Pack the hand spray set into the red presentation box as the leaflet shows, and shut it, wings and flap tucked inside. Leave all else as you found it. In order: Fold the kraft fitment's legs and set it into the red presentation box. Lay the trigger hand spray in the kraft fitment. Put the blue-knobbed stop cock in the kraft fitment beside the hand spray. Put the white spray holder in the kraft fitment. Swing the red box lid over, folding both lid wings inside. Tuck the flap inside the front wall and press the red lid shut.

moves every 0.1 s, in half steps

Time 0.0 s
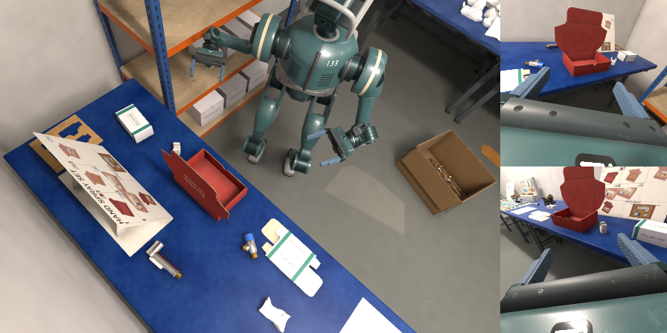C563 R484748473495515401401488504110e550774549 L587736386406516470471507595110e664786442

hold
R500496500 L500496500
R500486500e500486500 L500486500e500486500
R500474500e502470499 L500472500e501472502
R500462500e500460500 L500460500e501460502
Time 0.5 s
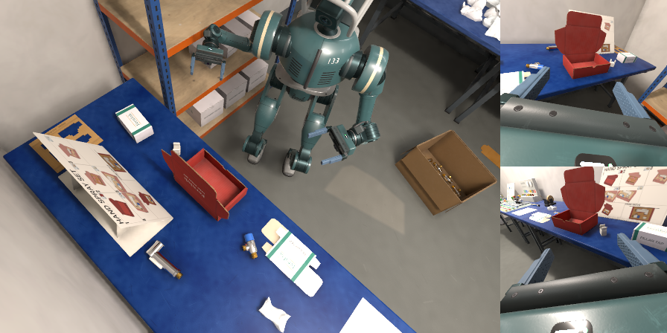C563 R484743473495515401401488503110e550771549 L587731386406516470471507595110e664782442

R500452500e495456503 L500452500e500456493
R500446500e493456504 L500448500e498454489
R500452500e497458502 L500454500e499456496
R500458500e500458500 L500458500e500458500
R500460500e502458499 L500460500e499460503
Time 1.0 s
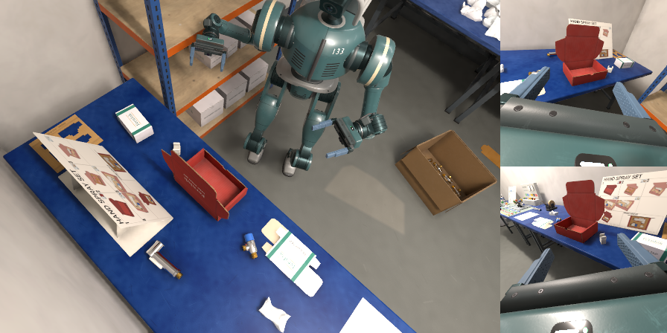C563 R484730473495515401401488504110e549760550 L587719386406516470471507595110e664771440

R500460500e502458499 L500460500e499458503
R500458500e500458500 L500458500e500458500
R500460500e500460500 L500458500e500458500
R500460500e500460500 L500460500e500460500
R500462500e502460499 L500462500e501460502
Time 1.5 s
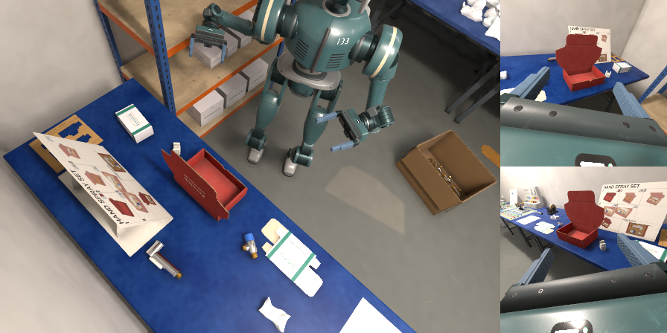C563 R484719473495515401401488504110e549748550 L587708386406516470471507595110e664760440

R500460500e502460499 L500462500e501460502
R500464500e503460498 L500464500e501460504
R500472500e508462495 L500472500e502462513
R500484500e507476496 L500484500e500478512
hold
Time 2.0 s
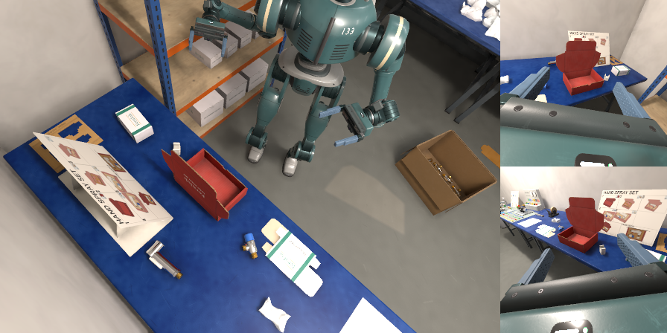C563 R485712473495515401401488504110e551739549 L587701386406516470471507595110e664750442

hold
hold
hold
R498500494500500500460 L504498495502498499500
R493506452499498503460 L519494464506492494500
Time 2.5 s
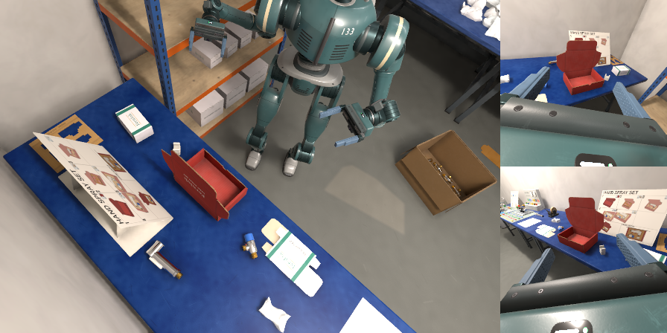C563 R484713471495515401401488504103e550739549 L588701385406517469470506595110e664750442

R486510409499494506460 L536492431508482487500
R488510386498492508461 L544490414512476485500
R495506386499492510500e427530454 L547490415513474484500
R510498386499490513500 L547490415515472483500
R522492388498488516500 L549490413515468483500
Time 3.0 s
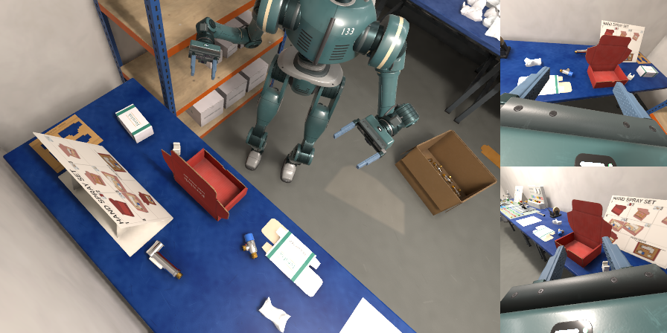C563 R484714441502514401403478495060e532746539 L600698362419535452449501586110e668741426

R535486389496486517500 L549490413517466482500e504454440
R546480394495486518500 L547490422515466483500e500456445
R549476396496484519500 L531494452510478489500
R552476397496484519500
R552476397494484520500
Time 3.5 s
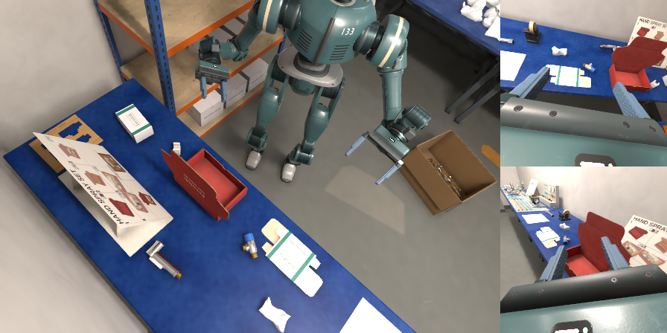C563 R496709413514511402409462483060e516750521 L608696349434547442434500575110e669733415

R552478397494482520500
R551478395496482519500 L500500500
R551478395495484518500
R552476397495484518500
R549478403496484519500
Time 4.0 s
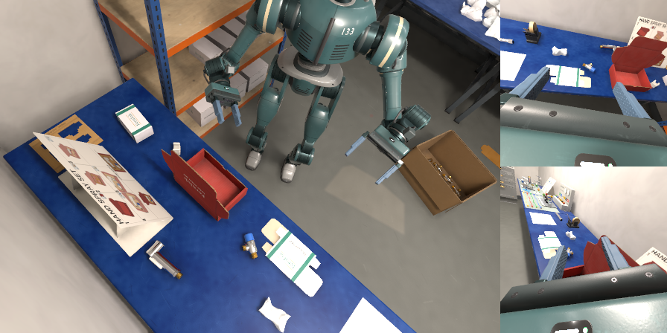C563 R509704385527511404421446472060e506748495 L608696349434547442434500575110e669733415

R532486439497490514500
hold
hold
hold
hold
R499498496498500501500
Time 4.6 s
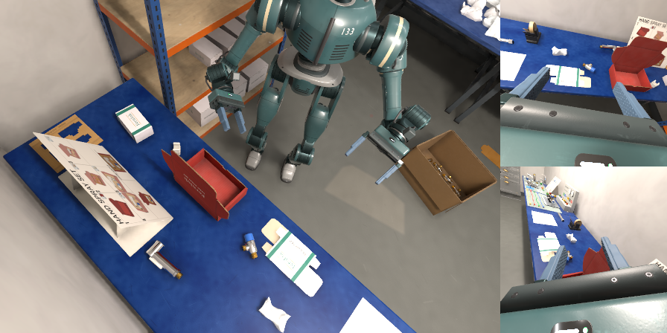C563 R512703380529511405424442470060e505746487 L608696349434547442434500575110e669733415

R499492491495500508500
R501484483490502518500
R500474474486506530500
R502464466483508540500
R504454462477510549500
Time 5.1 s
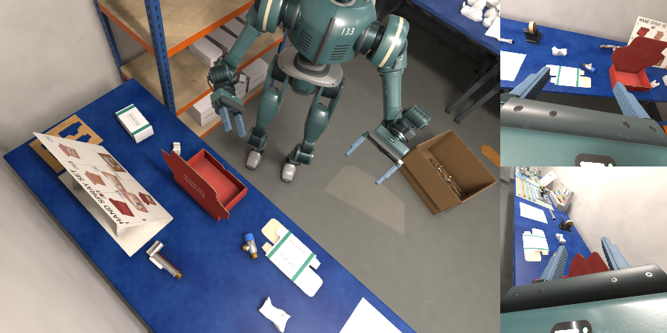C563 R512697374524507403437425479060e503744482 L608696349434547442434500575110e669733415

R506442458470512560500
R510428457466514572500e474468457
R518416457462516582500e468460454
R527404461456518590500e470454450
R539396468453520600500e472450449
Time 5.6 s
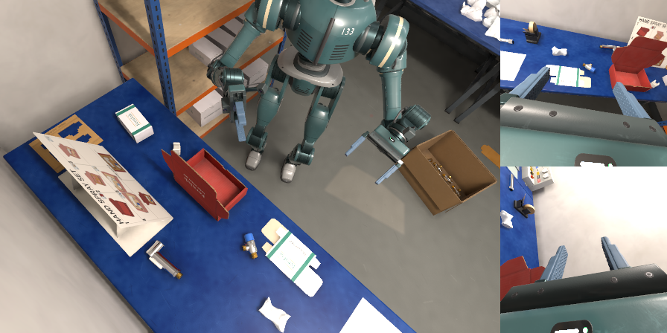C563 R516677362513487402502401513060e497735470 L608696349434547442434500575110e669733415

R551390476448524608500e473444451
R565388486444526615500e471436452
R582392497439528623500e471430455
R598404508435530628500e471426459
R608422516430532631500e472422464
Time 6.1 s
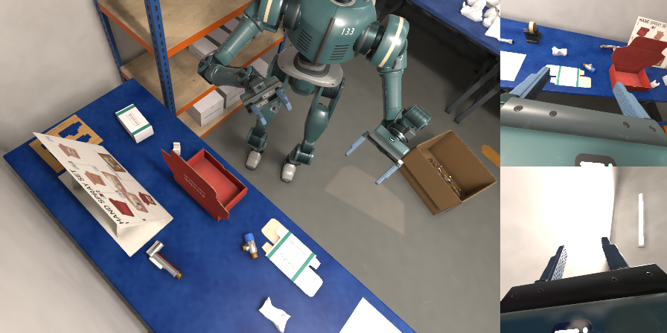C563 R535648359524455414589474538060e490717457 L608696349434547442434500575110e669733415

R613446520427532633500
R614474521425532635500
R607500518424530636500
R594528513424528633500
R570552502426526632500
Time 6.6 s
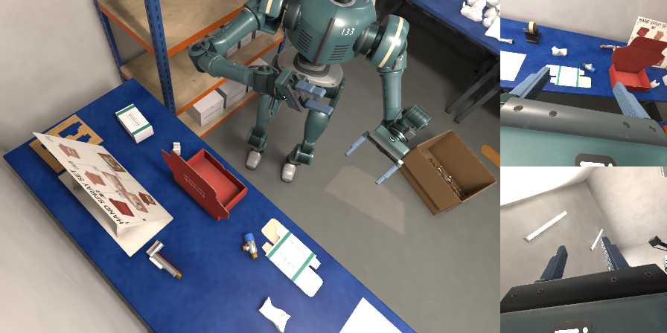C563 R564643363564459435545589488060e484695451 L608696349434547442434500575110e669733415

R545568492428522628500
R515576483432518623500
R491582475440516617500
R466578470448514610500
R446568468455512603500
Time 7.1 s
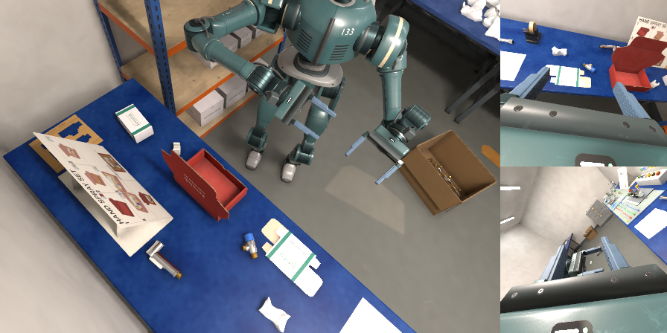C563 R566663358575506435443555439060e480675452 L608696349434547442434500575110e669733415

R434558469461510594500
R427544469468508583500
R428534473476508570500
R434524479482506560500
R444514484487504546500
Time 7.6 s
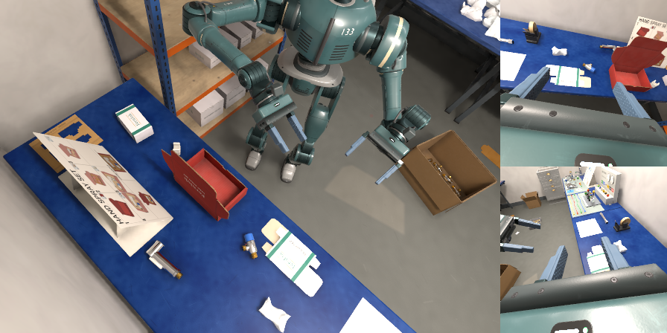C563 R548674351554536424423485438060e479664456 L608696349434547442434500575110e669733415

R459508488492504532500
R475504495495504518500
R490502499498502508500
hold
R502500499
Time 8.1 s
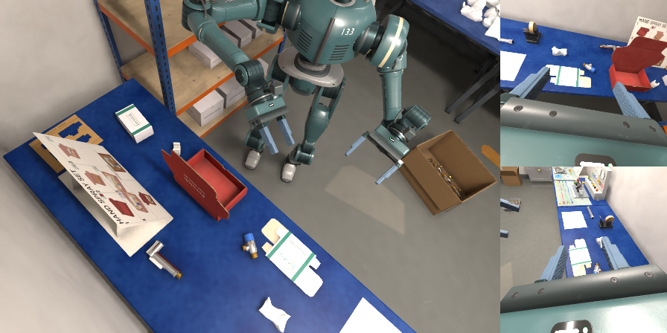C563 R542675350546541421425470441060e478662457 L608696349434547442434500575110e669733415

hold
hold
B506498498
B518495495
B532492491
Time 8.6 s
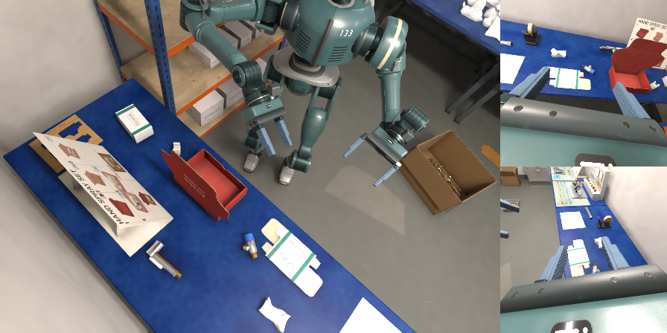C563 R540675348545541421425470441060e476662455 L605696347433546442434500576110e667733412

B544489488
B553487485
B559485483
B560484483
B557485484
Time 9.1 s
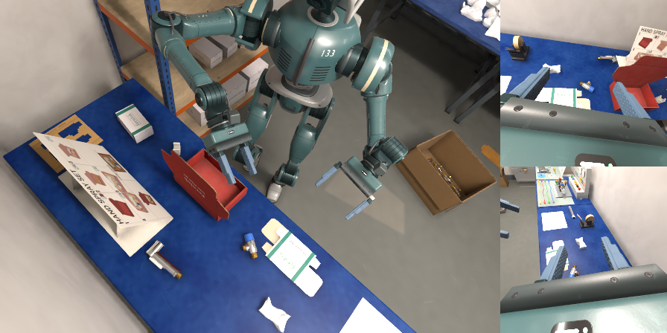C563 R512675324541541418421470446060e458662437 L578697319430547446439500579110e646733384

B552486485
B543489487
B532492491
B518495495
hold
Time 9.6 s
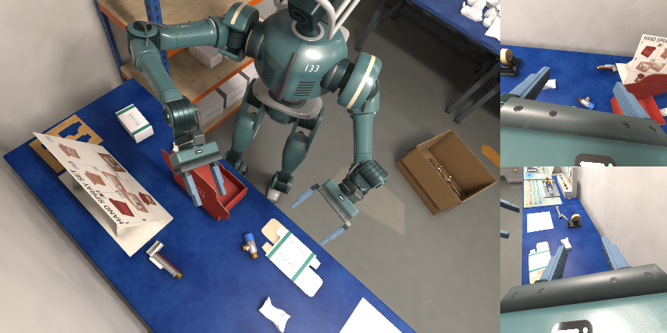C563 R495676312538541417420470449060e444662425 L561697305428547449442500582110e629733364

B500500499
B500500500
B503500499
B504499499
B505499499
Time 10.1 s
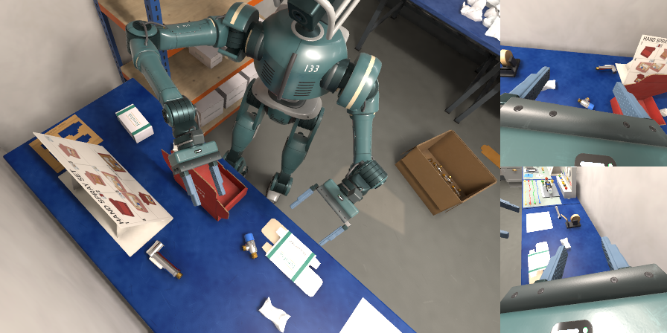C563 R495675312537541417419470449060e443662425 L560697304428547449442500582110e628733363

B506499499
B506499498
B507498498
B507498498
B508498498
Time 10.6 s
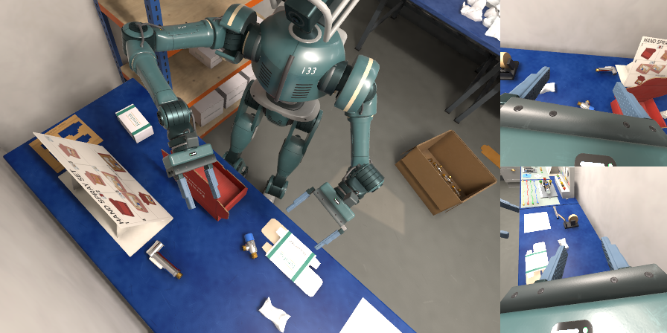C563 R492675310537541417419470449060e441662423 L557696302427547449443500582110e626733360

B509498497
B509497497
B509497497
B510498497
B511498497
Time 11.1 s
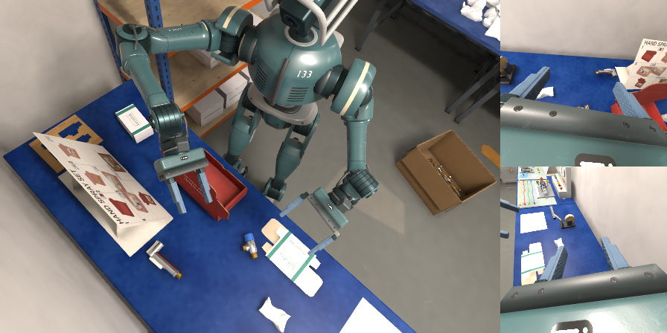C563 R487675306536541416419470450060e437662420 L552696298427547450444500583110e622733356

B511498497
B510497497
B510497497
B510497497
B511498497
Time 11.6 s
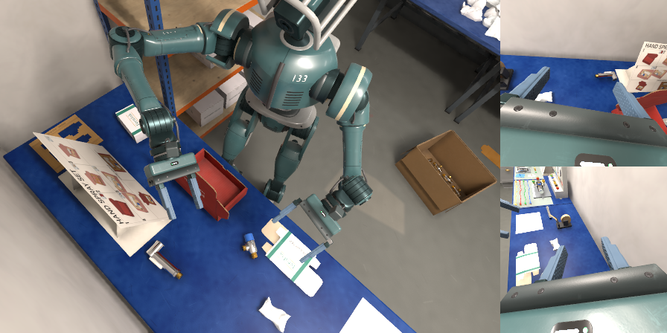C563 R482675303535541416418470451060e433662417 L547696293426547451445500583110e617733350

B511498498
B510497498
B509497497
B509498497
B509498497
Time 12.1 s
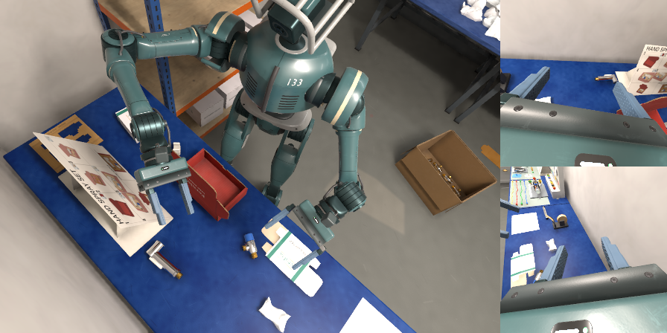C563 R477675299534541416417470452060e430662414 L542696289426547452445500584110e612733346

B508498498
B507498498
B507498498
B506499498
B505499499
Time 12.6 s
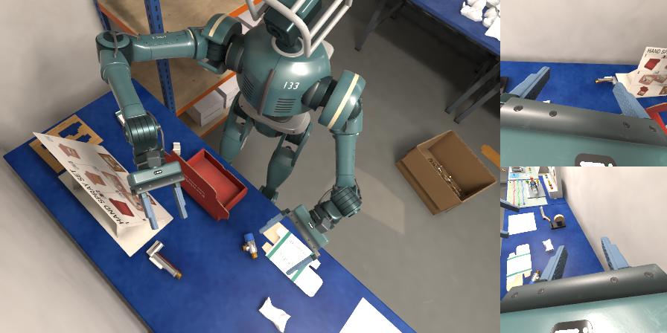C563 R473675297534541415417470453060e427662412 L538696286426547452446500584110e609733342

B504499499
B504499499
B503499499
hold
L500500500
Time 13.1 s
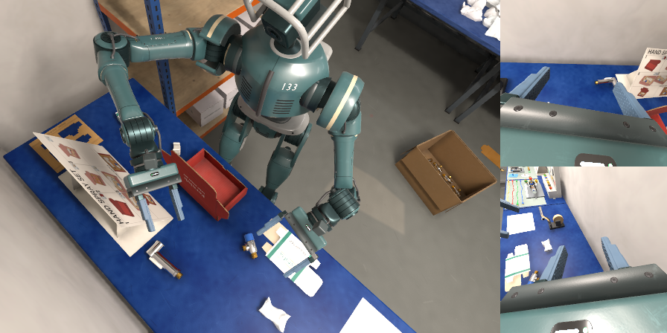C563 R472675296533541415417470453060e426662411 L537696285425547453446500584110e608733341

hold
hold
hold
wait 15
R463508533507508496500
R427516568514514495500
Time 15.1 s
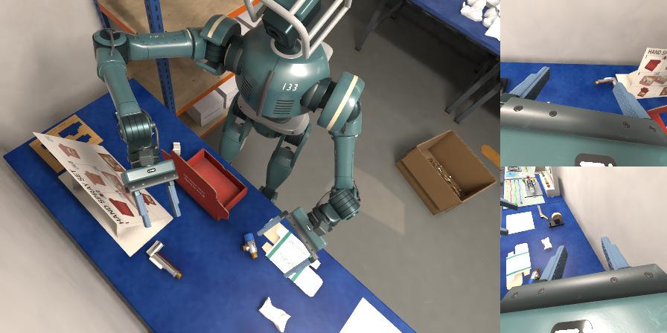C563 R469676298532543415416472454060e424662414 L537697285425547453446500584110e608733341

R408518586519518494500
R411518583517518492500
R414518580517518492500
R412518582520518493500e484504581
R411518583519518494500
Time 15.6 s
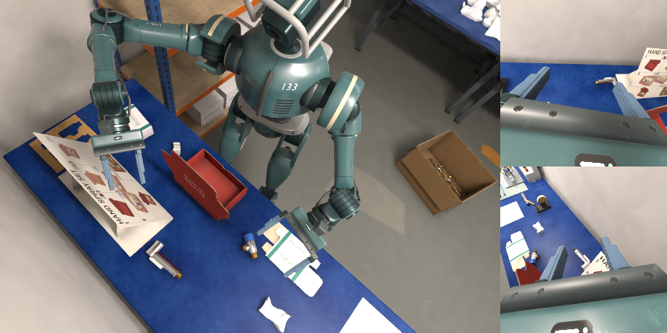C563 R443681323520556419407486467060e417664437 L537696285425547453446500584110e608733341

R412518584519518494500
R413520583519516494500
R412518582519516494500
R412518582519518494500
R412518582517518492500
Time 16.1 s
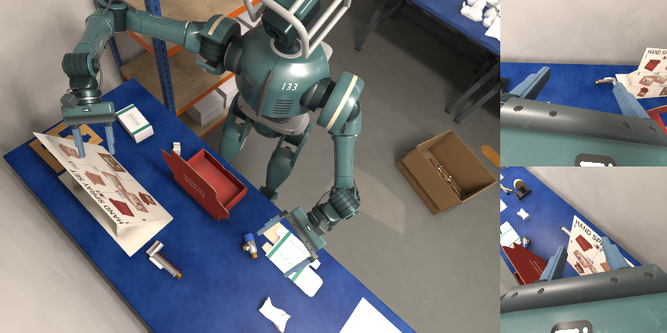C563 R420686346512567427402496481060e416669456 L537696285425547453446500584110e608733341

R412518582517518492500
R412518582520518493500
R413518583519518494500
R413518583519518494500
R412518584519518494500
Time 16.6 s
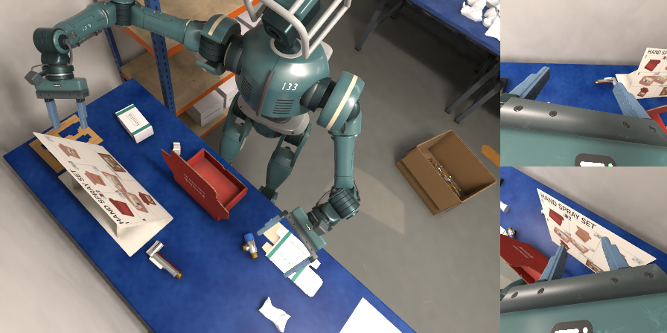C563 R396691369506578438400505497060e418673468 L537696285425547453446500584110e608733341

R413518583519518494500
R413518583519520494500
R413518583519518494500
R412516584517518492500
R413518583517518492500e500488492
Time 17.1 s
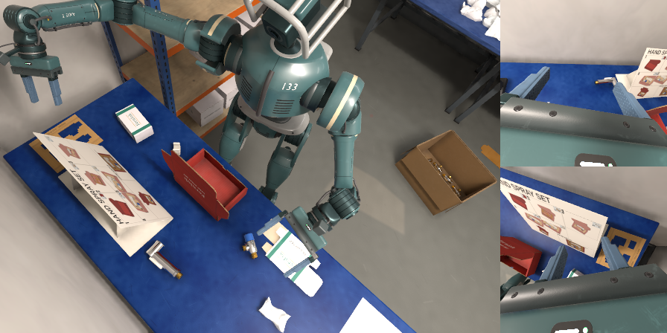C563 R373696392503587451402511515060e419674471 L537696285425547453446500584110e608733341

R415524582519520494500
R418532579520520495500
R433562566520522495500
R451590547519526497500
R473610527517526501500
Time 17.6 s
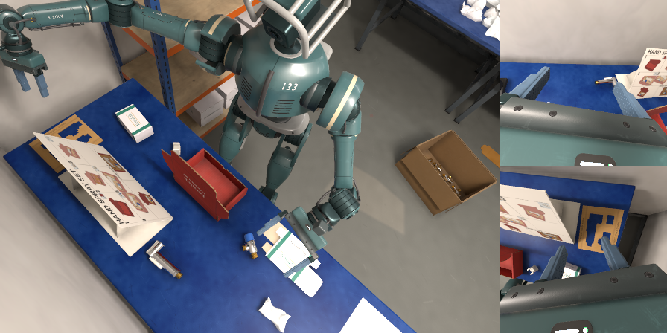C563 R356712410498594466408512537060e418673468 L537696285425547453446500584110e608733341

R488618511515524502500
R496620504513522502500
R499620501511522501500
R500620503511522501500
R500618503513522502500
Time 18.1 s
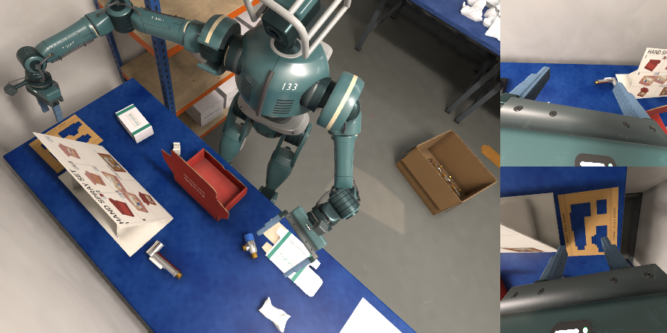C563 R355741411492597478417506555060e418678468 L537696285425547453446500584110e608733341

R500618503513522502500e490514468
R499610501510522502500e491514460
R499568501
R501524501503504500500
hold
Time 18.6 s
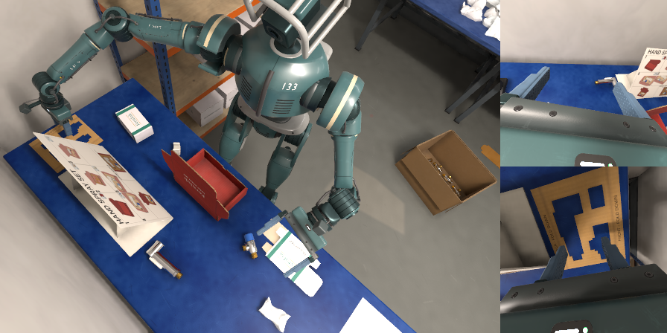C563 R355763412489599487425500566060e416681461 L537696285425547453446500584110e608733341

R500498500
R499504499
R495526497
R490550495
R488562495
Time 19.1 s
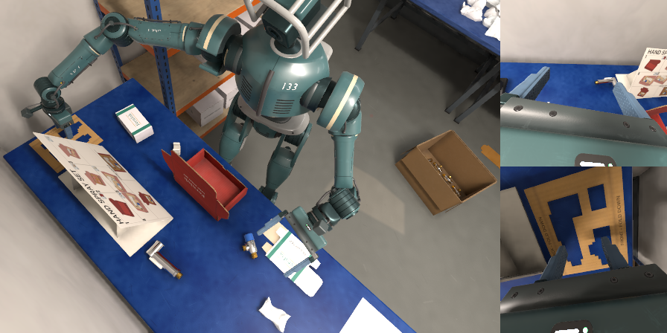C563 R353770411489599487425500566060e416684457 L537696285425547453446500584110e608733341

R488560495
R493548495
R497534497
R497528497
R499526499
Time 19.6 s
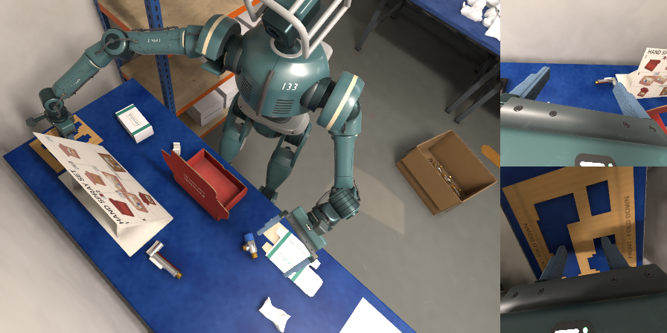C563 R352781410488599487425500566060e416691449 L537696285425547453446500584110e608733341

R499516499
R499508501500498500500
R500508500500498500465
hold
hold
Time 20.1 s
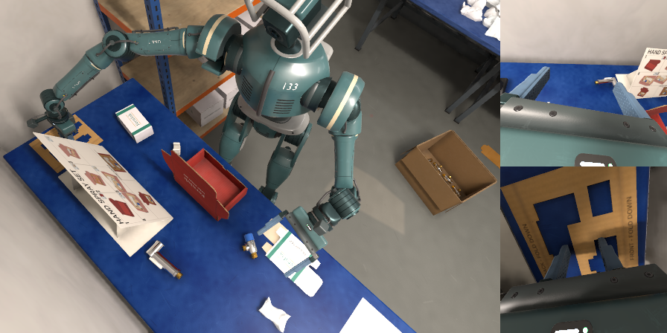C563 R351781410488598487425499566044e416692448 L537696285425547453446500584110e608733341

hold
R501508499
hold
hold
hold
R500484506
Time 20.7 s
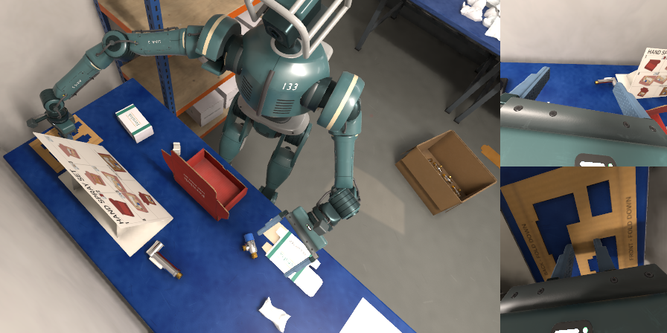C563 R352781410488598487425499566035e416692448 L537696285425547453446500584110e608733341

R499458514
R496440520
R497438521
R498442518
R498446515
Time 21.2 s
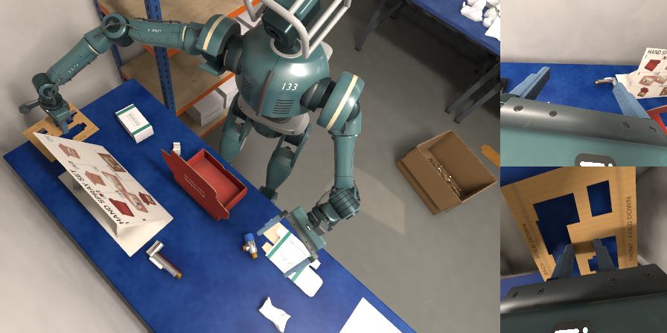C563 R351766415488598487425500566035e416684458 L537696285425547453446500584110e608733341

R498466510
R500488506
hold
hold
R500450500499508496500
R500400500499518493500
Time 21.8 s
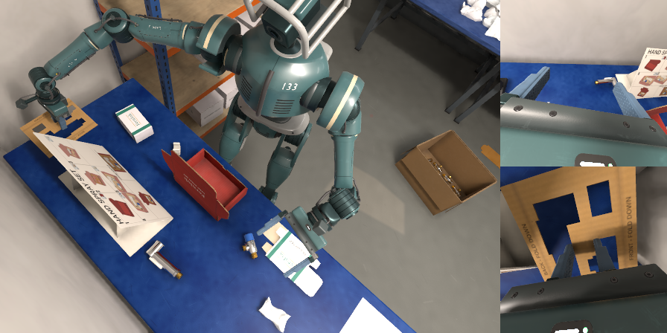C563 R351760416489599487426501567035e416682462 L537696285425547453446500584110e608733341

R501378501498522491500
R503382500499520490500
R500382500499520490500
R500382500499520490500e499470487
R501382501499520490500e498464480
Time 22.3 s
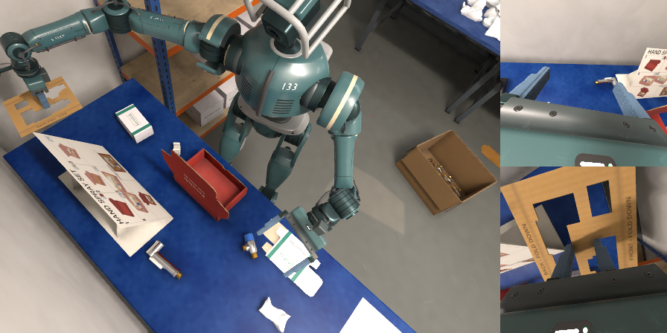C563 R351728416496599486441508580035e417675464 L537696285425547453446500584110e608733341

R503380500499520490500
R501382499499520490500
R501390499498520491500
R501432499499512496500
R500478500501504499500
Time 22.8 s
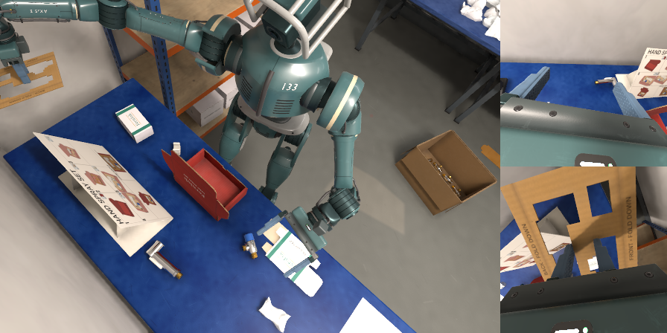C563 R352700416501599485456514589035e417665455 L537696285425547453446500584110e607733341

hold
hold
hold
hold
R500500500 B499501500
B497504500
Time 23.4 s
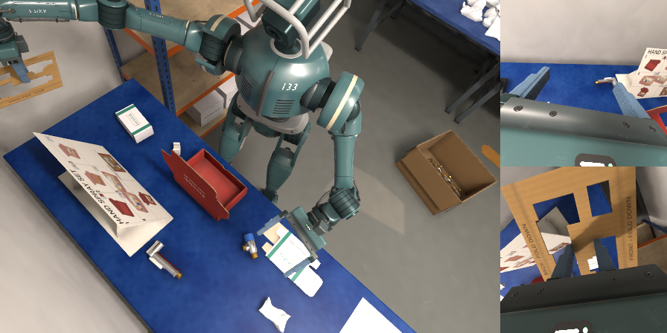C563 R352700416501599485456514589035e417665455 L537696285425547453446500584110e608733341

B494508500
B491512500
B487517499
B484521499
B481524499
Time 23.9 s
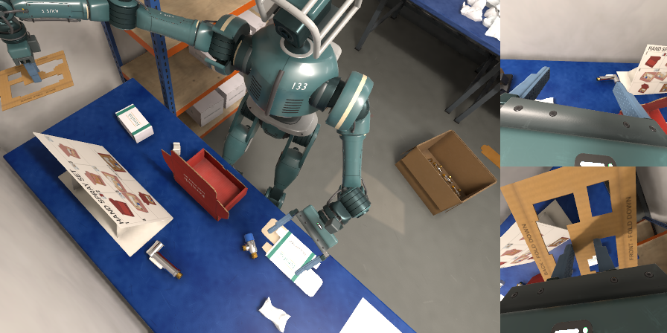C563 R361700418501599485456514589035e426665457 L545696287425547453446500584110e616733342

B479527499
B477530499
B475532499
B473535499
B472537499
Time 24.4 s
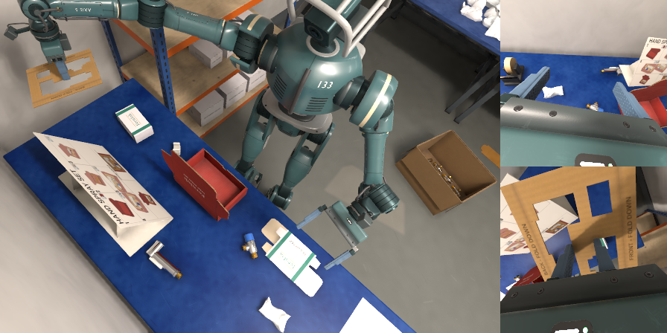C563 R379700421501599485456514589035e446665461 L563696290425547453447500585110e637733345

B471538499
B471538499
B470538499
B470538499
B471537499
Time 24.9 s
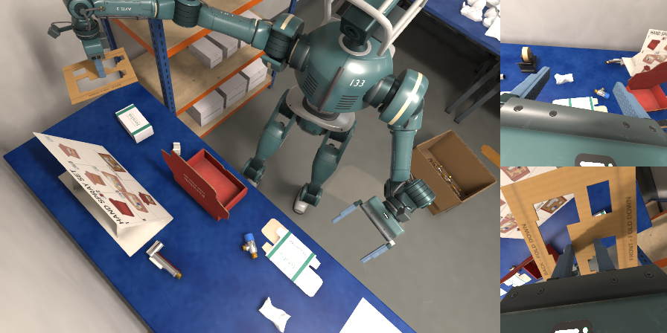C563 R407700427501599485457514589035e472665466 L591696295425547453447500585110e662733350

B472536499
B474535499
B475533499
B477530499
B479527499
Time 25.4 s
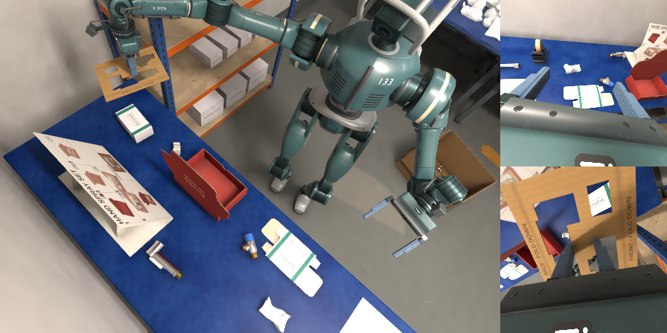C563 R430700432501599485457513589035e495665470 L613696299425547454447500585110e684733353

B482524499
B484520499
B487516499
B490512500
B494508500
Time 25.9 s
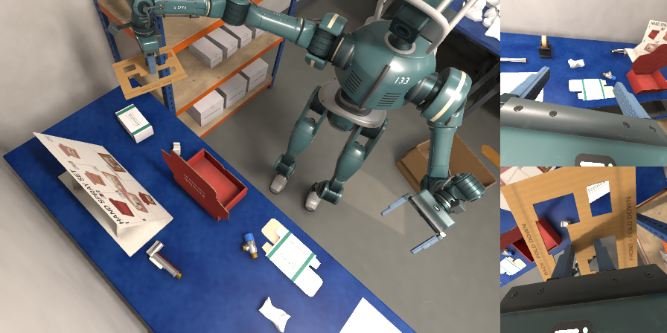C563 R442700435501599485457514589035e508665473 L625696301425547454448500585110e697733355

B497504500
hold
hold
hold
hold
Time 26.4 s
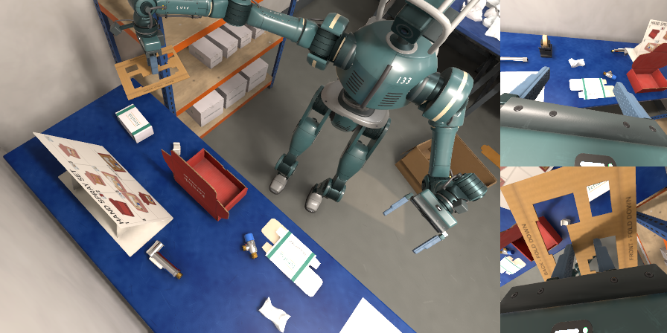C563 R444700435501599485457514589035e509665473 L626696301425547454448500585110e698733355

R539500475502508496500
R577500448502516493500
R596500436500520492500
R600500434500520489500
R600500434500520489500
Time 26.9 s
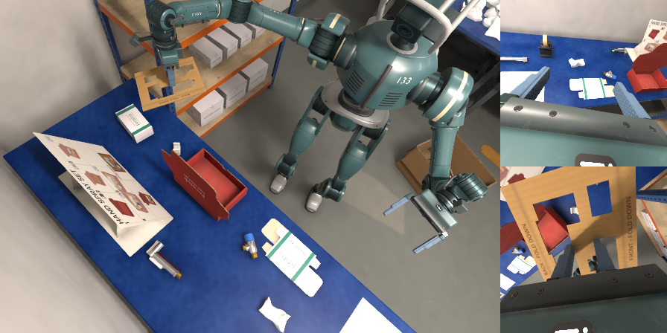C563 R462700422505599486470514594035e510668480 L627696301425547454448500585110e698733355

R599500433500520489500
R599500433502520487500
R599500433502520487500e498490483
R600500432500520489500e498486480
R599500433500522489500e498488477 L497500506501502499460
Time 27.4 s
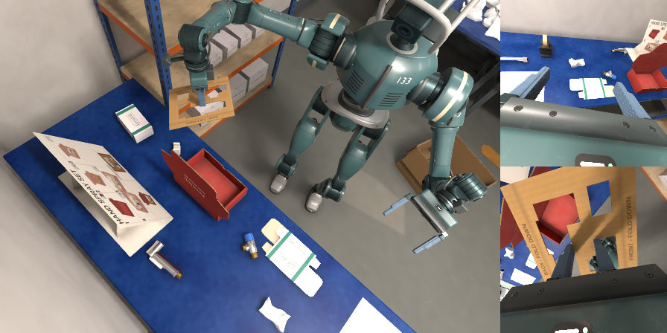C563 R488700404512598486490515598035e509667478 L626696301425547454448500585110e698733355

R599500433500520489500e497488467 L476508539513512499460
R599502433500520489500e497486462 L449516577524522499460
R597500434500520489500 L434518599530528497460
R596500433500520489500 L434516605531532496460
R597500432500520489500 L434518605533532497460
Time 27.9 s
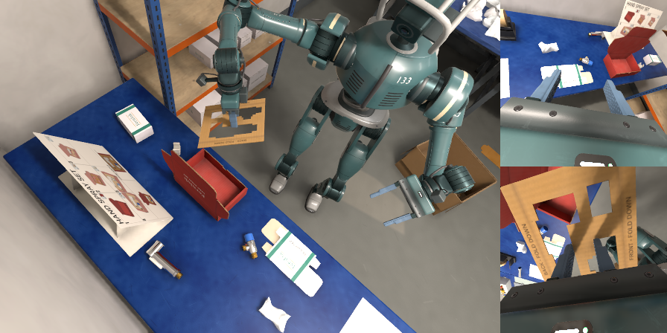C563 R514699386518597485510514599035e509663467 L614700321419555480465483592070e691733355

R599500433502520490500 L435516604533532497460e466500496
R596502436502522490500 L438516604533530497460e465498497
R593510436500522489500e511480441 L439516602533530497468
R581538444502524487500 L438516604533530497500
R565568456503524486500 L437516602533530497500
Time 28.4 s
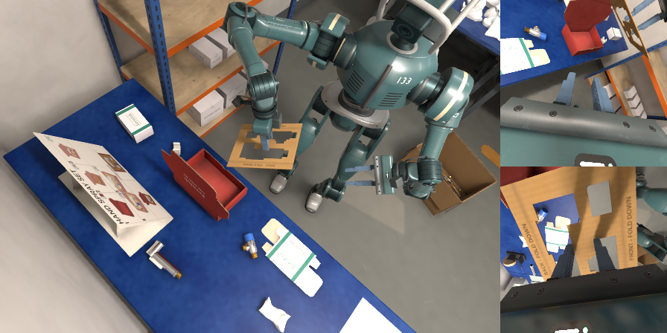C563 R539703369524595483531509595035e511659451 L597704349421558520490455589025e679734356

R541596473503524486500 L434520597528528498500
R516610488503522486500 L430526589523522498500e443518536
R503614497503520489500 L425540575514514498500e450520541
R499610501505518490500 L426548558506506500500e463520540
R499572501503512494500 L451534532
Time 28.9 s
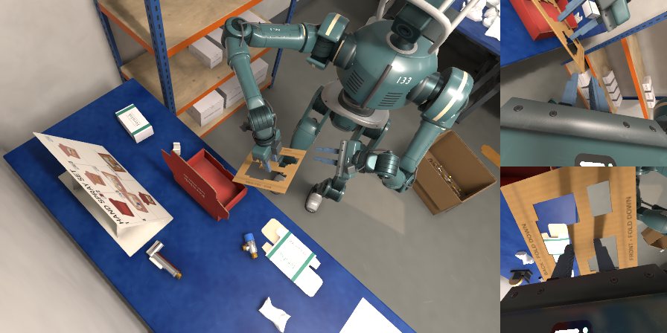C563 R545731365532593481549501587035e510670447 L578713371427553543504440580020e665739365

R500526500 L481514509
R500500500500500500500 L499502499500500500500
hold
R500500500
hold
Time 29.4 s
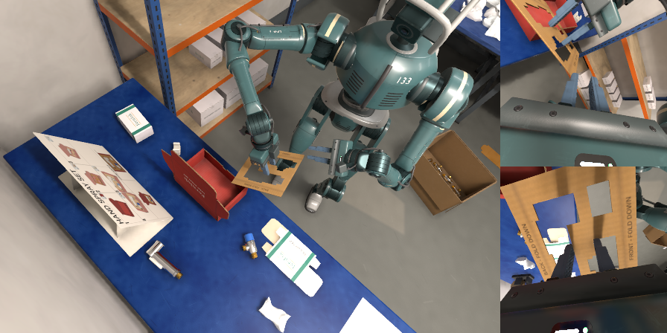C563 R545734365532593481551500586035e509671447 L575715372427553543504440580020e664739366

R500500500
L501502499509494495500
L501508501527480485500
L501514501542470478500
L501518501545468475500
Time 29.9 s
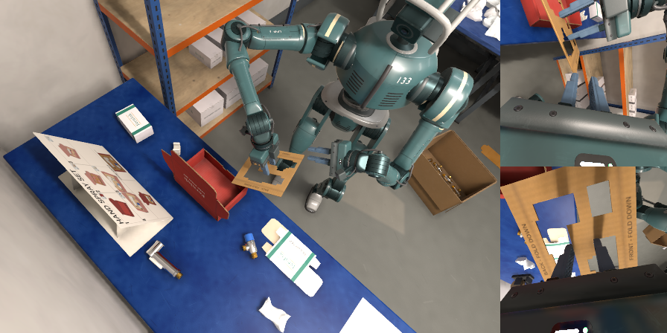C563 R544734365532593481551500586035e509671447 L576717372427552543484425564020e664741368

L501518501546468473500e492516529
L501516501546466473500e492516532
L497516503541470476500e493512528
L488518508530478483500
L481522512520486489500
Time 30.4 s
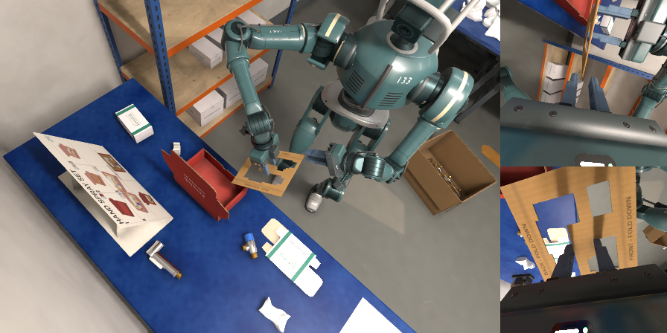C563 R544734365532593481551500586035e509671447 L574722374426552543456415527020e663744376

L475520515
L477516513501500499480
hold
hold
hold
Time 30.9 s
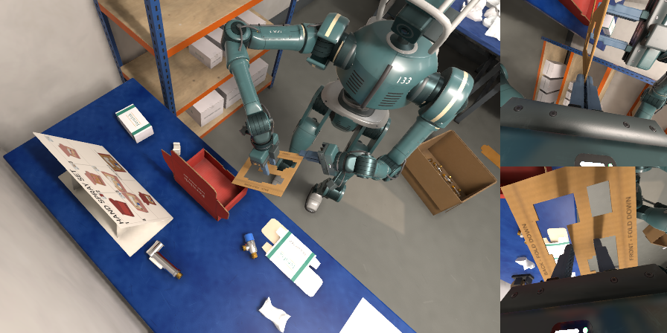C563 R544734365532593481551500586035e509671447 L571725376427552544454415525002e661745378

L500500500
hold
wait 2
R500500500499500499511
hold
hold
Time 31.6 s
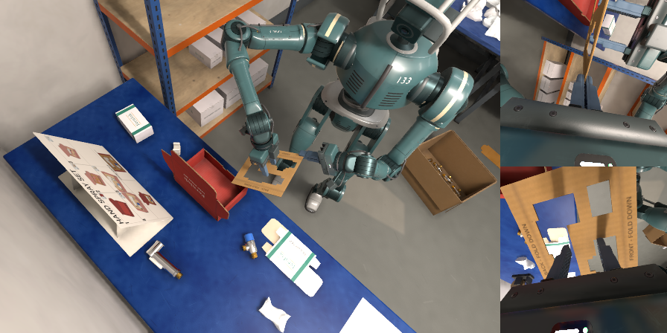C563 R544734365532593481551500586046e509671447 L571725376427552544454415525001e661745378

hold
R504500499
R512500495
R514502492496500496500
R514506492492500488500
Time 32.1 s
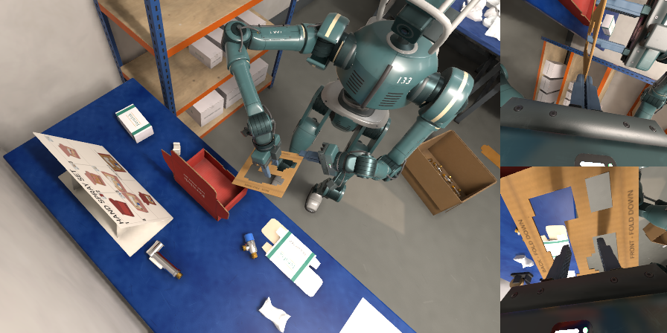C563 R547735364535592479551500586046e510671446 L571725375427552544454415525001e661745378

R509508495492500486500
R503504497495500491500
hold
R500500500
R500500500500500500478
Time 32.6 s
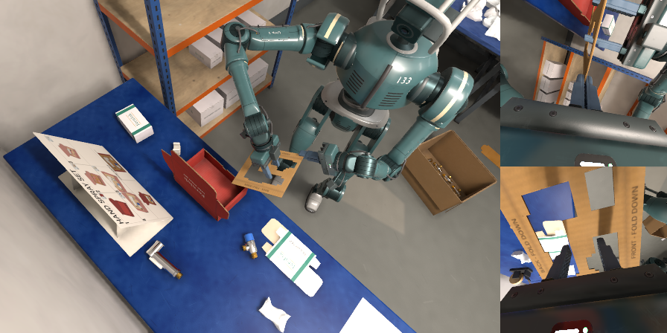C563 R547736363539589476551501586046e509674448 L571725376427552544454415525001e661745378

hold
hold
L500500500
hold
hold
L501504499481512512500
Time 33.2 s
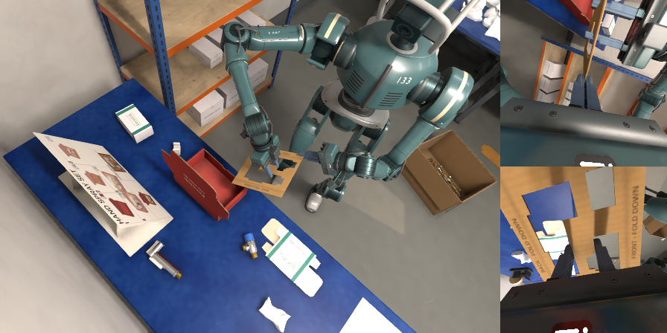C563 R547736363539589476551501586035e509674448 L571725376427552544454415525001e661745378

L503508497461526523500
L503510494454532527500
L503508494454532527500e518498484
L502508493452532528500e516498485
L502508493452532528500e518496484
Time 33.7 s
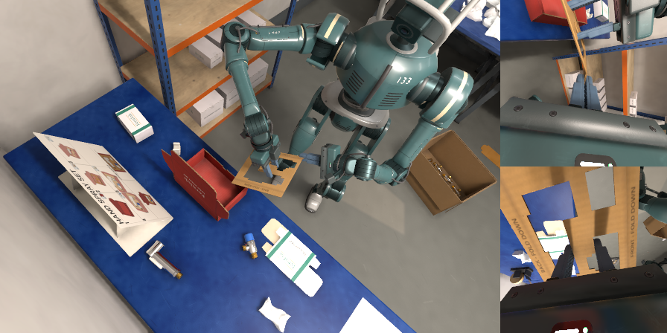C563 R547736363539589476551501586035e509674448 L571727374426552543490428569002e666745373

L500508492452532528500e518494481
L499508490452532528500e515494481
L499506490452532528500e513492482
L498504489452532528500e512490481
L496504490452532528500e511490482
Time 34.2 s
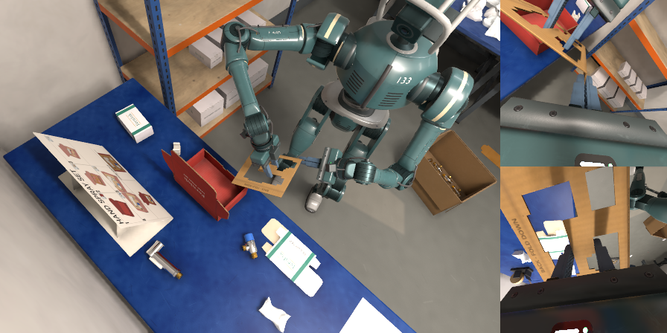C563 R547736363539589476551501586035e509674448 L571729372426552543528466590002e670742368

L496504490452532528500e508492482
L495502488452532528500e506490483
L493500490452532528500e505488485
L493498490455532528500e503488483
L492498491455534528500e502490485
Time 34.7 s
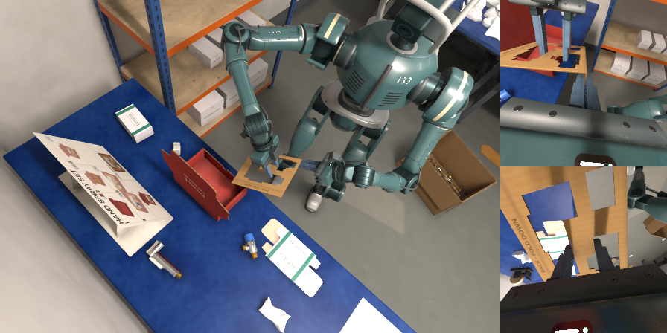C563 R547736363539589476551501586035e509674448 L570729369427552543557514581002e672740363

L492498491452534528500
L493496493457530527500
L496498496472518517500
L497498500491506505500
L501500504513490493500
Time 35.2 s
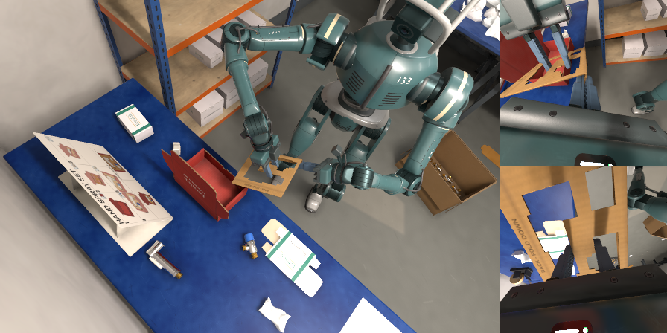C563 R547735363539589476551501586035e509674448 L569729368426552543566540564001e672737360

L504502507530480483500
L505502509538476479500
L504502507538474479500e497512517
L504502507536474480500e495514518
L504500507535476482519e497510514
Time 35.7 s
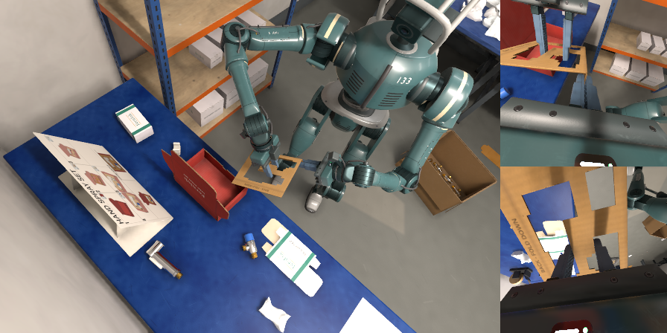C563 R547736363539589476551501586035e509674448 L570729370426552543552503585002e672740364

L503500506522486488500e498506510
hold
hold
L504498496500500500500
L523484484
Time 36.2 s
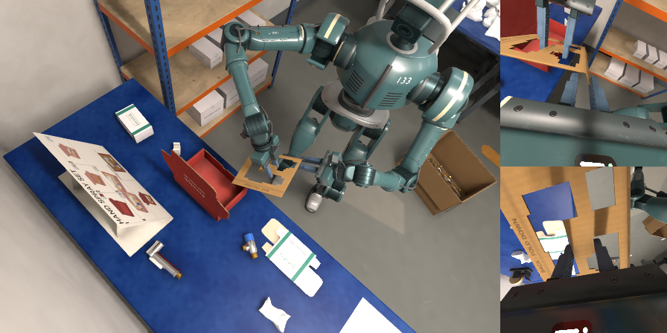C563 R548736363540589476551500586035e509674448 L571729370426552544549496587020e672741365

L538470470499502501500
L520466451486510508500
L488468434473518515500
L460474425462526521500
L445478420459528524500e448450464
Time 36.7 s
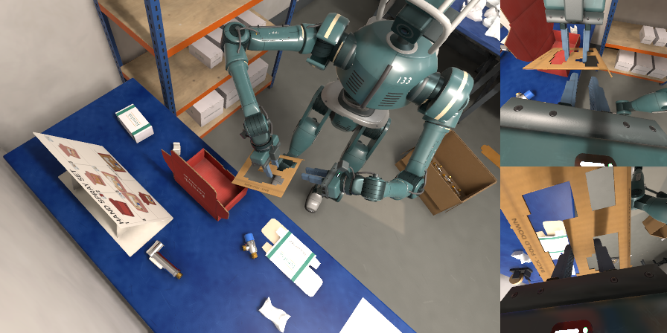C563 R547736363539589476551500586035e509674448 L570721354427552543560520577020e670733356

R500500500 L439478420458530525500e442444469
L439478420457530527500e440438471
L439478420455530525500e440430474
L445480426459526524500
L465488453474516516500
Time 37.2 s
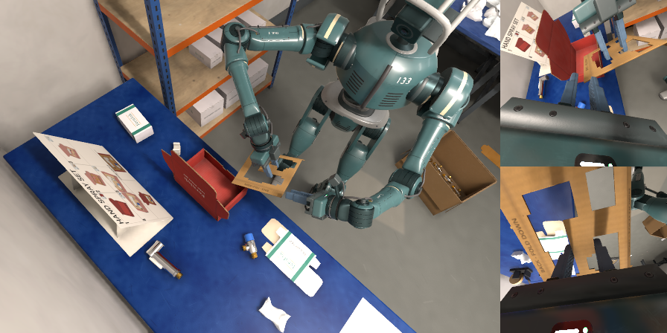C563 R547736363539589476551500586035e509674448 L555715333426552544568558546020e654715348

L487496483
L499500499497500500500
hold
L500502500496502501500
L499510499483512511500
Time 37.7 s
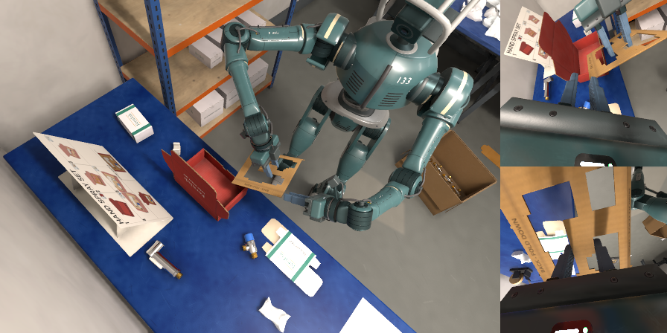C563 R547736363539589476551500586035e509674448 L554715332426552543567562541020e653713348

L499518501467524520500
L499520501458530525500
L499520501455532525500
L500520500455532525500
L499520501458530525500
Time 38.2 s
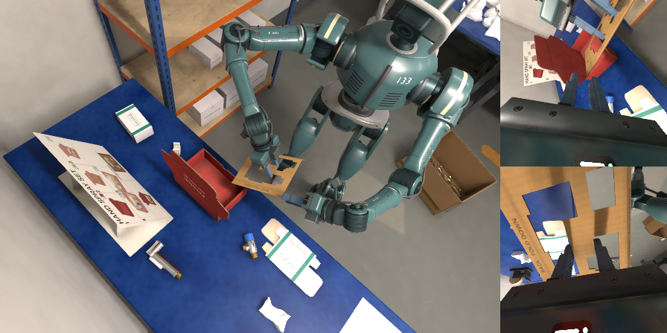C563 R547736363539589476551500586035e509674448 L554720333427552544555583494020e654714348

L491522505468524519500
L483522511478516512500
L475520515490508507500
L474518516497502503480
L484510509
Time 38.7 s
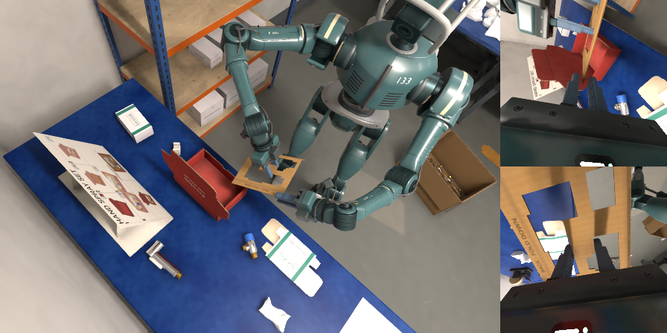C563 R547736363539589476551500586035e509674448 L549726336427552544547585477012e651715350

hold
L500500500
hold
hold
L503504500519486488500e497506506
L506508500541472476500
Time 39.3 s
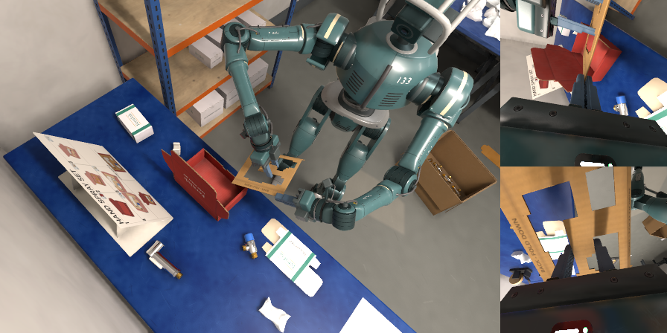C563 R547736363540589476551500586035e509674448 L549726336427552544550585484001e650716351

L506510500548466472500
L507510502548466472500
L507510502548466472500
L508508503549466471500
L508508506548466469500
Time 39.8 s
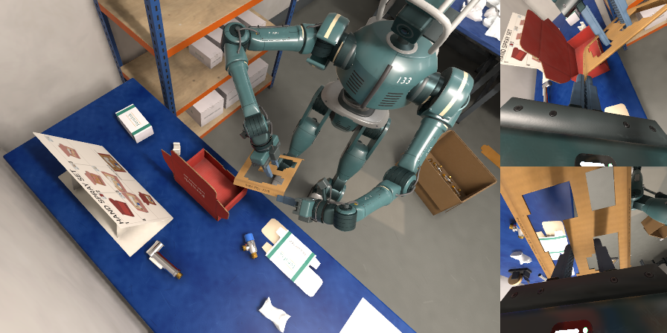C563 R548736363540589477550500586035e509674448 L551729336426552544567565537002e652718352

L508506506548466469500
L507506507549466471500e503514509
L507506507548466472500
L508504509548468472500
L508502509549468471500
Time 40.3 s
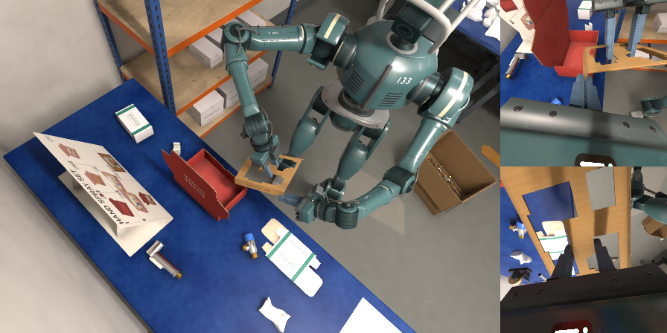C563 R548736363540589477550500586035e509674448 L553730338426552544561522576002e654722353

L507502510549466471500
L505500512549466471500
L505498512548466469500
L505498512548468469500e498510510
L505498512548468472500
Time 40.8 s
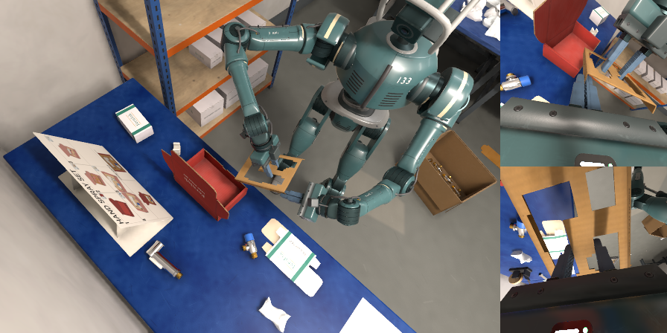C563 R548736363540588476551500586035e509674448 L554730341427552544533471590001e655724355

L502496511548466472500
L502494511549466471500
L501494510546470473500
L500496506529482481500
L500498503509496495500
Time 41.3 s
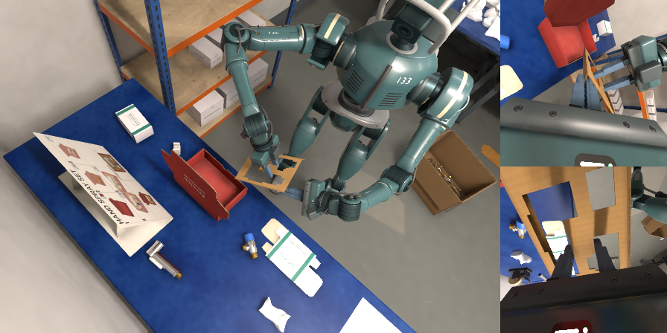C563 R548736363540589477550499586035e509674448 L555729343427552544499435576001e655726356

L500502497486512508500
L499504493468524519500
L497504491459530524500
L497504491457530527500e497496497
L497504491457532527500e497496500
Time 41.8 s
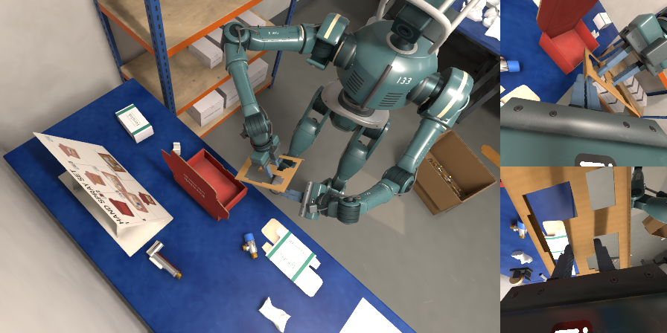C563 R547736363540589476551500586035e509674448 L554729342427552544521456587001e655725355

L499504493459530524519
L499502496475518515500
hold
hold
L504498496
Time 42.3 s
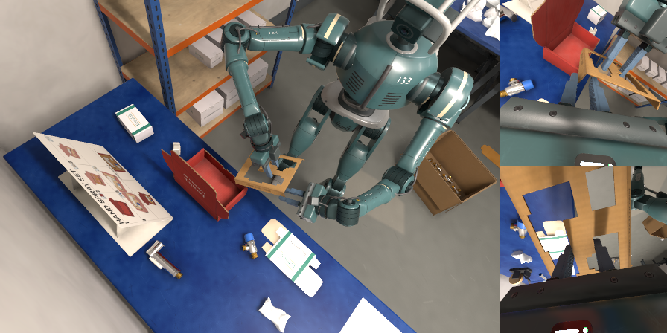C563 R547736363539589476551500586035e509674448 L554730340427552544540481589020e654724355

L520486487
L541472476
L555462468
R491502503501502501500 L561458466
R448508518506508516500 L568458462497492500500
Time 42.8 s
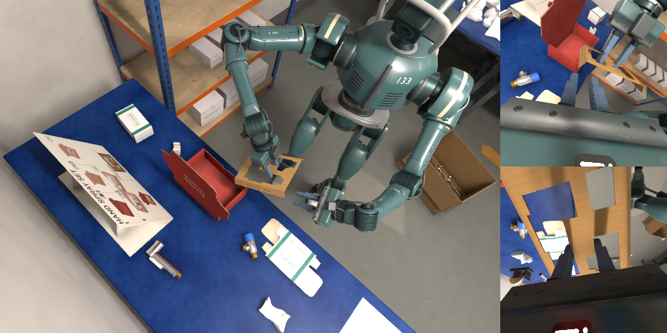C563 R547736363539589476551500586035e509674448 L565723334427552544540481590020e661723350

R404516535512514530500 L575460458496482498500e557508485
R384520542511516536500 L585462457496474498500e567514493
R378522542513518537500 L591464454493468498500e578514496
R378526542511518539500 L594466451492462500500e582512497
R381528542511518539500 L594466451492458500500e581512502
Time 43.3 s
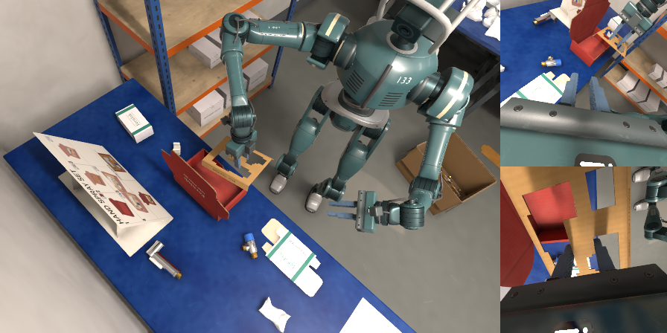C563 R521740373510598482561508579035e508671456 L585713323420555524519486597020e681726348

R381530542508520539500 L594464451491456503500
R390530540509518536500e500496511 L592462450490454504500
R431520526506510524500e500498503 L594462448488450505500
R476506506 L597462448488446505500
L600464449487444507500e561506522
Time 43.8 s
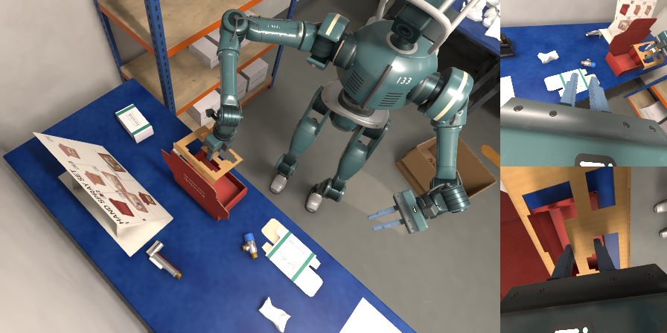C563 R496747382481598490567520571035e508671459 L611703309417552482476495597020e702727351

L594464451487448507500
L556478470493468504500
L519492488499488501500
L500502497500498500500
hold
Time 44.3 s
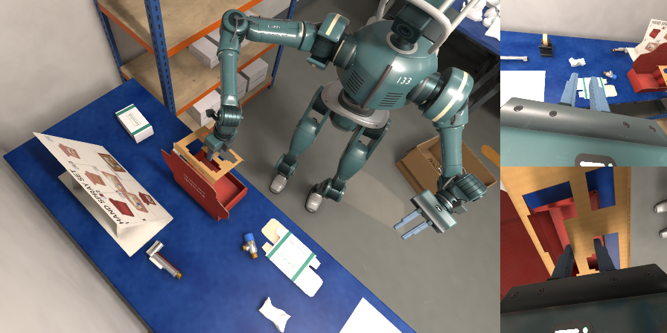C563 R496747382481598490567520571035e508671459 L627697301425547454447500585020e709728354

R502500496
R504506472493500507500 L500500500
R508514444484500515500 L500500500
R508518430479500519500
R510518431479500519500
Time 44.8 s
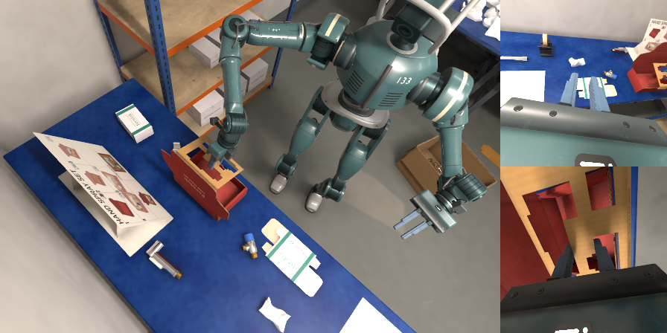C563 R497750372472594482565533569035e508673453 L627697301425547454448500585020e709728354

R508524447484500515500
R506534465488498511500
R503540483
R502540496501500499500e503510486
R497536500512502489500e507506475
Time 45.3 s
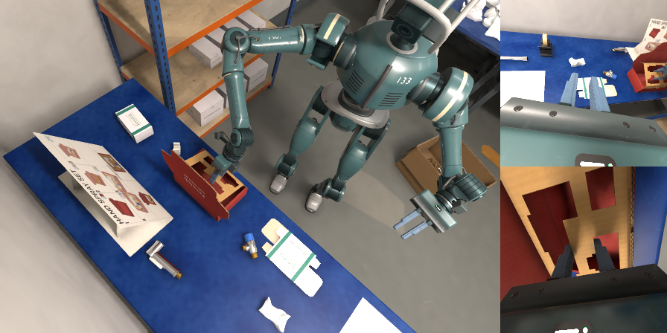C563 R498758364465590474561544566035e510677445 L627697301425547454448500585020e709728354

R496530498522500480500e510508464
R497526497526500476500e512512457
R499526499526500476500
R499528499526500476500
R500530500525500477500
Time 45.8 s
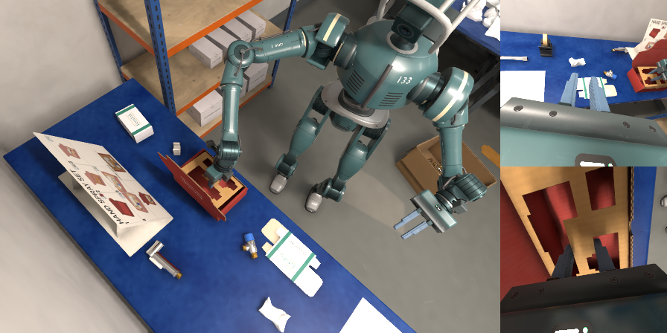C563 R497766364485599495568514572035e513680434 L627697301425547454448500585020e709728354

R500534500516500485500
R500534500
R500536500501500499500
R500536500
R500536500
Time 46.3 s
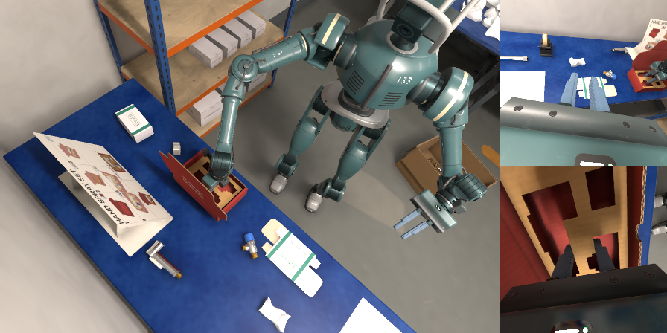C563 R498775363492600502568504573035e517687428 L627697301425547454448500585020e709728354

R500534500
R500522500
hold
hold
R500502500500500500511
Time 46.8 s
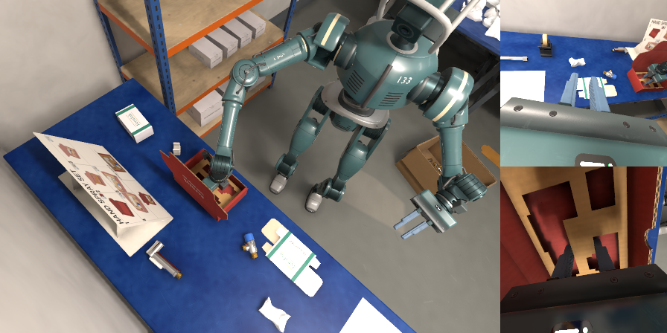C563 R497779364492600503568504573035e518690427 L627697301425547454448500585020e709728354

hold
hold
hold
R500482500
R500452500
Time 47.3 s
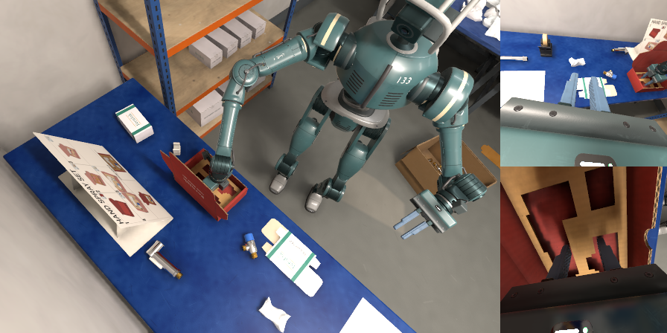C563 R498778364492600503568503573046e517689427 L627697301425547454448500585020e709728354

R500428500
R499422501
R503422509497492503500
R511418520494480505500
R518418535490468510500e475442573
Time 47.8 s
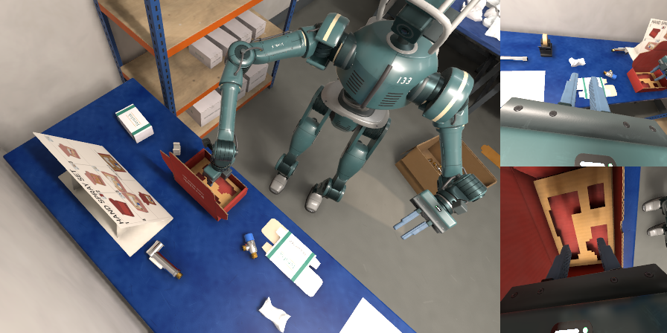C563 R499758365490599499563507577046e513677436 L627697301425547454448500585020e709728354

R528420548485454514500e474452595
R536424557482446516500e477468614
R539424557482444516500e486478617
R536426554482444516500e494490614
R532426547484444518500
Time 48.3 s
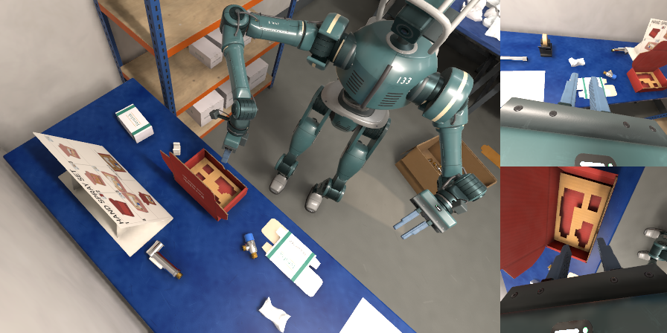C563 R507737379481595476519527594046e508669465 L627697301425547454448500585020e709728354

R524428538484444521500
R513434526485446525500
R501438513485448528500
R492442500485450531500
R485444492485452533500
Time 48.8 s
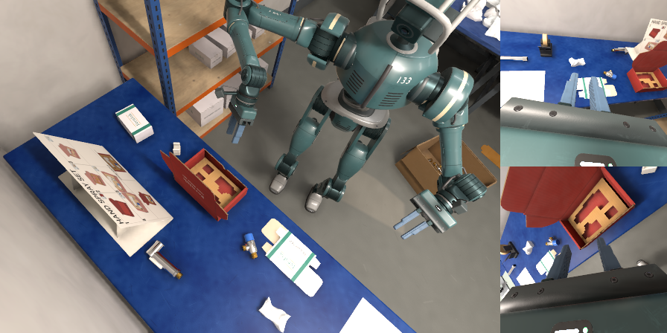C563 R510719385477585452465539585046e510673485 L627697301425547454448500585020e709728354

R482446489486454538500
R481446488486454540500
R481444488486456540500
R481444491486460543500
R481444491486462546500
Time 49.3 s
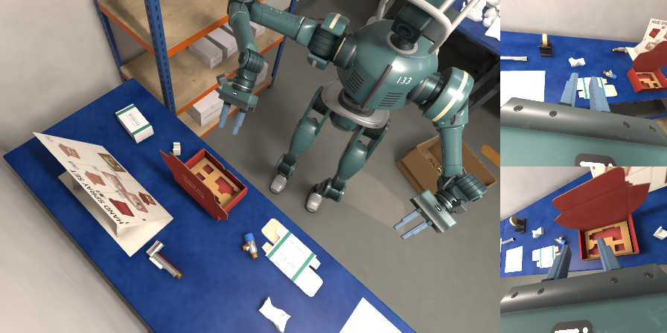C563 R505704382472567431422526557046e513676494 L627697301425547454448500585020e709728354

R482444489487462548500
R482444489487464548500
R486456494490472536500
R492478497495486518500
hold
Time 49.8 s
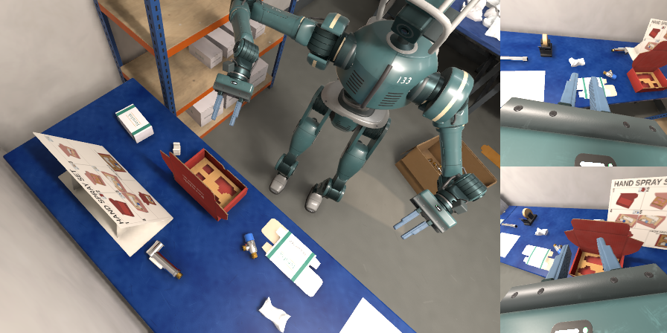C563 R501692380472550418405500532046e515679499 L627697301425547454448500585020e709728354

R501502499
hold
Le516490496
Le546468493
Le565448491
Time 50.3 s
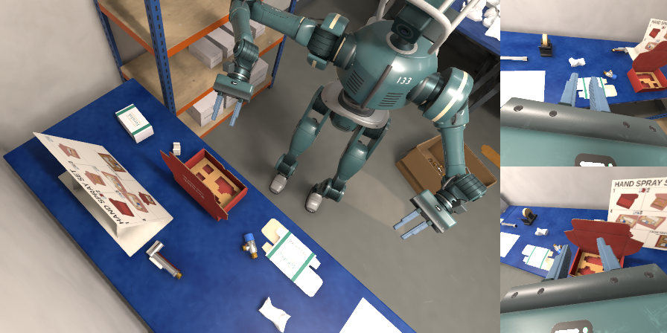C563 R501692380472550418405500532046e515679499 L627697301425547454448500585020e713725353

L500500500e568438491
Le561434492
Le555434495
Le547434498
Le540436499
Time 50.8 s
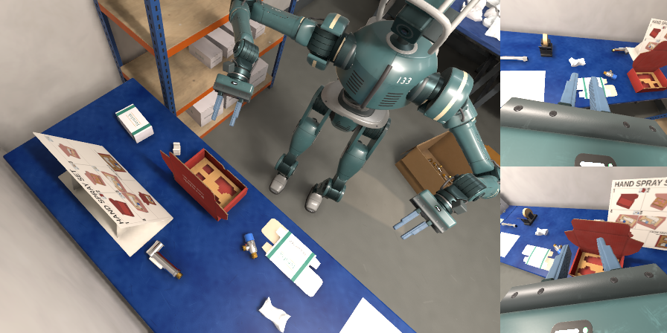C563 R501692380472550418405500532046e515679499 L627697301425547454447500585020e729708352

L499500501e534436498
Le527444500
Le518450499
Le517454501
Le515458502
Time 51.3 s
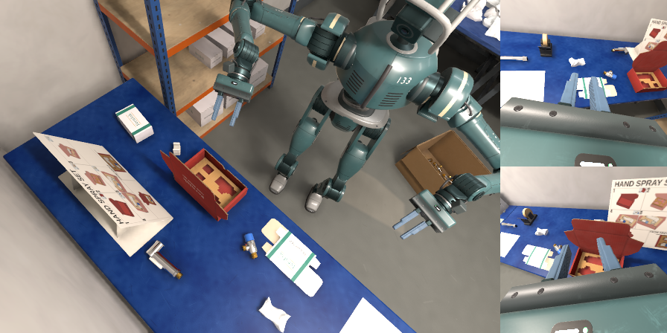C563 R501692380472550418405500532046e515679499 L626697301425547453447500585020e735693351

L501500501e514460503
Le511466503
Le507466502
Le507470502
Le503470500
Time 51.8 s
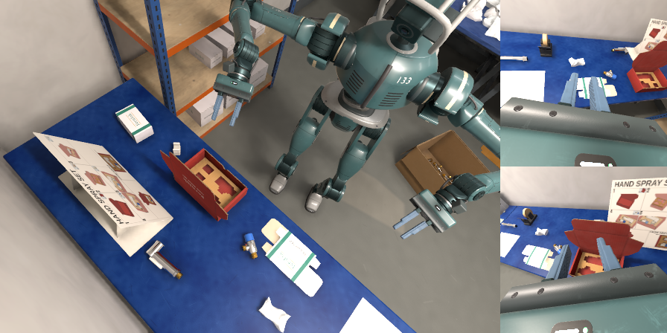C563 R501692380472550418405500532046e515679499 L627697301425547453447500585020e738683352

Le503474500
hold
hold
hold
B501500498
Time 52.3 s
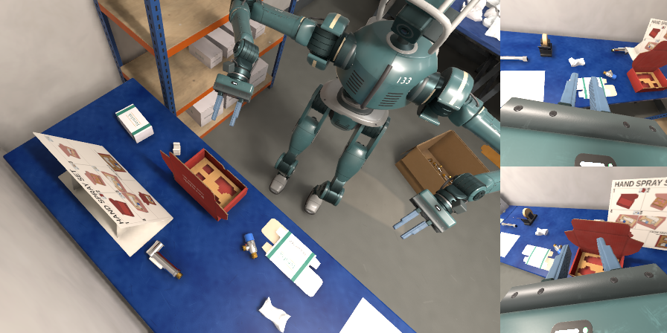C563 R501692380472550418405500532046e515679499 L627697301425547453447500585020e738680352

B505500491
B512501481
B520502469
B527502457
B533502447
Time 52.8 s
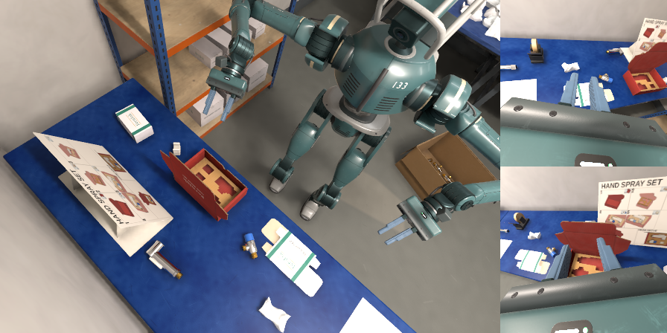C563 R492692386465550421408500540046e517679502 L611697296421547460455500589020e726680337

B538502439
B543502432
B546502426
B548502423
B548502422
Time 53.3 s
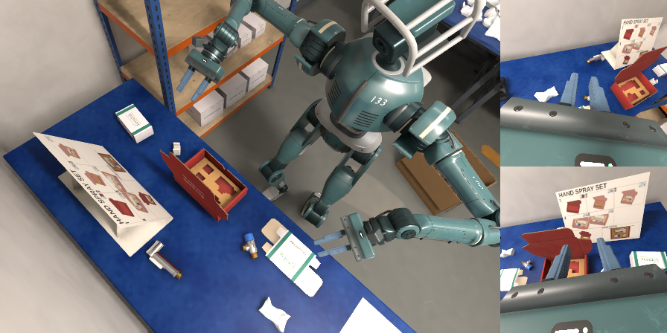C563 R470692406446550432422500562046e524679512 L561697289414547482480500598020e683680299

L500500500 B548502422
B547502424
B545502427
B542502433
B537502441
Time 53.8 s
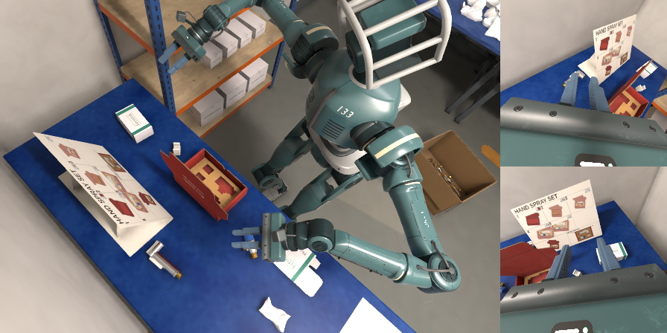C563 R452692433430550450442500581046e534679520 L508697295412547506507500600020e628680271

B531502450
B525502459
B518502470
B511501482
B504500493
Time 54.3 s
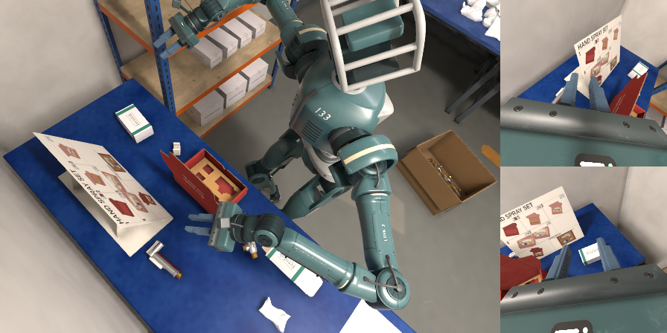C563 R447692448423550460454500589046e540679523 L483697304414547518521500598020e599680264

hold
hold
hold
hold
hold
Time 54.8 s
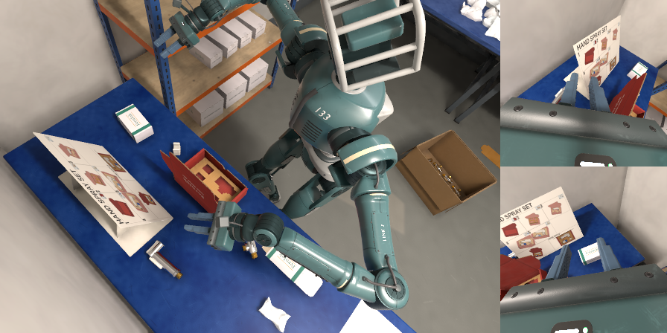C563 R447692448423550460454500589046e540679524 L483697304414547519521500598020e599680264

L498508498500502500536
L487544489498508496500
L475586481496514492500
L469606476497518490500
L469608474494520492500
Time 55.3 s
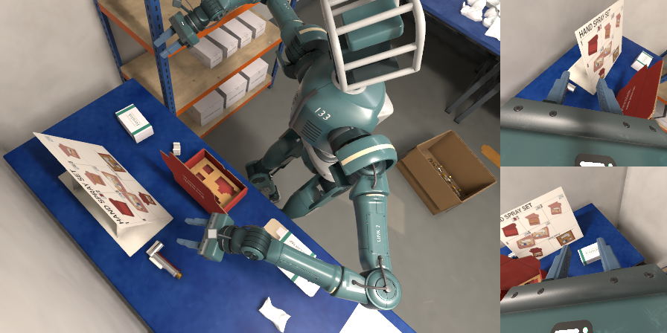C563 R447692448423550460454500589046e540679524 L479712301418552525530501595052e595684264

L469606474494520492500
L469608474494520492500
L472606472494520492500
L472606472496520492500
L472606470496520492500
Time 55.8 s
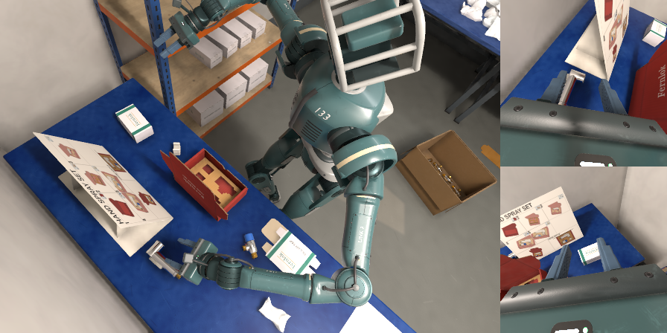C563 R447692448423550460454500589046e540679524 L471738294427558537546501589056e583695267

L472606470494520492500
L472606468494520494500
L476598471494518494500
L485562481496512496500
L494520492
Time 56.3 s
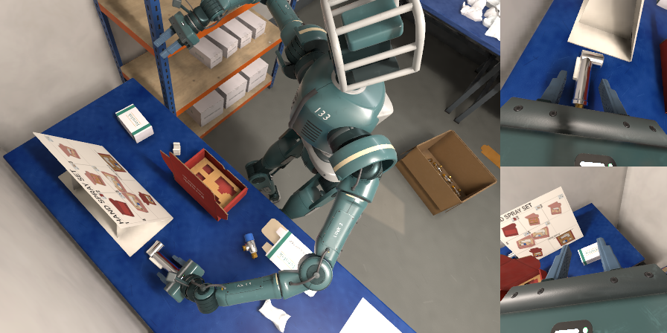C563 R447692448423550460454500589046e540679524 L464766287440564548562499579056e567709278

L500502496
hold
L500504498
L504522502
L508542508500498500500
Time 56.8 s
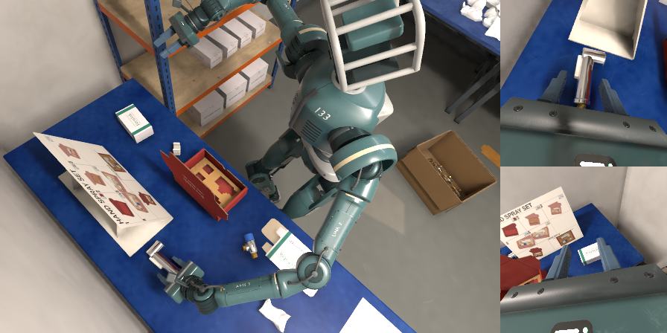C563 R447692448423550460454500589046e540679524 L465768287440564547562500579056e567709278

L503544510
L497536510
L492530506
L492528508
L496518504
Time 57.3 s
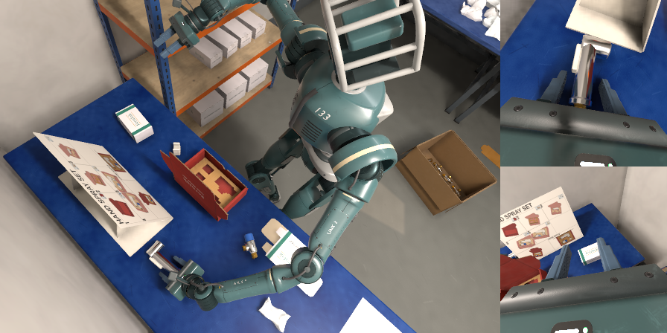C563 R447692448423550460454500589046e540679524 L464778289439564547561500579056e564714283

hold
hold
L500498500500500500462
hold
hold
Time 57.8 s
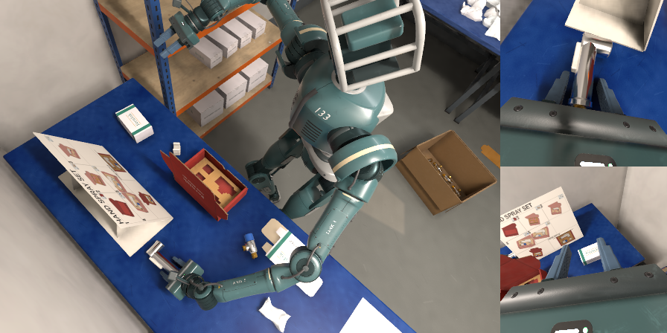C563 R447692448423550460454500589046e540679524 L464779290439564547561500579044e564715283

hold
hold
hold
hold
hold
L510484493
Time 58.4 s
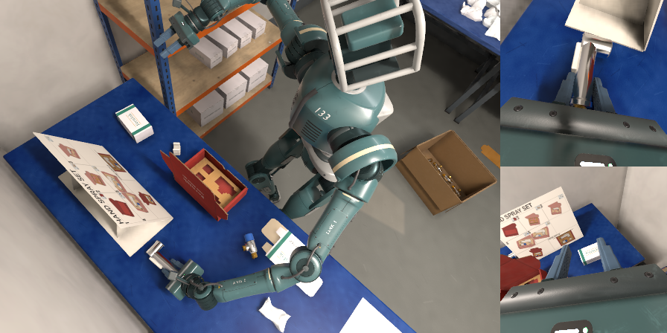C563 R447692448423550460454500589046e540679524 L464779290439564547561500579031e564715283

L525470483500502500500
L550472475500506500500
L570486472500508500500e560480461
L582496471500510500500
L584500473502510500500
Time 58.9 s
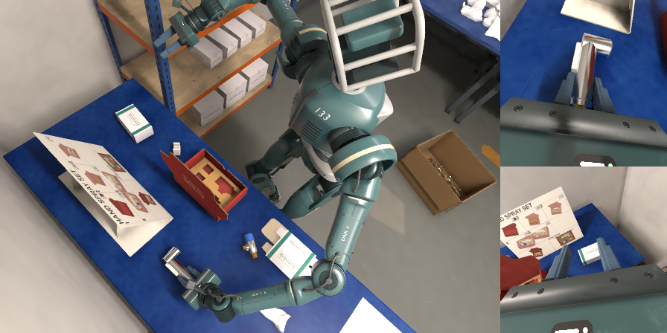C563 R447692448423550460454500589046e540679524 L480774283442565550566500575031e577710274

L573504476502508500500
L559512477500506500500
L537522484500504500500
L519526489
L508518494
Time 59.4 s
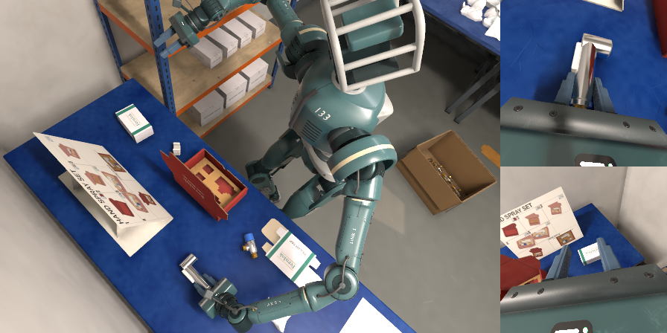C563 R447692448423550460454500589046e540679524 L492779278444564552569500573031e586710272

hold
L500500498
hold
hold
L500500500500500500515
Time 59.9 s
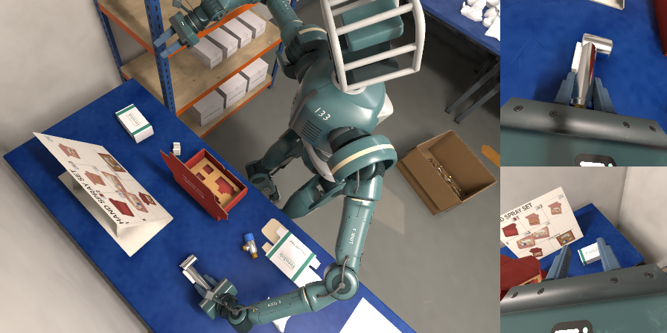C563 R447692448423550460454500589046e540679524 L492779278444564552569500573031e586711272

hold
hold
hold
L500496500500500500512
L500468502
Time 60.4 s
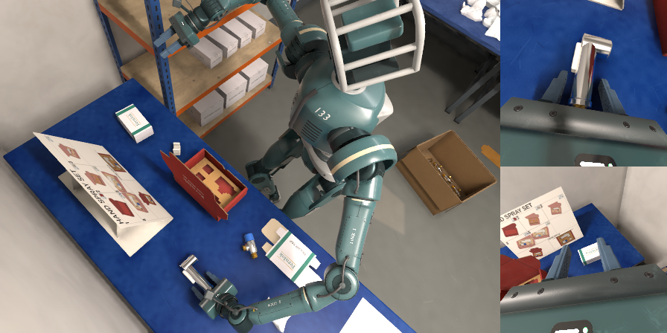C563 R447692448423550460454500589046e540679524 L492778278444564553569500573058e586710272

L498440504500496498500
L493444510500476492500
L489464517501458484500
L487482521501452482500
L487492519501454484500e501456488
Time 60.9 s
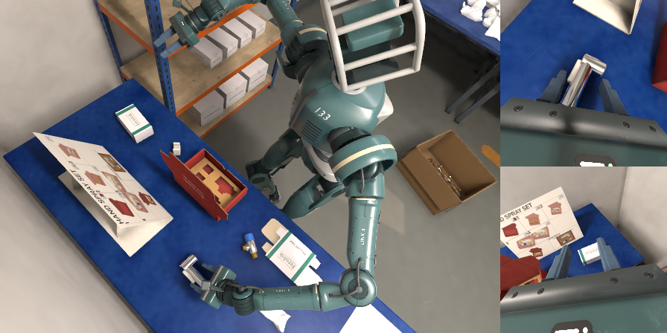C563 R447692448423550460454500589046e540679524 L490767281439570538548495587058e592700267

L491498518501456486500
L491498516503458486500
L493500518503460486500
L491500520501458484500e480500503
L491498520501452482500e482518507
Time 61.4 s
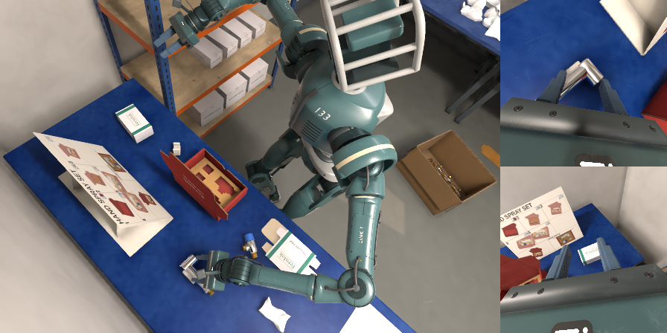C563 R447692448423550460454500589046e540679524 L487767286440579512506490599058e589694266

L491498520501448482500
L491498520501444482500
L491496522501440480500
L493496524501438480500
L495496526499440480500
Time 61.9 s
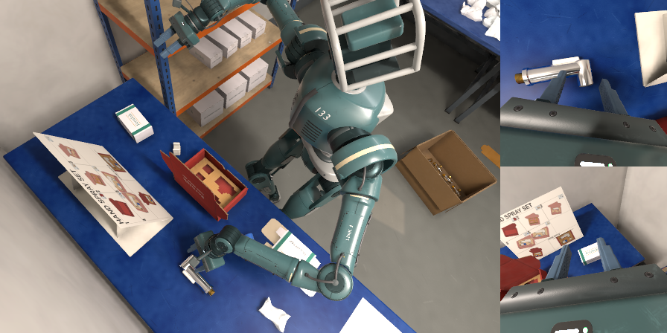C563 R447692448423550460454500589046e540679524 L485766293456589484454493588058e577700270

L494498528499440478500
L495498526501444480500
L497498516501464488500
hold
L502500500
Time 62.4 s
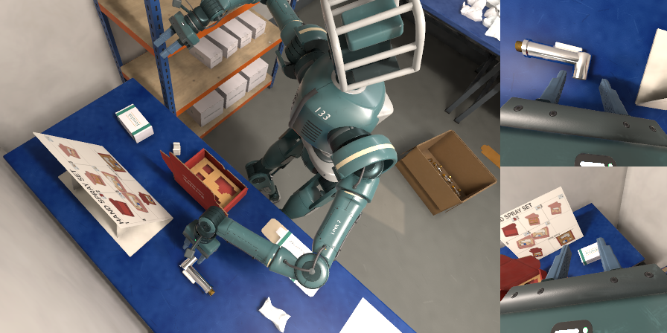C563 R447692448423550460454500589046e540679524 L484766297474593473427500569058e564703277

hold
L500504500
L500524494500500500500
L501544488500498500500e500510504
L501546488
L498536492
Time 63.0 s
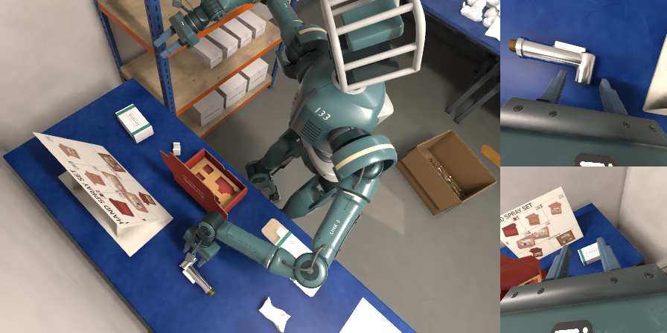C563 R447692448423550460454500589046e540679524 L484773295474593472427500568058e564704278

L496532496
L496530498
L498518498
hold
hold
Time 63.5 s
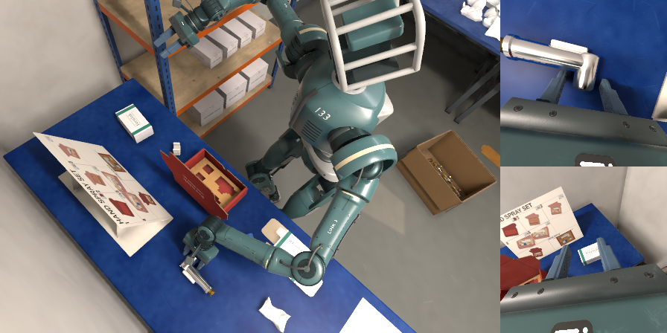C563 R447692448423550460454500589046e540679524 L484778294474593472427500568058e563707279

L500500500500500500466
hold
hold
hold
hold
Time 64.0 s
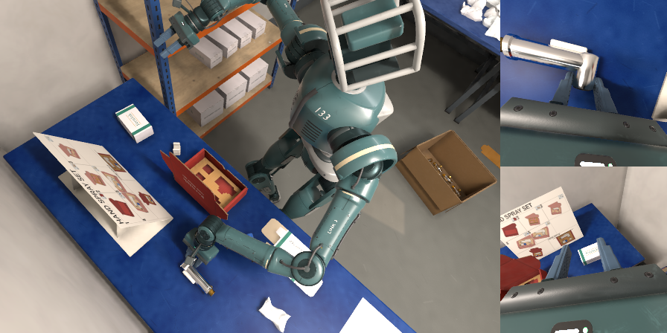C563 R447692448423550460454500589046e540679524 L484778294474593472427500568035e563707279

hold
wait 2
L500476502
L500450502
L500438498
L500440498
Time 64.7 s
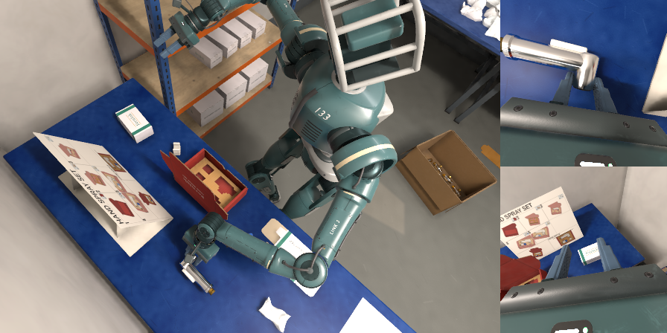C563 R447692448423550460454500589046e540679524 L484770294474593472427500568035e564704277

L500442500
L500446500
L500466500
hold
hold
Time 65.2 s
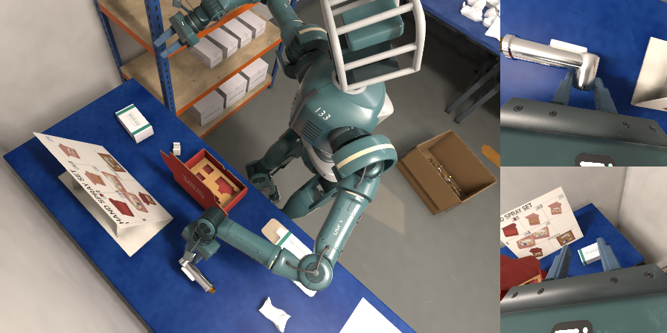C563 R447692448423550460454500589046e540679524 L484760294474593473427500568035e564700276

L500500500
L504492500
L526456501502510498500
L548418503504520494500
L560398501504524494500e554446463
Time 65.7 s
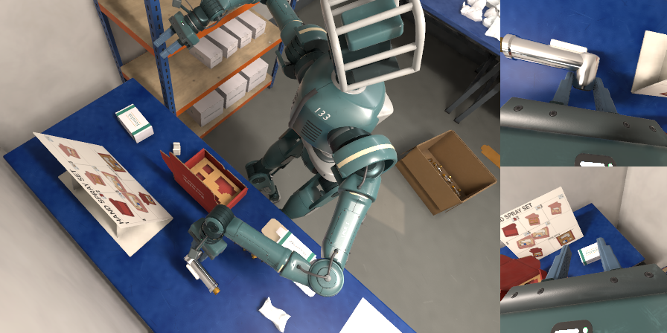C563 R447692448423550460454500589046e540679524 L491748295474594477433500575035e569696272

L562396502506526494500
L562396502506526492500
L564400508504524492500
L562410532506520494500
L559428559506514496500
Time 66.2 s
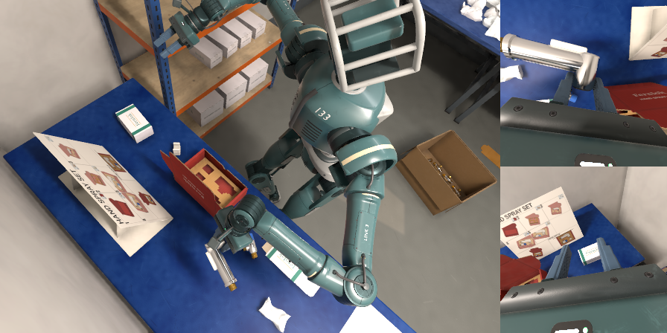C563 R447692448423550460454500589046e540679524 L507722299474596488450497587035e582684266

L545462587506506496500
L530494608506496496500
L521514617506490498500
L519520619506488500500e422508530
L517522619506488500500e414508539
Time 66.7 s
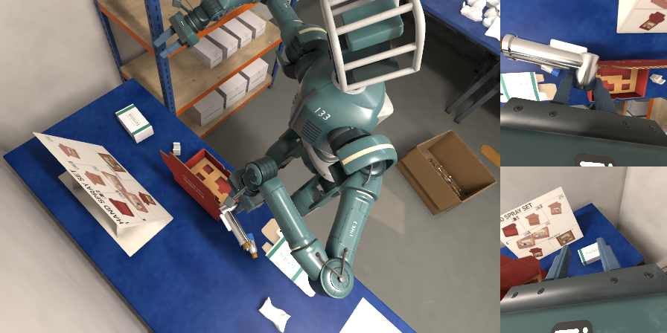C563 R447692448423550460454500589046e540679524 L514722325475596491446494584035e569684270

L515522617506488500500
L507528615504488500500
L496534610502488500500e406500571
L470548596498488502500e413498577
L448558577494488504500e427514578
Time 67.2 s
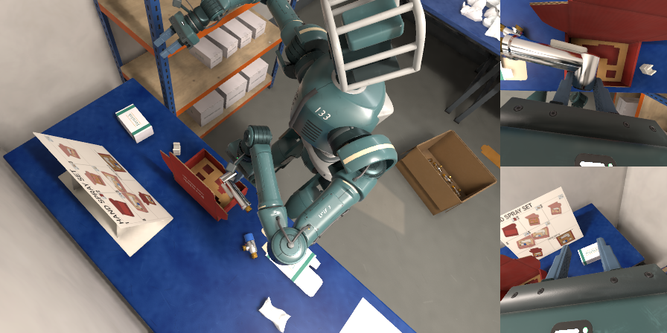C563 R447692448423550460454500589046e540678524 L511733357476596489436493577035e544686288

L430568560492488504500e442528577
L419572545490490503500
L414572539488490503500
L414570535488490503500
L422566532490492503500
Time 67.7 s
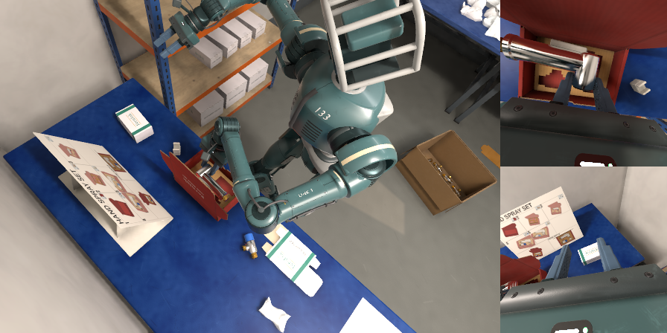C563 R447692448423550460454500589046e540678524 L492750368475594478430499571035e531694310

L436556526492494504500
L463534514494496504500
L486510503
hold
hold
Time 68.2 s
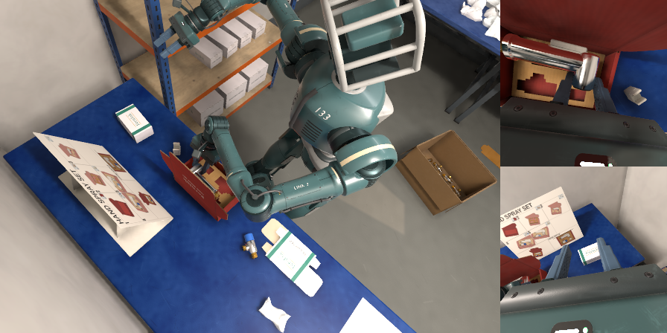C563 R447692448423550460454500589046e540678524 L484758372474593473428500569035e528697319

hold
hold
L498526498500498500500
L498550498500496500500
L500560500
L500554500
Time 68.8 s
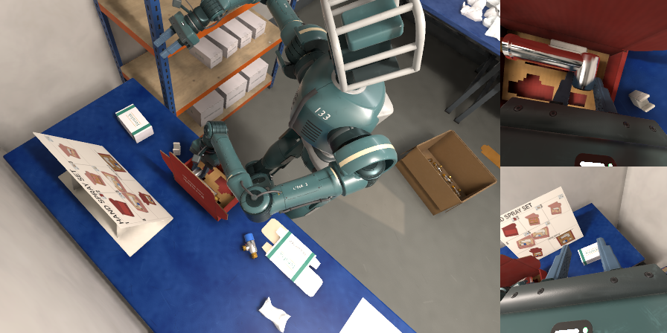C563 R447692448423550460454500589046e540679524 L483766372475593472426500568035e529701320

L500546500
L500536502
L500524502
L502516502
hold
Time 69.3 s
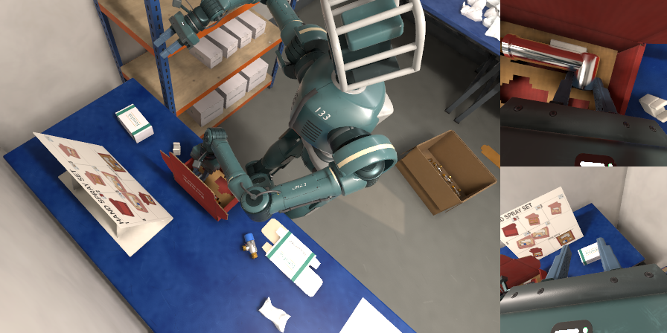C563 R447692448423550460454500589046e540678524 L483775372474593472426500568035e530706322

hold
hold
L502502500500500498510
L502502500502500498507
hold
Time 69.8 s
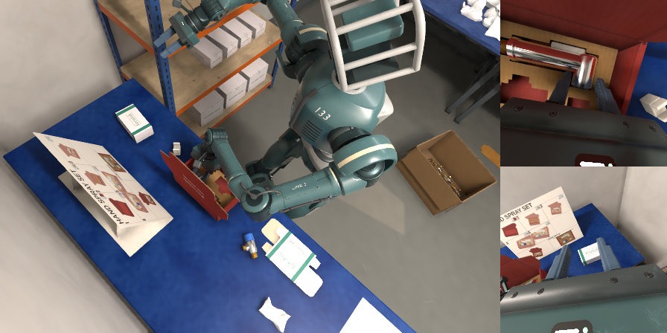C563 R447692448423550460454500589046e540679524 L484775372474593473426500568042e530706322

hold
L500484498
L500452498
L500428500
L502422500
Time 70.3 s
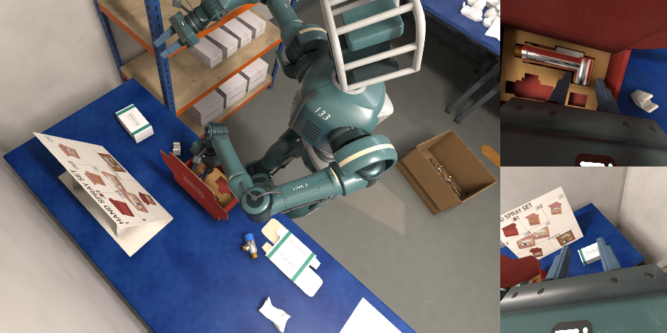C563 R447692448423550460454500589046e540678524 L484764372475593473426500568042e529702320

L514426497498510496512
L537430492498526492500
L561442485501540488500
L579456482501550486500
L587468477499558484500e526470433
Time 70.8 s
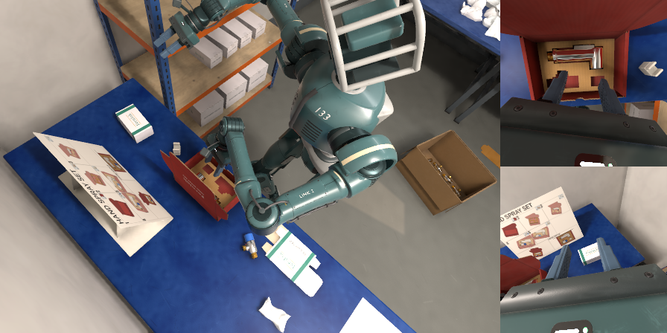C563 R447692448423550460454500589046e540679524 L498748369475595481452505588054e531693309

L586474473499560482500
L576482466501560484500
L564492460503562486500
L553500447503562488500
L542508438503562490500
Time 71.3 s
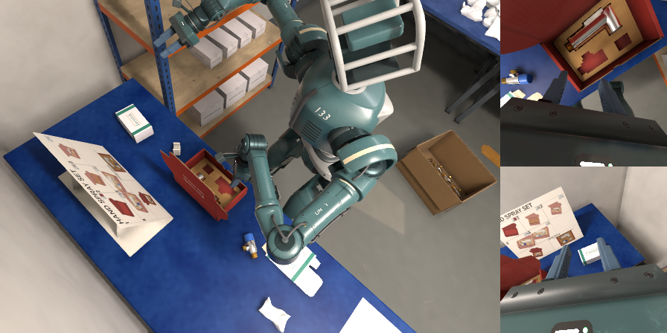C563 R447692448423550460454500589046e540678524 L515745358480598496508506599054e543688290

L534514434502562492500
L530518430504562494500
L528518429504562496500
L528518429504562496500
L528518427506562498500
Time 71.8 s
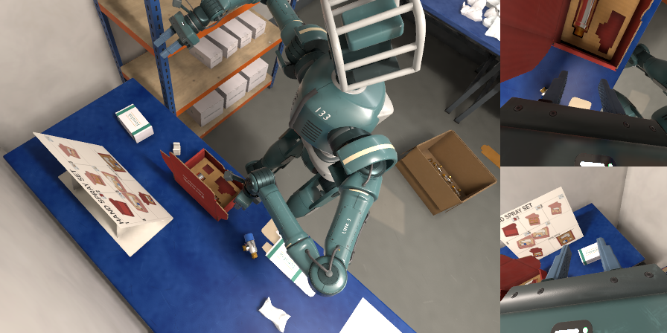C563 R447692448423550460454500589046e540678524 L524750339486599510561501579054e568686271

L528520427508562502500
L526528423506562502500
L525540419506560502500
L521554417506554504500
L515566417506546506500
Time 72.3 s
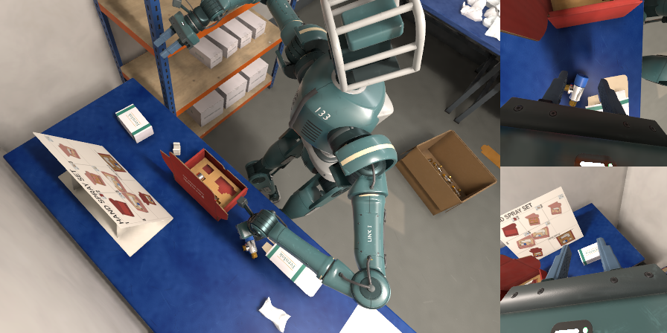C563 R447692448423550460454500589046e540678524 L530759320491597522591499542054e593686264

L510556436504532504500
L504528470502516502500
hold
hold
L500500500
L504510504e496498500
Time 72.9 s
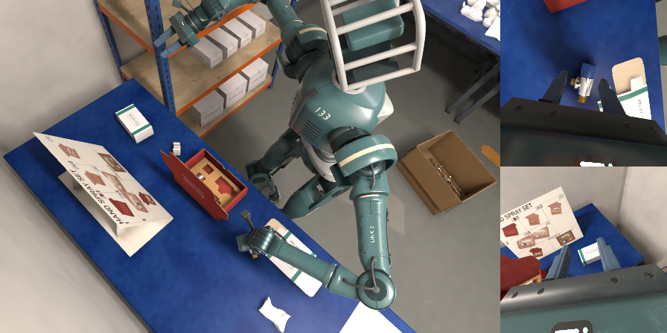C563 R447692448423550460454500589046e540678524 L531766311493597525596500528054e597687264

L511530515500496500500e490502501
L511540519
L509538513
L504532504
L500530504
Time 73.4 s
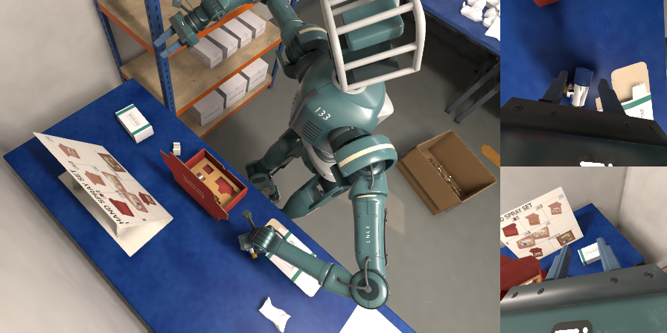C563 R447692448423550460454500589046e540678524 L533774314492597525596500529054e594689265

L498524504
hold
hold
L500500498500498500466
hold
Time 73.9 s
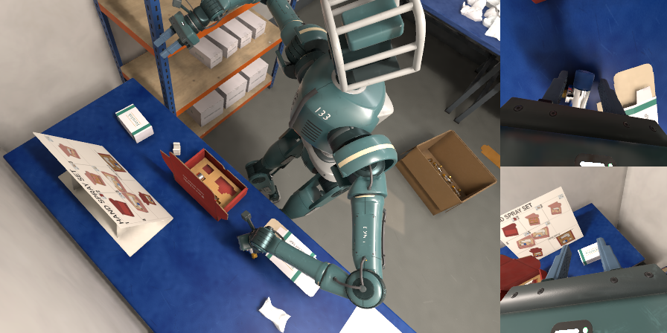C563 R447692448423550460454500589046e540678524 L533778315492597525595500530054e593690265

L500500500
hold
hold
hold
hold
hold
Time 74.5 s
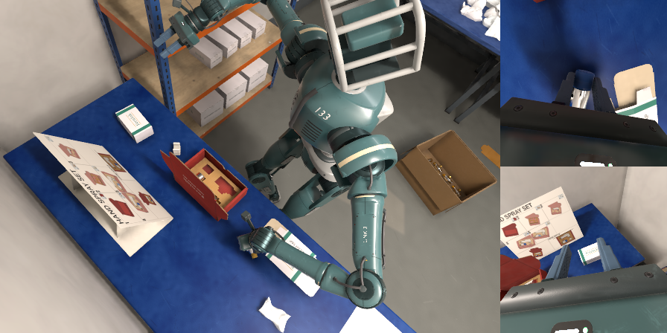C563 R447692448423550460454500589046e540678524 L533778315492597525595500530031e593690265

L500476500
L500452500
L500440500
L500440500
L500440498
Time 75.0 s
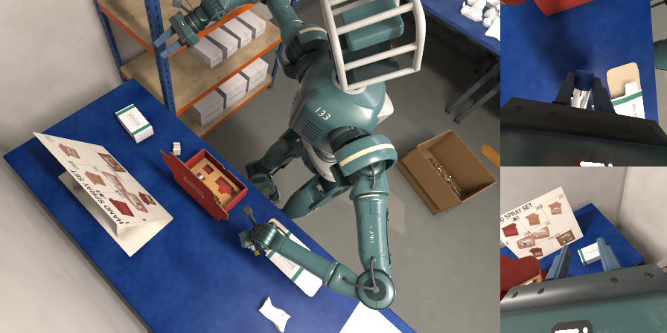C563 R447692448423550460454500589046e540678524 L533767315492597525595500530031e597686264

L500444500
L502466500
hold
hold
hold
L480474535500492500500
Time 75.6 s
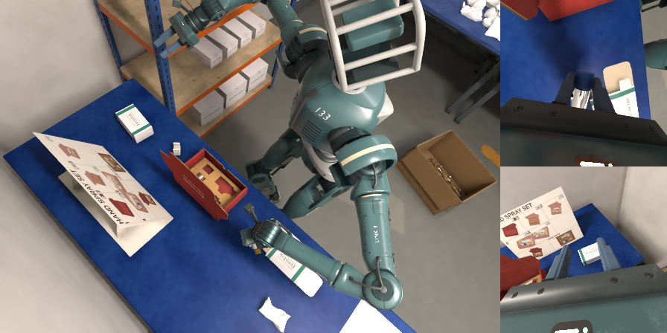C563 R447692448423550460454500589046e540678524 L533759315492597525595500530031e599684264

L462448570498482500500
L455438588498476500500e411490511
L457444588500476500500
L455454588500476500500
L453470591500474500500
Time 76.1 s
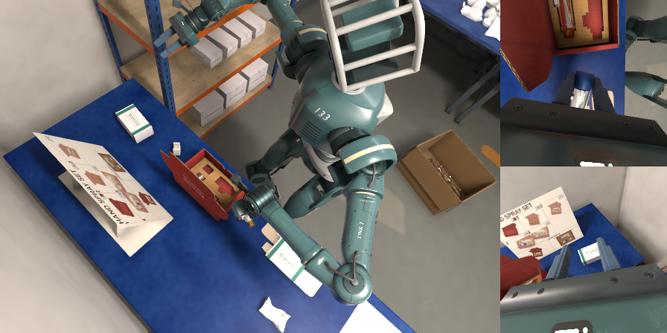C563 R447692448423550460454500589046e540679524 L522746336488597522588500548031e577683267

L451498593500472500500
L450522595500474500500e395514554
L455540592502474500500
L457550586502476502500
L462552576502478502500
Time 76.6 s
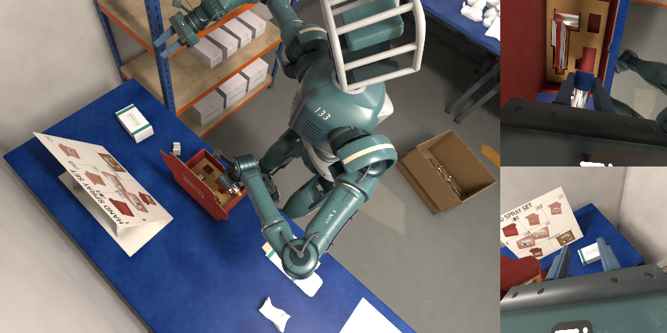C563 R447692448423550460454500589046e540678524 L509752361483597519574500568031e550688283

L466544562500482500500
L480526535500490500500
L493510512
hold
hold
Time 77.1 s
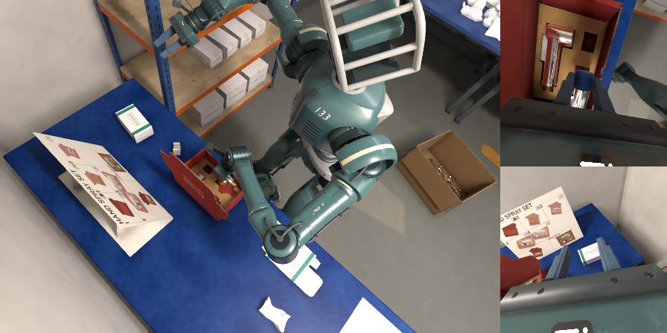C563 R447692448423550460454500589046e540678524 L505758369481597517568500574031e543693291

hold
hold
L500522500
L500546500
L502556500
L500552500e502522506
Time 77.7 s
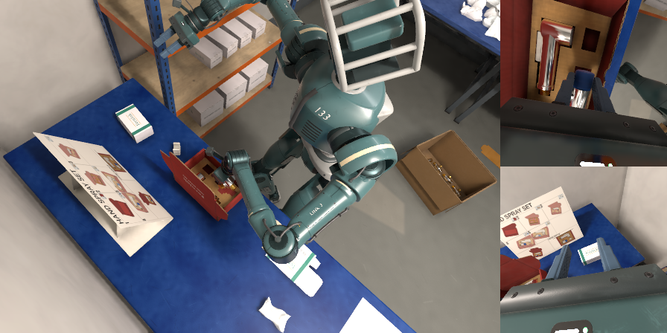C563 R447692448423550460454500589046e540678524 L505766369481597517568500573031e543698292

L500540500e500516506
L500530498e502512502
L502524500
L500520500
L500512500
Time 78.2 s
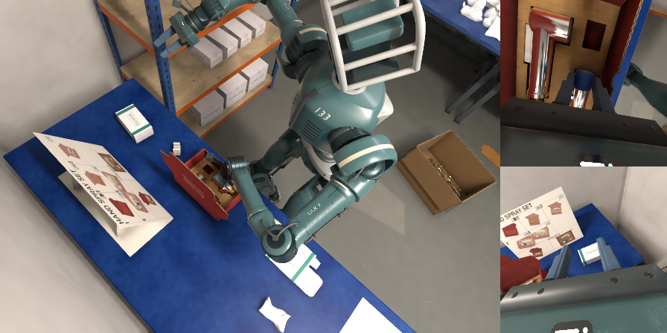C563 R447692448423550460454500589046e540679524 L505775369481597517568500573031e544701293

hold
hold
hold
L500500500500500500510
L500500500500500500507
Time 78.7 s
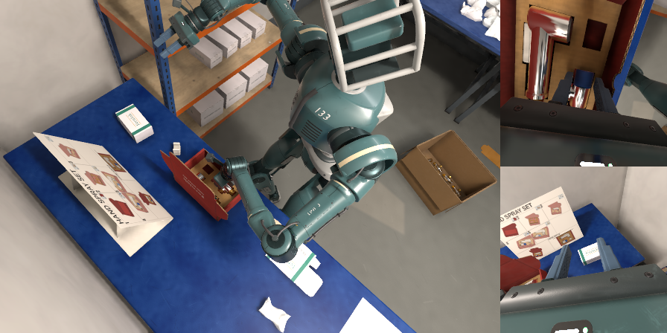C563 R447692448423550460454500589046e540679524 L505775369481597517568500573040e544702293

hold
hold
L500484500
L500454500
L500432500
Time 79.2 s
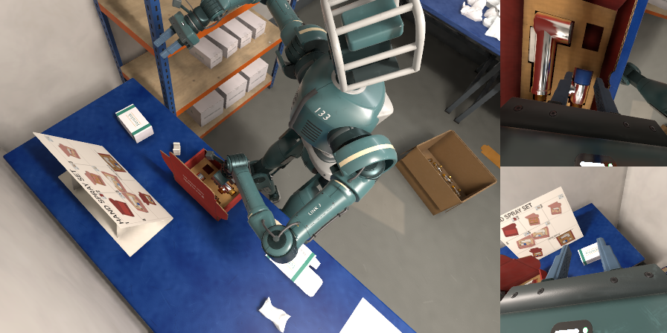C563 R447692448423550460454500589046e540679524 L505769369481597517568500573038e544700293

L500426500500498500500
L492428506500494502520
L477428517500490504500
L460432534502482506500e466464534
L441440551502472508500
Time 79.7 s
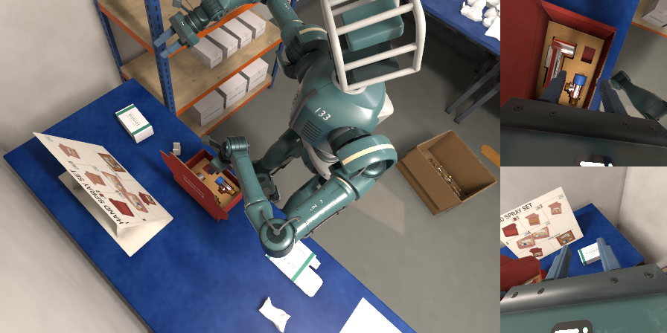C563 R447692448423550460454500589046e540679524 L498750374476596516559502580058e540690295

L428454560501466512500
L422468566503462514500
L420488566505460516500
L422516566507460518500
L426540560507462518500
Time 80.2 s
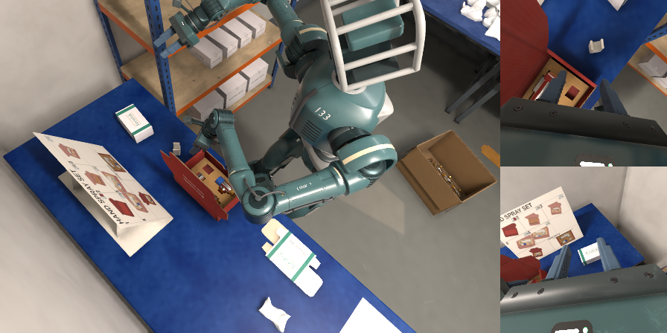C563 R447692448423550460454500589046e540678524 L478747392459591507527504596058e528690316

L431558556507466518500
L435568552509468519500
L437570550509468517500
L452554539505474514500
L477528519
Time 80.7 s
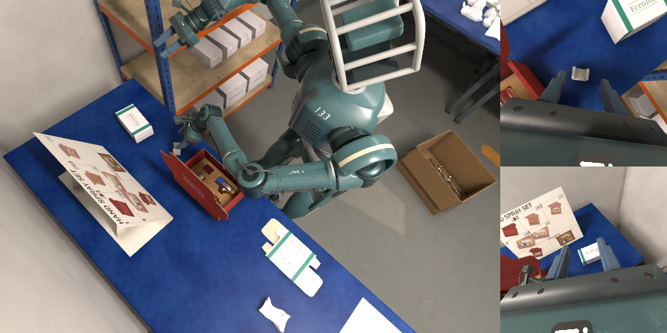C563 R447692449423550460454500589046e540678524 L463762404446584499499501600058e526701338

hold
L500502498502500500500
hold
L496514498500496500500
L486534491500492502500
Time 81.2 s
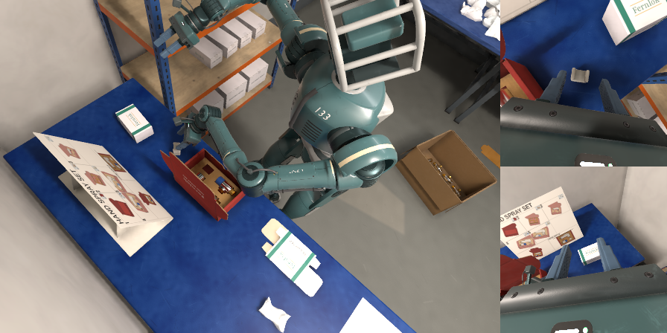C563 R447692448423550460454500589046e540678524 L462764404446584498497500600058e526702339

L482544491500492502500
L486540493500494500500
L492536498
L492532498
L494524500
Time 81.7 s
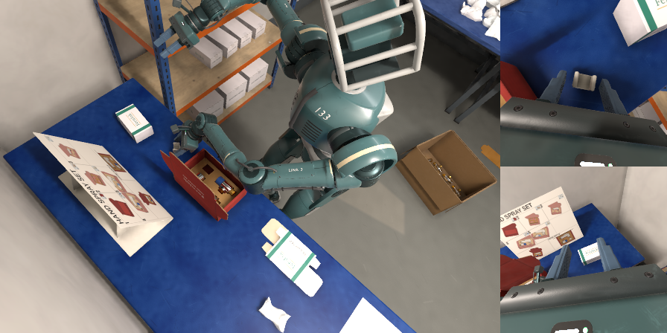C563 R447692448423550460454500589046e540678524 L459774402445584496493500600058e528707344

hold
L500504500
hold
L500500500500500500466
hold
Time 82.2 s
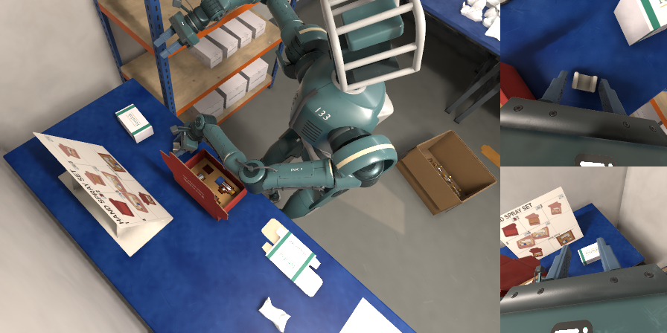C563 R447692448423550460454500589046e540678524 L458775402445584496494500600055e529708345

hold
hold
hold
hold
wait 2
L500476500
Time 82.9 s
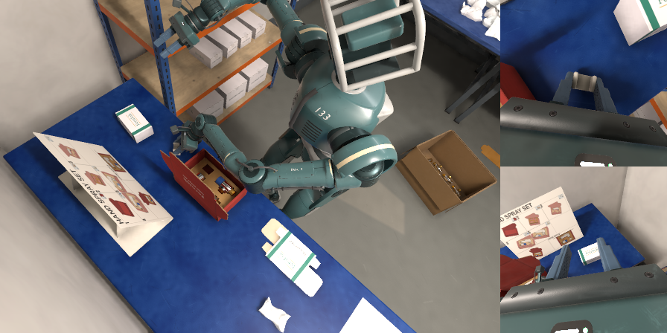C563 R447692448423550460454500589046e540678524 L458775402445584496494500600035e529708345

L500452500
L500442500
L500442500
L500442500
L500446500
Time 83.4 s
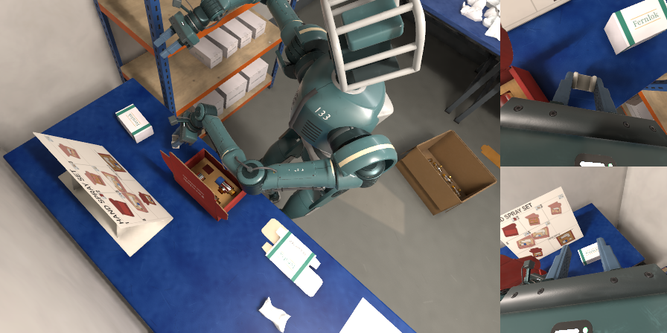C563 R447692448423550460454500589046e540678524 L458759402445584497494500600035e526701341

L500466500
hold
hold
hold
hold
L531466478502478498500e495480480
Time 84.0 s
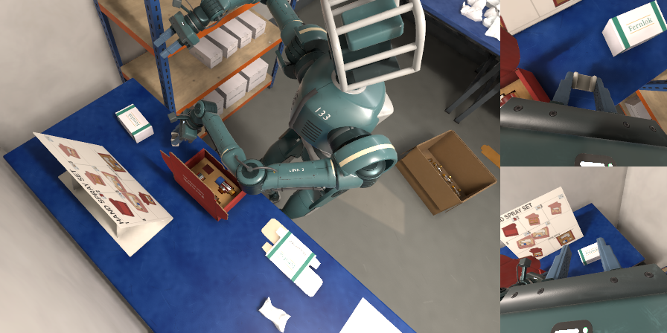C563 R447692448423550460454500589046e540678524 L459756402446584496492500600035e525699340

L565434456502454496500
L584432441500442496500
L592456439498438496500
L592500437498436500500e501496480
L590540439498440502500e501498486
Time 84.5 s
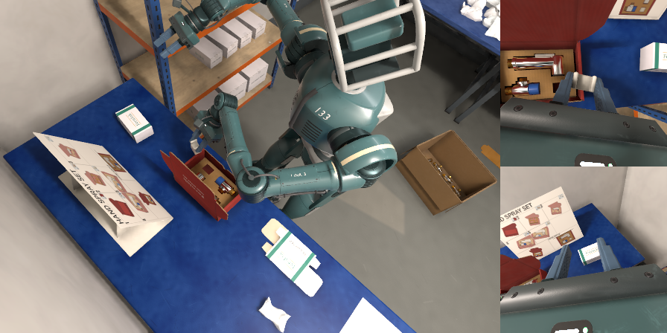C563 R447692448423550460454500589046e540679524 L482747387456584470442499582035e525694332

L573560450496452502500e502506492
L552560465498466500500e502510500
L529540482498480500500e502508500
hold
hold
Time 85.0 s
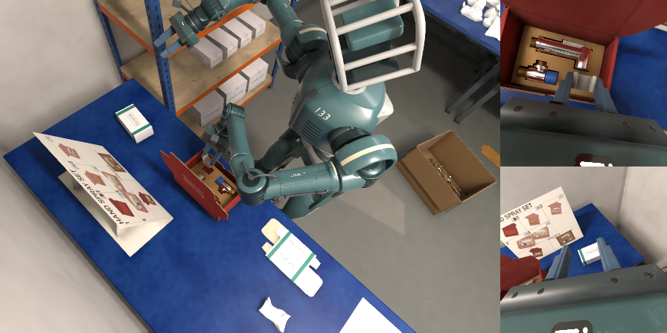C563 R447692448423550460454500589046e540679524 L491757381463583459426500567035e525696331

hold
L498524500
L498548502
L500558502
L500554500
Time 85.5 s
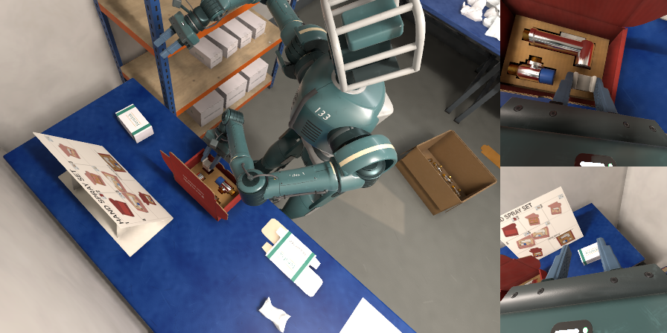C563 R447692448423550460454500589046e540679524 L491766381463583459426500567035e526700332

L500542500
L500530500
L500524500
L500522500
L500514500
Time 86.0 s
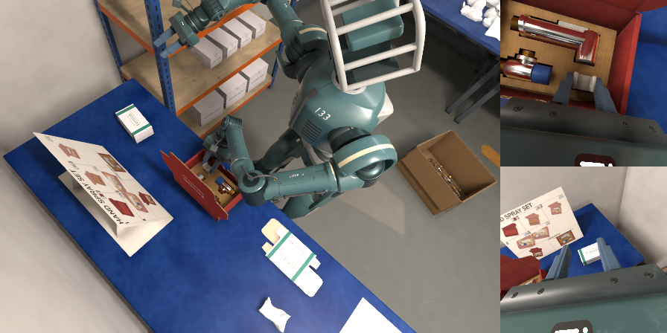C563 R447692448423550460454500589046e540679524 L491774381463583459426500567035e528704334

hold
hold
hold
R509502511523492489494 L500500500500500500510
R519504519543482478500 L500494500500500500507
R525502523554476473500 L500466500
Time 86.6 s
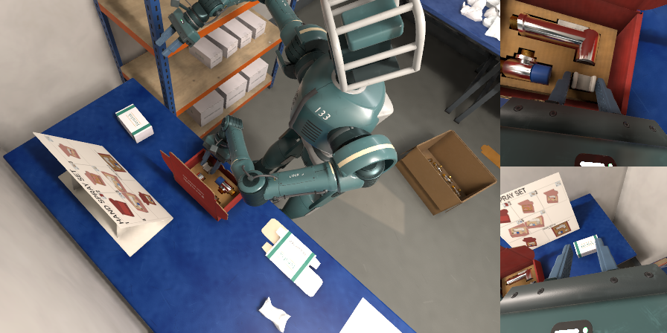C563 R449692450430562464448490585040e537677523 L491774381463583459426500567044e528705334

R525502525554476473500 L500434500
R524500527554478473500 L500420498
R523500525550480475500 L504418494500502498500
R515500515531486484500 L513418479500510498500e492436461
L522418459498520498500e497420440
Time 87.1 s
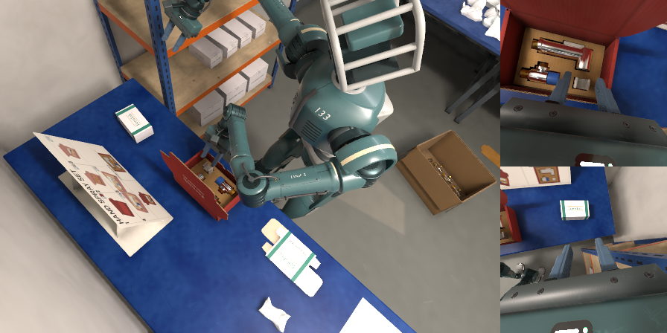C563 R455692456452586484428472564040e528670518 L492754379462584461429500570042e525693328

R502500502502500500500 L533420442498528496497e511422414
L542424430498532494500
L546426425498536494500
L546426425496536494500
L546426427496536494500
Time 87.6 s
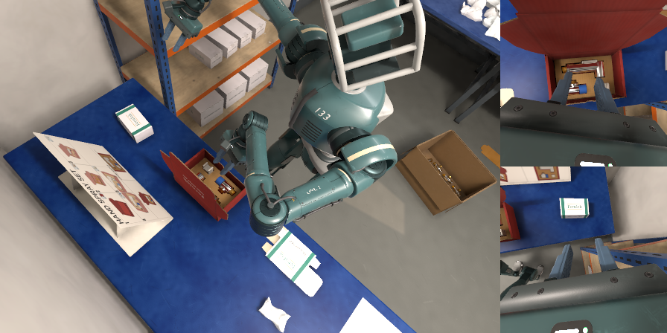C563 R455692456452587485428472564040e528670518 L503732361455585472453504588039e533675302

L546426427498536494500
L546426425498536494500
L544432430498534496500
L528458458498522496500
L509486484
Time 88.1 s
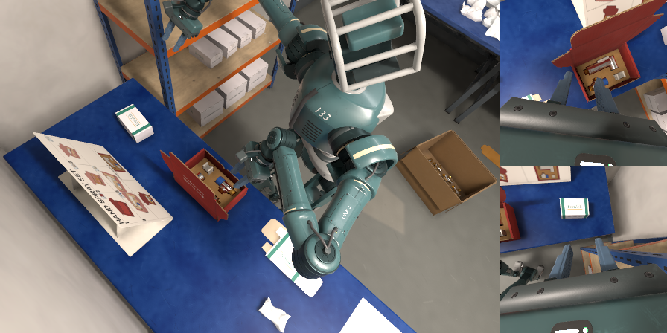C563 R455692456452586485428472564040e528670518 L514715344452586485481506598039e556666279

hold
hold
B499500501
B495497508
B488492520
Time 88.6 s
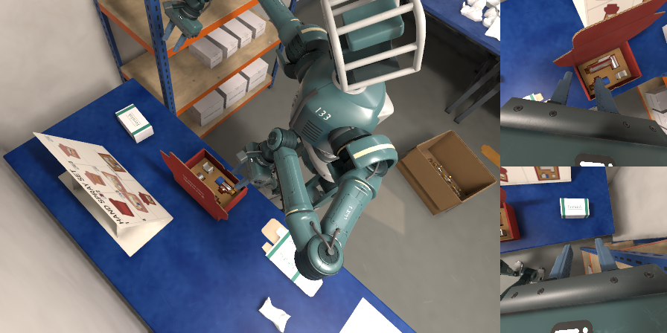C563 R455692456452587485428472563040e528670518 L515715343453587485480506598039e558666279

B479485535
B471479548
R502498502 B465475559
B461472567
B459469572
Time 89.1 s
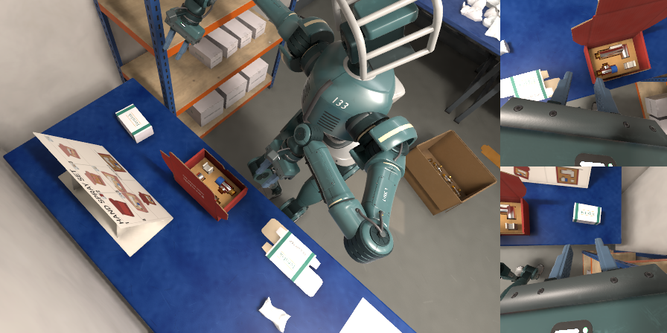C563 R458692445456587476417472549040e518670519 L538715346456587476462506592039e592666290

B458468574
B459468572
B461470568
B465474560
B471479550
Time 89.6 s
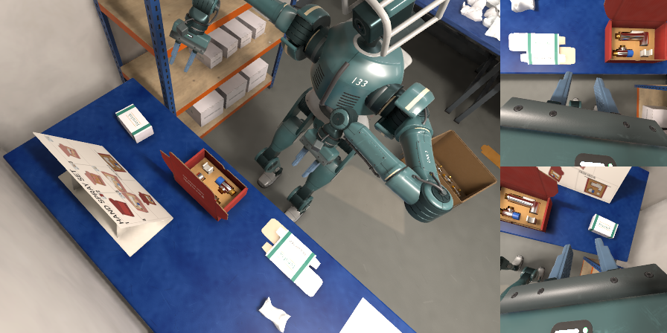C563 R465692431464587465408472526040e503670518 L567715356464587466440506580039e634666316

B478485538
B486490525
hold
hold
hold
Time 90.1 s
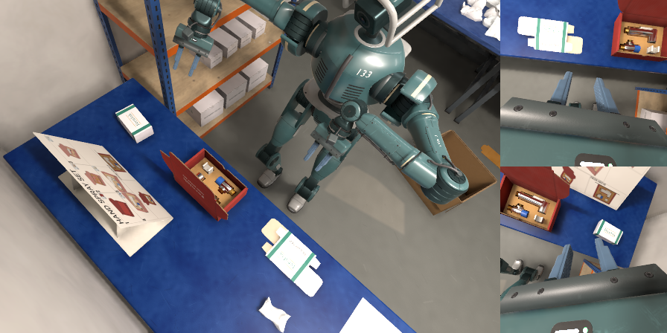C563 R468692427467586462406472518040e499670517 L576715361467587463434506575039e645666326

hold
hold
hold
hold
hold
R500506500e500506500 L500506500e500506500
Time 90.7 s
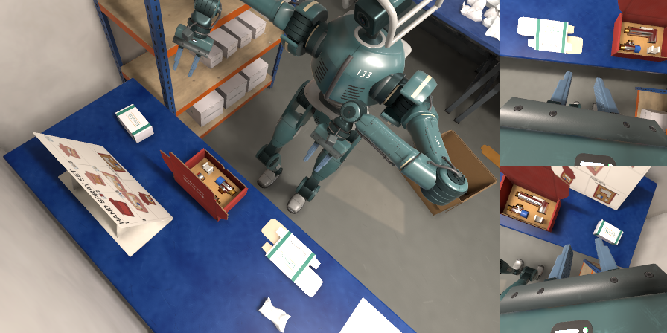C563 R468692427467587463406472518040e499670517 L576715360467587463434506575039e645666326

R500518500e500518500 L500518500e500518500
R500532500e500532500 L500532500e500532500
R500544500e500542500 L500544500e500542500
R500552500e501546503 L500552500e498548499
R500548500e501540503 L500548500e498544499
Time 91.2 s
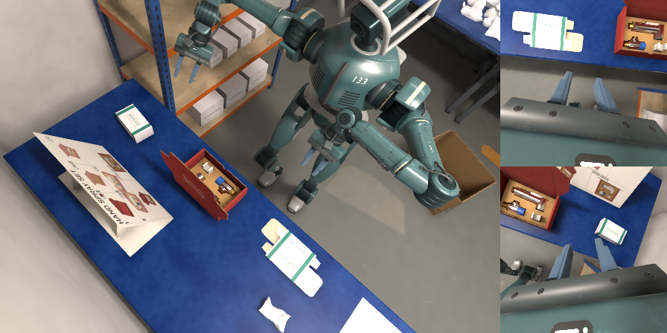C563 R468702427466586463406472518040e499678517 L576725360467587463434506575039e645675325

R500536500e500534500 L500536500e500534500
R500534500e500534500 L500534500e500534500
R500532500e500534500 L500530500e500534500
R500532500e500534500 L500532500e500534500
R500532500e500534500 L500534500e500534500
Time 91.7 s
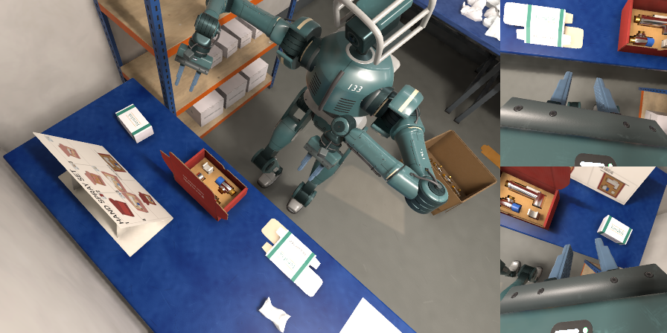C563 R468711427466586463406472518040e499688517 L576734360467587463434506575039e645685325

R500534500e500534500 L500534500e500534500
R500534500e500534500 L500534500e500534500
R500534500e500534500 L500534500e500534500
R500536500e500534500 L500534500e500534500
R500534500e500534500 L500532500e500532500
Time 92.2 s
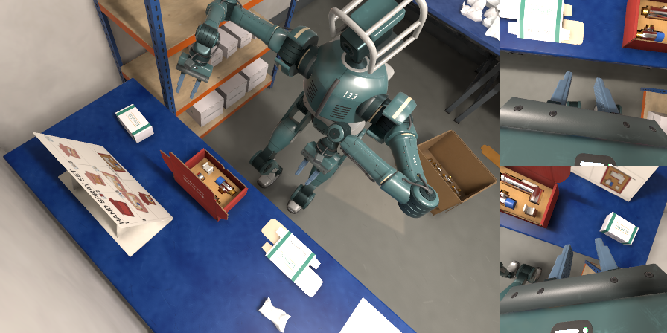C563 R468721427466586463406472518040e499697517 L576743360467587463434506575039e645694325

R500532500e500534500 L500532500e500532500
R500532500e500532500 L500532500e500532500
R500532500e500532500 L500532500e500532500
R500530500e500532500 L500530500e500532500
R500522500e499530497 L500524500e502528501
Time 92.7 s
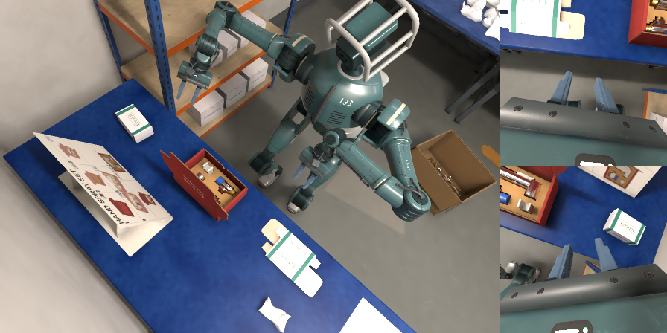C563 R468729427466586463406472518040e499706517 L576752360467587463434506575039e645703325

R500510500e499518497 Le501516503
hold
hold
L500502500
hold
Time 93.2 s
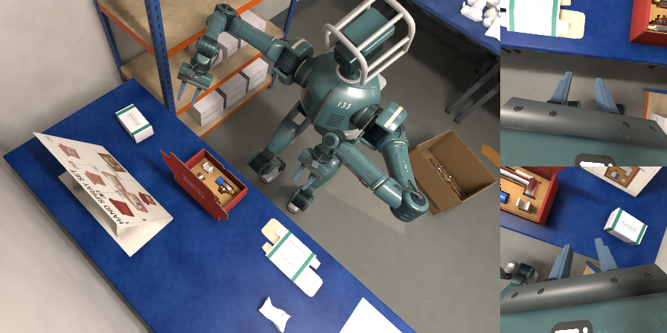C563 R468731427467587463406472518040e499708517 L576753360467587463434506575039e645705326

R501502496500498500500 L497500498500504500500
R497496462507478504500 L467484485497524498500
R491490424514454507500 L432468469494548494500
R488488403518442509500 L412460458492560490500
R489490401518440509500 L411458457491564492500
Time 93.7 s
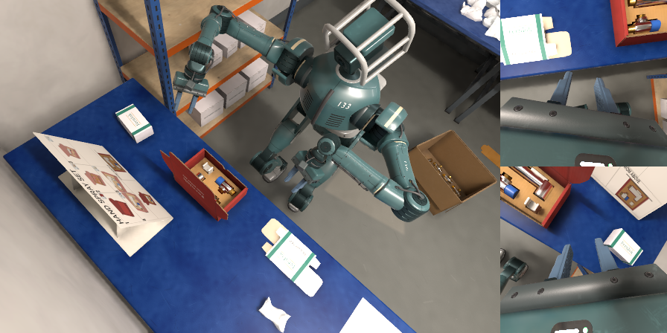C563 R466729414473588462406467489040e495702505 L564748354461587471458512590039e645704326

R489488401517440511500 L411456460490566493500
R488488400517440511500 L411456460491566496500
R483490400517442511500 L411456460488564499500e464490507
R477492398515446510500 L411456460487564501500
R460500401510460507500 L411456460486564503500
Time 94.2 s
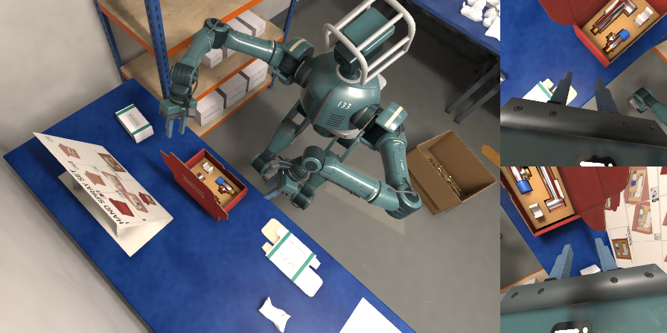C563 R462726387486592464429465438040e492695475 L540736344452587489517521596039e637702327

R445510410507478504500 L412458458485564504500
R457510445 L409460456484562506500
R482504481 L408464450486558507500
R494498501 L416480446489542505500
R498498503499500502500 L425498440493522503500
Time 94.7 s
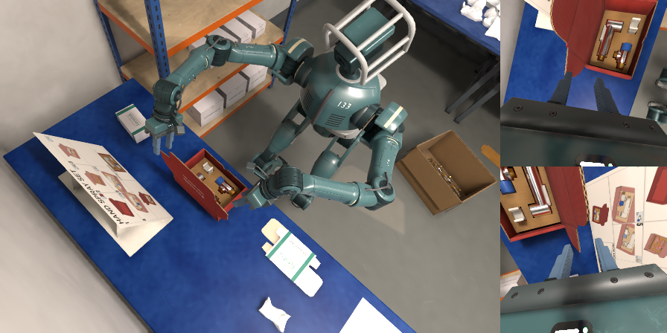C563 R454728374488593466436466431040e494695457 L516727331447585506560532573039e617702334

L445508449496510502500
L475504473497504501500
R500500500
hold
hold
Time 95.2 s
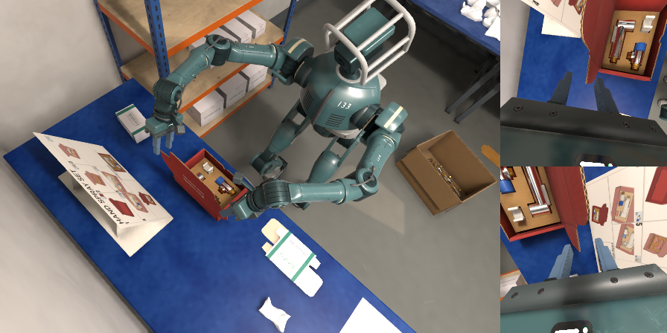C563 R454728374487593466437466431040e494695458 L509728324447585507564534569039e608702339

R494524501500502500500 L497522498
R491544503 L495540497
R492544502500502500500 L497546498
R497530501 L498540499
R500522500 L502538501
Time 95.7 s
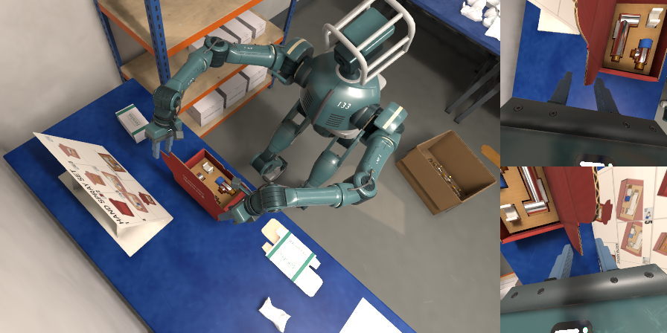C563 R453736375487593466436466432040e493699459 L509736323447585507564534569039e609707338

R501524503500500500474 L502536501500502500475
R502524504 L503534502
R506520506 L506532506
R513514513e496496524 L511522512
R520508521e495494533 L517512518
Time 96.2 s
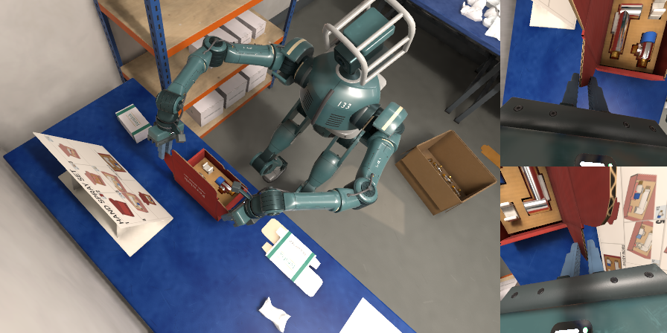C563 R454741376487593466436466432014e492700463 L510744325447584507564534569015e612711335

R520504523 L520508521
R522506524 L518506519500500500497
R522506524 L517504521
R522504522 L518504519
R513502513 L511502512
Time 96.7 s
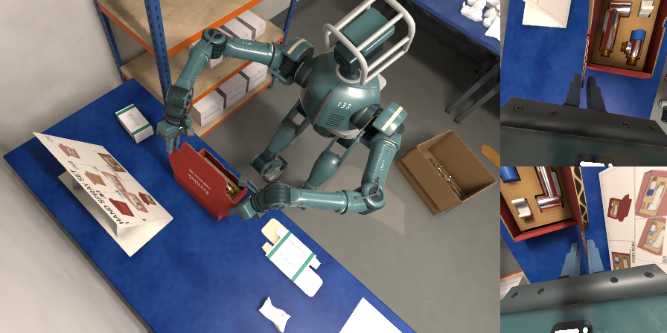C563 R460742382486593466436465432014e490700472 L515746330447584507564534569012e618712332

hold
hold
R500502500501500498486 L500500500500500500488
hold
hold
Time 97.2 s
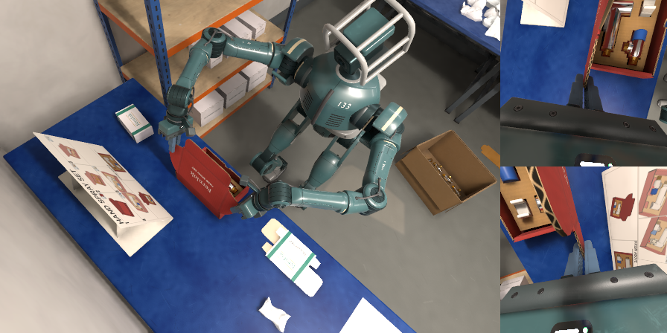C563 R460743383487593466435466431003e490701472 L516746331447585508564534569003e618712332

hold
R500498500
hold
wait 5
R503500502495514497500 L503504507504486505500
R508502506490528493500 L505506511506472509500
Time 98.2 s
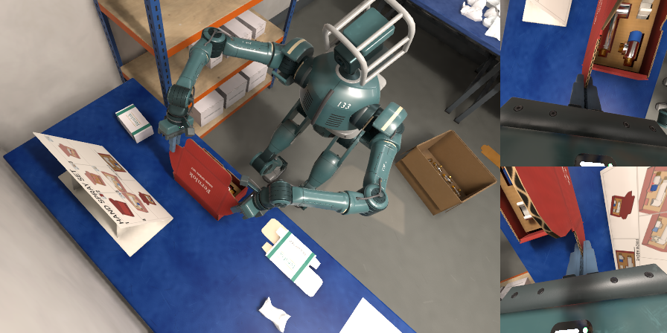C563 R461743384486593466430466437002e490701473 L516746331445583505558534574002e619712331

R511502505489534491500 L507506514508466510500
R512502503489534491500 L506506513509466508500
R512504503489536491500 L504508515511466509500
R514504504489536491500 L504508515511466509500
R512504503491534489500 L503506517509466508500
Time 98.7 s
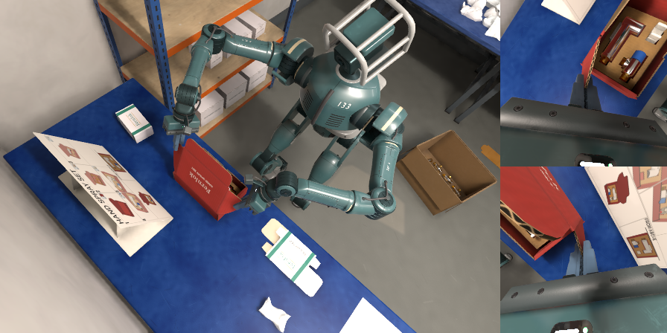C563 R463744385482591463412468466002e490701478 L518747335438578492528531591002e625713329

R513504502491534489500 L502506516509468508500e503490499
R514502500489534491500 L502506516509468508500e503494499
R514502500489534491500 L501504517509466508500
R514502500489534491500 L499506516511466509500
R514504500489534491500 L499506516509466508500
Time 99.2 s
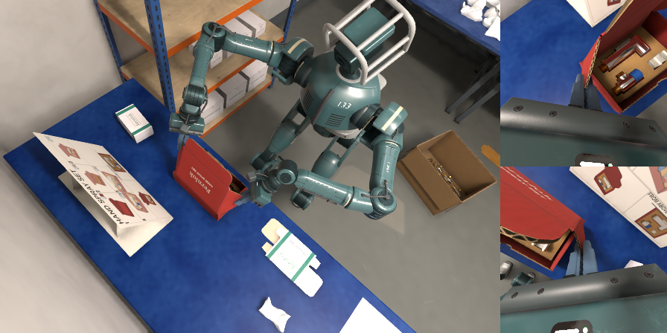C563 R466745386478590462404474494002e490701480 L518748338436574479499526597002e625712329

R514502497489534491500 L497506515509466508500
R515502496489534491500 L497506515509466508500
R515502496489534491500e502494501 L494506516508466510500
R515502496488534492500e502492501 L494504516508466510500
R515502496488534492500 L494504516508468510500
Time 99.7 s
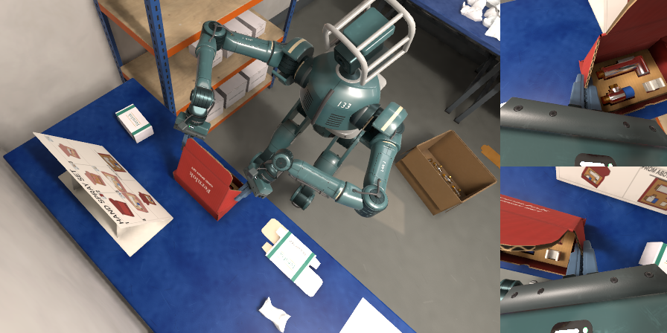C563 R470746386473588462406484531002e490701481 L517749342439570463463516591002e620714331

R516502494488534492500 L494504516508468510500
R516504494488534492500 L493506514509466511500
R514504493488532492500 L493506514509466511500
R514502493488532492500 L493504514508466510500e465500520
R514502493486532493500 L492504516507468512500
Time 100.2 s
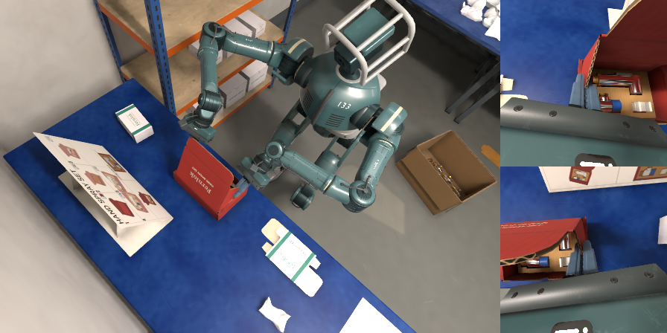C563 R473747384467587463420495560002e490701480 L516750346445567449435505576002e612716335

R515504496483532496500e500498500 L492506516504468515500
R517508497481530499500e499498504 L494510516502472518500
R516516501477522506500 L500518514494478520500
R517524507473512515500 L504524515484486523500
R517526511471506522500 L506528513479494524500
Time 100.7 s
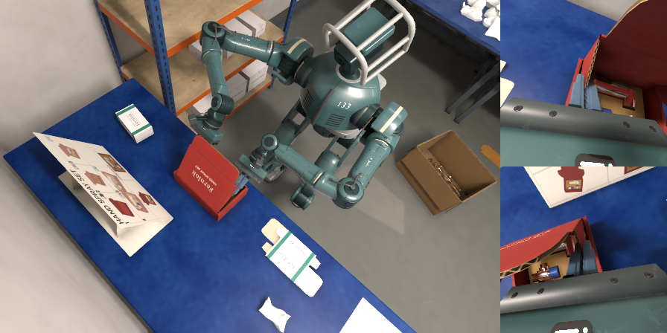C563 R477751385454576454434505575002e490703483 L516754349445551434421494561002e605720339

R515528513472502524500 L508528513476498525500
R515530510472498524500 L507530512474500524500e481484514
R513528509476498522500 L505530511476500522500e464444524
R509516504484498513500 L503516507484502513500e475448519
hold
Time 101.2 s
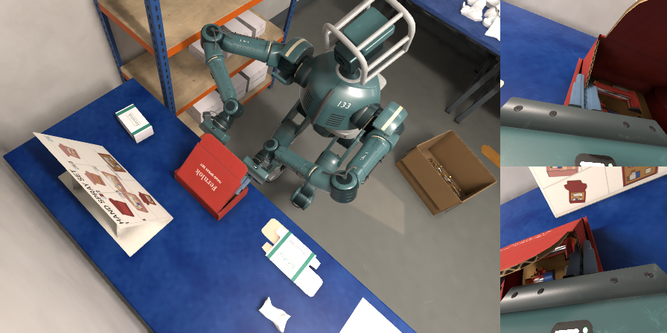C563 R480757388442556441433508574002e489711490 L517760351438528427422492562002e601715343

R504500498 L499502502
hold
R501498498500498500512
hold
R500500500
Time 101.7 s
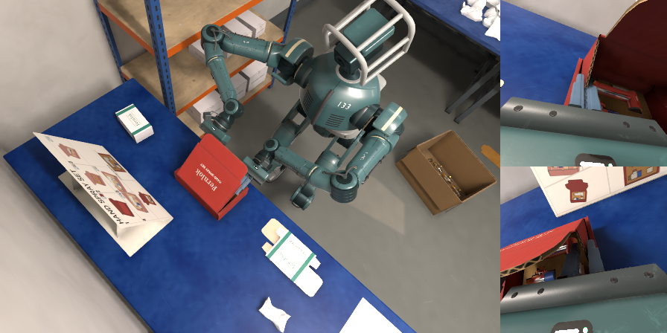C563 R480757388442556441433508574015e489712490 L517760351438528427422492562002e601715343

hold
R503498502
R515484517e504486512
R524468536500500500516
R506456552
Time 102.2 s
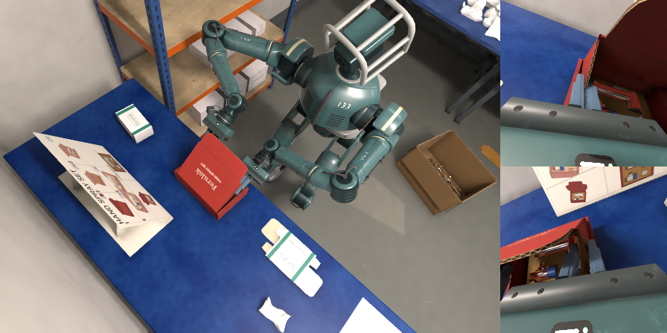C563 R483753391442556441433508574017e490710494 L517760351437528427423492563002e601715343

R475450558502498501539
R460444553513488506500
R466442540524474511500
R487444520533464515500
R507450504541456518500
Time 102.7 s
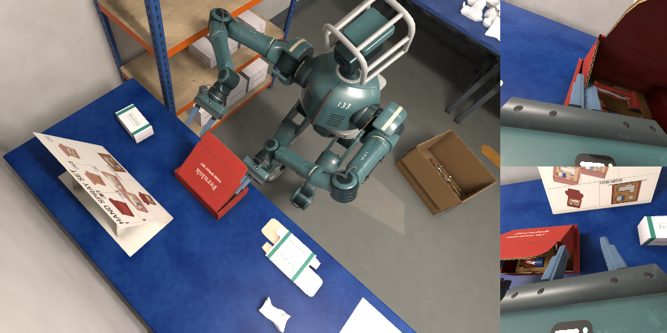C563 R477737403450563441419489557056e496708510 L517760351437528427423492563002e601715343

R517452497545454518500
R517452497545454518500
R517452497544452520500
R518456495544452520500e497454464
R522462481543452519500
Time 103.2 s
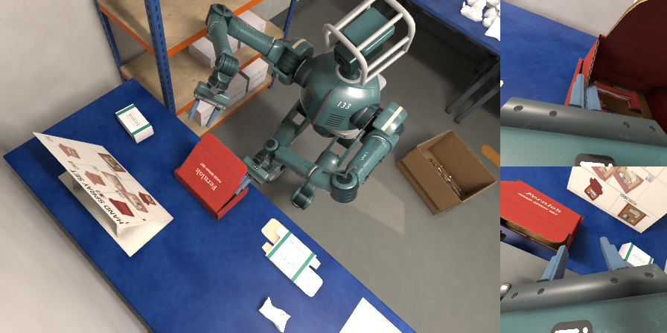C563 R482724402462578450409460507056e495699503 L517760351438528427423492563002e601715343

R527470463541452518500
R535488437538454516500
R542502415534456513500
R545510405533456512500
R544512402530458513500e517466381
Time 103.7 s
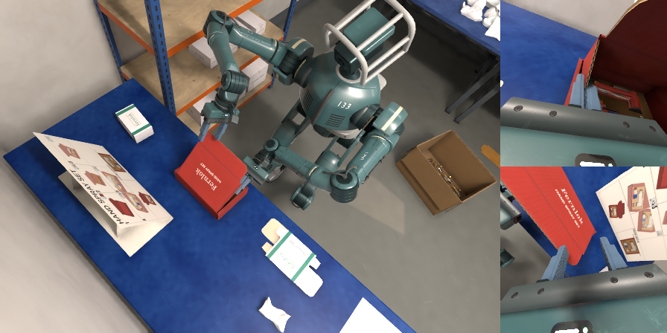C563 R492723381470588463422455456056e494687477 L517760351438528427423492563002e601715343

R544512402528460512500e527472381
R541512410525462509500e531482389
R526508443516476506500
hold
R499500502499498502500
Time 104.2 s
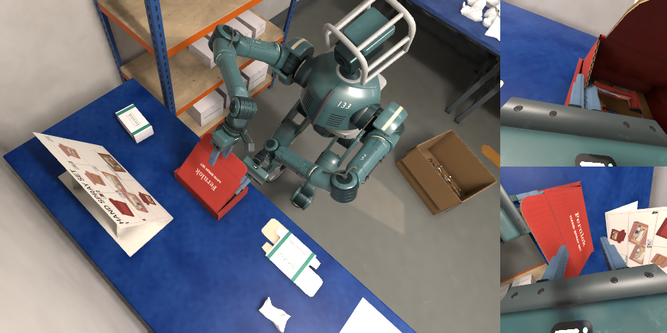C563 R499725366472592471437460434056e500682455 L517760351438528427423492563002e601715343

hold
hold
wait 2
R498500499
hold
hold
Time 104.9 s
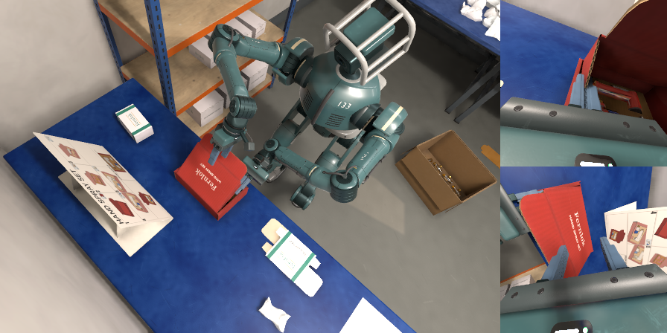C563 R499725366472591470437459434056e500683456 L517760351438528427423492563002e601715343

hold
R509510511499502502500
R520522521496502502500
R523528523
R520534521501500498500
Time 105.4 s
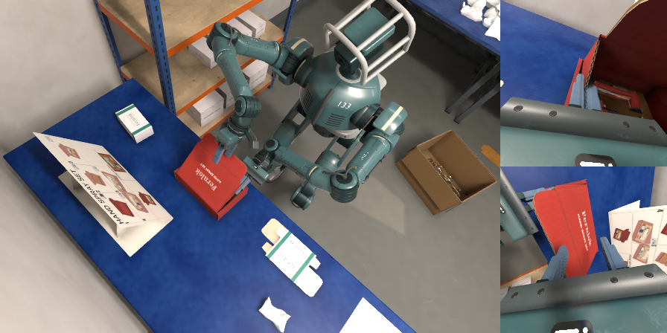C563 R503729370471590469437457435056e499683459 L517760351438528427423492563002e601715343

R516540516506500494500
R511546512510502492500
R507550507511500491500
R504554505511500491500
R498552499511500491500
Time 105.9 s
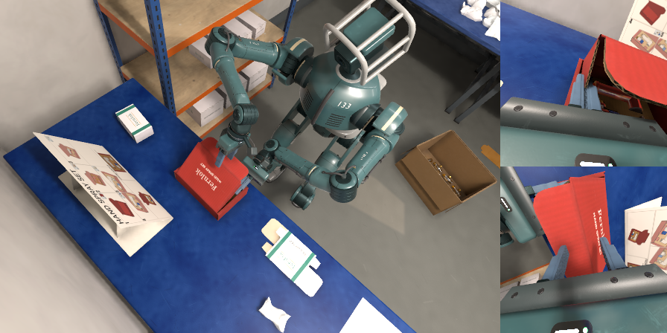C563 R505740372477594476434467432055e497687458 L517761351437527427423492563002e600715343

R494550494511500491500
R487546487509500489500
R483542482507500493485
R483534482498500503500
R487524484487500513477
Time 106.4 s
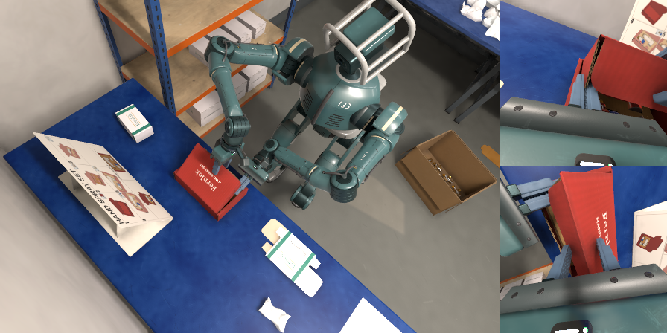C563 R502748368479595478433470432040e497692453 L517760351438528427422492562002e601715343

R488516489486500514500
R492516494489500512500 L499498504500500500500
R492516494489500512500e499498509
R492516494488500511490e499498509
R490512493487500513500 L501498503
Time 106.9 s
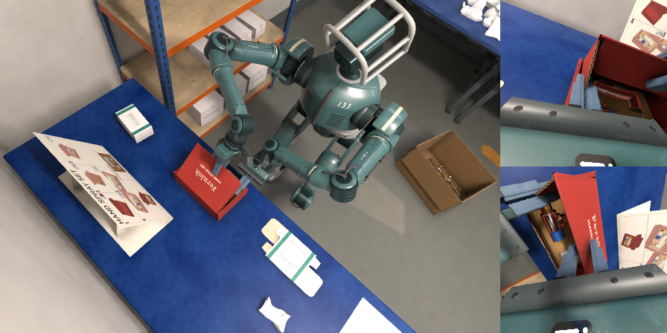C563 R500748366468589467438454436023e496691456 L517760351438528426422492562002e600715343

R493514496486500514500
R493512496489500509500
hold
hold
hold
L501500503499500502512
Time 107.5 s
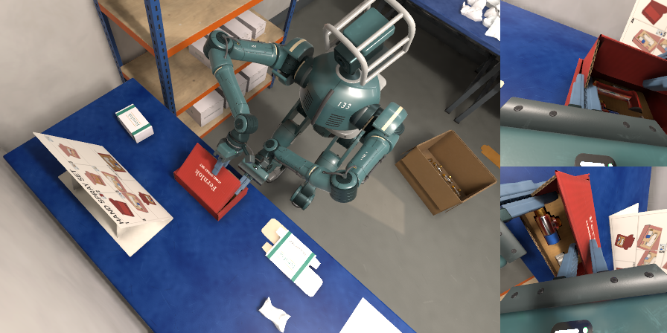C563 R499749366462583460442445440021e496691458 L517760351438528426422492562002e601715343

hold
hold
hold
L508498513e494486506
L527490532e489462512
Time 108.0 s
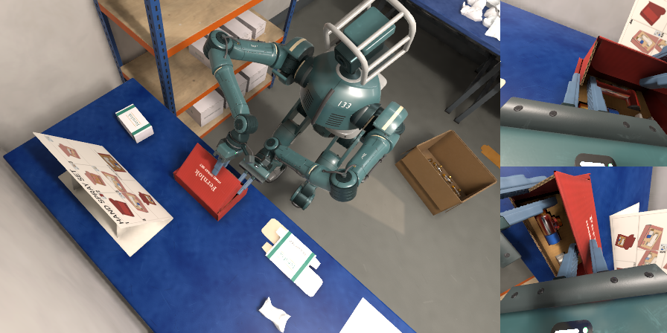C563 R499749366462584460442445440021e496691458 L519759353438527426422492562014e600714344

L543484543e492452512
L553484540501500498500
R497504498 L559486513
L563494475
R498512499496500507500 L563496446501502498500
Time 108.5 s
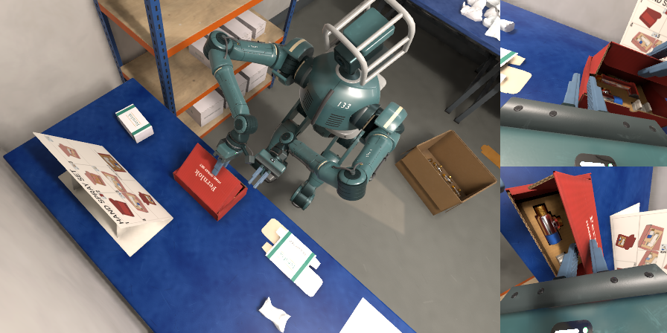C563 R499749366462583460442445440021e496692457 L534756356438528427423492563014e603707342

R501524503484500516500 L558492438503508495500e584466450
R504534508476498522500 L551484435505514489500
R508538510473498525500 L541476436507520483500
R508540510473500525500 L532472437508524481500
R507540507473500525500 L527470441509526480500e628452482
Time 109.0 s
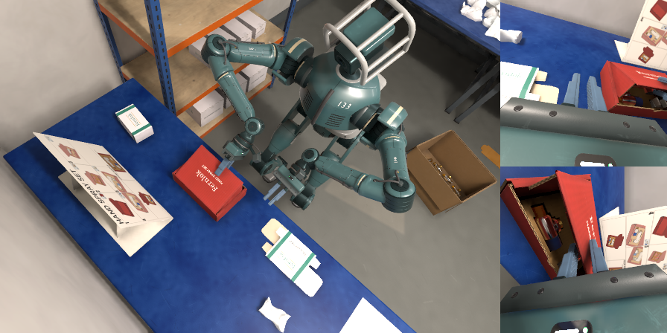C563 R501756368447564445456423453022e493697459 L545751340432538438432497573014e632696330

R506532506483500515503 L526468443510528478500e623456496
R504518505501500498500 L525466445512528479500e617476501
R502506504516500487500 L519474457510522485500e588496501
R504502505523500480500 L508486481504512493500
R504502505526500476504
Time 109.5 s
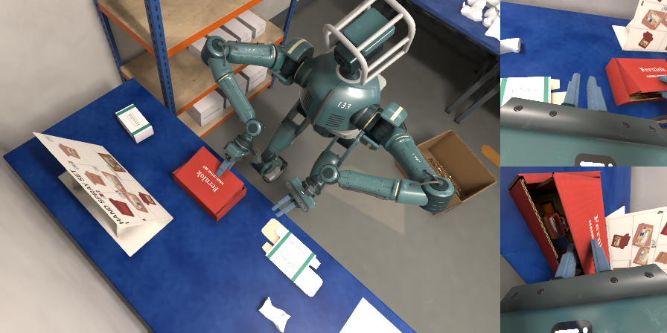C563 R503760369450569447453428450031e493698459 L550744329428553456448500585014e657690329

R503502507526500476500
R503502507524500478504
R504504508524502478500e506482494
R506502506523502480504
R506502509522500481500
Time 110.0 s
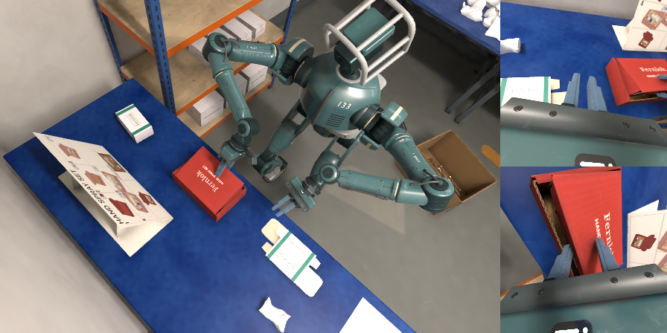C563 R504760371466587464440451437042e495694458 L550744329428553456448500585014e657690329

R508502510521500480508
R509502511521500480500
R509500508518500483511
R511502509516500487500
R507500507510500492513
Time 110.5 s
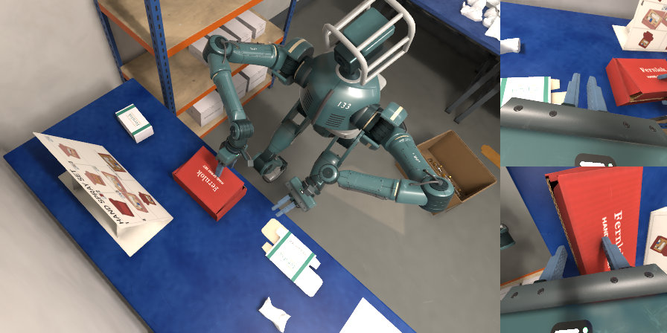C563 R506760374480596479434471430065e495694456 L550744329428553456448500585014e657690329

R506500506505500496500
hold
hold
R500506500
R502514501
R504522505
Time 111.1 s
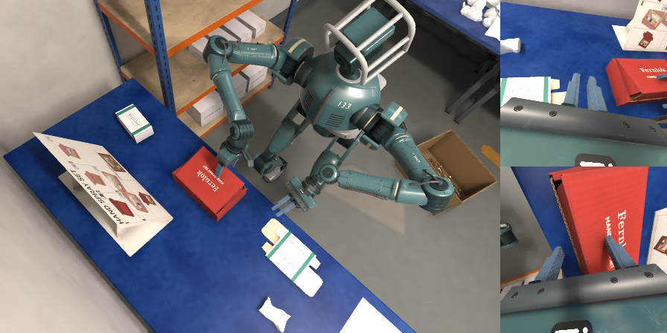C563 R507761374481596480434472430072e495695455 L550744329428553456448500585014e657690329

R504528505
R502528504
R500528500
R497528498
R496526495
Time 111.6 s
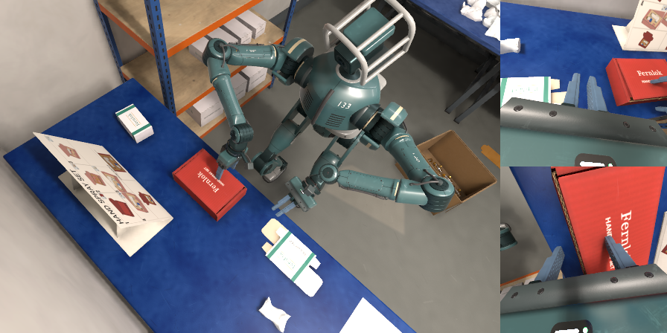C563 R507767375481596480434472430072e495697455 L550744329428553456448500585014e657690329

R495522497
R497520498
hold
hold
hold
hold
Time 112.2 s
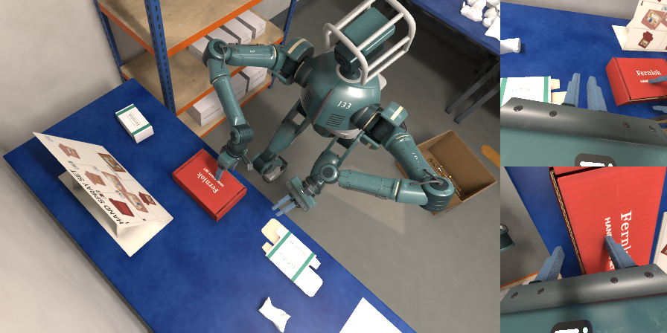C563 R507768374480596479434471431072e495698454 L550744329428553456448500585014e657690329

L498502496
hold
L498502496
hold
hold
hold
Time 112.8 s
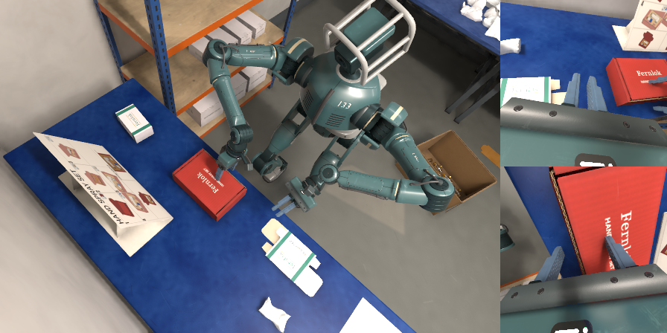C563 R507768374480596479434471431072e495698454 L550744328428553456448500585014e657690329

R497486501
R498456503501504496500
R492436516489516495500e498470539
R482442534478530497500
R473460547469542496500
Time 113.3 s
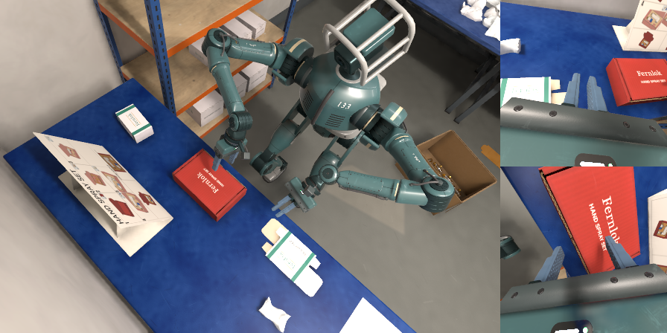C563 R504756379478593472424466445072e494693462 L550744328428553456448500585014e657690329

R470474552463548494500
R468480555460552492500
R468482555460552492500
R468482555461552493500
R467480557461552493500
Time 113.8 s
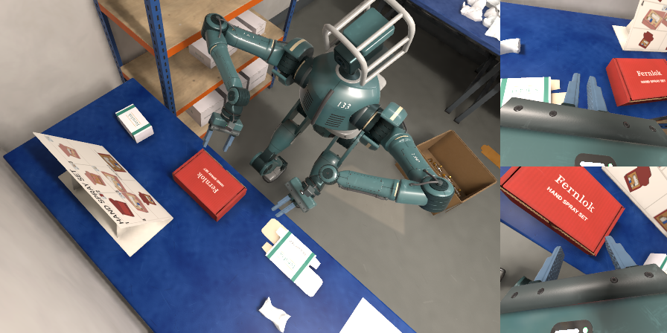C563 R495751394465581453408461501072e491699488 L550744328428553456448500585014e657690329

R467480557461552493500
R465482559460552495500
R465482559460552495500
R464480560460552492500
R463480562460552492500
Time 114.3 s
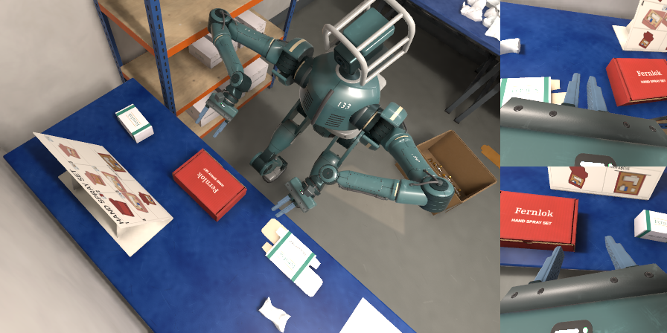C563 R486745410444564448420477556072e495708509 L550744328428553456448500585014e657690329

R465480563461552493500
R465480563461552493500
R467482557463550494500
R478490536476532496500
hold
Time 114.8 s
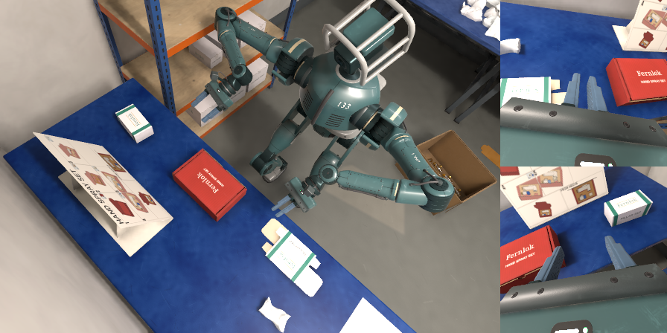C563 R478741424428553455448501585072e501714521 L550744328428553456448500585014e657690329

hold
hold
hold
hold
R500500500
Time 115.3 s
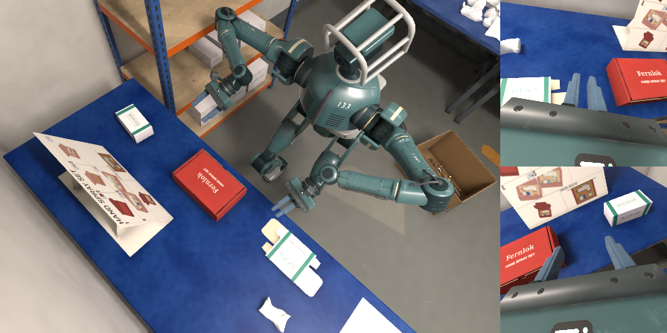C563 R478741424428553456448500585072e501714521 L550744328428553456448500585014e657690329

hold
hold
hold
hold
hold
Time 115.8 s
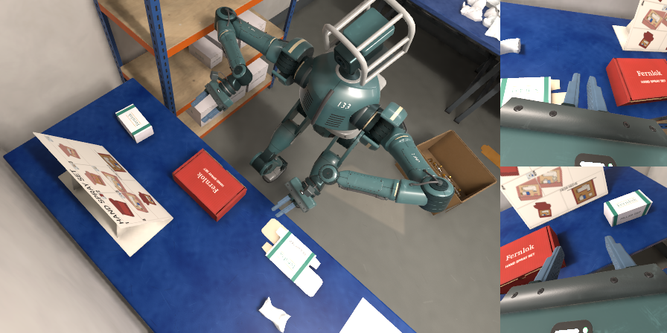C563 R478741424428553455448500585072e501714521 L550744328428553456448500585014e657690329

done
